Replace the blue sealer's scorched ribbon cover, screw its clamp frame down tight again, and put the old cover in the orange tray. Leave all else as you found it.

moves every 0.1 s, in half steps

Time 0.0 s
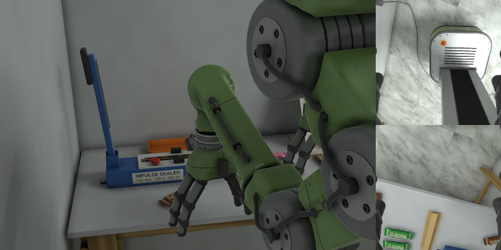C521 R570610472500600500412500453126t518426647i518574647m482574647r482426647e619575420 L509617434500600500588500547126t518574647i518426647m482426647r482574647e536578366

R501500498 L501500498t500499500i500501500m500501500r500499500
R490500498500506500500t500506500i500494500m500494500r500506500 L497500501500498500500t500494500i500506500m500506500r500494500
R476502496502514501500t500512500i500489500m500489500r500511500 L491500505498496499500t500488500i500512500m500512500r500488500
R452504495504526502500t500511500i500489500m500489500r500511500 L480500511498492499500t500489500i500512500m500512500r500488500
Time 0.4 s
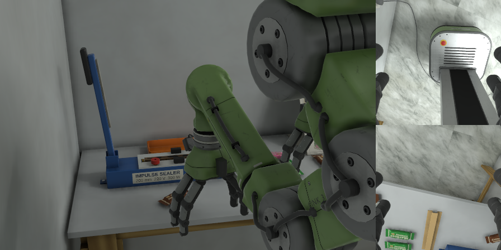C521 R567611471500600501409500459114t518435647i518565647m482565647r482435647e618576421 L508617435501600499587500549114t518565647i518435647m482435647r482565647e536578367

R431506493504538502500t500509499i500490499m500490499r500511499 L471500518496488498500t500491500i500511500m500511500r500489500
R417508491504546502500t500506500i500489500m500489500r500511500 L464500524496486498500t500494500i500511500m500511500r500489500
R411510490504548502500t500505500i500489500m500489500r500511500e449508528 L456500527496484498500t500495500i500511500m500511500r500489500
R409510489504548502500t500506500i500488500m500488500r500512500e444502524 L450502526496484498500t500495500i500511500m500511500r500489500
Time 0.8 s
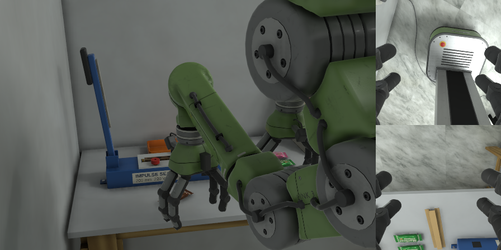C521 R550613470501600503400501490093t518443647i518552647m482552647r482448647e609578426 L500617440502600497582500558092t518556647i518448647m482448647r482552647e532577375

R409508489506548502500t500507500i500489500m500489500r500511500e440498522 L448502521499486497500t500493500i500511500m500511500r500489500
R411508488506550502500t500508500i500489500m500489500r500511500e437498521 L446500514499486497500t500492500i500511500m500511500r500489500
R412508486506548502500t500508500i500488500m500488500r500512500e436498518 L444500504498486499500t500491500i500512500m500512500r500488500e485496520
R414508487506548502500t500508500i500488500m500488500r500512500e432492517 L442500497498484499500t500491500i500512500m500512500r500488500
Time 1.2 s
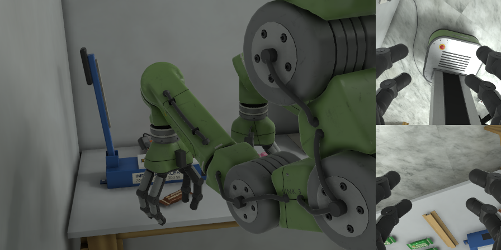C521 R531615468503600506403501524070t518453647i518539647m482539647r482462647e596577430 L488618442505600495576500566069t518547647i518462647m482462647r482538647e527576383

R414508487504548502500t500509500i500488500m500488500r500512500e431484514 L443500491496484498500t500491500i500512500m500512500r500488500
R414508487504548502500t500509500i500488500m500488500r500512500e426486514 L444500485496486498500t500492500i500512500m500512500r500488500e483490514
R414508487504548500500t500511500i500495500m500495500r500505500 L448502480496486498500t500490500i500506500m500506500r500494500
R419508487504550500500t500512500i500494500m500494500r500506500 L455500479497486497500t500488500i500506500m500506500r500494500
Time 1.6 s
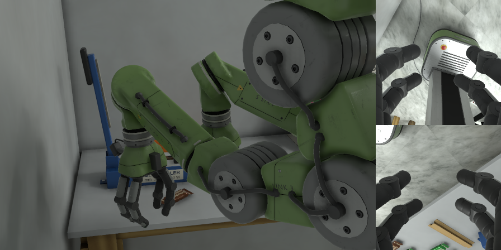C521 R513617466507599508417501556047t518465647i518528647m482528647r482473647e581574433 L476618439507599493568500573046t518535647i518473647m482473647r482527647e522573386

R425506488504550500500t500512500i500496500m500496500 L463496480499484497500t500488500
R440506487504542502500t500501499i500495499m500495499r500505499 L472498484498486499500t500498499i500505499m500505499r500495499
R458502491504530502500t500505498i500488497m500488497r500512497 L483500488498490499500t500494498i500511497m500511497r500489497
R480502496502518501500t500501500i500499500m500499500r500501500 L493498495t500498499i500502499m500502499r500498499
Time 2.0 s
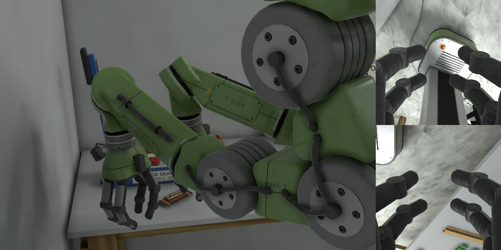C521 R501618463510599508435500576030t518473646i518519645m482519645r482481645e568572435 L471618436510599493561499579029t518526646i518481645m482481645r482519645e518572387

Rt500507499i500494498m500494498r500506498 L502498496t500492499i500507498m500507498r500493498
R503500499t500500501i500505501m500505501r500495501 Lt500500501i500495501m500495501r500505501
R503498499t500501500i500501500m500501500r500499500 L503498499t500499500i500500501m500500501r500500501
R503498499t500500501i500505502m500505502r500495502 Lt500501501i500494502m500494502r500506502
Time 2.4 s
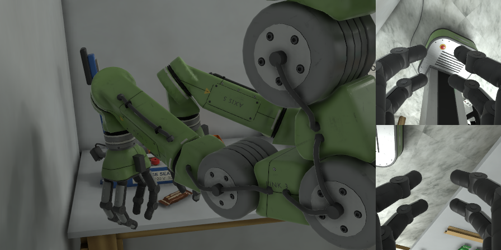C521 R501618463510599508436500577030t518475646i518521646m482521646r482479646e567572435 L471618436510599493561500579028t518524646i518480646m482480646r482520646e518572387

Ri500503501m500503501r500497501 B502499500
B508496499
B516492498
B525487497
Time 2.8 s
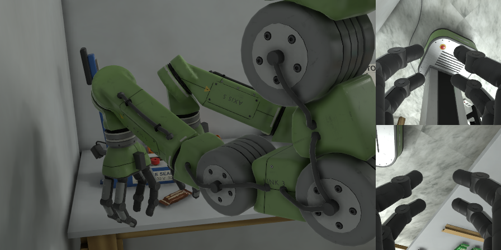C521 R501618467510599508437500577031t518476647i518523647m482523647r482477647e567572438 L471618440510599493562499579031t518524647i518477647m482477647r482523647e518572391

B533483496
B540479495
B545476495
B550474494
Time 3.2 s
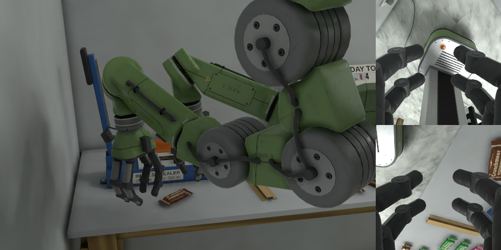C521 R502618489510599508438500578032t518476647i518524647m482524647r482477647e568572456 L472618462510599493563500578031t518524647i518477647m482477647r482523647e518572409

B554472494
B557470493
B558469493
B558469493
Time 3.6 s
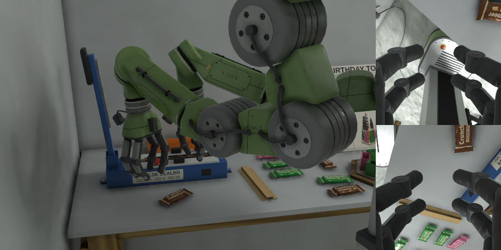C521 R505618517510599508439500579032t518476647i518524647m482524647r482477647e569572482 L473618491509599493564500577031t518524647i518477647m482477647r482523647e519572436

B558470493
B555471493
B553473493
B548475495
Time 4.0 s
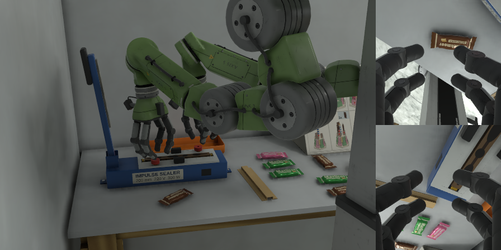C521 R507618544510599507441500581032t518476647i518524647m482524647r482477647e571572509 L475618519509599492566500575031t518524647i518477647m482477647r482524647e520572464

B542478495
B535481496
B528485496
B521489498
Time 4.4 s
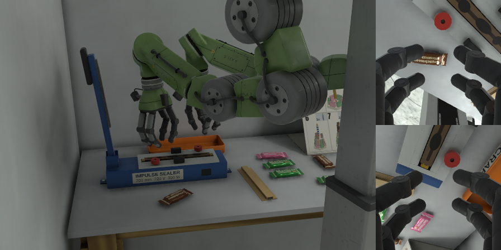C521 R509618561510599507442500581032t518476647i518524647m482524647r482477647e573572526 L477618536509599492567500575031t518524647i518477647m482477647r482524647e521572482

B513494499
hold
hold
hold
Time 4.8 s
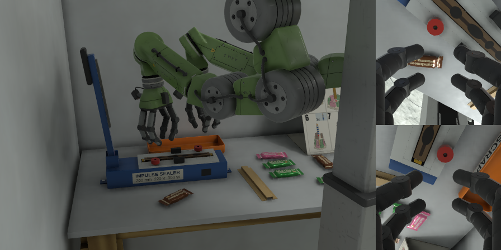C521 R509618563510599507442500581032t518476647i518524647m482524647r482477647e573572530 L477618538509599492567500575031t518524647i518477647m482477647r482524647e521572485

hold
hold
hold
hold
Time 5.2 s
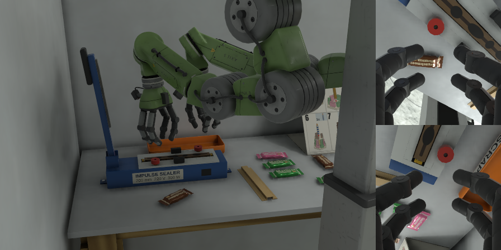C521 R509618563510599507442500581032t518476647i518524647m482524647r482477647e573572530 L477618538509599492567500575031t518524647i518477647m482477647r482524647e521572486

hold
hold
hold
R498508506500498500500 L496510498
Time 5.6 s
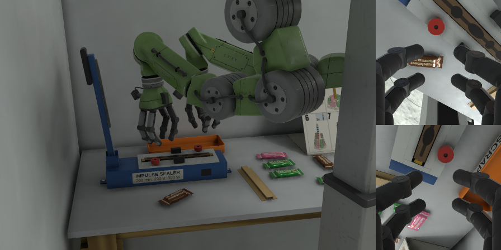C521 R509618563510599507442500581032t518476647i518524647m482524647r482477647e573572530 L477618538509599492567500575031t518524647i518477647m482477647r482524647e521572486

R492524514499496502500 L492526499500498500500
R490546513499496502500 L492548499
R495564507500496500500e497518503 L498562499500498500500e501532498
R500562500502496501500e500512500 L503560499499498502500e503528497
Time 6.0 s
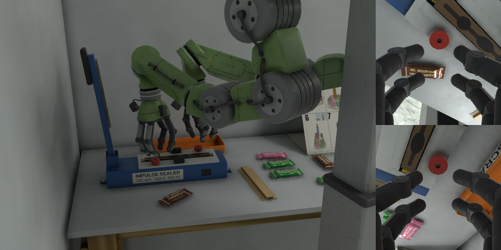C521 R507629565511599507439501579032t518476647i518524647m482524647r482477647e572575531 L475629538510599492566500575031t518524647i518477647m482477647r482524647e521577486

R503548497t500503500i500497500m500497500r500503500 L503546497t500497500i500503500m500503500r500497500
R505532498501498503500t500505500i500495500m500495500r500505500 L503530497t500495500i500506500m500506500r500494500
R505524498t500505500i500495500m500495500r500505500 L503522499t500495500
Rt500505500i500495500m500495500r500505500 L502512501t500498500i500506500m500506500r500494500
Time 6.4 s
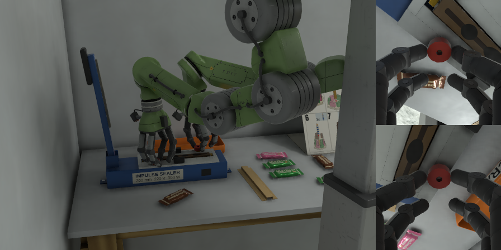C521 R507636565510599508438500579023t518481647i518520647m482519647r482481647e573577531 L476635538509599492565500576023t518520647i518481647m482482647r482518647e521581485

Rt500501500i500498500m500498500r500502500 Lt500495499i500507498m500506498r500494498
R503500499t500505498i500490497m500491497r500509497 Lt500487495i500519492m500517492r500483492
R503500499t500514494i500479491m500481491r500519491 Lt500479491i500529485m500526486r500474486
R502500501500492500500t500521490i500468484m500471485r500529485 L503498499500492500500t500481492i500527487m500520490r500480490
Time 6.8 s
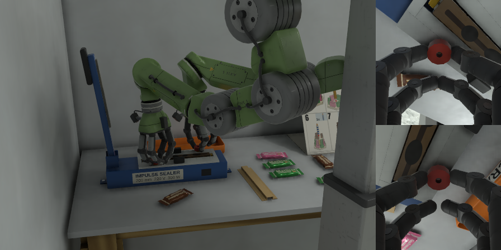C521 R507636565509599508438500578019t518483646i518518646m482507642r482494642e573577531 L475636538509599492565500576019t518518646i518483646m482495641r482505641e521582485

R497498503500450500500i500469484m500478488r500522488e501512498 L505498504500450500500t500489496i500516494m500504499r500496499e497498501
R493498506500404500500t500522490i500468484m500481490r500519490 L509498510500404500500
R489498506500380500500 L507498514500378500500t500487495i500518493m500506498r500494498
R486498503500374500500 L504498517502372501500t500485494i500521491m500509496r500491496
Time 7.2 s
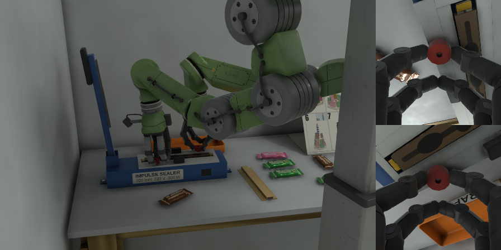C521 R505636567503599512403500524018t518483646i518517646m482505642r482495642e574579530 L477636540512599499504500600020t518518646i518483646m482494642r482506642e521584485

R485498500500372500500r500518490 L500498515500372500500t500483493i500524489m500512494r500488494
R484496496500374500500 L496498514500374500500t500481491i500527487m500515492r500485492
R486498492500374500500 L493498512500374500500t500478490i500530485m500517490r500483490
R487498490499374502500 L489498511499374502500
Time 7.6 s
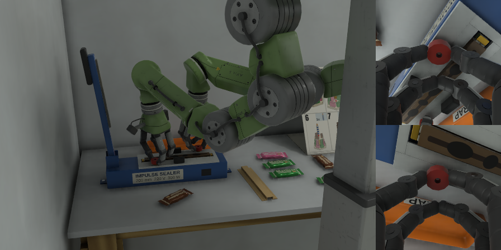C521 R502636566493599510421500439018t519483646i518517646m482505642r482495642e577580529 L475636544508599509425500566019t518518646i518483646m482495642r482505642e522591483

R489496485499374502500i500470485m500482490 L486498507500372500500t501479490
R492498483501374503500 L486498503500372500500
R494498482502374501500 L485498500500374500500
R498498480500372500500 L484498496500374500500
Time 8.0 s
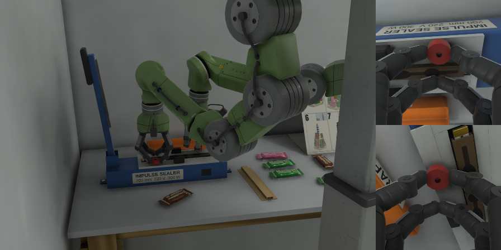C521 R500636563488599501498501400018t519483646i518517646m482505642r482495642e578579530 L472636545498599512402500482019t519518646i518483646m482495642r482505642e523596483

R502498479500374500500t500522490i500471486m500483491r500517491e493472510 L486498492500374500500
R506498481500374500500e492470509 L488498488499374502500
R510498482500374500500 L491498485499372502500
R513498484500374500500 L494498482500372500500
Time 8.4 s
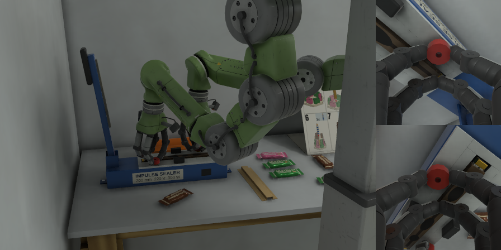C521 R501636560492599491577500436018t519483646i518517646m482505642r482495642e577574532 L468636543489599506453500412019t519517646i518483646m482495642r482505642e523599483

R514498487498372499500t499520491i500472487m500484492r500516492 L497498481500372500500
R517498490498374499500r500515492 L502498481500374500500
R518498494500374500500m500485492 L506498481500374500500
R519498497500372500500t499519491i501473487m500486492r500514492 L508498482500374500500
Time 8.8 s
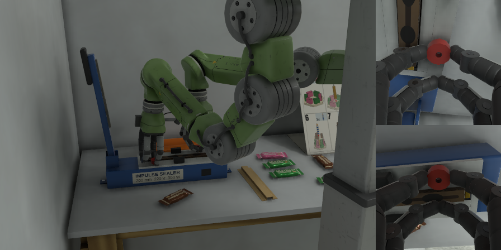C521 R505636559502599489598500520018t519484646i518518646m482505642r482495642e574568533 L468636539488599495540500408018t519517646i518483646m482495642r482505642e522600485

R517498501500372500500t500518492m500486493r500514493e484482502 L512498483500374500500
R516498504500374500500t500514495i500479492m500490495r500510495e487494501 L514496487500374500500t500485493i500524489m500513493r500487493
R514494508500372500500t500505499i500492498m500496499r500504499 L517494490500374500500t500495498i500509497m500505498r500496498
R512492507501390498500t500499500i500499500m500501500r500499500e493498497 L516492494500392500500t500501500i500499500m500499500r500501500
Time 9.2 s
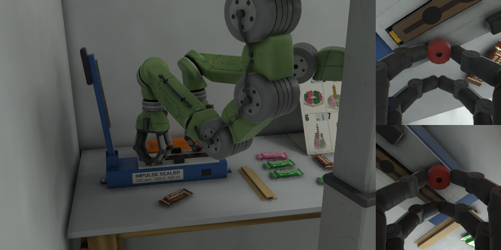C521 R507635561510599495546500589020t519484647i518519647m482506643r482494643e572565533 L471636536497599488596500473020t519518646i518482646m482494642r482506642e521597487

R504492500500472500500t500498500i500501500m500501500 L505492498500474500500i500499500m500499500r500501500
R498494490500564500500t500498499i500501499m500501499r500499499 L495492502502564501500t500501500i500499500m500498500r500501500
R495496487500616500500t500497500i500500499m500502500r500498500 L490494504500616500500t500501500i500498500m500498500r500502500
R492496488500626500500t500496500i500502499m500507501r500493501 L490496509500626500500t500503500i500497500m500497500r500503500
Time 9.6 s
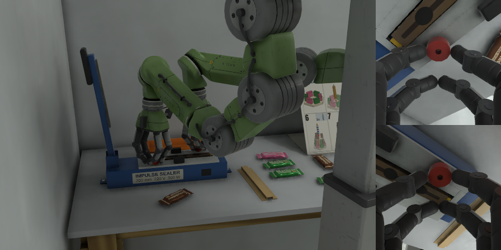C521 R506635559507599491579500562026t519481646i518522647m482508643r482492643e572568533 L469634537492599490576500435025t519520646i518479647m482492642r482508642e521595486

R489498491500626500500i500503499m500511502r500489502 L493498512500628500500t500501500i500497500m500498500r500502500
R487498495500626500500m500511503r500489503 L494498515500626500500t500499500
R486500498499626502500t500499500i500500501m500509502r500491502 L497498516500626500500t500499500i500499500m500493502r500507502
R487500501499626502500i500499500m500505502r500494502 L502498516500626500500t500501500m500490503r500510503
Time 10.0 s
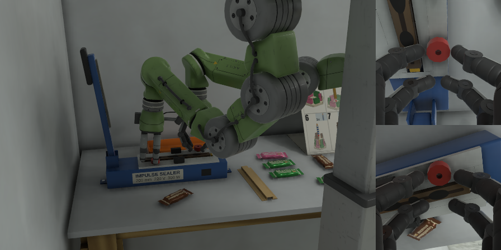C521 R503635558497599488597500477030t519478646i518524647m482520645r482480645e574574533 L468635541488599500496500400027t519521646i518477647m482487643r482513643e523595484

R490500504500626500500m500503501 L507498514500626500500m500490503r500510503
R490498509500628500500i500499500m500502501 L510498513500626500500m500493502r500507502
R491498511500628500500 L512498512500626500500m500496502r500504502
R494498515499626502500 L515498511500626500500m500497501r500503501
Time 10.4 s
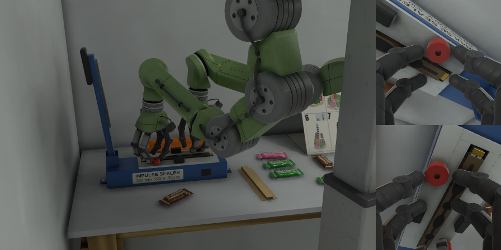C521 R500634561489599495543500410029t519478646i518523647m482522647r482478646e577580531 L470634544493599509420500440029t519522646i518477647m482479646r482521646e524594482

R498498514499626502500 L517498507500626500500
R502500516500628500500 L518498503500626500500
R504498515500628500500 L519498497500626500500
R509498515500626500500 L519498495500626500500
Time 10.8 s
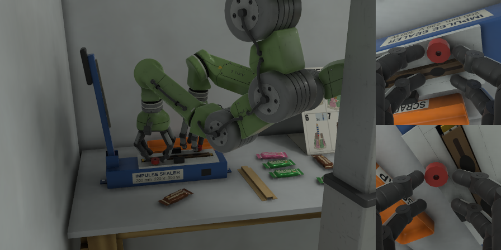C521 R500635564489599506456500410029t519478646i518523647m482522647r482478646e577583530 L473634544503599512403500525029t519522646i518477647m482477646r482523646e523591482

R512498512500626500500 L518500493500626500500
R515498511500626500500 L515498489500626500500
R517498507500626500500 L513498486500626500500
R518498503500626500500 L509498484500626500500
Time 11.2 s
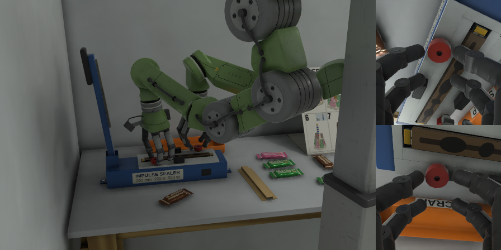C521 R503634566497599512402500478029t519478646i518523647m482522647r482478646e576583530 L476635542511599505459500591029t519522646i518477647m482477646r482523646e522585483

R518498499500626500500 L505498483500628500500
R519500497500626500500t500502500i500497500m500497500r500502500 L503498482500628500500t499498500i500503500m500503500r500498500
R518504493500626500500t500504500i500495500m500495500r500504500e491498505 L501502483500626500500t499496500i500505500m500505500r500495500e497452507
R517504492502618501500i500495500m500495500r500504500 L498506484500618500500i500505500e498464506
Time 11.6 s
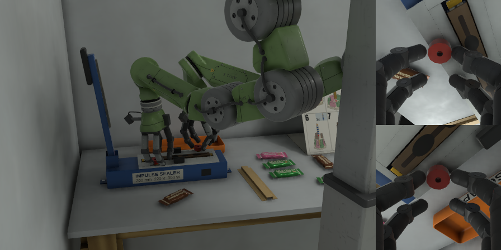C521 R507635566508599509422500562024t519480646i518520647m482519647r482480646e573582530 L476635539511599495546500589024t518520646i518480647m482480647r482520646e521578485

R511502494500578500500t500504500i500495500m500495500r500504500 L498504490500576500500t500496500i500505500m500505500r500495500e498486504
R506500496t500499500i500499500r500504500 L500500496500530500500t500497499i500505498m500505498r500496498
R503500497500506500500t500508497i500487495m500489496r500511496 Lt500488495i500517493m500516493r500484493
R503500499t500516493i500475489m500478490r500521490 Lt500480491i500528486m500525487r500475487
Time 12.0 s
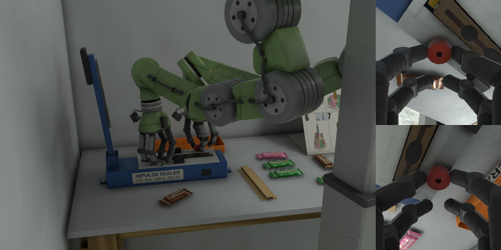C521 R507636565510599507439500579020t519482646i518518647m482511645r482488644e572583531 L475636538509599492565500576020t518518646i518483646m482491643r482509643e521576485

Rt500522490i500467483m500472484r500527485 Lt500478490i500531484m500525487r500475487
Rm500480488r500520489 L503498499t500478490i500531484m500518491r500482491
Rt500522491i500468484m500482490
Rr500518491 L503496497t500478490
L505496498
hold
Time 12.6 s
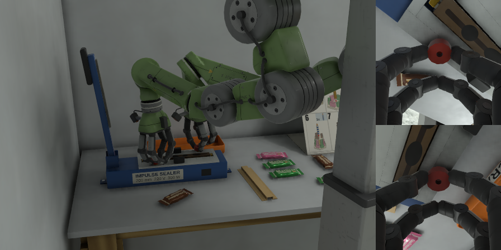C521 R507636565510599507439500579017t519484646i518517646m482505642r482494642e572583531 L476636538509599492565500576018t518518646i518483646m482495642r482505642e522576485

hold
R500498504500450500500t499519491i500470486m500484491r500515492 L507496503500450500500t500479491i500529486m500516492r500484492
R494498508502400501500t499517493i500473488m500486493r500513494 L511496511499402502500t500481492i500526488m500513493r500486493
R490498509501374503500t499516493i500475489m500488494r500511495 L509496515499376502500t500483493i500524489m500512494r500488494
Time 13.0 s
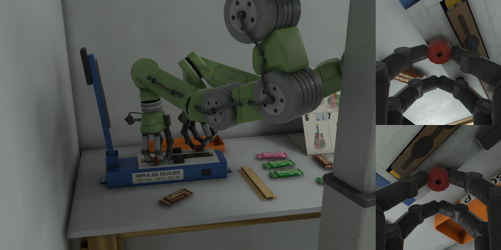C521 R506636566506599511411500546018t518483646i518517646m482505642r482494642e573583530 L476636539511599496527500596018t518518646i518483646m482495642r482506642e522578484

R489498506501372503500t500515494i500476490m500489495r500510496 L504496515500372500500t500484494i500523490m500510495r500490495
R486498503500372500500i500477490m500490495r500509496 L500496515502372501500i500522491m500509496r500491496
R485498500500372500500t500514494i500478491 L498496514502372501500t500485494i500520491
R484498496502370501500m500491496r500509496 L495496513500372500500i500520492m500508496r500492496
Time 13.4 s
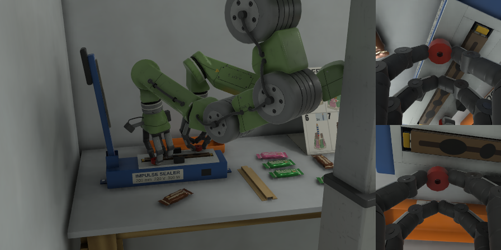C521 R503636566495599510409500459018t519483646i518517646m482505642r482494642e576585530 L476635543510599508441500581019t518519646i518484646m482495642r482506642e522585483

R486498492502370501500i500479491r500508496 L491496511500372500500i500519492
R488498488502372501500 L488498508500374500500
R491498485501372503500i500480492m500491496 L486498503500372500500m500507496
R494498484501372503500 L485496500500372500500t501485494
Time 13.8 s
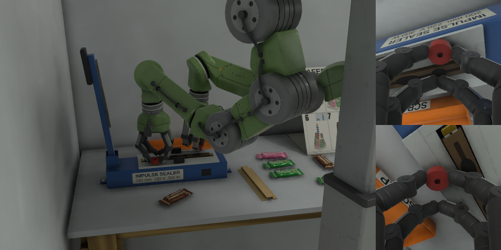C521 R501636564488599503475500403019t519482646i518517646m482505643r482494642e577585530 L473635545501599513400500504019t518519646i518484646m482494642r482506642e523591482

R496498483499372502500i500481492m500492496 L484496496499374502500m500507497r500493497
R502498481500372500500 L486498492500374500500
R504498480499370502500i500480492r500507497 L488498488500374500500e500506504
R508498482499370502500 L491496485500372500500
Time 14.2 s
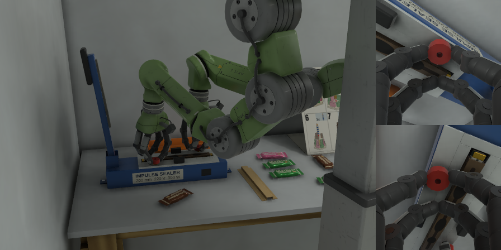C521 R501635561491599493560500420019t519483646i518517647m482506643r482494642e577582532 L469635543491599508434500425019t518518646i518483646m482494642r482506642e524594482

R512498483499370502500 L494496482500372500500
R514498487499372502500 L498498480500374500500
R516498487500372500500 L502496479498374499500
R517498492500372500500 L506496481498374499500
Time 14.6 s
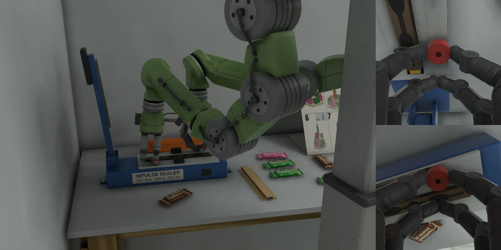C521 R504635559500599489600500497019t519483646i518517647m482506643r482494642e575577533 L468635540488599498518500402019t518517646i518482647m482494642r482506642e523596484

R518498494500370500500 L510498482500372500500
R518498499499370502500 L513496484500374500500
R519498502500370500500t500510496i500484494m500494497r500506497 L517496486500374500500t500490496i500516494m500506497r500495497
R516498504500372500500t500503499i500494498m500498499r500502499 L517496490500374500500t500497499i500506498m500502499r500498499
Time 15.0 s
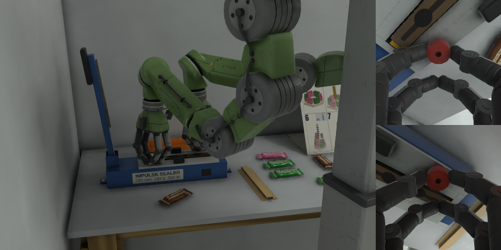C521 R507635560509599493564500577019t519483646i518518647m482506643r482494642e573572533 L470635537494599489588500453019t519517646i518482647m482494642r482506642e522596486

R513496505498388499500t500499500i500501500m500501500r500499500 L518492493500390500500t500501500i500499500m500499500r500501500
R507494499498472499500i500501500m500501500r500499500 L508492497500474500500t500501500i500499500r500501500
R500494489500562500500t500498500i500501500m500502500r500498500 L496492500500564500500t500502500i500499500m500498500r500502500
R495494487500612500500t500498500i500501500m500502500r500498500 L489496506500616500500t500503500i500499500m500498500r500502500
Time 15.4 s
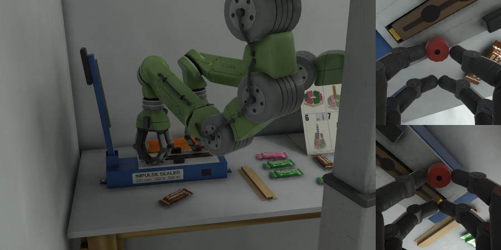C521 R507635560509599493563500578025t519481646i518521647m482508643r482492643e572570533 L470634536494599489589500454025t518520646i518479647m482492643r482508643e521595486

R490496487500624500500t500496500i500502499m500504500r500496500 L489496511500628500500t500504500i500497499m500496500r500504500
R488498493500626500500t500498500 L491498511500628500500t500502500
R485500494499628502500m500509502r500491502 L494498515500626500500t500500499r500502500
R486500498499628502500t499500500m500510503r500490503 L498500514500626500500t500499500i500499500m500492502r500507502
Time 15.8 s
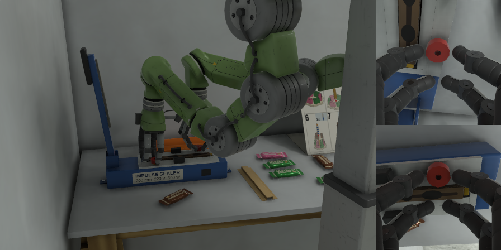C521 R504635558500599488600500499029t519478646i518523646m482514644r482486644e574576533 L468634540488599497519500402029t518522646i518476646m482489643r482512643e523595485

R487498501499626502500m500510503r500491503 L502498516500626500500t500500501i500501500m500491503r500509503
R487498505500626500500r500494502 L504498515500626500500m500491503r500509503
R490498509498626499500 L509498515500626500500t500501500m500494502r500506502
R491498511500628500500t500499500m500502500 L512498512500626500500m500496501
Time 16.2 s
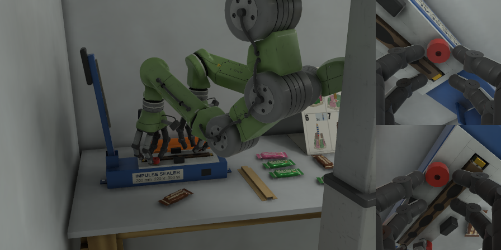C521 R501635560490599492562500422029t518478646i518523646m482521646r482478646e576581532 L469634543491599507435500424029t518522647i518477646m482479646r482521646e524594483

R495498513500628500500 L516498509500626500500r500502501
R498498514500626500500m500501500 L517498505500626500500
R502498516499626502500 L518498503500626500500
R506498516499626502500 L518498499500626500500
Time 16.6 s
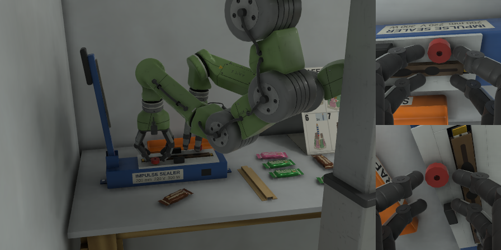C521 R500634563488599503477500403030t518477646i518523646m482522646r482478646e577584531 L473634545500599512400500503029t518523646i518477646m482478646r482522647e524591482

R509498515500626500500 L519498495500626500500
R512498514500626500500 L518498493501626498500
R513498510500628500500 L515498489501626498500
R517500505500626500500 L513498486500626500500
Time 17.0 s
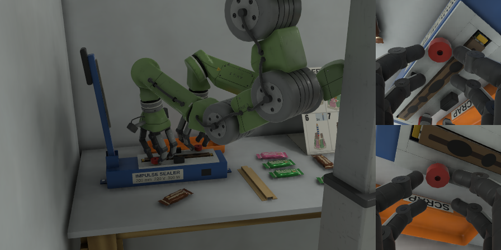C521 R502635566495599511410500457030t518477646i518523646m482522646r482478646e576585530 L476634543510599507440500580029t518523646i518477646m482478646r482522647e522586483

R518498503500626500500 L511498485500628500500
R520498500500626500500 L507498483500628500500
R519500497500628500500t500502500i500498500m500498500r500502500e490496502 L503498482500626500500t500498500i500502500m500502500r500497500e498448506
R518502493500626500500t500504500i500495500m500496500r500504500 L499502482500626500500t500496500i500504500m500504500r500495500e498460506
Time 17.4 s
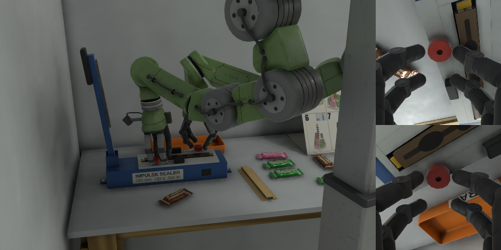C521 R506635566505599511410500544028t518478646i518522646m482522646r482479646e574584530 L476634539512599497525500597027t518522646i518478646m482478646r482521647e522578484

R515502491499618502500 L496504483500618500500t500496500r500495500e498482506
R509502493500576500500t500504500i500495500m500496500r500504500 L498502490500576500500t500498500i500504500m500504500r500495500
R506500496500530500500t500504500i500501500m500496500r500504500 L500498496500530500500t500501500i500504500m500504500
Rt501500500i500499500m500500501r500501500 Lt500499500i500501500m500501500r500499500
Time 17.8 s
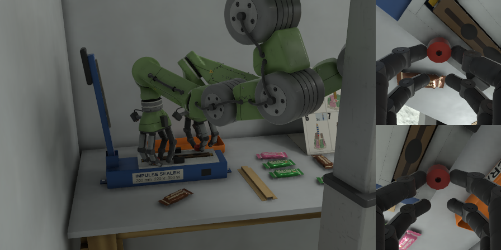C521 R507635565509599508438500579022t518482647i518520647m482517646r482483646e572584531 L476635537509599492565500576023t518520647i518481647m482483646r482516647e522576485

Rt500505498i500491497m500494498r500506498 Lt500494498i500508497m500507498r500492497
R503498499500500500500t500509496i500482493m500487494r500513494 Lt500488496i500515494m500513495r500485494
Rt500513495i500479491m500482492r500517492 Lt500486495i500519492m500517493r500482492
R499498502500474500500i500480492m500487494r500513494 L505498504502474501500m500512494r500488494
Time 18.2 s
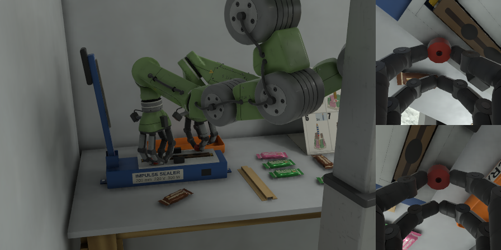C521 R507635565510599508438500578019t518483646i518518646m482506642r482494641e572584531 L476635538509599492564500577019t518518646i518483646m482493643r482505642e522576485

R496498505500426500500t500513495i500479492m500492497r500508497 L508498508502426501500t500486495i500520492m500509496r500491496
R491498507500388500500i500480492 L508498512500388500500
R487498505500374500500 L504498515500376500500
R486498503500374500500 L502498516500374500500
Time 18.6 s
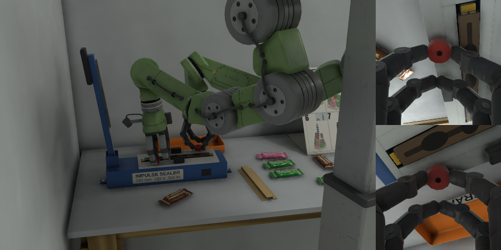C521 R505635567502599512401500512019t519483646i518518646m482506642r482494642e574585530 L477635541512599501493500600019t518518646i518483646m482493643r482504642e522581484

R486498498500374500500 L497498516500374500500
R485498494500374500500 L494498515500374500500
R487498490500374500500 L491498511499374502500
R490498487499374502500 L488498508499372502500
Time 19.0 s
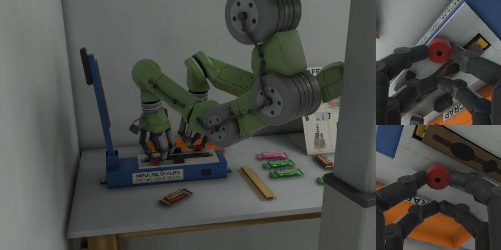C521 R501635566492599509428500430019t519483646i518517646m482506642r482494642e576586530 L475635544507599510418500557019t518518646i518483646m482493643r482504642e522588483

R491498485499374502500 L485498504500372500500
R494498482500374500500 L485498500500374500500
R499498482502372501500 L484498496500374500500
R502498481500374500500 L486498492500374500500
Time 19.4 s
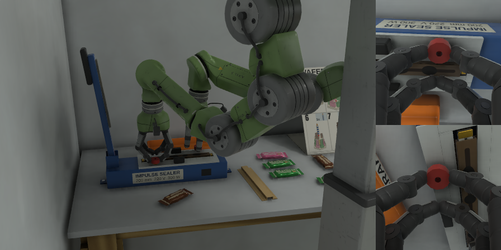C521 R500635562488599499510500400019t519483646i518517646m482506642r482494642e577585531 L471635545497599512404500472019t518518646i518483646m482493643r482504642e523593482

R506498481500374500500 L488498488500372500500e503512503
R510498482500374500500 L491500485500372500500e500508504
R513498484499374502500e496488505 L494500484500374500500e499504506
R514498487500374500500e488482508 L497500481498374499500e498504506
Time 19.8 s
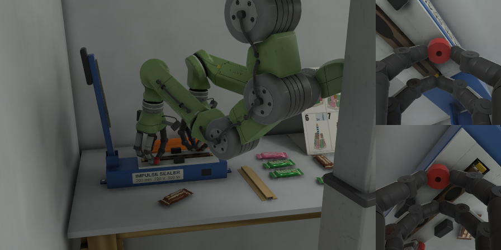C521 R502635559493599490584501445019t519483646i518517646m482506642r482494642e576582532 L468635542488599505463501407019t518517646i518483646m482493643r482504642e524595483

R517498490500374500500 L502500481498374499500e492508514
R518498494500374500500e491486505 L504500480498374499500e492504514
R519498497500372500500 L508500482500372500500
R517498501500372500500 L512500483500372500500
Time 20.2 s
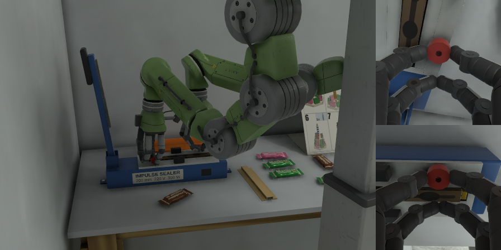C521 R505635559503599489595500531019t519483646i518518646m482506642r482494642e574579533 L468635538489599494550501413019t518517646i518483646m482493643r482504642e523596485

R517498505501374498500e490486502 L514498487500374500500e491486511
R514498508501372498500t500506498i500489497m500496499r500504499 L517498490500374500500t500493497i500510496m500504498r500496498
R513498510500372500500t500499500i500499500m500499500r500501500 L519498491500374500500t500499500i500500501m500501500r500499500
R508496506500426500500i500501500m500501500r500499500 L512496497500428500500t500501500i500499500m500499500r500501500
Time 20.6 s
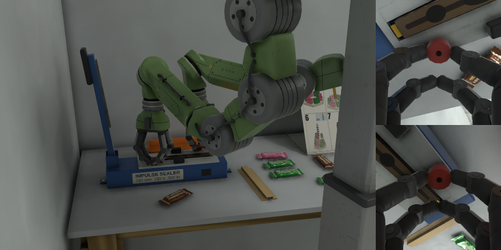C521 R508635561511599495537500593021t519482646i518520647m482507643r482494643e572576533 L471635536497599488598501482021t518518647i518481647m482492643r482505643e521595486

R502496496500522500500t500498500m500502499r500498499 L500496500500522500500t500502500i500499500m500498500r500502500
R494496489500596500500t500498500i500501500m500502500r500498500 L491496505500596500500t500502500i500499500m500498500r500502500
R492496488500624500500t500497500i500501499m500503500r500497500 L488496508500624500500t500503500i500498500m500497500r500503500
R491498490500626500500t500497500i500502499m500503500r500497500 L491496511500628500500t500503500i500496500m500492502r500511502
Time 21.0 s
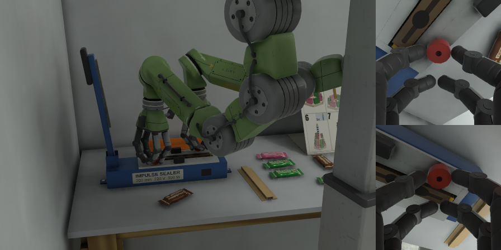C521 R506635559506599490585500553026t519480646i518522647m482510643r482491642e572578533 L469635538491599492568500427026t518521647i518479647m482489643r482508643e522595486

R489498491500626500500t500499500i500502499 L493498512500626500500i500495500m500490503r500513503
R487498495500628500500i500501500m500506502r500494502 L496498514500626500500i500498500m500491503r500512503
R485498500500626500500t500499500m500508503r500491503 L500498515500626500500m500494502
R487500505500626500500m500509503r500490503 L504498515500626500500i500501500m500496501r500504501
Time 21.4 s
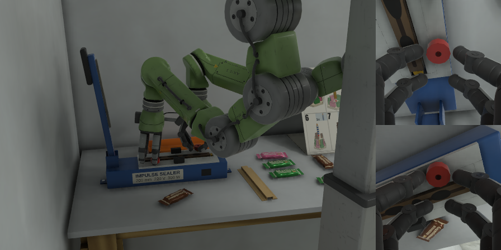C521 R502635558496599489594500467029t519478646i518523646m482516645r482484644e574582533 L468635541488599502485500401031t518523647i518476647m482479646r482521646e523594484

R488498508499628502500m500507502r500493502 L506498516500626500500i500501500
R492498509499628502500r500495501 L512498514500626500500
R493498512500626500500m500503501r500497501 L515498511502626501500
R496500514500626500500 L517498507502626501500
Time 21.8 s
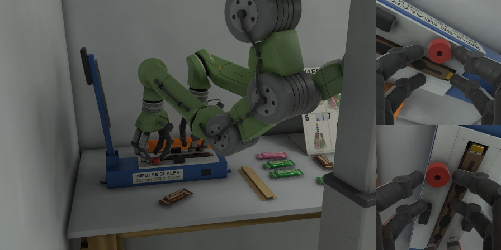C521 R500635561489599496533500406029t519478646i518523646m482522646r482478646e576586532 L470635544494599511414500449030t518523647i518477647m482478647r482522646e524593482

R500500515500626500500 L517500505500626500500
R504498515500628500500 L519498502500626500500
R506498516500628500500 L519498497500626500500
R509498515500626500500 L518498494502628501500
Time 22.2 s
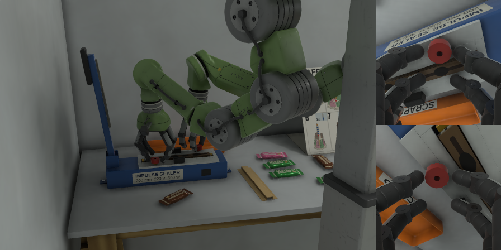C521 R500635565490599507446500416029t519478646i518523646m482522646r482478646e576587530 L474634544505599511407500536030t518523647i518477647m482478647r482522646e523589482

R512498512500626500500 L517498490502626501500
R517498507500626500500 L514498487500626500500
R520498504500626500500 L511498485499626502500
R519498502500626500500e493498501 L507498483500628500500e495438507
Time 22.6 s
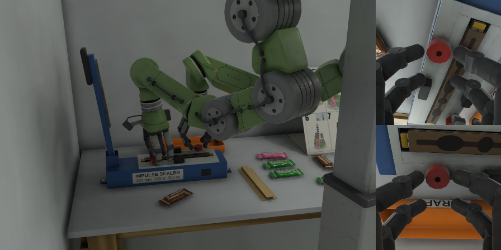C521 R504635567499599512401500489029t519478646i518523646m482522646r482478646e575586530 L476635542511599504470500595030t518523647i518477647m482478647r482522646e522584484

R518498499500628500500 L505498483500628500500e497448507
R518500494500626500500t500504500i500496500m500495500r500504500 L502498481500626500500t500495500i500505500m500505500r500496500e497474507
R517502490500626500500e490498504 L498502484500626500500e497498507
R515502491500600500500i500496500r500504500e494494504 L497502488500600500500t500495500i500506500m500505500r500496500e498498506
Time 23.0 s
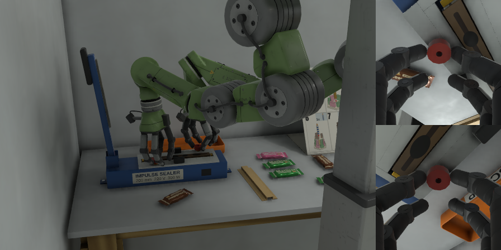C521 R507635565508599508429500570024t519481646i518520646m482518646r482481646e572586531 L476635538510599493555500584023t518519647i518480647m482482647r482519646e521577485

R509500495500552500500i500496500m500496500r500504500 L499500493500552500500t501500500i500505500m500504500r500496500
R504500500500514500500t499500500i500499500m500499500r500501500e499484502 Lt500497499i500506498m500504499r500497499e499500502
Rt500505499i500492498m500493498r500507498 Lt500491497i500512495m500511496r500490496
Rt500509497i500486495m500487495r500512496 L503500499500500500500t500485494i500519492m500517492r500484493
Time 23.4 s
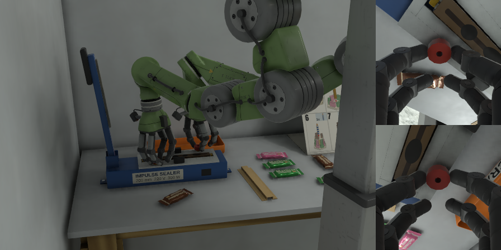C521 R507635565510599507439500579022t518482646i518519647m482514646r482485645e572584531 L475635538509599492565500576020t518519647i518482646m482489644r482512644e521576485

Rt500512496i500482493m500485494r500515494 Lt500485494i500519492m500515493r500485494
R503498499i500482493m500488495 Lt500484494i500520492m500510496r500490496
R500498500502474501500t500512496i500482493r500507497 L506498502500474500500
R496498505502426501500t500514495i500479492m500491496r500509496 L508498508501426503500
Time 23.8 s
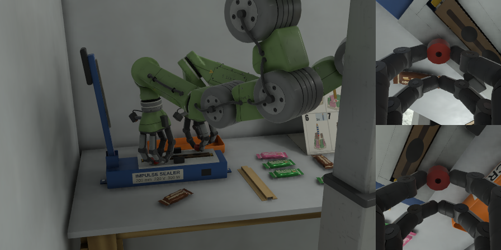C521 R507635565508599509429500570020t519483646i518518646m482505642r482493642e572584531 L476635538510599493555500584019t518517646i518482646m482495642r482507642e521577485

R491498507500388500500 L508498512501388503500
R489498506500376500500t500513495i500481493m500494497r500507497 L506498516500376500500
R486498503502374501500t500514495i500480492m500492497r500508497 L502498516500374500500
R485498500502374501500 L497498516500372500500
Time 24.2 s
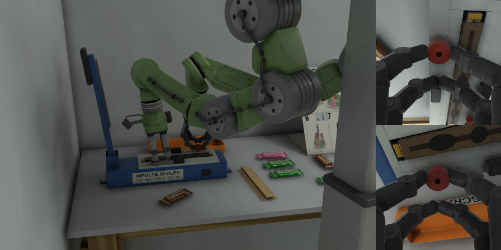C521 R504635567499599512400500491019t519482646i518517646m482505642r482493643e575586530 L476635542511599503471500596019t518518646i518483646m482495642r482507642e522583484

R486498496500374500500m500492496 L495498513500374500500
R486498492500374500500 L491498511502372501500
R488498488500374500500 L488498508502372501500
R491498485502374501500 L487498505500374500500
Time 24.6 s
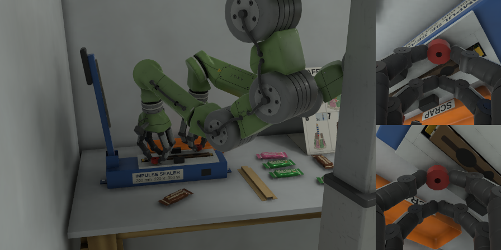C521 R501635565490599507445500417019t519482646i518517646m482505642r482493643e576587530 L474635544504599512407499537019t518518647i518483646m482495642r482507642e523590483

R494498484500372500500 L486500503500374500500
R496498483500372500500 L486498498500372500500
R500498480499374502500 L485498494500372500500
R503498482499374502500 L486500492500372500500
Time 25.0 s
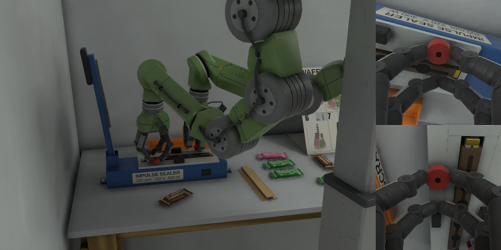C521 R500635561488599497531501405019t519482646i518518646m482505642r482493643e577586531 L470635544494599511413500451019t518517646i518483646m482495642r482507642e524594482

R508498482500374500500 L490498487500374500500
R510498482500372500500 L494498484500374500500
R513498486500372500500 L496500483500374500500
R516498487498372499500 L499498482500372500500
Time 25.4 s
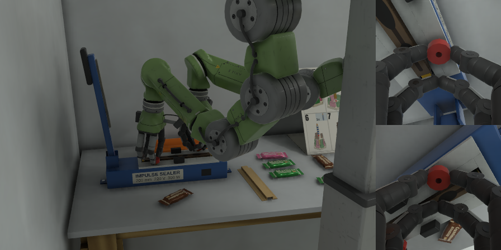C521 R503635559495599490594501465019t519483646i518518646m482505642r482493643e575583533 L468635541488599502484500401019t518517646i518483646m482495642r482507642e523597484

R517498490498374499500 L503498482502372501500
R518498494500374500500 L507498483502374501500
R518498499500372500500 L512498483500374500500
R519498502501372498500 L513500486500374500500
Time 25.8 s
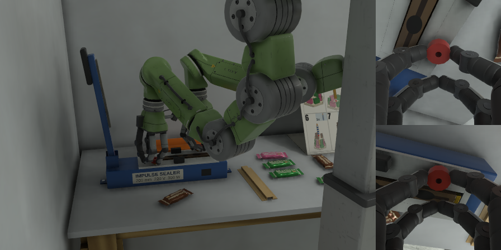C521 R506635559506599490586500552019t519483646i518518646m482505642r482493643e573579533 L469635538491599492568500426019t518517646i518482646m482495642r482507642e522597486

R516498504501374498500t500507497i500489496m500496498r500504498 L515498489500374500500t500493497i500511496m500504498r500496498
R514498508501374498500t500501500i500500501m500499500r500501500 L517498492500374500500t500501500i500501500m500501500r500499500
R509496504498426499500t500499500i500501500m500501500r500499500 L510498496500428500500t500501500i500499500m500499500r500501500
R502496494498522499500t500498500i500501500m500502500r500498500 L501496498500522500500t500501500i500498500m500498500r500502500
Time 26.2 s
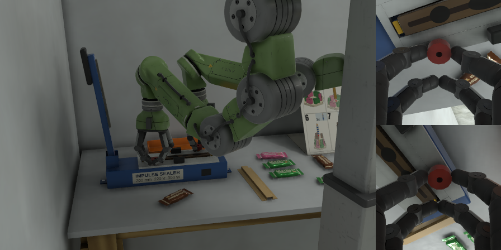C521 R508635561511599495538500593023t519482647i518522647m482506643r482492643e572575532 L471635536498599488598500481022t518519647i518481647m482494643r482508643e520595487

R497496488500596500500t500498500i500501499m500502500r500498500 L492496503500596500500t500501500i500498500m500498500r500502500
R492498488500624500500t500497500i500501499m500503500r500497500 L488496508500624500500t500502500i500498500m500497500r500503500
R489498489500626500500t500496500i500503500m500510502r500491502 L491496511500626500500t500504500i500497500m500490502r500508502
R488498493500626500500t499497500i500503500m500512503r500489503 L493498512500626500500t500502500m500488503r500510503
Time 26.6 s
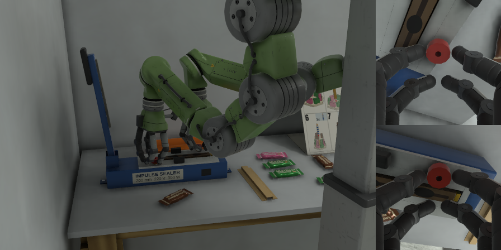C521 R505635558504599489595500533029t519478647i518523647m482512644r482486644e573578533 L469635538490599494551500414029t518522647i518478647m482488644r482513644e522595486

R486498496499626502500i500501500m500511503r500490503 L496498516500626500500i500499500m500489503r500510503
R485498500499628502500i500499500m500507502 L499498517500626500500m500493502r500507502
R488498503500626500500m500504501r500496501 L504498515502626501500m500496501
R489498506500628500500r500498500 L507498514502626501500m500497501
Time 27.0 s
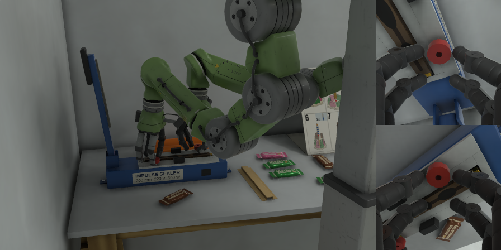C521 R502634559494599490585500447030t518478647i518523647m482521646r482478647e575583533 L468635542489599505464500407029t518523647i518477647m482479646r482521646e523595483

R490500509500626500500m500502500 L510498513500626500500
R493498512500628500500 L515498511499626502500
R496498516499626502500 L517498507500626500500
R500498515499626502500 L517498505500626500500
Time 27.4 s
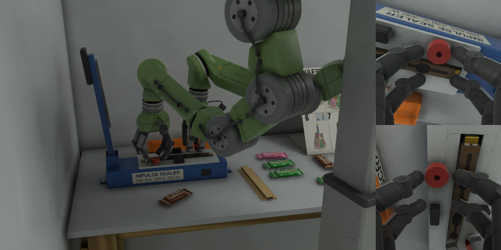C521 R500635562488599499511500401029t518478647i518523647m482523646r482478646e577586531 L471634545496599512405500470029t518522647i518477647m482478647r482522646e524593482

R504498517500628500500 L519498502500628500500
R506498516500628500500 L520498498500626500500
R512498514500626500500 L518498494500626500500
R515498511500626500500 L517498490500628500500
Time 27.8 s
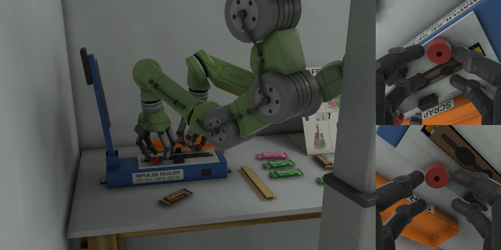C521 R501635565492599509429500430029t518478647i518523647m482523646r482478646e576587530 L475635544507599510417500556029t518522647i518477647m482477647r482522646e523589483

R516498509500626500500 L514498487500626500500
R517498505500626500500 L511498485500626500500
R519500502500626500500 L507498483500626500500
R519500497500628500500e490496502 L505498483500628500500e497444507
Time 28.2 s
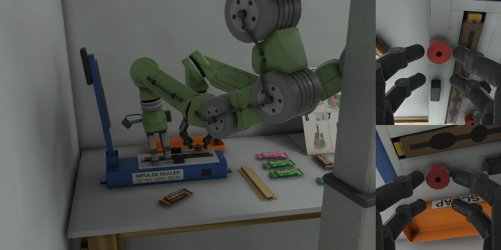C521 R504635567502599512401500512029t518478647i518523647m482523646r482478646e574586530 L476635541512599501492500600029t518522647i518477647m482477647r482522646e522583484

R518498494500626500500t500505500i500495500m500496500r500505500e487492505 L501500483500626500500t501494500i500506500m500505500r500496501e498454506
R517500490500626500500 L498500484500626500500e498476506
R514500493500600500500t500505500i500495500m500496500 L497500488500600500500t500494500i500506500m500506500r500495500e498494506
R509500495500552500500t500501500i500499500m500496500r500504500e496496505 L499500491500552500500t500497499i500504499m500503499r500497499e499500502
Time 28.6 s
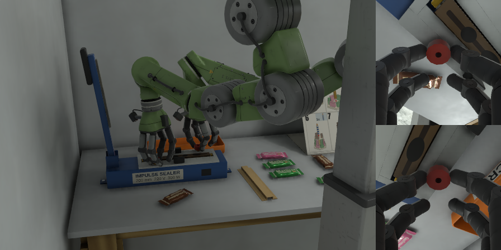C521 R507635565510599508437500578022t518481647i518519647m482519646r482482646e572585531 L476635538509599492564500577022t519519647i518481648m482483647r482518647e521576485

Rt500501500i500498500m500499500r500501500e499494502 Lt500492496i500512495m500509496r500490496
Rt500507498i500491497m500493498r500507498 Lt500487494i500518492m500515493r500485493
Rt500512495i500483493m500487494r500514494 L503498499500500500500t500491497i500511496m500507497r500492497
Rt500515494i500479491m500482493r500518492 Lt500493498i500508497m500500501r500500501
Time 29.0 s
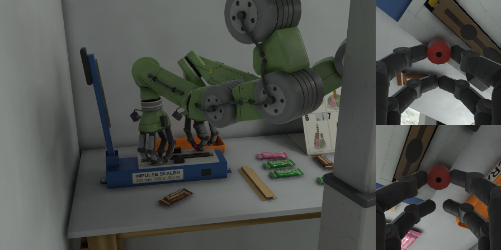C521 R507635565510599507438500579019t518483646i518518646m482509643r482492643e572585531 L476635538509599492565500576020t519518647i518482646m482493642r482507642e521577485

Rm500487494r500513494
Rt500515494i500479491m500492497 L503498499m500498501r500503501
Lr500501500
R503496497
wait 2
R498496504502450501500 L507498505500450500500
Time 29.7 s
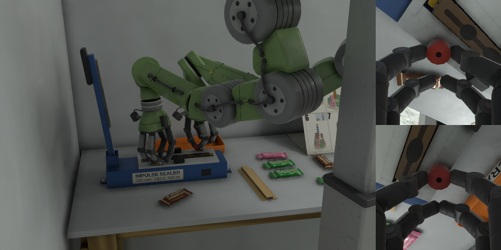C521 R508635565510599508438500579019t518484646i518518646m482506642r482495642e572585531 L476635538509599492565500576021t519518647i518482646m482490644r482510644e521577485

R493496506502400501500 L509498510500400500500
R489496506500376500500 L507498514502376501500i500510497m500501500r500499500
R486496503500374500500 L504498515501374503500t500492497i500512496m500503499r500497499
R485496500500374500500 L500498515500374500500t500490496i500514495m500505498r500495498
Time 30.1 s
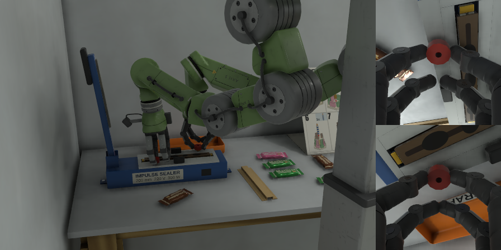C521 R505635567502599513401500513019t518484646i518518646m482506642r482495642e574586530 L477635541512599501493500600021t519518647i518482646m482491644r482509644e522582484

R486496496500374500500 L496498514500374500500t500489495i500516494m500506497r500494497
R486496492500374500500 L493498512500372500500t500487495i500518493m500506497r500494497
R488496488500374500500 L489498511500374500500t500486495i500520492m500507497r500493497
R491496485500374500500 L489498506500374500500
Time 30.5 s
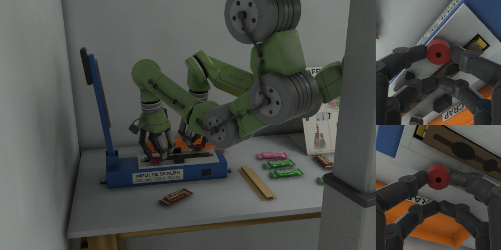C521 R501635566492599509428501431019t518483646i518518646m482506642r482495642e576588530 L475635544507599510418500557019t519517646i518482646m482494642r482506642e522589483

R493496482500374500500 L488498503502372501500
R498496480500374500500 L487498499502372501500r500494497
R500496478500374500500 L486498496500374500500
R504496480498374499500 L488498493500374500500
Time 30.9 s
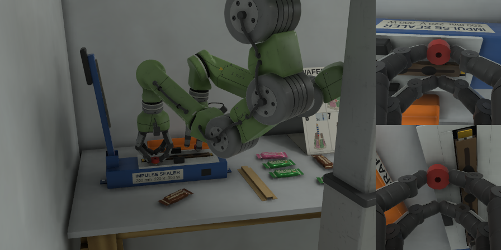C521 R500635562487599500509501400019t519483647i518517646m482506642r482495642e577587531 L471635545496599512404500472019t519518647i518482646m482494642r482506642e524594482

R509496480498374499500 L489498489500374500500
R512496481500374500500 L491498485500374500500
R515496485500374500500 L494498484500372500500
R518496488501374498500 L499498482500372500500
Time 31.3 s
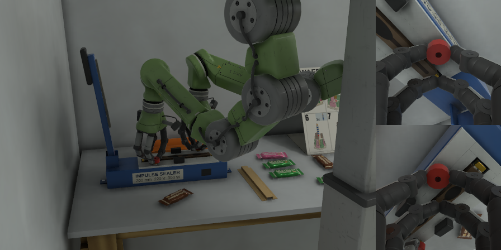C521 R502635559493599490583501445019t519483647i518517646m482506642r482495642e576584532 L468635542488599504462500407019t519517647i518482646m482494642r482506642e523597483

R519496491501374498500 L502498481502374501500
R519496495500374500500 L505498483502374501500
R520496498500374500500 L509498484500374500500
R519496502501374498500 L513498486500374500500
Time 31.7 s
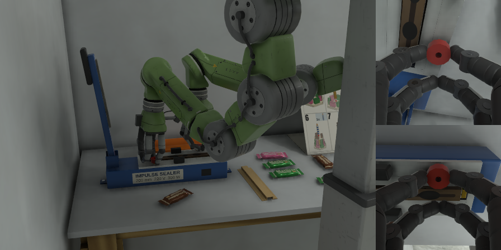C521 R505635559503599489595501531019t519483647i518518646m482506642r482495642e574579533 L469635538489599494549500413019t519517647i518482646m482494642r482506642e522598485

R517496505501374498500 L514498487500374500500
R516496509501374498500 L517498490500374500500
R512500512501378498500 L516498494500380500500
R509500510500408500500 L515498496500410500500
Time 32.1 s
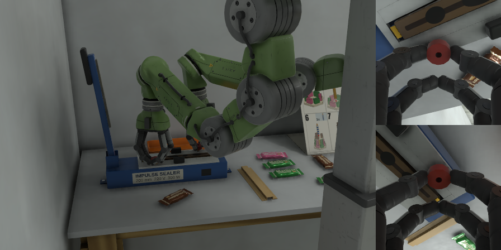C521 R508634561511599496537500593019t519484646i518518646m482506642r482495642e572575532 L472635536498599488599500483019t519517647i518482646m482494642r482506642e520595487

R507500505500442500500 L510498498500442500500
R506498502500472500500 L507498499502472501500
Lt500488495i501516494m500503498r500497498
Lt500493497i501510497m500498501r500502501
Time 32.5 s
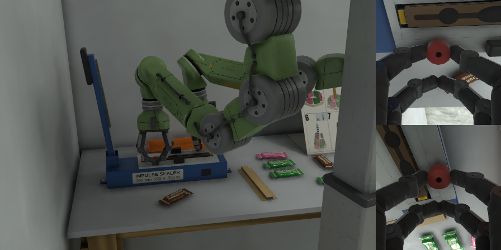C521 R508635562512599499510500599019t519484646i518518646m482506642r482495642e572574532 L473635536501599488600500510019t519517647i518482646m482494642r482506642e521594487

Lt500494498i501508498m500496502r500504502
L503496499
R503488497 L503486499i501509497
R504474495502502501500 L500474496498502499500i501509497m500499500r500501500
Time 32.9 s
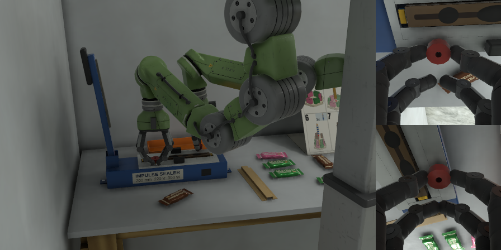C521 R509634562512599499511500599019t519484646i518518646m482506642r482495642e572574532 L473634536501599488600500509020t519518647i518482647m482491644r482510644e521593487

R508464477502512501500 L492464483498510499500
R511464453500528500500 L480462465500522500500
R517476414500556500500 L459472439500544500500
R520492387500578500500 L442490417500562500500
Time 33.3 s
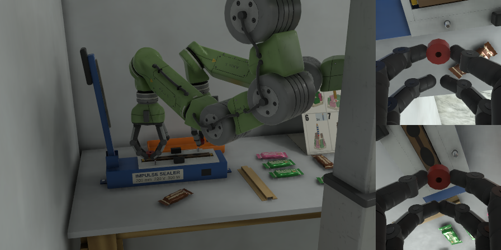C521 R510628553511599497531500595019t518484646i518518646m482506642r482495642e575574527 L468628530499599488600500493020t519518647i518482647m482490644r482510644e521587484

R522518372498590499500e541534450 L435520407500572500500i501510496m500501499r500499499e507500464
R519540380498594499500 L440546416499574502500t500492497i501512496m500503499r500497499e510510467
R511570418498594499500e532560470 L459576448499572502500t500490496i501514495m500504498r500495498e508508482
R502594460498590499500 L480594481499570502500t500489496i501515494m500506498r500494498
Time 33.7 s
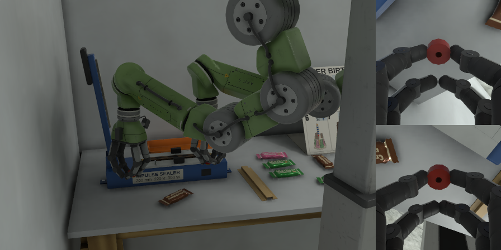C521 R513636529507599491582499558019t518484646i518518646m482506642r482495642e583585518 L456636513494599490584499445019t519517646i518482646m482492643r482508643e522588478

R494584489497570501500 L493582501501554503500t499488495i501518493m500506497r500494497
R495566496499546502500t500511496i500484495m500495498r500506498 L498562506501536503500t500490496i501514495m500505498
R498542499499524502500t500504499i500494499m500498500r500502500 L501538503499518502500t500497499i500505499m500501500r500499500
R503524499t500499500i500501500m500501500r500499500 L504524500t501501500i500499500m500499500r500501500
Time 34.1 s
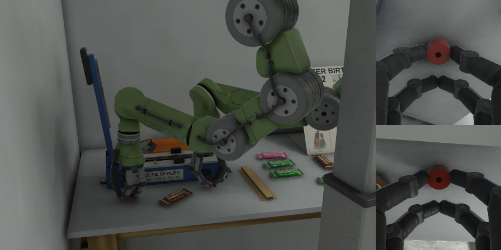C521 R512650528503599488597500524020t518483647i518519647m482507643r482494642e585592518 L454650514491599492565499424020t519517646i518482647m482493642r482506642e524592476

R502508501t500499500m500501500 Lt500502500i500499500m500498500r500502500e503524499
R503502499t500498499i500501499m500502499r500498499e499498502 L503502499t500502500i500498500m500497500r500503500e500522500
Rt500498500i500502500m500502500r500498500 Lt500502500i500498500m500497500r500503500
Rt500495500i500505500m500507501r500492501 Lt500504500i500496500m500495501r500505501
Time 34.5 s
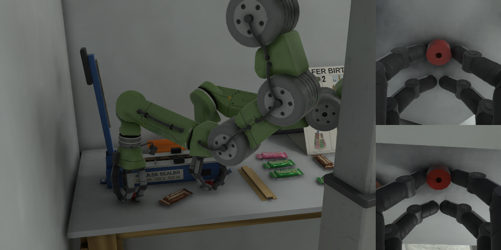C521 R512651528503599488597500524024t518481646i518521647m482509642r482492642e586592518 L454652514490599492564500423024t519520647i518480647m482491643r482509642e524596476

Rm500510503r500489503 Lt500502500i500496500
Rt500497500i500502500m500511503r500489503 Li500496500
Ri500499500m500508503r500491503 Li500496500m500499500r500501500
Rm500505502
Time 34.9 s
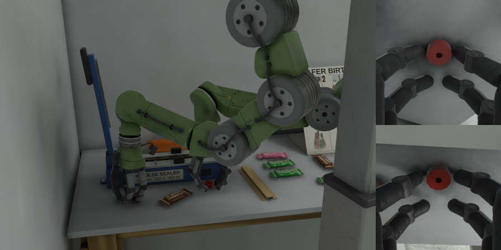C521 R512651528503599488597500524031t518477647i518524647m482520645r482481645e586592518 L454652514490599492564500424030t519522647i518476646m482487643r482513643e524596476

R502500501i500499500m500503501 Li500499500
Rr500498501 Li500501500
hold
Rm500501500
hold
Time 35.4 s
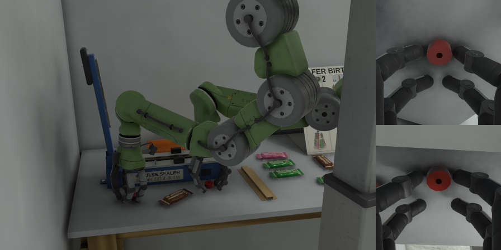C521 R512652528503599488597500524031t518477647i518523647m482523646r482477647e586592518 L454652514491599492564500424030t519522647i518476646m482487643r482513643e524596476

R503494499t500495500i500506500m500506500r500494500 L503490499t500504500i500496500m500491502r500509502
R503484499t500489500i500511500m500511500r500489500 L503474499m500489503r500511503
R503470499t500485500i500516500m500516500r500484500 L505454504503518497500t500504500i500497500m500489503r500511503
R503454499t500483500i500518500m500518500r500482500 L509438508507548490500m500493502r500507502
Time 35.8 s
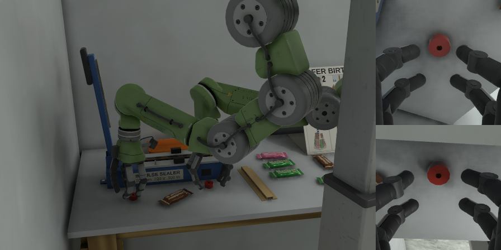C521 R512648528503599488597500524055t518464647i518535647m482535647r482465647e586591518 L455645515491599494558500418038t519526647i518473646m482477646r482523646e524594476

R501438498502516501500t500482500i500519500m500519500r500481500 L515438511508570486500m500496501r500504501
R494424499504546500500t500483500i500518500m500519500r500482500 L518452510507576483500m500497500r500503500
R478422510505576498500t500488500m500513500 L515470506504560486500r500502500
R453430530507596499500 L507486503501530494500
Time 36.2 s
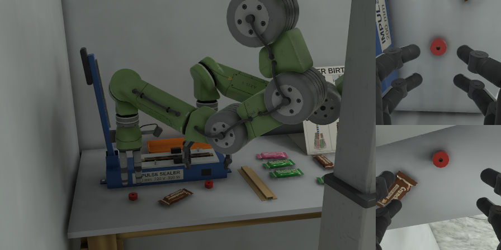C521 R509633529499600491599500486094t518445647i518554647m482555647r482446647e584588518 L458637517500600500515500401038t519527647i518473646m482473646r482527646e523588477

R431450549507606499500
R419474561508610497500
R421488564506612496500
R430492562506610496500
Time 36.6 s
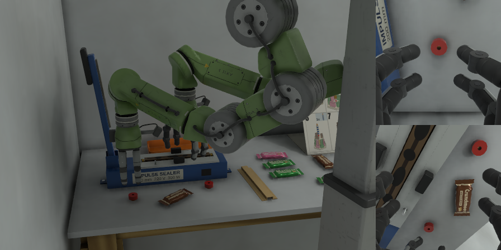C521 R492628542498600498560499420096t518444647i518555647m482556647r482445647e569580523 L457637517500600500515500401038t519527647i518473646m482473646r482527646e522588477

R444494554506600496500
R460496542503580497500
R475496528503550499500
R485498515502522501500
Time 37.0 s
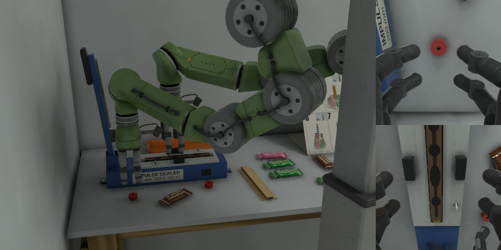C521 R484627550501600501515500401096t518444647i518555647m482556647r482445647e559570528 L458637517500600500515500401038t519527647i518473646m482473646r482527646e523588477

R493498506
hold
hold
hold
R504510502e501486503 Le500488500
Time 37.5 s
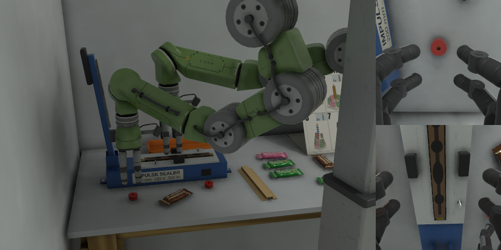C521 R484627551500600501515501401096t518444647i518555647m482556647r482445647e558569528 L458637517500600500515500401038t519527647i518473646m482473646r482527646e523588477

R504524502499498502500t500505500i500498500m500498500r500501500e501490503
R504534500t500510500i500493500m500492500r500507500e499496502
R505538498500498500500t500513500i500489500m500489500r500510500e501504503
R503528499i500489500m500489500r500511500e499500502
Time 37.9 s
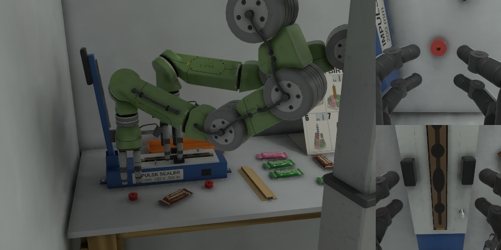C521 R484634551500600500516500401081t518453647i518550647m482550647r482450647e558568529 L458637517500600500515500401038t519527647i518473646m482473646r482527646e523586477

R503520499i500489500m500489500r500511500e499500502
R503514497t500492500i500501500m500488500r500511500e499502502
Rm500488500r500511500e501502503
Rm500488500r500512500
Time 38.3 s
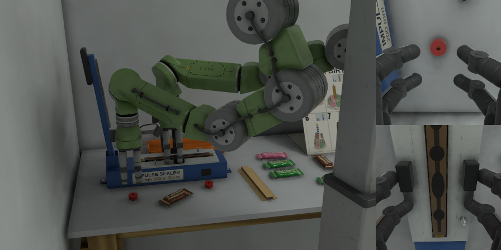C521 R484637551500600500516500401085t519449647i518549647m482536647r482463647e558568529 L458637517500600500515500401038t519527647i518473646m482473646r482527646e523587477

Rm500488500r500512500
Rt500508500i500494500m500495499r500505499
Rt500518499i500479499m500485495r500515495
Rt500526497i500466495m500476490r500524490
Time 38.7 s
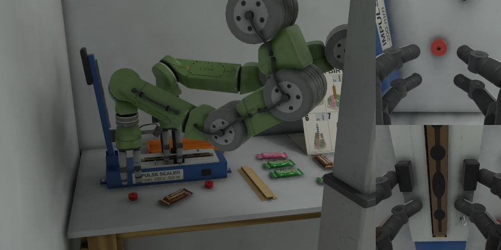C521 R484637551500600500516501401080t519452647i518548647m482525646r482475646e558568529 L458637517500600500515500401038t519527647i518473646m482473646r482527646e523587477

Rt500526496i500463493m500475489r500526489
Rt500530495i500459491m500480492r500520492
Rm500491497r500509497
Rr500507498
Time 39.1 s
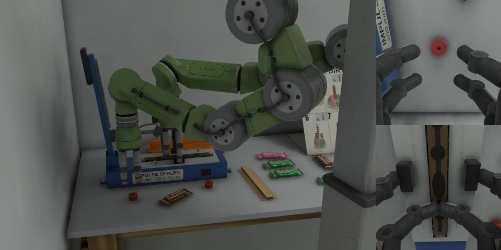C521 R484637551500600500516500401078t519454646i518547647m482505639r482494639e558568529 L458637517500600500515500401038t519527647i518473646m482473646r482527646e523587477

R503498499500500500500r500508497
hold
hold
R504486500
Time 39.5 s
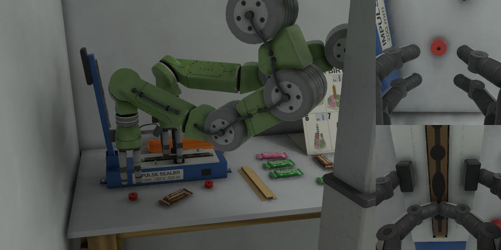C521 R484637551500600500516500401078t519454646i518547647m482506639r482494640e558568529 L458637517500600500515500401038t519527647i518473646m482473646r482527646e523587477

R504474500
R503464499
R509460499
R533464505
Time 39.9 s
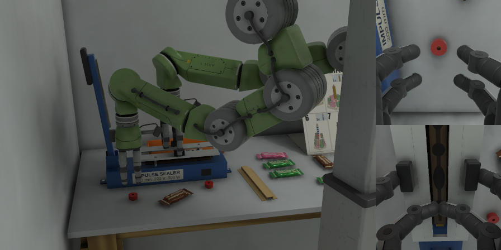C521 R484630551499600500516500401078t519454646i518547647m482506639r482494640e559568529 L458637517500600500515500401038t519527647i518473646m482473646r482527646e523587477

R565474510 L504496500
R597488517e574568501 L507484503
R617494522e583572499 L514474513
R627498524 L533472534
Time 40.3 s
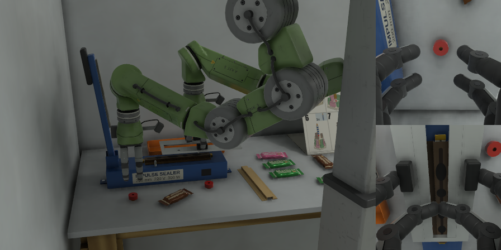C521 R504627555499600500516501401078t519454646i518547647m482506639r482494640e573581528 L459634519500600500515500401038t519527647i518473646m482473646r482527646e523586477

R627498524 L554476558
R629500524 L571480578
R629502524 L581480591
R627502524 L584482593
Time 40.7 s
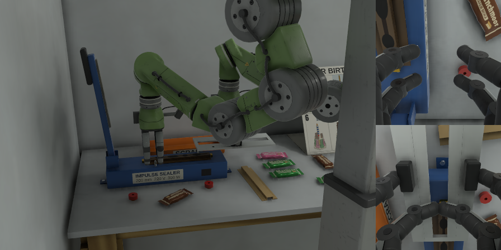C521 R530627560498600500516501401078t519454646i518547647m482506639r482494640e593590526 L474630535499600499515499401038t519527647i518473646m482473646r482527646e525585480

R627502524 L582482589
R629500524 L568486575
R628500526 L552488557
R627500524 L534492536
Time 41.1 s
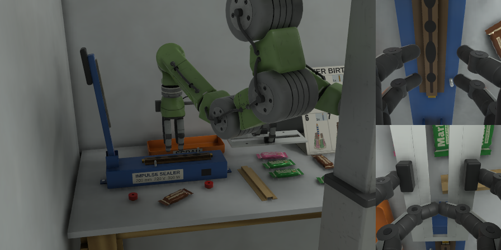C521 R555627565498600500516500401078t519454646i518547647m482506639r482494640e611592521 L486627550499600499515499401038t519527647i518473646m482473646r482527646e525584486

R622502524 L520494519
R607502520 L508496508
R587500515
R563500511 L501500498
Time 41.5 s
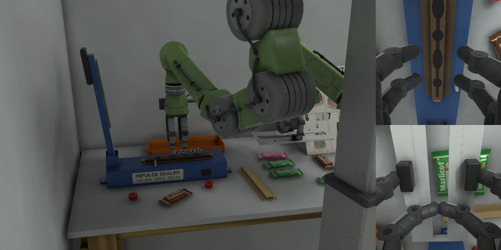C521 R576627569499600500516500401078t519454646i518547647m482506639r482494640e622591514 L488627552500600500515500401038t519527647i518473646m482473646r482527646e525584487

R541500506
R521502502
hold
R503500499
hold
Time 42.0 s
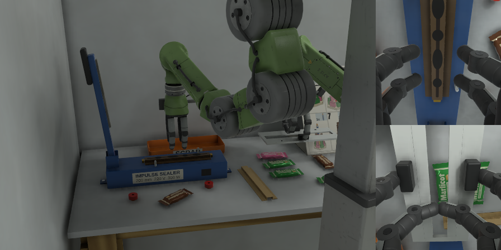C521 R579628570499600500516500401078t519454646i518547647m482506639r482494640e624591512 L488627552500600500515500401038t519527647i518473646m482473646r482527646e525584487

hold
Re502466494
Re502466494
L499500497
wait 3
L503510499
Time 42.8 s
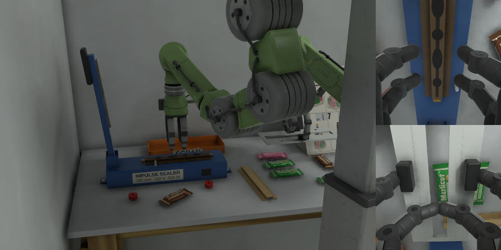C521 R579628570500600500516500401078t519454646i518547647m482506639r482494640e624591512 L488627551500600500515500401038t519527647i518473646m482473646r482527646e525584487

L504524500
L504540500500498500500
L502546501
L500538500
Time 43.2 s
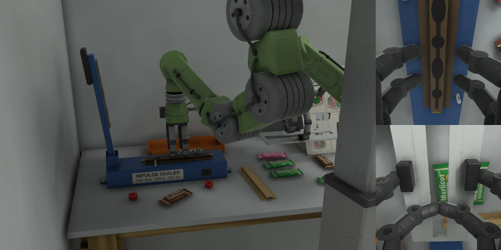C521 R579628570500600500516500401078t519454646i518547647m482506639r482494640e624591512 L488634552500600499516499401038t519527647i518473646m482473646r482527646e526588487

L501526498t500497500i500502500m500502500r500498500
L501514498t500495500i500508500m500508500r500492500
R501498498 L501508498i500510500m500510500r500495500
Lt500495500i500505500m500504500r500495500
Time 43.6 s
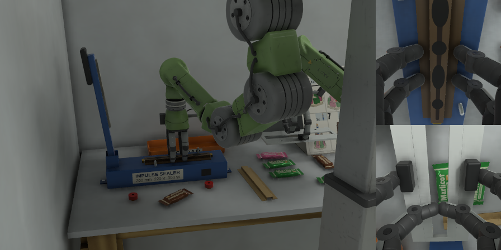C521 R579628570500600500516500401078t519454646i518547647m482506639r482494640e624591512 L488638552500600500516500401030t519523647i518477647m482477647r482524647e526590486

Lt500495500i500499500m500499500r500499500
Lt500498500i500504499m500504499r500495499
Lt500494497i500512496m500512496r500489496
L501500498t500489496i500519494m500519494r500482494
L502490496t500487495i500521493m500521493r500479493
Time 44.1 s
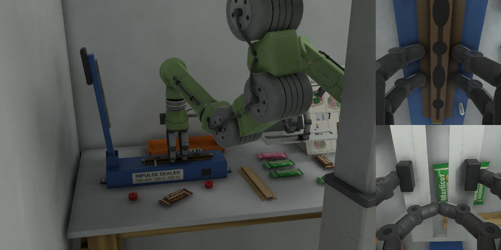C521 R579628570500600500516500401078t519454646i518547647m482506639r482494640e624591512 L488638552500600500516500401029t519522647i518477647m482477647r482525647e526590486

L503476499
L503458514m500521492
L506452537i500521492
L508466573
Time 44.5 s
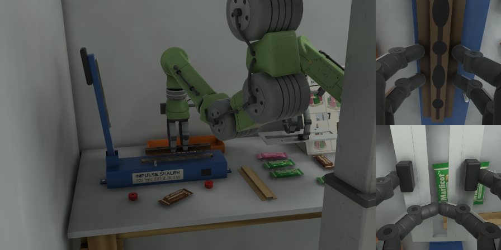C521 R579628570500600500516500401078t519454646i518547647m482506639r482494640e624591512 L489630557500600500516500401028t519522647i518477647m482477647r482524647e525587490

L512486605
R500500500 L515496624500502500500
L515498628502504501500
L516498626
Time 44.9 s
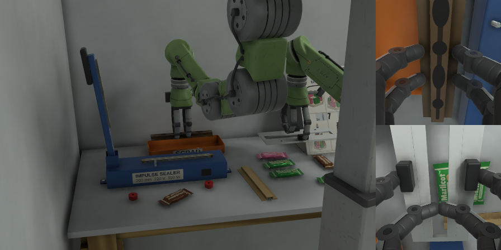C521 R579628570500600500516500401078t519454646i518547647m482506639r482494640e624591512 L491630582500600499514499401028t519522647i518477647m482477647r482524647e520582509

L516500616
L512516583504502500500
L507534549
L504536521503502499500
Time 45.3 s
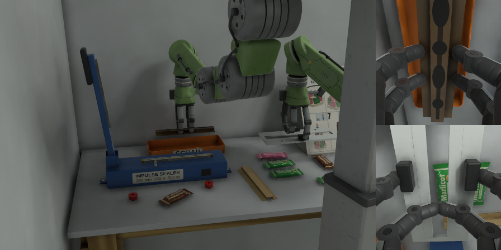C521 R579628570500600500516500401078t519454646i518547647m482506639r482494640e624591512 L494635598500600499513499401028t519522647i518477647m482477647r482524647e518576524

L502524505
L499512497
hold
L499498497502500501500
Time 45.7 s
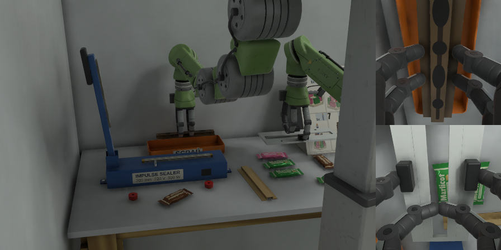C521 R579628570500600500516500401078t519454646i518547647m482506639r482494640e624591512 L494637598500600500513500401028t519522647i518477647m482477647r482524647e518577525

L501498498
L501502498
L502514496500496500500
L502528494500494500500
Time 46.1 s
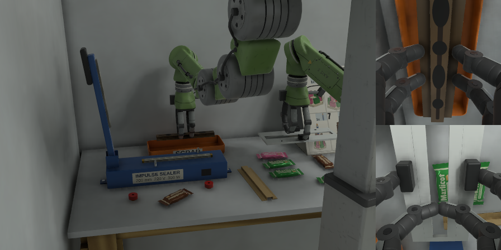C521 R579628570500600500516500401078t519454646i518547647m482506639r482494640e624591512 L494639598500600500514500401028t519522647i518477647m482477647r482524647e518577525

L502546494502492501500
L502554496500494500500
L502546496500496500500t500491497i500516495m500516495r500484495
L501528498t500497499i500507498m500507498r500493498
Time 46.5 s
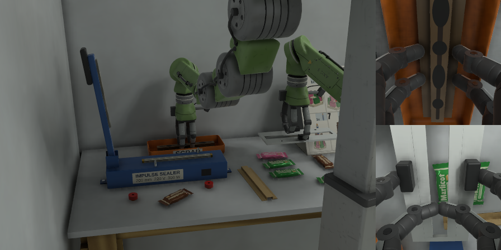C521 R579628570500600500516500401078t519454646i518547647m482506639r482494640e624591512 L494649598500600500518500402029t519522647i518477647m482477647r482524647e518580525

L501512498t500502500i500500499m500500499r500499499
Li500499499m500499499
Lt499502500
Lm500499500
L501498498i500499500m500499500r500499500
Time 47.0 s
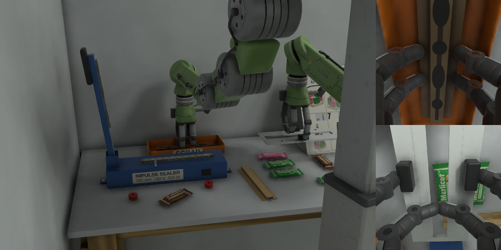C521 R579628570500600500516500401078t519454646i518547647m482506639r482494640e624591512 L494650598500600500518500402031t518524647i518477646m482476647r482524647e518580524

L501492498
L501480498t500503500i500496501m500496500r500502500
L501460498r500503500
L504438495i500497500
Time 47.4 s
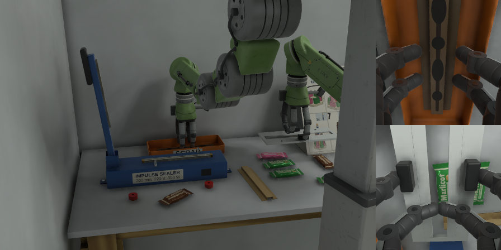C521 R579628570500600500516500401078t519454646i518547647m482506639r482494640e624591512 L494646598500600500518500402036t518526647i518474647m482474647r482525647e518580524

L514418482500504500500m500499500
L528412464500514500500
L554440434500540500500
L578476409498564499500
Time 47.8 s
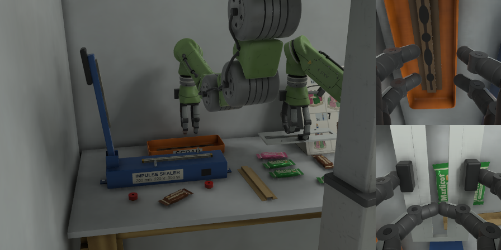C521 R579628570500600500516500401078t519454646i518547647m482506639r482494640e624591512 L499631591500600502506502400038t518527647i518473646m482473647r482527647e522581517

L590500395496578500500
L591504393497580501500
L589508392498582499500
L589508392496582498500
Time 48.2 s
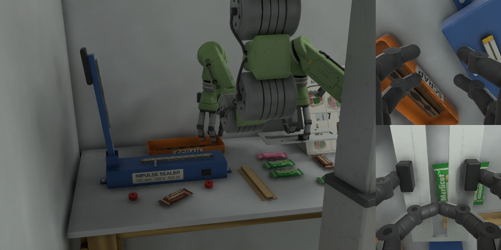C521 R579628570500600500516500401078t519454646i518547647m482506639r482494640e624591512 L518631570499600502452501412038t518527647i518473646m482473647r482527647e531587495

L589508392496582500500
L589506394497582501500
L588508396498582499500
L583510403496576498500
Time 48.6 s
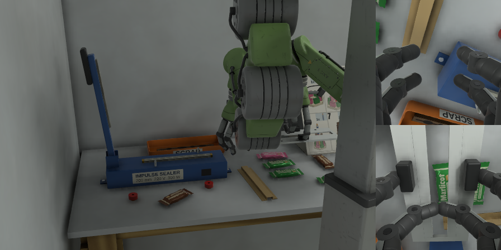C521 R579628570500600500516500401078t519454646i518547647m482506639r482494640e624591512 L535632549499600502412500452038t518527647i518473646m482473647r482527647e536588473

L567518420496554498500
Re500502500 L547526442498528499500e493484445
L525530467498512499500
L510524487
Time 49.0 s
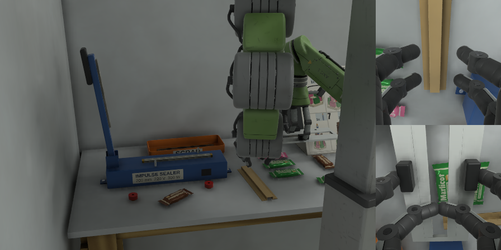C521 R579628570500600500516500401078t519454646i518547647m482506639r482494640e623591512 L546636536499600501403499476038t518527647i518473646m482473647r482527647e535586461

L503516499
hold
L501500498
hold
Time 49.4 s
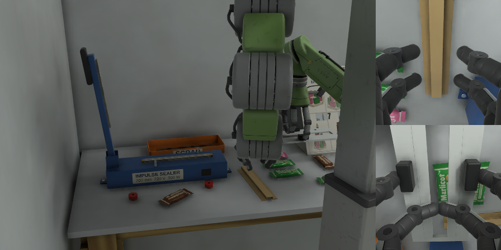C521 R579628570500600500516500401078t519454646i518547647m482506639r482494640e623591512 L546639537500600500403500477038t518527647i518473646m482473647r482527647e535587461

hold
hold
L502514501500498500500
L503530503
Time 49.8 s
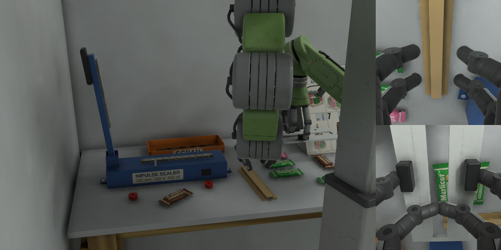C521 R579628570500600500516500401078t519454646i518547647m482506639r482494640e623591512 L546639536500600500403500476038t518527647i518473646m482473647r482527647e535588461

L504550502500498500500
L503558499
L501548498
L500532500t501497500i500502500m500503500r500497500
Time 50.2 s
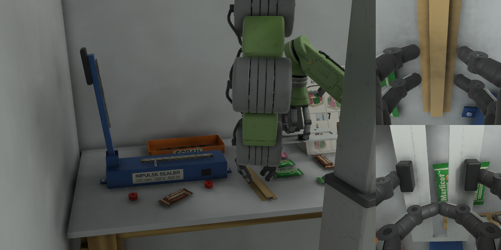C521 R579628570500600500516500401078t519454646i518547647m482506639r482494640e623591512 L546650537500600500403499476038t518527647i518473646m482473647r482527647e535591461

L501518498t501495500i500508500m500509500r500495500
L501508498t500495500i500510500m500507500r500495500
L501502498t500495500i500505500m500505500r500495500
Lt500495500i500499500m500501500r500499500
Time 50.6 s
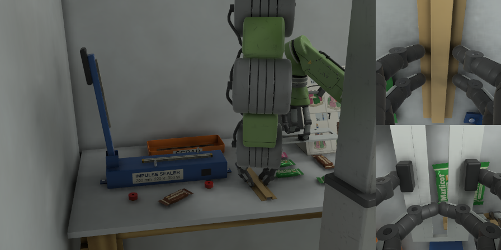C521 R579628570500600500516500401078t519454646i518547647m482506639r482494640e623591512 L547652537500600500403500476029t519522647i518477647m482477647r482525647e535592461

Lt500496499i500506498m500506498r500493498
Lt500492497i500513496m500513496r500487496
L499500497t500487495i500520493m500520493r500480493
L499488497t500487495i500521493m500521493r500479493
L499472497
L501446498500498500500
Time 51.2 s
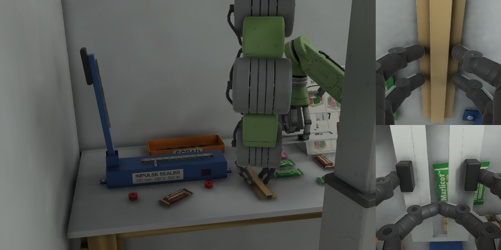C521 R579628570500600500516500401078t519454646i518547647m482506639r482494640e623591512 L546650537500600500403500476028t519521647i518477647m482477647r482524647e535592461

L498424499500490500500m500521492
L476412505500460500500
L450416511500428500500
L418442519500406500500
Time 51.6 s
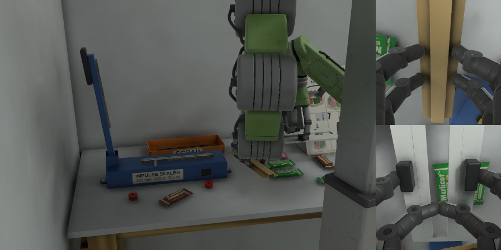C521 R579628570500600500516500401078t519454646i518547647m482506639r482494640e623591512 L541634538500600501413500451028t519521647i518477647m482477647r482524647e536587463

L393472526500398500500
L381490530498394499500
L379494529499394502500
L379496529499398502500
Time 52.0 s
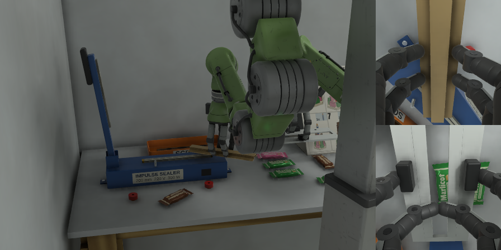C521 R579628570500600500516500401078t519454646i518547647m482506639r482494640e623591512 L519630544501600500468500405028t519521647i518477647m482477647r482524647e535588472

L382496528499406502500
L386496528499436502500
L396500525501470503500
L420512518
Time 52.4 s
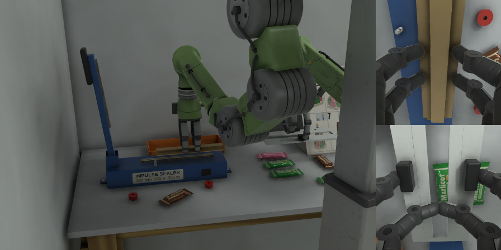C521 R579628570500600500516500401078t519454646i518547647m482506639r482494640e624591512 L495630550501600500514500401028t519521647i518477647m482477647r482524647e528589484

L447522512501498503500
L474524504
L493518501
L501510498
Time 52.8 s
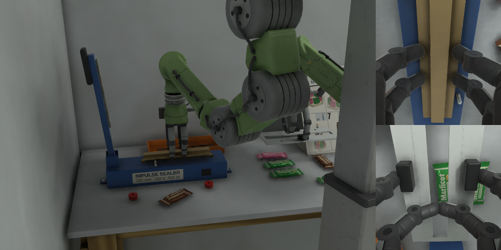C521 R579628570500600500516500401078t519454646i518547647m482506639r482494640e624591512 L488634552500600500515500401028t519521647i518477647m482477647r482524647e525590487

hold
hold
L503502499
L502504501
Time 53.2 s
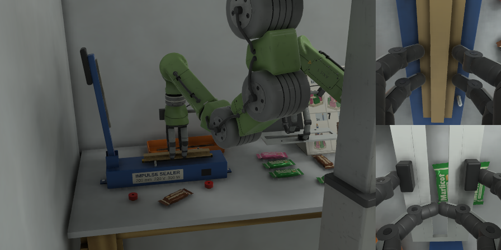C521 R579628570500600500516500401078t519454646i518547647m482506639r482494640e624591512 L488635552500600500515500401028t519521647i518477647m482477647r482524647e526591487

L502508501
L501512498
L501514498
L501512498
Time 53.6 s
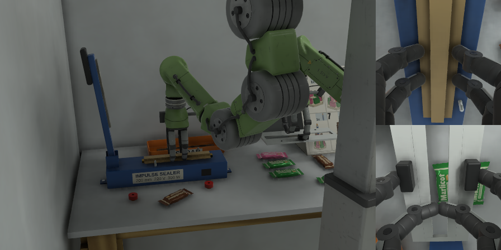C521 R579628570500600500516500401078t519454646i518547647m482506639r482494640e624591512 L488637552500600500515500401028t519521647i518477647m482477647r482524647e526592487

L501508498
L501502498
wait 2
Lt500488495i500519493m500519493r500481493
L501500498t500494497i500511496m500510496r500489496
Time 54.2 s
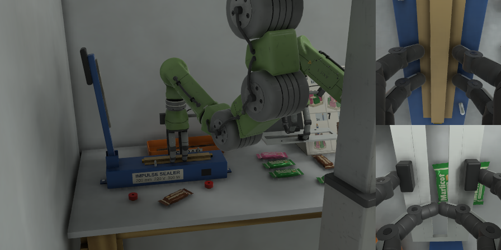C521 R579628570500600500516500401078t519454646i518547647m482506639r482494640e624591512 L488638552500600500515500401028t519522647i518477647m482477647r482525647e526592486

L501498498t500501499i500501499m500501499r500497499
R498498499 L501494498t500503500i500498499m500498499r500500499
R486498496 L501480498t500504501m500497500
R469498491 L498466495t500503501i500497500m500497500
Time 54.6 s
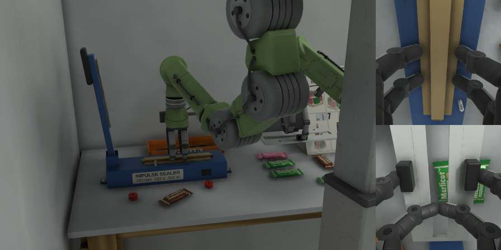C521 R577628570500600500516500401078t519454646i518547647m482506639r482494640e623591513 L488636552500600500515500401033t519525647i518476646m482475647r482524646e526592487

R445498485 L482458475t500501500i500499500m500499500r500501500
R423496482 L458464450
R398498478 L433482423499500502500
R383498474500500500500 L414502405498500506500
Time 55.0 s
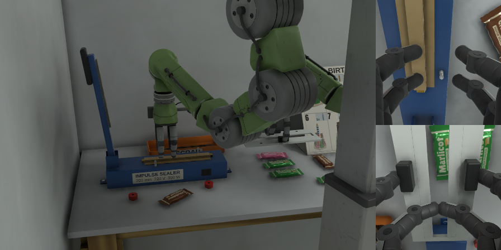C521 R560628566500600500516500401078t519454646i518547647m482506639r482494640e616592518 L478630541499600500515500401034t519525647i518475646m482475647r482525646e525589483

R377498473 L403512396499500508500
R375496473 L402514397498500510500
R375496473 L413512408498498510500
R375496473 L428512424497500512500
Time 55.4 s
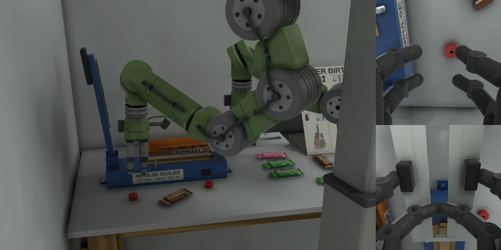C521 R534628561501600500516500401078t519454646i518547647m482506639r482494640e599590524 L459633521493600500516501401034t519525647i518475646m482475647r482525646e524591478

R377496473 L451516451497500512500
R377496473 L472520473496500509500
R377496473e445486507 L489514491e506488496
R378496476 L499504497
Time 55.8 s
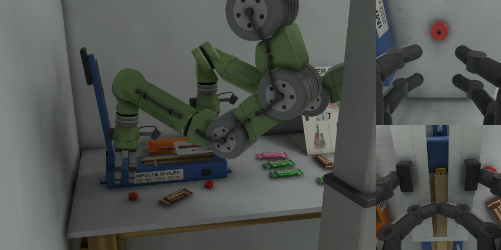C521 R508628556500600500516500401078t519454646i518547647m482506639r482494640e580586528 L453637516489599498515500401034t519525647i518475646m482475647r482525646e524591476

R382496476
R388494476 L503496499501500503500
R408498480
R432498486
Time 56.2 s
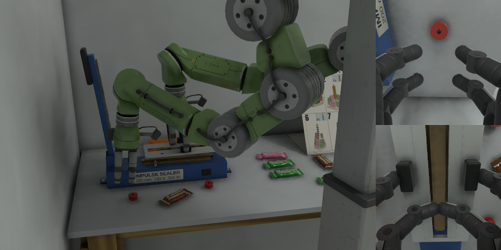C521 R487628551502600500516500401078t519454646i518547647m482506639r482494640e562572529 L453637516488599498515500401034t519525647i518475646m482475647r482525646e525590476

R462504492 L504498500
R486510498
hold
hold
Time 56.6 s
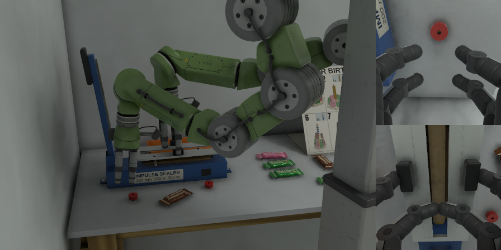C521 R483630551500600500516500401078t519454646i518547647m482506639r482494640e557567529 L453637516488599498515500401034t519525647i518475646m482475647r482525646e525590476

hold
hold
hold
hold
R504496500
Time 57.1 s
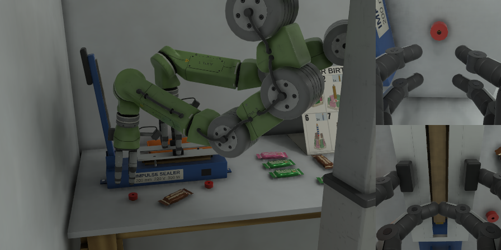C521 R483630551500600500516500401078t519454646i518547647m482506639r482494640e557567529 L453637516488599498515500401034t519525647i518475646m482475647r482525646e525590476

hold
R504496500
Ri500460491m500492497
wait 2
R504500500
R506502501
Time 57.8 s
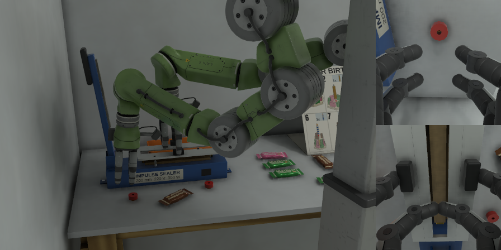C521 R483630551500600500516500401078t519454646i518547647m482505640r482494640e558567529 L453637516488599498515500401034t519525647i518475646m482475647r482525646e525590476

R504508500
R503514499
R503518497
R505516498
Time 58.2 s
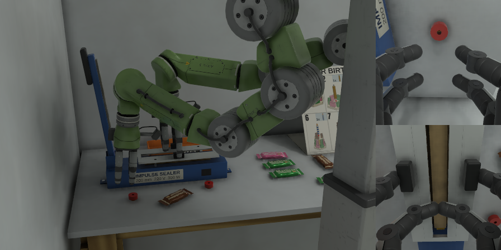C521 R484633551500600500516500401078t519454646i518547647m482505640r482494640e558568529 L453637516488599498515500401034t519525647i518475646m482475647r482525646e525590476

R504516500
R504516500
hold
hold
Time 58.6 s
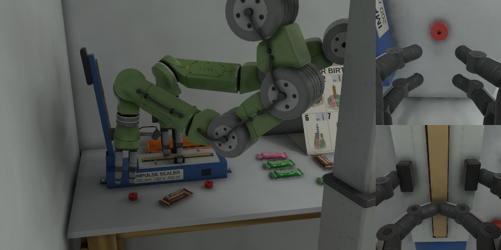C521 R484637551500600500516500401078t519454646i518547647m482505640r482494640e558568529 L453637516488599498515500401034t519525647i518475646m482475647r482525646e525590476

R503496499
hold
R503498499t500522497i500469494m500494497r500506497
Rt500507500i500489500m500498499r500502499
R503496499t500499500i500501500m500501500r500499500
Rt500499500i500501500m500501500r500499500
Rt500498500i500501500m500502500r500498500
R503496499t500498500i500501500m500502500r500498500
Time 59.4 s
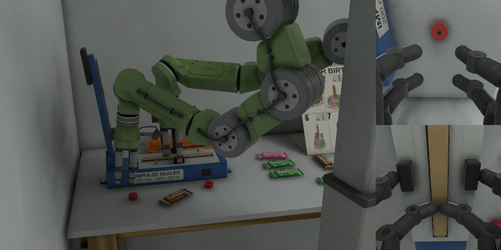C521 R484636551500600500516500401083t519451646i518550647m482507640r482492640e558568529 L453637516488599498515500401034t519525647i518475646m482475647r482525646e525590476

R504494500t500495500i500505500m500509502r500491502
R504484500t500490500i500512500m500524505r500476505 L503500499500494500500
R506476496500498500500t500501500i500497500m500516506r500485506 L503502497500486500500
R517466486499486502500t500514500i500489500m500509504 L503504497500478500500
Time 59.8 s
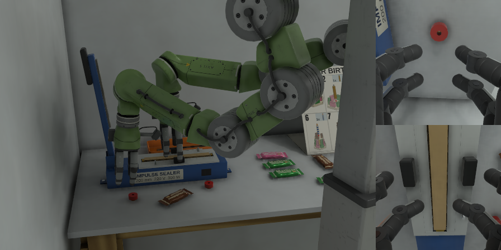C521 R484633551500600500517500402091t519447647i518554647m482526645r482474646e558568529 L453637516488599498522500402034t519525647i518475646m482475647r482525646e525590476

R534466471499470502500t500518500i500489500 L502504494500474500500
R557474448498438504500t500513500i500490500 L502504494500472500500
R576486430496410505500t500511500i500488500r500501500 L504504495500472500500
R588496420496396505500t500512500i500488500 L506504496500474500500
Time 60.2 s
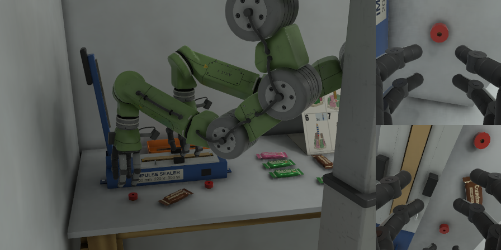C521 R496628540497600498561500421058t519466647i518539647m482525646r482475646e569580523 L454639515489599495540500409034t519525647i518475646m482475647r482525646e524591476

R591502424494392504500t500511500i500488500 L506504496499474502500
R579522438492390503500t500505500i500488500 L504504495499472502500
R560542456491390501500t500502499i500496499m500496499r500504499 L502502496500472500500
R540550478492394499500t500509497i500488496m500486496r500514496 L502502496500474500500
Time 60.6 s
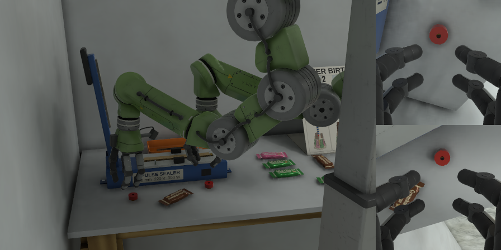C521 R510634528499600491599500486039t519474646i518529646m482523646r482477646e583589518 L454639514490599493557500418034t519525647i518475646m482475647r482525646e524592477

R524544491492404499500t500501500i500496500m500501500r500499500 L503502497500478500500
R512530498496436500500t500506499i500490499m500494499r500506499 L503502497500486500500
R507516499497470501500t500496501i500501501m500508502r500492502
R504506500i500502501
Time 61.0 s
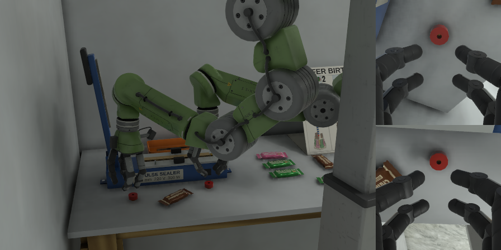C521 R512640528503599488597500524029t519477646i518522646m482521645r482479646e585590518 L454640514491599492564500423034t519525647i518475646m482475647r482525646e523592477

R504502500500498500500t500496501
Rt500499501
hold
L502502501
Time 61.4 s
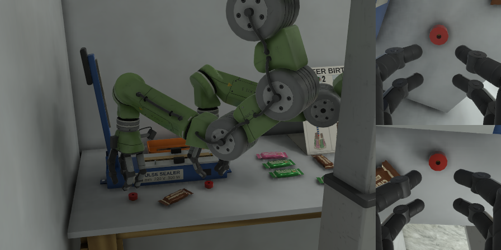C521 R512640528503599488597500525034t519475647i518525647m482525646r482475646e585590518 L454640514491599492564500423034t519525647i518475646m482475647r482525646e523592477

R503512499 L502514501
R504528500 L504526500
R505542498 L504540500501498503500
R503546499t500503500i500497500m500498500r500502500 L503544499t500497500i500502500m500503500r500498500
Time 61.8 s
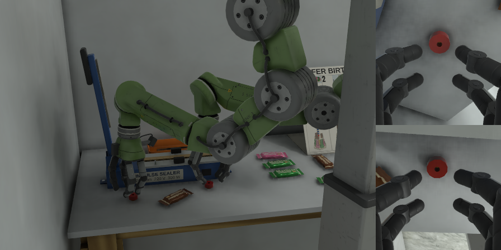C521 R512646528503599488597500524034t519475647i518525647m482525646r482475646e585591518 L454647514490599492565500424034t519525647i518475646m482475647r482525646e524594477

R503538499t500505500i500495500m500493500r500508500 L503538499500500500500t500492500i500508500m500508500r500493500
R503524499t500505500i500495500m500490500r500510500 L503526499t500499500i500501500m500502500r500499500
R501510498t500505500i500495500m500496500r500505500 Lt500494498i500508498m500509497r500492498
Rt500505500i500495500m500496500r500504500 Lt500496500i500503500m500504500r500497500
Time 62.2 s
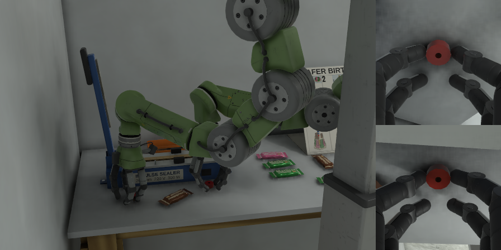C521 R512651528503599488597500524022t519481647i518520647m482518646r482483646e586592518 L454651514491599492565500424023t519519646i518481646m482482645r482519645e524596476

Rt500502499i500497499r500503499 Li500504501r500497501
Rt500507497i500489496m500490497r500510497 Lt500503501i500498501m500502502r500498502
R502496501t500512495i500482492m500484493r500516493 Lt500499499i500502499m500501500r500500501
R502482501t500514495i500480492m500483493r500517493 L501484498t500493498i500509497m500508497r500493497
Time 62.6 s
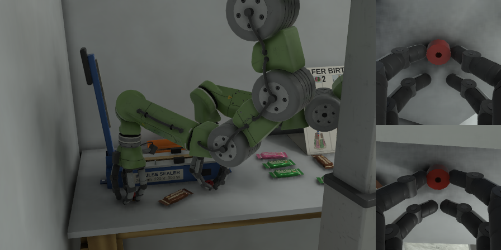C521 R512651528503599488597500525019t519483646i518518646m482507642r482494642e586592518 L455651514491599492564500424022t519519646i518481646m482485647r482517647e524596476

R503462499500496500500t500514495m500488495 L501466498500496500500t500486495i500517493m500515493r500485493
R506434501500476500500 L503438497500480500500t500485495i500521492m500518492r500482492
R508410508500450500500 L511420500500460500500m500512495
R502404540500422500500i500480492 L527412523500438500500i500521492r500492497
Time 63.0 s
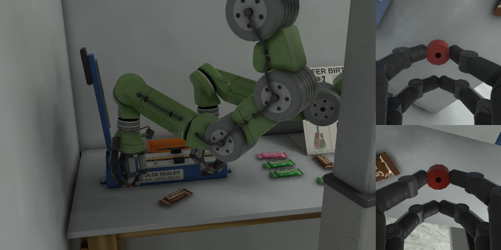C521 R513636529505599489589500546019t519483646i518518646m482506643r482494642e584589518 L456638514492599491578500437019t519516646i518482646m482495642r482507642e523593477

R495416578500402500500 L546418550500422500500
R487448612500394500500e472454525 L560444578500416500500t500486494e488462534
R483480627500394500500 L567472592500416500500e491470537
R483502617501408498500 L562494583500428500500
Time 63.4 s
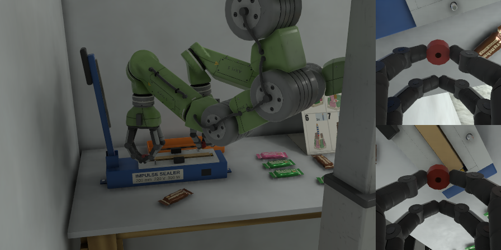C521 R510628552511599495536501593019t519483646i518518646m482506643r482494643e576578527 L468629530498599488599501490018t519517646i518482646m482495642r482507642e521587483

R483508591503428499500 L547502563500444500500
R491514551502458501500 L529510534501468498500
R498512519 L515510511
R502510501 L507506499
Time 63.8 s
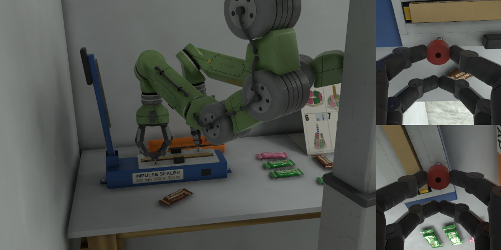C521 R508631562513599498511500599019t519483646i518518646m482506643r482494643e571573532 L472631536501599487600500509018t519517646i518482646m482495642r482507642e520588487

hold
Re503486499
hold
L502500501
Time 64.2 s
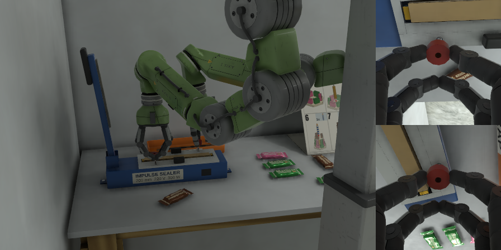C521 R508631562512599499511500599019t519483646i518518646m482506643r482494643e571572532 L472631536501599488600500509018t519517646i518482646m482495642r482507642e520588487

hold
hold
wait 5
R504500500 L504500500
R506504501 L506504501
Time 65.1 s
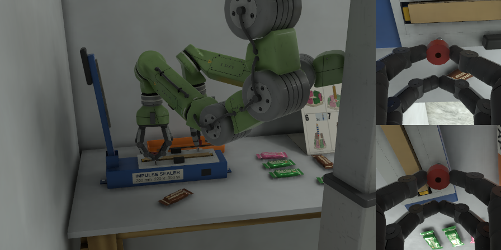C521 R508631562512599499511500599019t519483646i518518646m482506643r482494643e571572532 L473631536501599488600500509018t519517646i518482646m482495642r482507642e520588487

R504510500 L506506501
R503514499 L504508500
R503514499 L503510499
R503514499 L501510498
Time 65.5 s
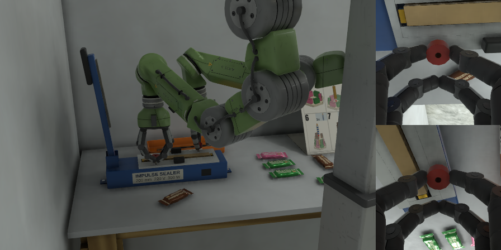C521 R508634562512599499511500599019t519483646i518518646m482506643r482494643e572574532 L473633537501599488600500509018t519516646i518482646m482495642r482507642e521590487

R503508499 L501510498
L503508499
hold
L503500499
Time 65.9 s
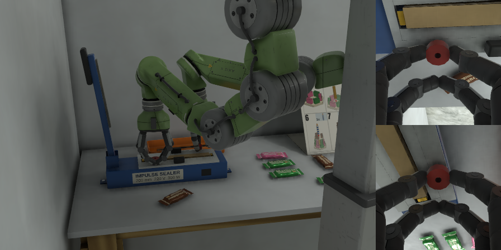C521 R508635562512599499511500599019t519483646i518518646m482506643r482494643e572574532 L473635536501599488600500509018t519516646i518482646m482495642r482507642e521591487

hold
hold
R501500492500550500500 L496500498500550500500
R499500487500600500500 L489500500500600500500
R496498485500624500500 L487500505500624500500
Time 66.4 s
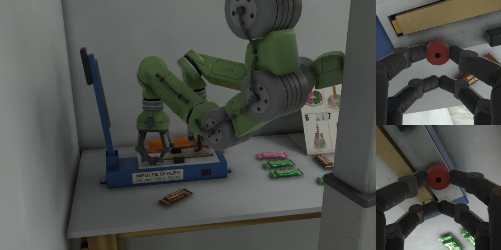C521 R508635561511599495543500590019t518483646i518518646m482506643r482494643e572575533 L471635536497599488597500477018t519516646i518482646m482495642r482507642e522591486

R493498486500626500500 L488500508500626500500
R489500489500628500500 L491500511500628500500
R486498492500626500500 L492500514499628502500e510492487
R487498495500626500500 L496500516499628502500e510490487
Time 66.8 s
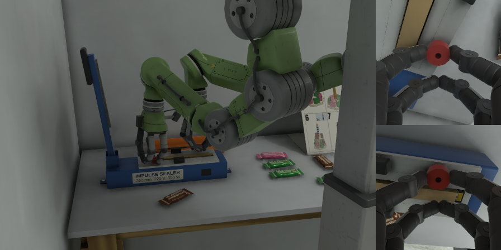C521 R505635559503599488597500523019t519483646i518518646m482506643r482494643e573579533 L469635539489599495543500410018t519517646i518482646m482495642r482507642e523590484

R486498498499626502500 L499500517500628500500e507488488
R486498503499626502500e508518497 L504500517500628500500e507494490
R487498505500628500500 L508500517500628500500e504490491
R490498509500628500500 L512500514500628500500e503490493
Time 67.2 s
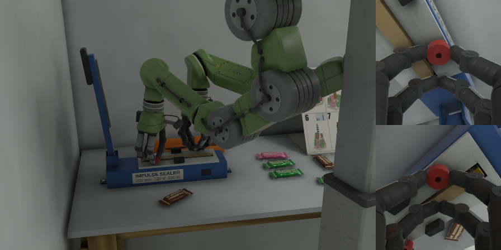C521 R501635559493599491579500438019t519483646i518517646m482506643r482494643e575583532 L468635542489599505456500410018t519517646i518483646m482495642r482507642e525588482

R492498509499626502500t500514494i500481493 L514500513500626500500t500485494i500519492
R495498513499626502500 L518500510500626500500
R498498514500628500500 L519500506500628500500
R503498514500628500500 L519500502501628498500
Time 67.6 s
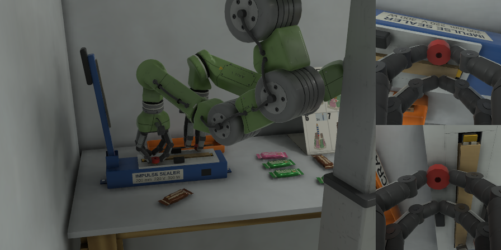C521 R500635563488599500501500400019t519483646i518517646m482506643r482494643e577586531 L471635545497599511402499478018t519517646i518483646m482495642r482507642e525585481

R505498513500628500500 L520500498501628498500
R510498513500626500500 L519500495500626500500
R512498512500626500500 L517500490500626500500
R514498508500628500500 L514500487500626500500
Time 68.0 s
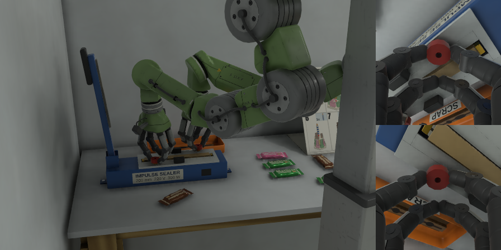C521 R501635566492599509423500437019t518482646i518517646m482506643r482494643e576587530 L475635544507599509423500563018t519517646i518483646m482495642r482507642e523581482

R517498505499626502500 L513500486501626498500
R519498502499626502500 L509498484500626500500
R519498497500628500500t500511496i500486495m500493497r500507497 L505498483500628500500t500489496i500514495m500506497r500494497
R518498494500626500500t500504499i500495499m500498499r500502499 L502498481500628500500t500496499i500505499m500502499r500498499
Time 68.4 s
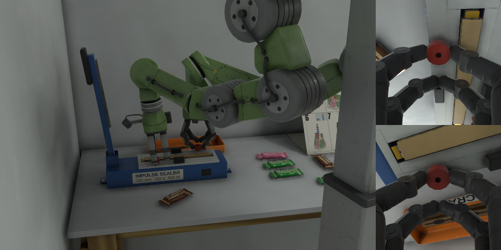C521 R505635567502599512402500521019t518483646i518517646m482506643r482494643e574585530 L476635541512599500501500600018t519517646i518482646m482495642r482507642e522575484

R515496491500610500500t500499500i500500499m500501500r500499500 L498496484500610500500t500501500i500499500m500499500r500501500
R506496496500528500500t500498500i500501500m500501500r500499500e492492503 L501496494500528500500t500501500m500499500r500501500e497504503
R495496502500436500500t500498500i500501500m500502500r500498500 L504494506500436500500t500502500i500499500m500498500r500502500
R488496503500384500500t500498500i500502500m500502500r500498500 L504496515500384500500t500502500i500498500m500498500r500502500
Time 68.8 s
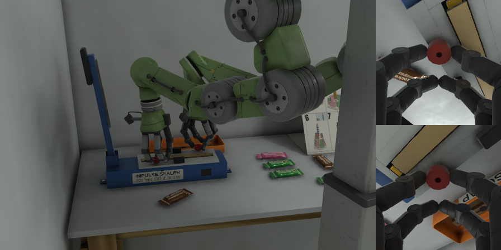C521 R506635566505599511410500543023t518480647i518519647m482508643r482493643e573584530 L476635539512599497525500597023t519520647i518481646m482493643r482509643e522575484

R486496503500374500500t500496500i500504500m500507501r500493501 L502496516500374500500t500504499i500496499m500496500r500504500
R487498499500374500500m500511502r500489502 L498498514500374500500i500496499
R486498496502374501500i500502500m500511503r500489503 L496498516502374501500t500501500i500498500m500491502r500507502
R489500491502372501500t500501500m500508502r500491502 L492498514500372500500i500500501m500490503r500508503
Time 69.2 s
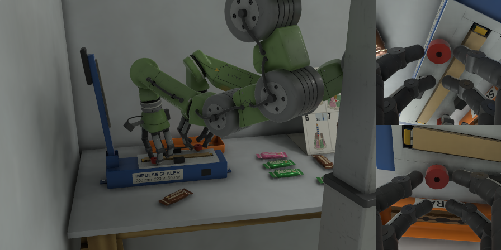C521 R502635566495599511410500457031t518476647i518523647m482517645r482483645e576586530 L476635543510599507440500580030t519523646i518477646m482489643r482513643e522582483

R489498489500374500500t500501500m500505502r500495502 L490498509500372500500m500490503r500508503
R493498486500374500500r500497501 L487498505500374500500m500493502r500506502
R496498483500374500500 L486500503500374500500r500504501e506518496
R501498483500374500500m500501500r500499500 L486498498500374500500
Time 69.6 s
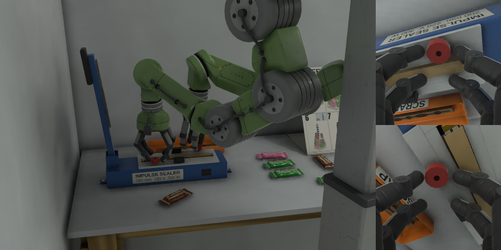C521 R500634563488599503478500403030t518477647i518523647m482522647r482478646e577585530 L472635545501599512400500503029t519522647i518478647m482479646r482521646e524587482

R503500482500374500500 L485498494499372502500
R507500483500374500500 L486498492499374502500r500501500
R511498485500374500500 L489498489500374500500
R514496487499374502500 L493498486500374500500
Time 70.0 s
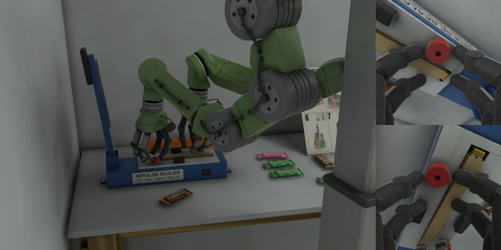C521 R501634560491599493562500422030t518477647i518523647m482522647r482478646e576583532 L469635543491599508436500423029t519522647i518478647m482478646r482522646e524591482

R515498489500374500500 L496498485500374500500
R518500493500372500500e486484507 L501498483501372503500
R518498494500372500500e485484504 L503498482501374503500e493502510
R520498500500374500500 L505498483500374500500
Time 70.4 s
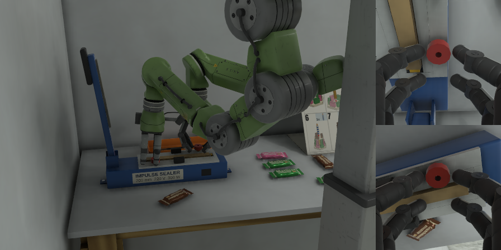C521 R504635558500599488600500500030t518477647i518523647m482523647r482477646e574580533 L468635540487599498520500402029t519522647i518478647m482478646r482522646e524593484

R517496505500374500500 L509498484501374498500m500499500
R518500508500372500500 L513500486500374500500
R516498509500372500500t500503500i500497500m500497500r500502500 L515498489500374500500t499497500i500503500m500502500r500498500
R512500512500374500500t500505500i500495500m500495500r500505500 L518500493500374500500t499495500i500505500m500504500r500496500
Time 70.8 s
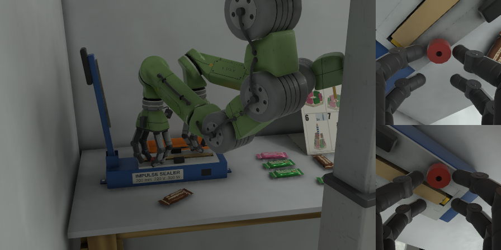C521 R507635560510599492562500578029t518478647i518522647m482522647r482478646e572575533 L470635537494599489589500455028t519522647i518478647m482478646r482522646e521593486

R510500513500382500500t500505500i500495500 L518502494500382500500i500505500r500496500
R505500509499424502500t500505500i500495500m500495500r500505500 L512500498499424502500t500495500i500505500m500504500r500496500
R503500503499468502500t500502499i500496498m500497499r500502499 L507500499500470500500t501500500i500500499m500504501r500496501
Rt500507497i500488496m500491497r500509497 Lt500497499i500504499m500502500r500498500
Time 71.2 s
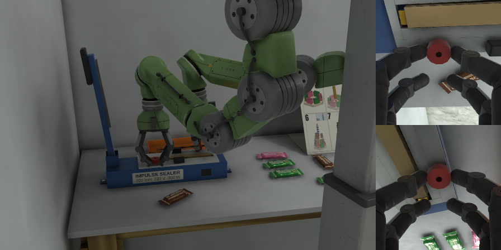C521 R508635562512599498511500599022t518482647i518520647m482517646r482483646e572573532 L473635536501599488600500510023t518519647i518480647m482483646r482518647e520594487

R503500499t500512494i500481492m500485493r500515493 Lt500492497i500513496m500508497r500491497
Rt500514494i500479491m500484493r500516493 Lt500487495i500520493m500514493r500485493
Rt500514495i500478492m500488495r500512495 Lt500491497i500513496m500507497r500493497
R501498494502528501500i500479492m500493497r500507497 L498498499500528500500t500493498i500509497m500499500r500501500
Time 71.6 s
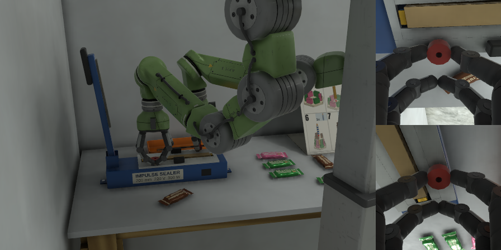C521 R508635562512599498511501599020t518483646i518519646m482506642r482494642e572573532 L473635536501599488600500509020t518518647i518482647m482493642r482507642e520594487

R498498488502574501500 L494498499499574502500
R496498485500610500500 L488498502499612502500m500497501
R493498486500624500500 L487498505500624500500t500493497i500511496m500501500r500499500e509494493
R490498487500628500500 L487498510500626500500t500492497i500513495m500503499r500497499e508490491
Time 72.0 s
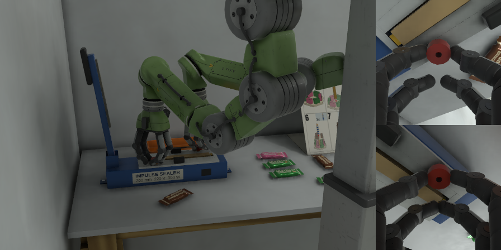C521 R507635560509599492570500572019t518484646i518519646m482506642r482494642e572576533 L470635537493599490584500446020t518518647i518482647m482489643r482510644e522593486

R487498490500628500500 L491498511500626500500t500490496i500515494m500505498r500495498
R487498495499626502500 L495498513500626500500t500488496i500516494m500506498r500494498
R486498496499626502500 L498498514500626500500t500487495i500518493m500506497r500494497
R487498501500626500500 L502498516500626500500t500486495i500520492m500507497r500493497
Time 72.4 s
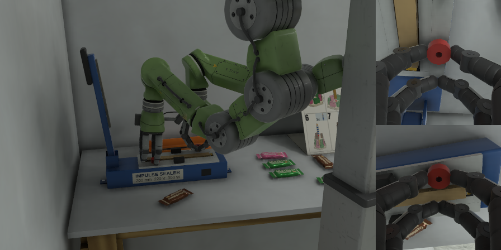C521 R503635558499599488599500490019t518483646i518519646m482506642r482494642e574580533 L468635540488599499509500400019t518518646i518482646m482493642r482506642e524592483

R488498503500626500500 L504498515500626500500
R489498506500628500500 L510498513500626500500
R492500509500628500500 L512498512500626500500
R493500510500628500500 L516498509500626500500
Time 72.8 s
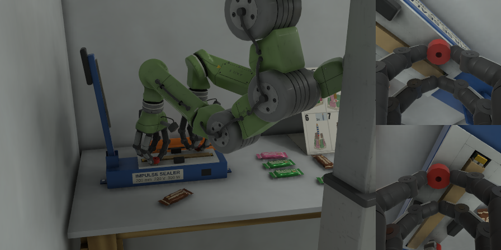C521 R500635561490599494554500416019t518483647i518518646m482506642r482494642e576584532 L469635544492599508428500430019t519518646i518482646m482494642r482506642e524591482

R497498512500626500500 L517498505500626500500
R501498513499626502500 L519498502500626500500e496478500
R503500512501626503500 L520498500500626500500e495474502
R508500512500628500500e501502494 L519498495500626500500e493472506
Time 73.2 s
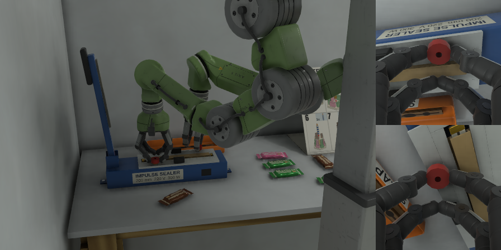C521 R500635564488599504469500405019t518482647i518517646m482506642r482494642e577585530 L473635545501599512401500512019t519518647i518483646m482494642r482506642e524587482

R511500511500628500500e490504498 L517498492500628500500
R513500510500628500500 L514498487500628500500
R515498506500628500500 L513498486500626500500
R517500501500626500500 L509498484500626500500
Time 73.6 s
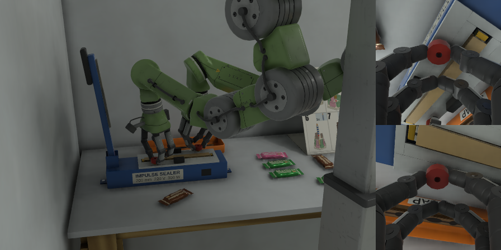C521 R503635567496599512406500466019t518482647i518517646m482506642r482494642e575586530 L476635543510599506448500585019t519518647i518483646m482494642r482506642e522582483

R518500499500626500500 L505498483500626500500
R518498494500626500500t500508497i500490497m500496499r500504499 L502498481500626500500t500493498i501510497m500503499r500497499
R517496490500628500500t501500500i500499500m500499500r500501500 L499496482500628500500t500501500i500501500m500501500r500499500
R511496494500574500500t500499500i500501500m500501500r500499500 L498494488500574500500i500499500m500499500r500501500
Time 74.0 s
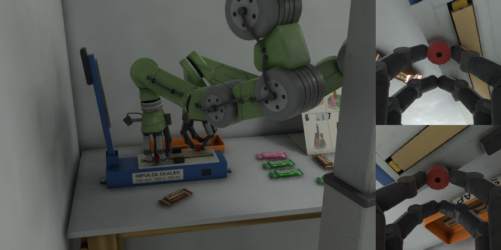C521 R506635566506599511415500552020t518482647i518518647m482506643r482493642e573584530 L476635539511599496534500594021t519519647i518482647m482493642r482506643e521576484

R500496500500478500500t500498500i500501500m500502500r500498500 L504494502500478500500t500501500i500498500m500498500r500502500
R491496505500404500500t500498500i500502500m500502500r500498500 L506496511499404502500t500501500m500498500r500502500
R488496503500378500500t500497500m500503500r500497500 L504496515499378502500t500502500i500497500m500497500r500503500
R488496502500374500500t500496500i500503500m500504500r500496500 L500498515500374500500t500503499i500496499m500496500r500504500
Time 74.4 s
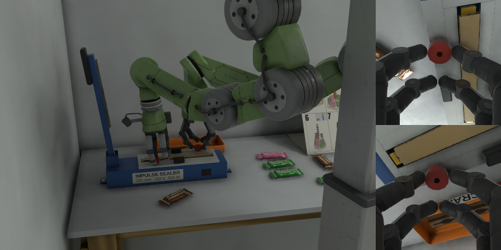C521 R504635566502599512401500511026t518478647i518520647m482509643r482491642e574585530 L476635541511599501491500600025t519521647i518480647m482491642r482509643e522579484

R486498498500374500500m500503500r500497500 L496498516502374501500i500498500m500494501r500506501
R488500493500374500500t500499500m500507502r500493502 L492500514502372501500t500501500m500492503r500509503
R489498489500374500500t500501500m500509503r500492503 L491498511500372500500m500491503r500509503
R493498486500374500500m500509503r500492503 L489498506500372500500t500499500m500493503r500508503
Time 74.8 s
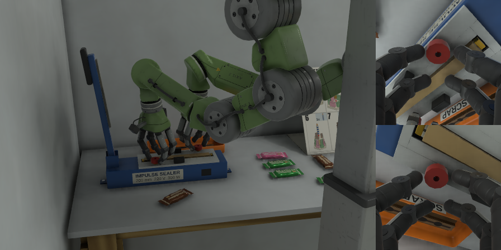C521 R501635565492599509429500429030t518476647i518522647m482515644r482484644e576586530 L474635544506599510417500555030t519523647i518478647m482483645r482517645e523586482

R494498484500374500500m500507502r500494502 L488498503500374500500m500495502
R498500484500372500500r500496501 L485498500502374501500m500497501r500503501
R501498483500372500500r500497501 L486498498500374500500
R505498483500374500500 L487498495500374500500
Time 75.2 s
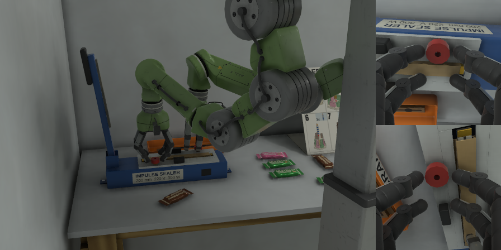C521 R500635562489599499511500401030t518477647i518522647m482522646r482479646e576584531 L471635544496599511405500469029t519523647i518478647m482478646r482522647e524590482

R509498484500374500500 L489498491500372500500m500499500r500501500
R513498486500374500500 L491500485500372500500
R514498487499374502500 L494498484499374502500
R517498490500374500500 L498498484499374502500
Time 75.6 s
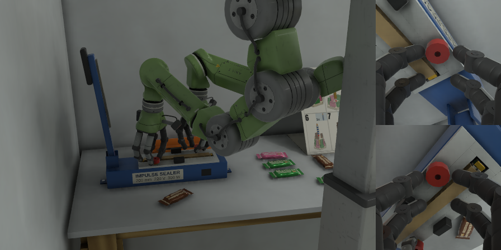C521 R502635559494599490584500446030t518477647i518522647m482522646r482478646e575582532 L468635542489599504465500406029t519523647i518478647m482477647r482523647e524593483

R519498495500372500500 L501498483502374501500
R518498499500372500500e491486505 L505498483502374501500e493498510
R519498502500374500500e488482503 L508498482500374500500e495496507
R518498503500374500500 L513498486500374500500
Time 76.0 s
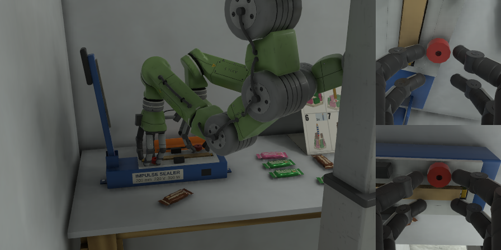C521 R505635559504599489594500533030t518477647i518522647m482522646r482478646e573578533 L469635538489599494551500414029t519523647i518478647m482477647r482523647e523593485

R517498507500374500500 L514498488500374500500
R515502511500374500500t501506500i500494500m500496501r500505500 L517500492500374500500t500495500i500505500m500505500r500495500
R511502515500372500500 L518502494500374500500
R508502512500400500500t500506499m500496500r500505500 L515502496500402500500t500495500i500505500m500505500r500495500
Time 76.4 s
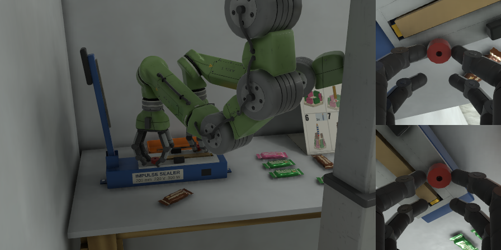C521 R508635561511599496533500594024t519481647i518521647m482520647r482481647e572574532 L472635536498599488599500487024t519520647i518480647m482480647r482520647e521594487

R502500505500448500500t500502499i500497499m500499499r500501500 L510500498500448500500t500501500i500501500m500505500r500495500
Rt500507497i500490496m500492497r500507497 Lt500495498i500508497m500506498r500493498
Rt500512496i500482493m500485495r500514495 Lt500489496i500515494m500513495r500487495
Rt500515495i500478491m500482493r500518493 Lt500485494i500521491m500516492r500483492
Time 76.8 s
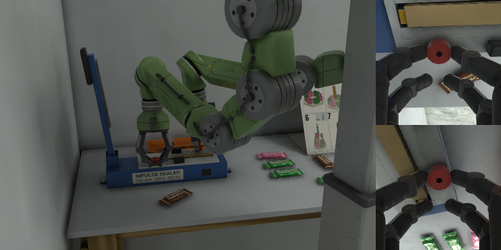C521 R508635562512599499511500599020t519483646i518519647m482512644r482488644e571573532 L473635536501599488600500510020t519518646i518482646m482488645r482512645e520594487

R502498494502526501500r500513494 L498498499499528502500t500487495m500513494r500487494
R500498489502574501500t500515494i500478491r500508496 L491498501500576500500t500485495i500521492m500509497
R497498486499612502500r500507497 L488498503500612500500m500508497r500492497
R493498486499626502500t500514494 L487498505500624500500
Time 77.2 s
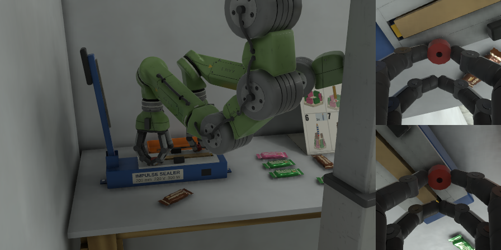C521 R507635560510599494552500585019t519484647i518519647m482506642r482494642e572575533 L471635536496599488594500465019t519518647i518483646m482494642r482506642e521594487

R490498487500626500500 L490498509500626500500
R489498489500626500500 L491498511500626500500
R488498493499626502500 L495498513500626500500
R487498495499628502500 L498498514500626500500
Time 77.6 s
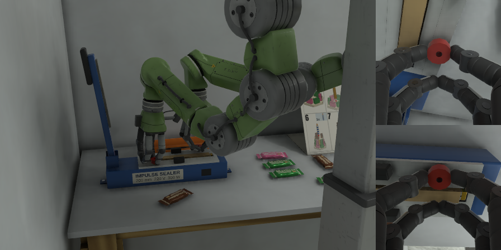C521 R504635559501599489599500512019t519484647i518519647m482506642r482494642e574579533 L468635539489599496532500405019t519517647i518483646m482494642r482506643e523594484

R487498499500626500500 L503500514500626500500
R488498502500626500500 L506498516500626500500
R489498506499626502500 L510500513500626500500t500487495i500519492m500506497r500493497
R491498507499628502500 L512500512500626500500
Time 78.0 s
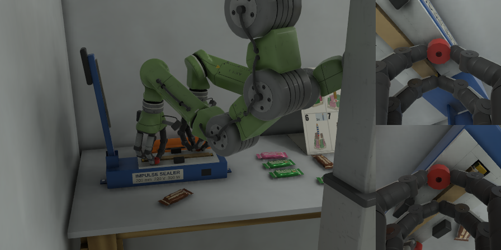C521 R501635560492599492572500431019t519483647i518518647m482506642r482494642e576583532 L468635543490599506446500416019t519517647i518483647m482494642r482506643e524593482

R493498510499628502500 L516500509500628500500i500519493r500494497
R495498511500628500500 L517500505500628500500
R499498513500626500500 L519500502500626500500
R503498512500626500500 L519500497500626500500
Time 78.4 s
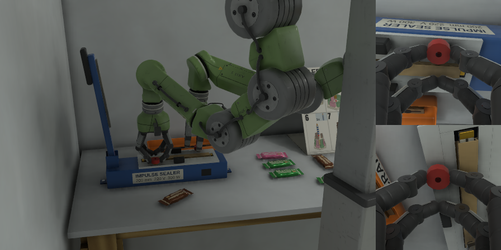C521 R500635563488599501490500401019t519483647i518517647m482506642r482494642e577585531 L472635545498599512400499490019t519517647i518483647m482494642r482506643e524591482

R508498512499626502500 L518500494500626500500
R511498511499628502500 L517500492500626500500
R512498507500628500500e496500498 L516500487498626499500e492452508
R515498506500626500500e487500501 L513500484498626499500
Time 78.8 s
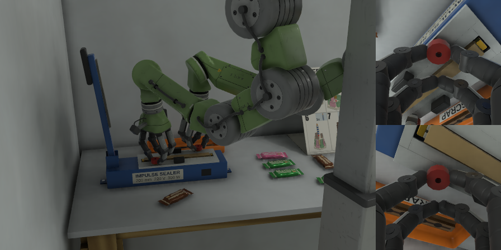C521 R502635566493599510416500446019t519483647i518517647m482506642r482494642e576586530 L475635544508599508430500571019t519517647i518483647m482494642r482506643e523585483

R516498503500626500500 L510500482500626500500
R516498498500626500500 L505500483501626498500
R518496494500626500500t500508497i500489496m500496498r500504498 L502498481498626499500t500494498i500510497m500503499r500497499
R517494492500628500500t501500500i500499500m500499500r500501500 L497496481500628500500t500501500i500501500m500501500r500499500
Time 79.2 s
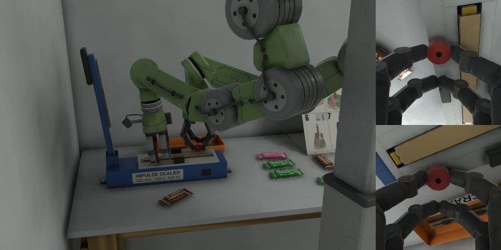C521 R505635566504599512405500531019t518483647i518518647m482506642r482494642e574585530 L477635540512599498512500599019t519518647i518483647m482494642r482506643e521578484

R509494495500574500500t500499500i500501500m500501500r500499500 L498494488500574500500i500499500m500499500r500501500
R497492501500478500500t500498500i500501500m500502500r500498500 L502494501500478500500t500501500i500498500m500498500r500502500
R491494505500404500500t500499500i500502500m500502500r500498500 L505494513500404500500t500501500i500498500m500498500r500502500
R488496503502376501500t500498500i500503500m500503500r500497500 L504496517502376501500t500502500i500497500m500497500r500503500
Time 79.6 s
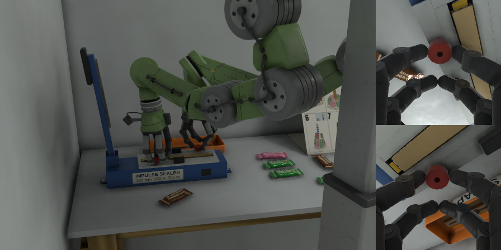C521 R505635566504599511406500533024t519480647i518520647m482508642r482492643e573584530 L476635540512599498513500599024t519521647i518481647m482492643r482508643e521577484

R487498501502374501500t500496500i500503500m500509502r500491502 L500498515501374503500t500504500i500496500m500491502r500510502
R488498497500374500500t500497499m500511503r500489503 L496498514500374500500t500503499m500489502r500511502
R488498493500374500500m500510503r500489503 L492498514500372500500t500501500m500490503r500510503
R489500491500374500500t500501499m500507502 L491498511500372500500t500499500m500493502r500507502
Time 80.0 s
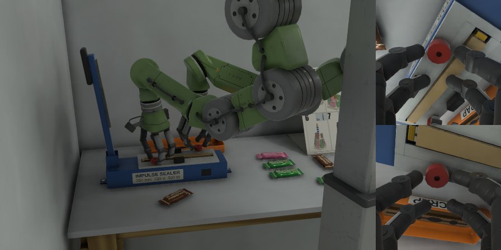C521 R502634566493599510415500447030t519476646i518522647m482518645r482482645e576586530 L475635543509599508431500572031t519524647i518477647m482482645r482518645e522584483

R490498487502374501500t500501500r500496501 L488498508500374500500t500499500
R496498485502374501500m500503501 L487498505502374501500m500497501
R499498482500374500500r500498501 L487498501501374503500
R502500481501374498500 L486498496499374502500r500501500
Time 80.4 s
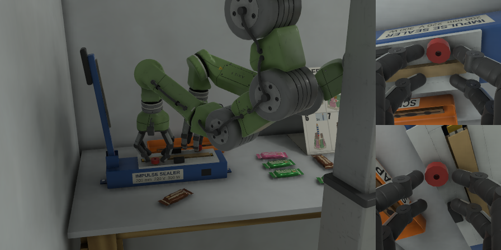C521 R500635563488599502489500401029t519477646i518523647m482522646r482478646e577586531 L472635545499599512400500491030t519523647i518477647m482478647r482522646e524590482

R505498483500372500500 L486498492500372500500
R509500484500372500500 L489500489500372500500
R513498486500374500500 L490498487500374500500
R514498487500374500500 L494498484500374500500
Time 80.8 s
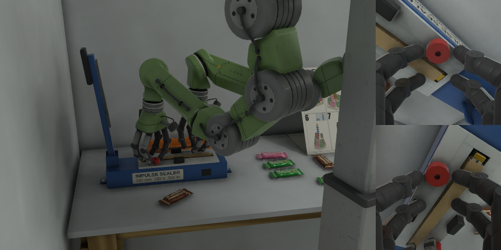C521 R501635559491599492571500429029t519477646i518523647m482523647r482477647e576583532 L469635543490599506445500417030t519523647i518477647m482477647r482522646e524593482

R517498490500374500500 L496498483501374503500
R518498494500374500500 L501498483499374502500
R520498500500374500500 L505498483500374500500
R519498502500372500500 L509498484500374500500
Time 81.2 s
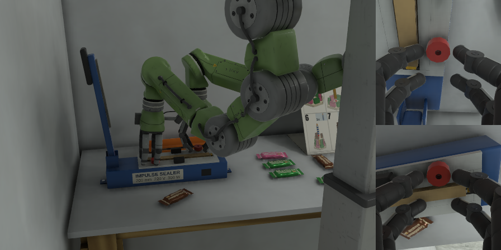C521 R504635558501599488599500510029t519477646i518523647m482523647r482477647e573579533 L468635539488599496531500405030t519523647i518477647m482477647r482523646e523594485

R518498503500372500500 L513498486499374502500
R517498507502374501500 L514498488499374502500
R514500513502374501500t500505500i500494499m500495500r500505500e497492497 L517502490502374501500t500495500i500506499m500505500r500495500e492492509
R512504514500374500500 L518502494502374501500
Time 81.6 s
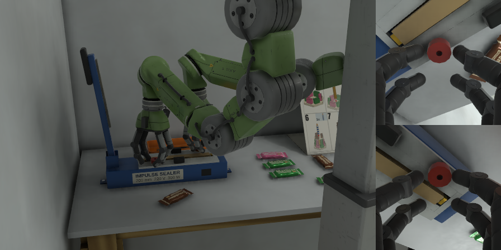C521 R508635560510599494554500584028t519478646i518522647m482522647r482478647e572576532 L471635537495599488594500465028t519522647i518478647m482478647r482522646e521594487

R508504512500400500500t500505500i500494500m500495500r500506500 L515504496500400500500t500495500i500506500m500506500
R505502504500448500500t499500500i500498500m500499500r500502500 L510502498500450500500t500499500i500502500m500502500
R502500501500484500500t500505498i500491497m500493497r500508497 L505500498500486500500t500494498i500507498m500507498r500493498
Rt500510496i500483493m500486494r500514494 Lt500488495i500515494m500514494r500486495
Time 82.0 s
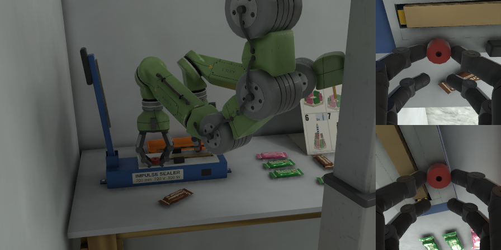C521 R508635562512599499511500599022t518482646i518520647m482517646r482484646e572575532 L473635536501599488600500510022t518519647i518481647m482484647r482517646e520594487

Rt500513495i500479491m500482492r500518492 Lt500485494i500521491m500518492r500482492
R501498494500526500500m500487495r500512494 L498498499500528500500i500520492m500513494r500487494
R498498488500574500500t500513495i500479492m500492497r500508497e498494506 L491498501500574500500t500485495i500521492m500508497r500492497e499502502
R496498485500612500500 L486498503500612500500
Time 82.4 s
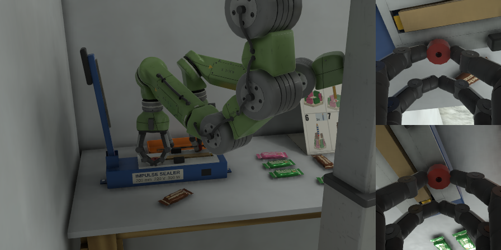C521 R508635561511599496533500594019t518483646i518518646m482506642r482494642e572575532 L472636536499599488599500487019t519517646i518482646m482494642r482506642e521594487

R492498483500624500500 L487498505500624500500
R488498486499626502500 L488498508500626500500
R487498490499626502500 L491500511500626500500
R487498495500626500500 L494500515500626500500
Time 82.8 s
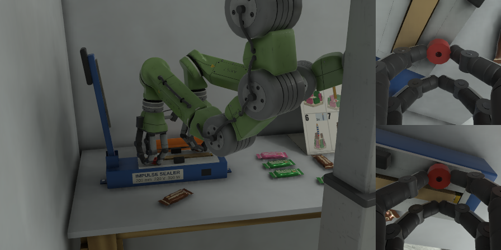C521 R505635559504599489594500534019t518484646i518519646m482506642r482494642e573578533 L468636538490599493552500415019t519517647i518482646m482494642r482506643e522595485

R486500496500626500500 L498500514500626500500
R485500500500626500500 L502500516500624500500
R486498503499628502500 L504500515500626500500
R489498506499628502500 L510500513500626500500t500487494i500519492m500506497r500494497
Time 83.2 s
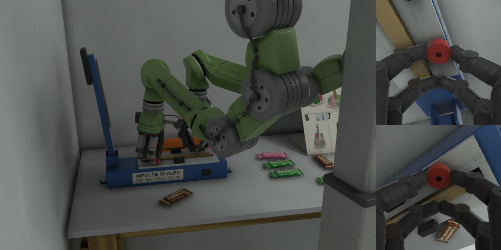C521 R502635559494599490585500448019t518483646i518518646m482506642r482494642e575582533 L468636542489599504466499406019t519517647i518482646m482494643r482506643e524594483

R492500509500626500500 L512500512500626500500
R493500510500626500500 L516500509501626498500
R496500514500628500500 L517500505501628498500t500486495i500520492m500507497r500493497
R501500513500626500500 L519500502500626500500
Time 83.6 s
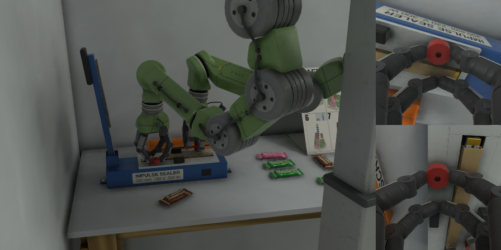C521 R500636562488599498512500401019t518482646i518517646m482506642r482494642e577585531 L471636545497599511405500468019t519517646i518482646m482494643r482506643e524592482

R505500513500626500500 L518500499500626500500
R508500512500628500500 L518500494500626500500
R511500511500628500500i499482493 L517500490500626500500
R514500508500628500500 L514500487500628500500
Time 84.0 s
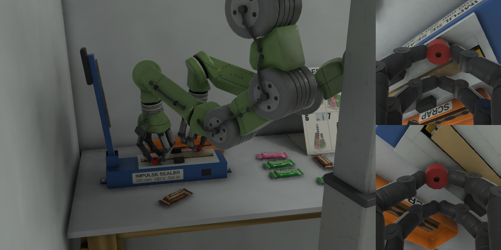C521 R501636566491599508430500428019t518482646i518516646m482506642r482494642e576585530 L475636544506599510416500554019t519517647i518482646m482494643r482506643e523588483

R517500505500628500500 L513500484500628500500
R519500502500626500500 L508500482500626500500
R519500497501626498500e493498501 L506500481500626500500e494442508
R518498494501628498500t500508498i500491497m500496499r500504499 L502498481500626500500t500493497i500511496m500504498r500496498
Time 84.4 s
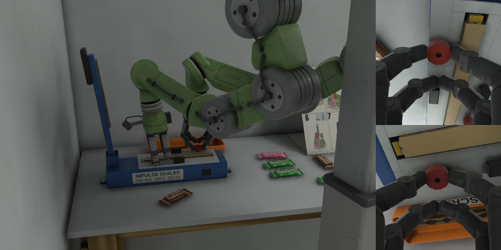C521 R504636567501599512400500510019t518482646i518517646m482506642r482494642e574585530 L477636541512599501490500599019t519517647i518482646m482494643r482506643e522581484

R517496490500628500500t500499500i500499500m500499500r500501500 L497494481500626500500t500501500i500501500m500501500r500499500
R510494491500574500500i500501500m500501500r500499500 L497492488500574500500i500499500m500499500r500501500
R500494500500478500500t500498500i500501500m500502500r500498500 L501492503500478500500t500501500i500498500m500498500r500502500
R491494505500404500500t500498500i500501500m500502500r500498500 L506494511500404500500t500501500i500497500m500498500r500502500
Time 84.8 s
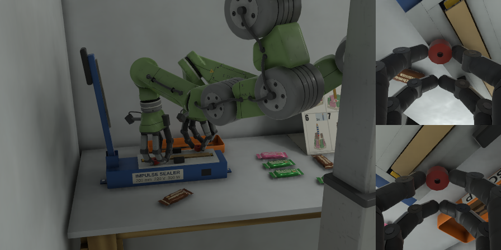C521 R506635566506599510415500552023t518480647i518518647m482508643r482493643e573584530 L476635539511599496534500594023t519521647i518481647m482493643r482508643e521576485

R490496504500376500500t500498500i500502500m500503500r500497500 L504496515500376500500t500501499i500497500m500497500r500503500
R487496501500374500500t500497500i500503500m500503500r500497500 L500498515500374500500t500504499i500496500m500490502r500509502
R488498497500374500500 L496498516499374502500t500503500i500498500m500488503r500511503
R487498495500374500500m500507502r500492502 L492498514499374502500t500501500m500489503r500510503
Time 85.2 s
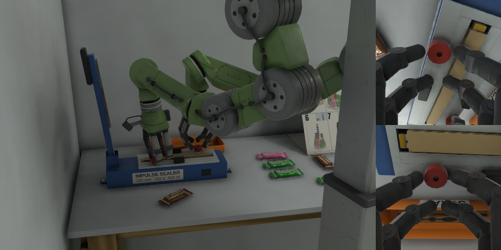C521 R502634566496599511406500467029t518477647i518521647m482511643r482490643e575585530 L476635542510599506449500586030t519524646i518478647m482485644r482515645e522582483

R489500489500374500500t500501500i500501500m500509503r500491503 L491498511500374500500m500493502r500507502
R490498487502374501500i500501500m500509503r500490503 L488498508502372501500
R496500483502374501500m500506502 L488498503502372501500
R498498484500372500500m500504501r500496501 L487498499500374500500m500499500
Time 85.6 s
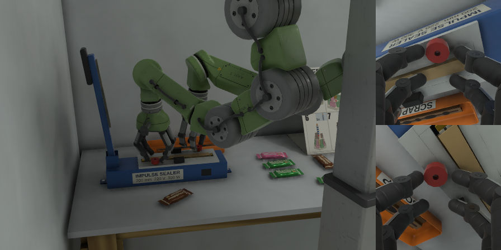C521 R500635564489599505467500406029t518477647i518522647m482520646r482480646e577586530 L472635545501599512401500513030t519523647i518478647m482478646r482522647e524588482

R501498483500372500500 L486498496500374500500m500499500r500501500
R505498483500374500500 L487498495500374500500
R510500482500374500500r500499500 L489500491500374500500
R513498486500374500500m500501500 L490498487499374502500
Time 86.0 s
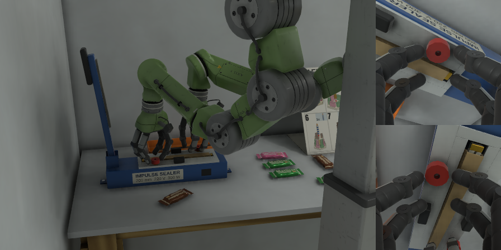C521 R500635560490599494553500415029t518477647i518522647m482522646r482478647e576584532 L469635544492599509427500431030t519523647i518478647m482478646r482522647e524592482

R514498488500372500500 L494498484499372502500
R517498490500374500500e491488505 L498498484500372500500e496500509
R518498493500374500500 L501500483500374500500
R520498498500374500500 L503498482500374500500
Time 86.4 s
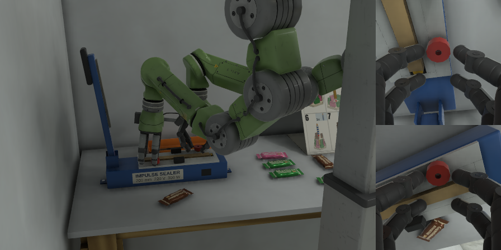C521 R503635558499599488599500488029t518477647i518522647m482523646r482478647e574581533 L468635540488599499509500400030t519523647i518478647m482478646r482523647e523593484

R518498503500372500500 L507498483500374500500
R517498505500372500500 L513498486499374502500
R516498509500374500500 L516498487499374502500
R514500513500374500500t501506500i500494500m500496500r500505500 L517500490500374500500t500495500i500505500m500505500r500495500
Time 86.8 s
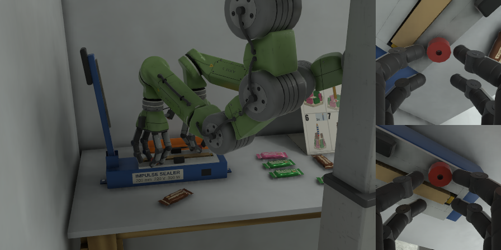C521 R507635559509599491571500571029t518477647i518523647m482523646r482478647e572577533 L470635537493599489584500445030t519523647i518478647m482478646r482523647e522594486

R512504514500374500500i500499500 L518504494502374501500
R509506510500400500500t500506500m500496500r500505500 L514506497499400502500t500495500i500505500r500495500
R505504504500446500500t500501500m500496500r500504500 L510502498500448500500t500499500i500501500r500498500
Rt500502499i500496499m500499500r500501500 Lt500495498i500508497m500506498r500493498
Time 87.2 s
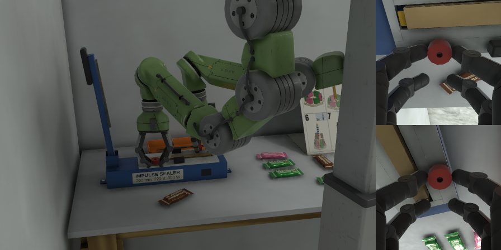C521 R508636562512599498511500599024t519482647i518522647m482518646r482483647e572575532 L472636536501599488600500509023t519520647i518481647m482482646r482518647e520594487

Rt500507497i500488496m500493497r500508497 L503498499500500500500t500489496i500515495m500513495r500486495
Rt500512495i500481493m500486494r500514494 Lt500486494i500520492m500518492r500482492
Rt500515494i500478491m500483493r500518492 Lm500513494r500487494
R502498496500528500500r500512495e498490504 L498498499500528500500t500485494i500520492m500509496r500492496e499502502
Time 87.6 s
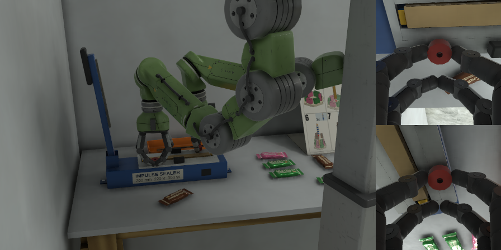C521 R508636562512599499510500599020t519484646i518520646m482507642r482494642e572575532 L472636536501599487600500510019t519518646i518483646m482494642r482506642e520594487

R500496489500576500500i500479492 L491498501500576500500m500508497
R497498486502612501500 L488498503500612500500
R493498486502624501500t500513495i500480493m500495498r500505498 L489498506500624500500
R490496487499626502500t500514494i500478492m500493497r500507497 L490498509500626500500
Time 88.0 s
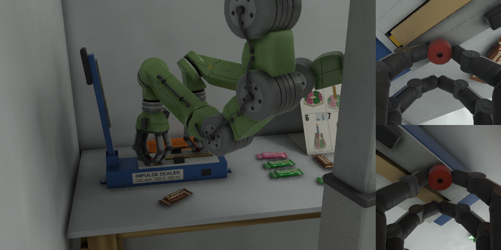C521 R507636560509599492570499572020t519484646i518520646m482507642r482495642e572576533 L470636537493599489584500446019t519518646i518483646m482494642r482506642e521595486

R489498489499626502500 L491498511500626500500
R488498493500628500500 L495498513500626500500
R487498495500628500500 L498498514500626500500
R487498499500628500500 L503498514500626500500
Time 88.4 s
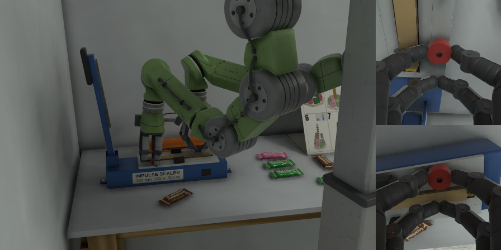C521 R503636559499599488599500490020t519484646i518519647m482507642r482495642e574580533 L468636540488599498510499400019t519518646i518483646m482494642r482506642e523595484

R488498502499626502500 L507498514500626500500
R490498504499626502500 L510498513500626500500
R491498507500626500500 L513498510500626500500
R493498510500628500500 L514498508500626500500
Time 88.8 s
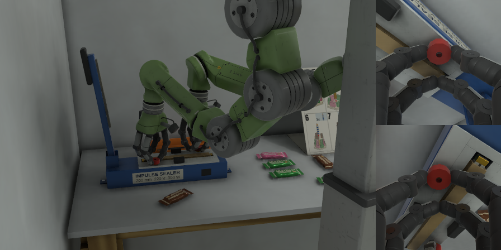C521 R500636561490599494555500416020t519483646i518519647m482507642r482495642e576584532 L469636544491599509428500430019t519518646i518483646m482494642r482506642e524594482

R497498512500628500500 L517498505500626500500
R500498511500626500500 L517498501500626500500
R502496512500626500500 L519498497498626499500
R506498511502626501500i500481492 L518498494498626499500
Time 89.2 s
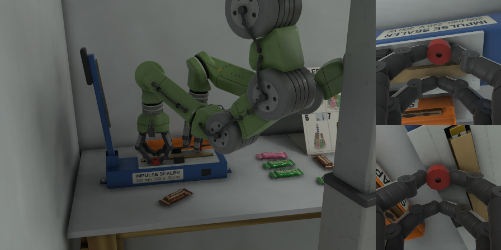C521 R500636564489599504469500405020t519482647i518518646m482507642r482495642e577585530 L473636545501599512401500512019t519518646i518483646m482494642r482506642e524591482

R509498510502628501500 L517498492500628500500
R512496507499626502500e494500498 L514498487500626500500e493452506
R515498506499628502500e488500503 L511498485500626500500
R516498504500628500500 L507498483500626500500
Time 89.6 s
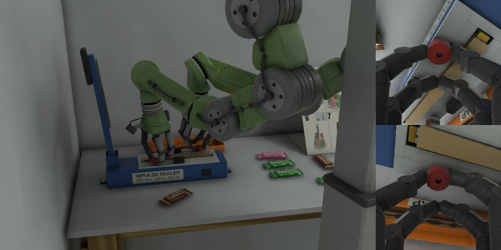C521 R503636566496599511406500466020t519482647i518518646m482507642r482495642e576586530 L476636543510599506448500585019t519518646i518483646m482494642r482506642e522583483

R515496500500626500500 L503498482500626500500
R517494496500626500500t500508498i500490497m500497499r500504499 L502496481499628502500t500493498i500511497m500504499r500496499
R516492494500626500500t500499500i500499500m500499500r500501500 L497492481499628502500t500499500i500500501m500501500r500499500
R509490495i500501500m500501500r500499500 L498490490500574500500t500501500i500499500m500499500r500501500
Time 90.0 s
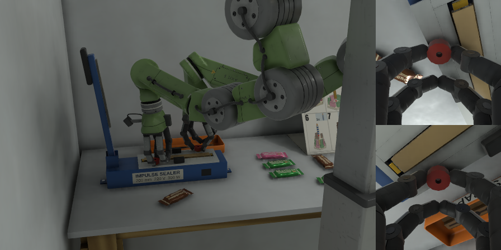C521 R506636566506599510414500552021t519482647i518519647m482507642r482494643e573584530 L476636539511599496534500594021t519519647i518482647m482494643r482506643e522577484

R499490502502478501500t500498500i500501500m500502500r500498500 L501490503500478500500t500501499i500499499m500498499r500501499
R492494503500404500500t500499500i500502500m500502500r500498500 L504492510499404502500t500501499i500498499r500502499
R488496503500376500500t500498500i500503500m500503500r500497500 L504496515499376502500t500502500m500497500r500503500e502526494
R487500501500374500500t500502499i500498499m500507503r500493503 L502500516502374501500t499500500i500502499m500492504r500507504e503528493
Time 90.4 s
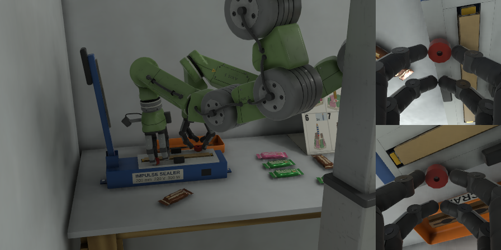C521 R504634566501599512401500511026t519479647i518520647m482510643r482492643e574584530 L476635541512599501491500600025t519521646i518480647m482491642r482508642e522579484

R488506497502374501500t500507498i500492498m500501502r500499502 L496506516502374501500t500494499i500510497m500500502r500499502
R491506496502400501500t500512496i500485495m500493499r500507498 L496508509500400500500t500489497i500518494m500509498r500491498
R494502498500448500500t499515494i500480492m500484494r500516493 L498502506500446500500t500487495i500520492m500516493r500484493
Lm500512494r500488494
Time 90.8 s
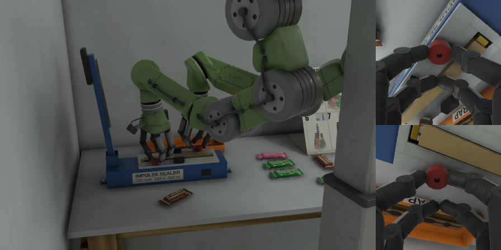C521 R502635566494599510415500447019t519481646i518517646m482507643r482495643e576586530 L475635543508599508431500572019t519518646i518483646m482494643r482506643e523584483

Rt499514495 Lt500487495i500519492m500511495r500489495
Rr500510496 Li500520493m500510496
R503500503502524501500t500522491i500472487m500481490r500519490 L503500497500524500500t500480491i500530485m500520489r500480489
R507502505502562501500t500527487i500465480m500474484r500526484 L507502494500562500500t500473486i500539477m500528481r500472481
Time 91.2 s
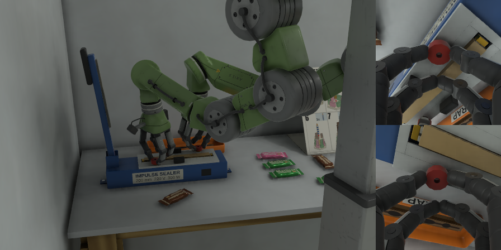C521 R502636566494599511413500450019t519482646i518516646m482507643r482496643e576586530 L475636543509599508434500575018t519518646i518484646m482494643r482505643e522584483

R511502505501592503500 L508502491500592500500t500473487i500538478m500528482r500472482
R514502504499606502500t500525488i500467482m500476485r500524485 L507502488498602499500t500474487i500537479m500527483r500473483
R516502503500608500500t500524489i500468484m500477487r500522487 L504502486499604497500t500475488i500536480m500526484r500474484
R515502500500608500500t500523489i500469484m500478487r500521487 L502502486501606498500t500476488m500525484r500475484
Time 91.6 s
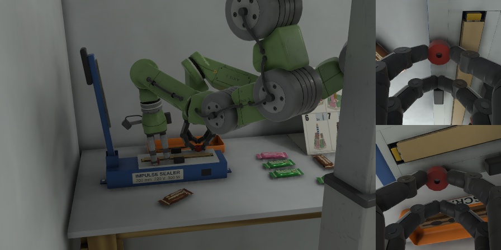C521 R504636566502599512401500516017t519483646i518516645m482506643r482496642e574585530 L476636541512599500497500600017t519517645i518484645m482495642r482504643e521580485

R517502496500608500500t500523490i500469485m500479488r500520488 L500502485500606500500t500476489i500535481m500525485r500476485
R516502494500608500500t500522490i500470485 L497502486500606500500t499477489m500524485
R513502495500586500500i500470485 L498502488500582500500i500534482m500524486
R510502496501546498500t500520491i500471486m500481490r500518490 L501502494500544500500
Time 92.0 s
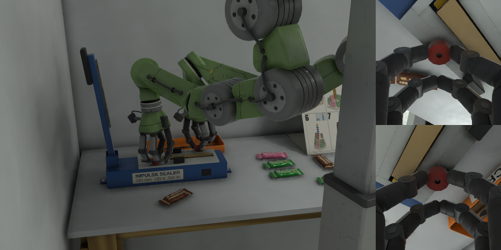C521 R507636565508599508434500575017t519483646i518516646m482506643r482496642e572583531 L475636538510599493561500579018t519517645i518484646m482495642r482504643e521575485

R507502499501516498500i500472486m500482490 Lm500523486
Rt500519492i500473487r500517491 Lr500477486
Rm500483491
R506502501500508500500 L503502499500506500500t499478490i501533483
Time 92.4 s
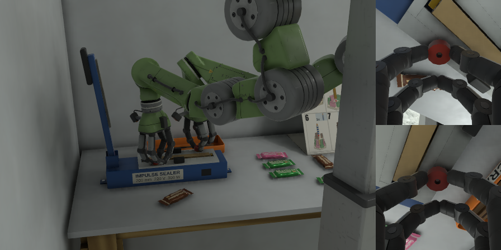C521 R507636565509599507438500579017t518483646i518516646m482506643r482496643e572583531 L475636538509599492566500576018t519517645i518484646m482495643r482504643e521575485

R507502499500518500500t500518492i500474488r500516491 L501502498500514500500
R505502498501524498500t500518493m500484492r500515492 L501502498498522499500
R505502498501526498500i499475489 L499502497498524499500e496502505
R505502498500526500500i499475489 L499502497500526500500
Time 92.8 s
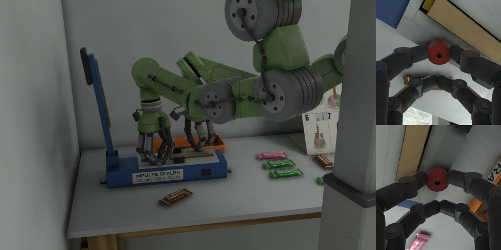C521 R507636564510599506450500587017t518483646i518516646m482507643r482496643e571583531 L475636537508599491575500566018t519517645i518483646m482495643r482504643e521575485

R505502498500528500500t501517493i499476489m500485492r500514492 L499502497500526500500
R504502500501528498500t501516493i499478490m500487493r500513493 L499502497500526500500
R505500498501524498500t501515494i499479491m500488494r500511494 L500502500500522500500
R505500498500516500500t501514494i499480492m500489495r500511495 L500502500500514500500i501533483m500523487r500478487
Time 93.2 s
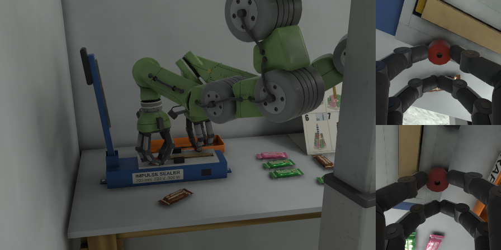C521 R507636564511599505464500593018t518483646i518516646m482507643r482496643e571583532 L474636537506599490585500553018t520517645i518483646m482495643r482504643e521574485

Ri499480492 Li501533483
Ri498480492r500510495 Li502533483
Ri498481492 Li502533482
Rt501510497i499486495m500492497r500507497 Li502533483m500522487
R504498500t500503499i500496499m500498499r500502499 Lt498479491i502533483
R504496502501498498500t500499500i500501500m500501500r500499500 Li502533483
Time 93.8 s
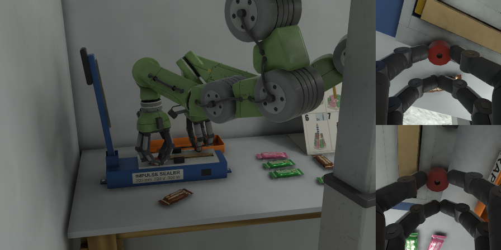C521 R507635564511599504465500594020t518482647i518517646m482508644r482495643e571583532 L474636537506599490585500552018t519517646i518483646m482495643r482505643e521574485

R505494504501478498500t500499500i500501500m500501500r500499500 Li502532483
R506494507500452500500t500499500i500501500m500502500r500498500 Li502532483m500521487r500479487
R501496509500420500500t500498500i500502500m500502500r500498500 Li502532484m500521488
R496498509502398501500t500502499i500499500m500504502r500495503 Li502532484r500479488
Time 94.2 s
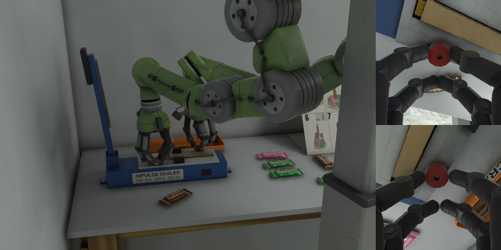C521 R507635566509599509430500571025t518478647i518519646m482510644r482493644e572583531 L474636538506599490586500552018t519517646i518483646m482495643r482505643e521574486

R492502508502392501500t501513496i500484495m500490497r500509497 Lt499480491i502531484
R493508506500406500500t501523491i500471487m500476489r500523489 Li502531484m500520488r500480488
R495504502500444500500t500531484i500460475m500464476r500535475 Lt500481492i502530485m500519489r500481489
R500504500500486500500t499532482i500459473m500466475r500534474 Li502530485
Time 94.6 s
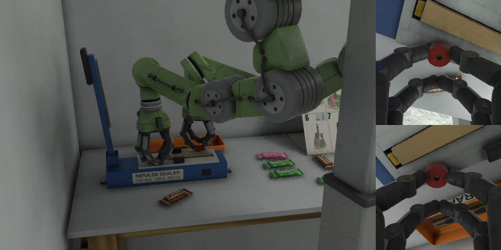C521 R505635567503599512403500526018t519482646i518515645m482505643r482496643e574585530 L474636538506599490586500551017t519517646i518484646m482495643r482505643e521574486

R508504497500534500500t499528485i500464478m500470479r500530479 Li502530485
R510502496500570500500t499526487i500467481m500473482r500527482 Lt499482492i502529485
R512502492500588500500t500524489i500468483m500474484r500525484 Li503529486m500518490
R512502492500584500500m500475484 Li503529486r500482490
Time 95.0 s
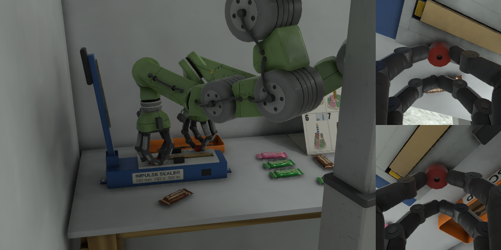C521 R507636566508599509425500566017t517482646i518515645m482506643r482496643e573584531 L474636538506599490586500551017t519517646i518484646m482495643r482505643e521574486

R509502495500554500500i500469483 Li503529486
Ri500469484m500475485 Li503529485r500481489
Rt501524489i500470484m500476485r500524485 Li503529485
Li503529485
Rt501517493i500478490m500483490r500517490 L506500496t500487495i502521491m500513493r500487493
R503498499t501505499i500493498m500495498r500505498 L506496496t500496499i501507498m500504498r500496498
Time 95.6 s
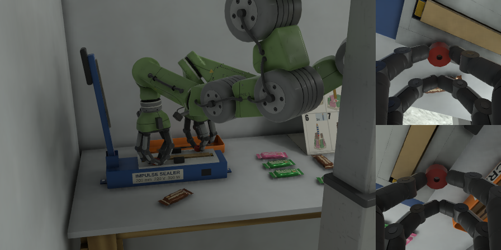C521 R507636566509599508435500576018t517482646i518515645m482506643r482496643e572584531 L474636538506599490586500551018t519517646i518483646m482494643r482505643e521574486

R503494499t500499500i500501500m500501500r500499500 L504494495t500501500i500499500m500499500r500501500
R503494497t500499500i500501500m500501500r500499500 L503492497t499501500m500499500r500501500e499506502
R503490497502504501500t500499499i500502500m500501500r500499500 L503490497t499502500i500499500m500499500r500501500e498508504
R503478497t500499500i500502500m500502500r500498500 L503486499i500499500m500498500r500502500e498504504
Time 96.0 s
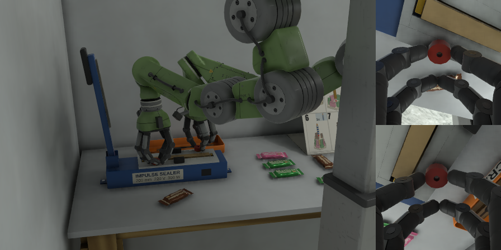C521 R507635566509599508436500577023t517479646i518518646m482508644r482493644e572584531 L474635537506599490586500552023t518520646i518481646m482492644r482507644e521575485

R510462498t500498500 L503480499t500502500
R534456493t501492500i500508500m500514501r500486501 L503474499500496500500t500508500i500492500m500486502r500514502
R560458487501498498500t501487500i500514500m500521502r500478502 L504468500500490500500t500514500i500487500m500479502r500522502
R584472481498490499500t501485500i500516501m500523502r500475502e525514491 L506464501500480500500t500515500i500485500m500477502r500524502e496500505
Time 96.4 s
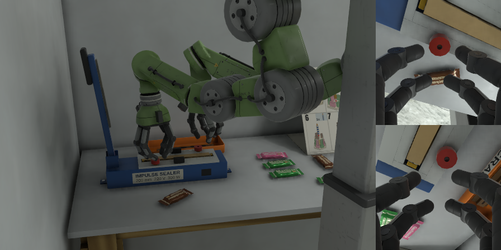C521 R513627564509599509436499577037t517472646i518525646m482519645r482482645e576585530 L474630537507599490584500554037t518528646i518474647m482481645r482518645e521573485

R599486477498482499500t501491500m500516501 L506466502499472502500t500509500m500483501r500517501
R599496477500476500500t501497500m500509501r500490501 L506476502499468502500t500503500
R588498481501474498500 L506486501500472500500
R562496487501474498500m500502500 L504490500500482500500r500502500
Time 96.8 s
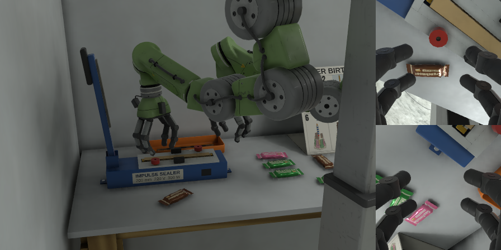C521 R531625560507599510425499566056t519463646i518535647m482535647r482465647e593589524 L475625538508599492571500570056t518536646i518465647m482465646r482534646e521573486

R538498492499478497500r500499500
R517500496499488497500m500501500 L500500500
hold
hold
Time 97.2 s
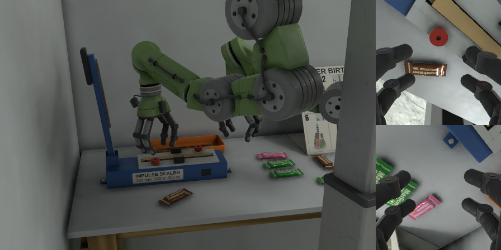C521 R536624559506599510419499558056t519463646i518536647m482536647r482464647e597589522 L475625538509599492569500572056t518536646i518464647m482465646r482535646e521573486

hold
hold
hold
R503500497
hold
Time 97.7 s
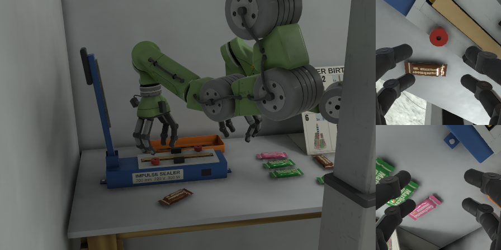C521 R536625559507599510419500558056t519463646i518536647m482536647r482464647e597589522 L475625538509599492569500572056t518536646i518464647m482465646r482535646e521573486

hold
hold
R503494499 L503494499
R503482499e500482500 L503482499e499482502
R503466499e500466500 L503466499e499466502
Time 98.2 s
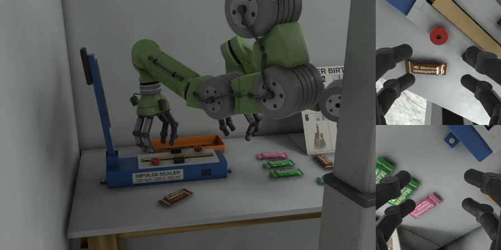C521 R536622559507599510419500558056t519463646i518536647m482536647r482464647e597588522 L475622538509599492569500572056t518536646i518464647m482465646r482535646e521572486

R503452499e500454500 L503450499e499454502
R503442499e500446500 L503442497e497448501
R503444499e499446502 L503442499e497448501
R503450499e500452500 L503450499e497452503
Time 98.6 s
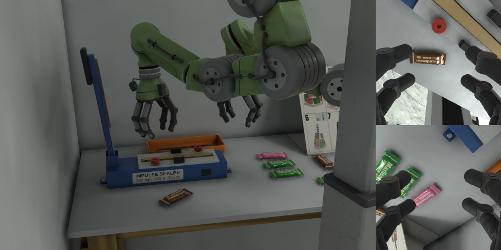C521 R536611559507599510419500558056t519463646i518536647m482536647r482464647e597577522 L475611538508599492569500572056t518536646i518464647m482465646r482535646e521562486

R503456499e500456500 L503454499e499456502
R503454499e500456500 L503454499e499456502
R503454499e500456500 L503456499e499456502
R503458499e500460500 L503460499e499458502
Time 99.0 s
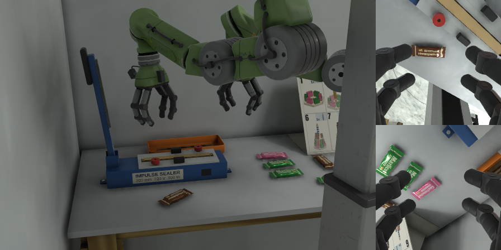C521 R536602559507599510419500558056t519463646i518536647m482536647r482464647e597568522 L475602538509599492569500572056t518536646i518464647m482465646r482535646e520552486

R503472499e502470501 L503472499e500466500
L503486499e499482502
R503496499e500496500 Le500494500
hold
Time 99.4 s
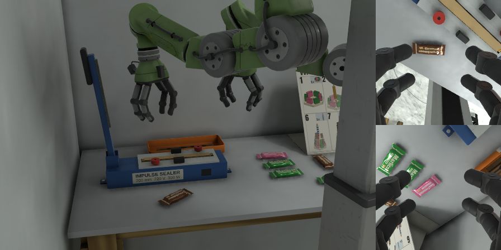C521 R536600559507599510419500558056t519463646i518536647m482536647r482464647e597564522 L475600538509599492569500572056t518536646i518464647m482465646r482535646e521548486

hold
hold
hold
hold
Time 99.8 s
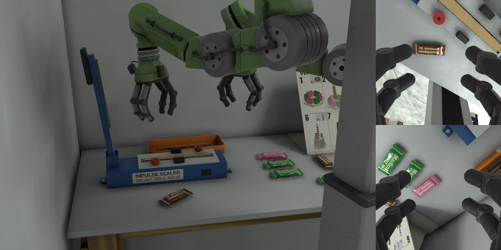C521 R536600559507599510419500558056t519463646i518536647m482536647r482464647e597564522 L475600538509599492569500572056t518536646i518464647m482465646r482535646e521548486

hold
hold
hold
hold
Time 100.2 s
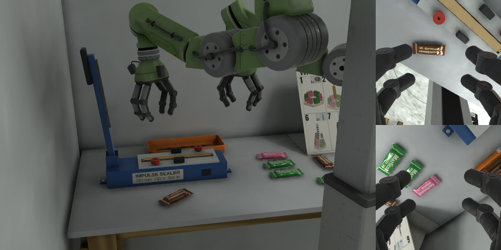C521 R536600559507599510419500558056t519463646i518536647m482536647r482464647e597564522 L475600538509599492569500572056t518536646i518464647m482465646r482535646e521548486

done
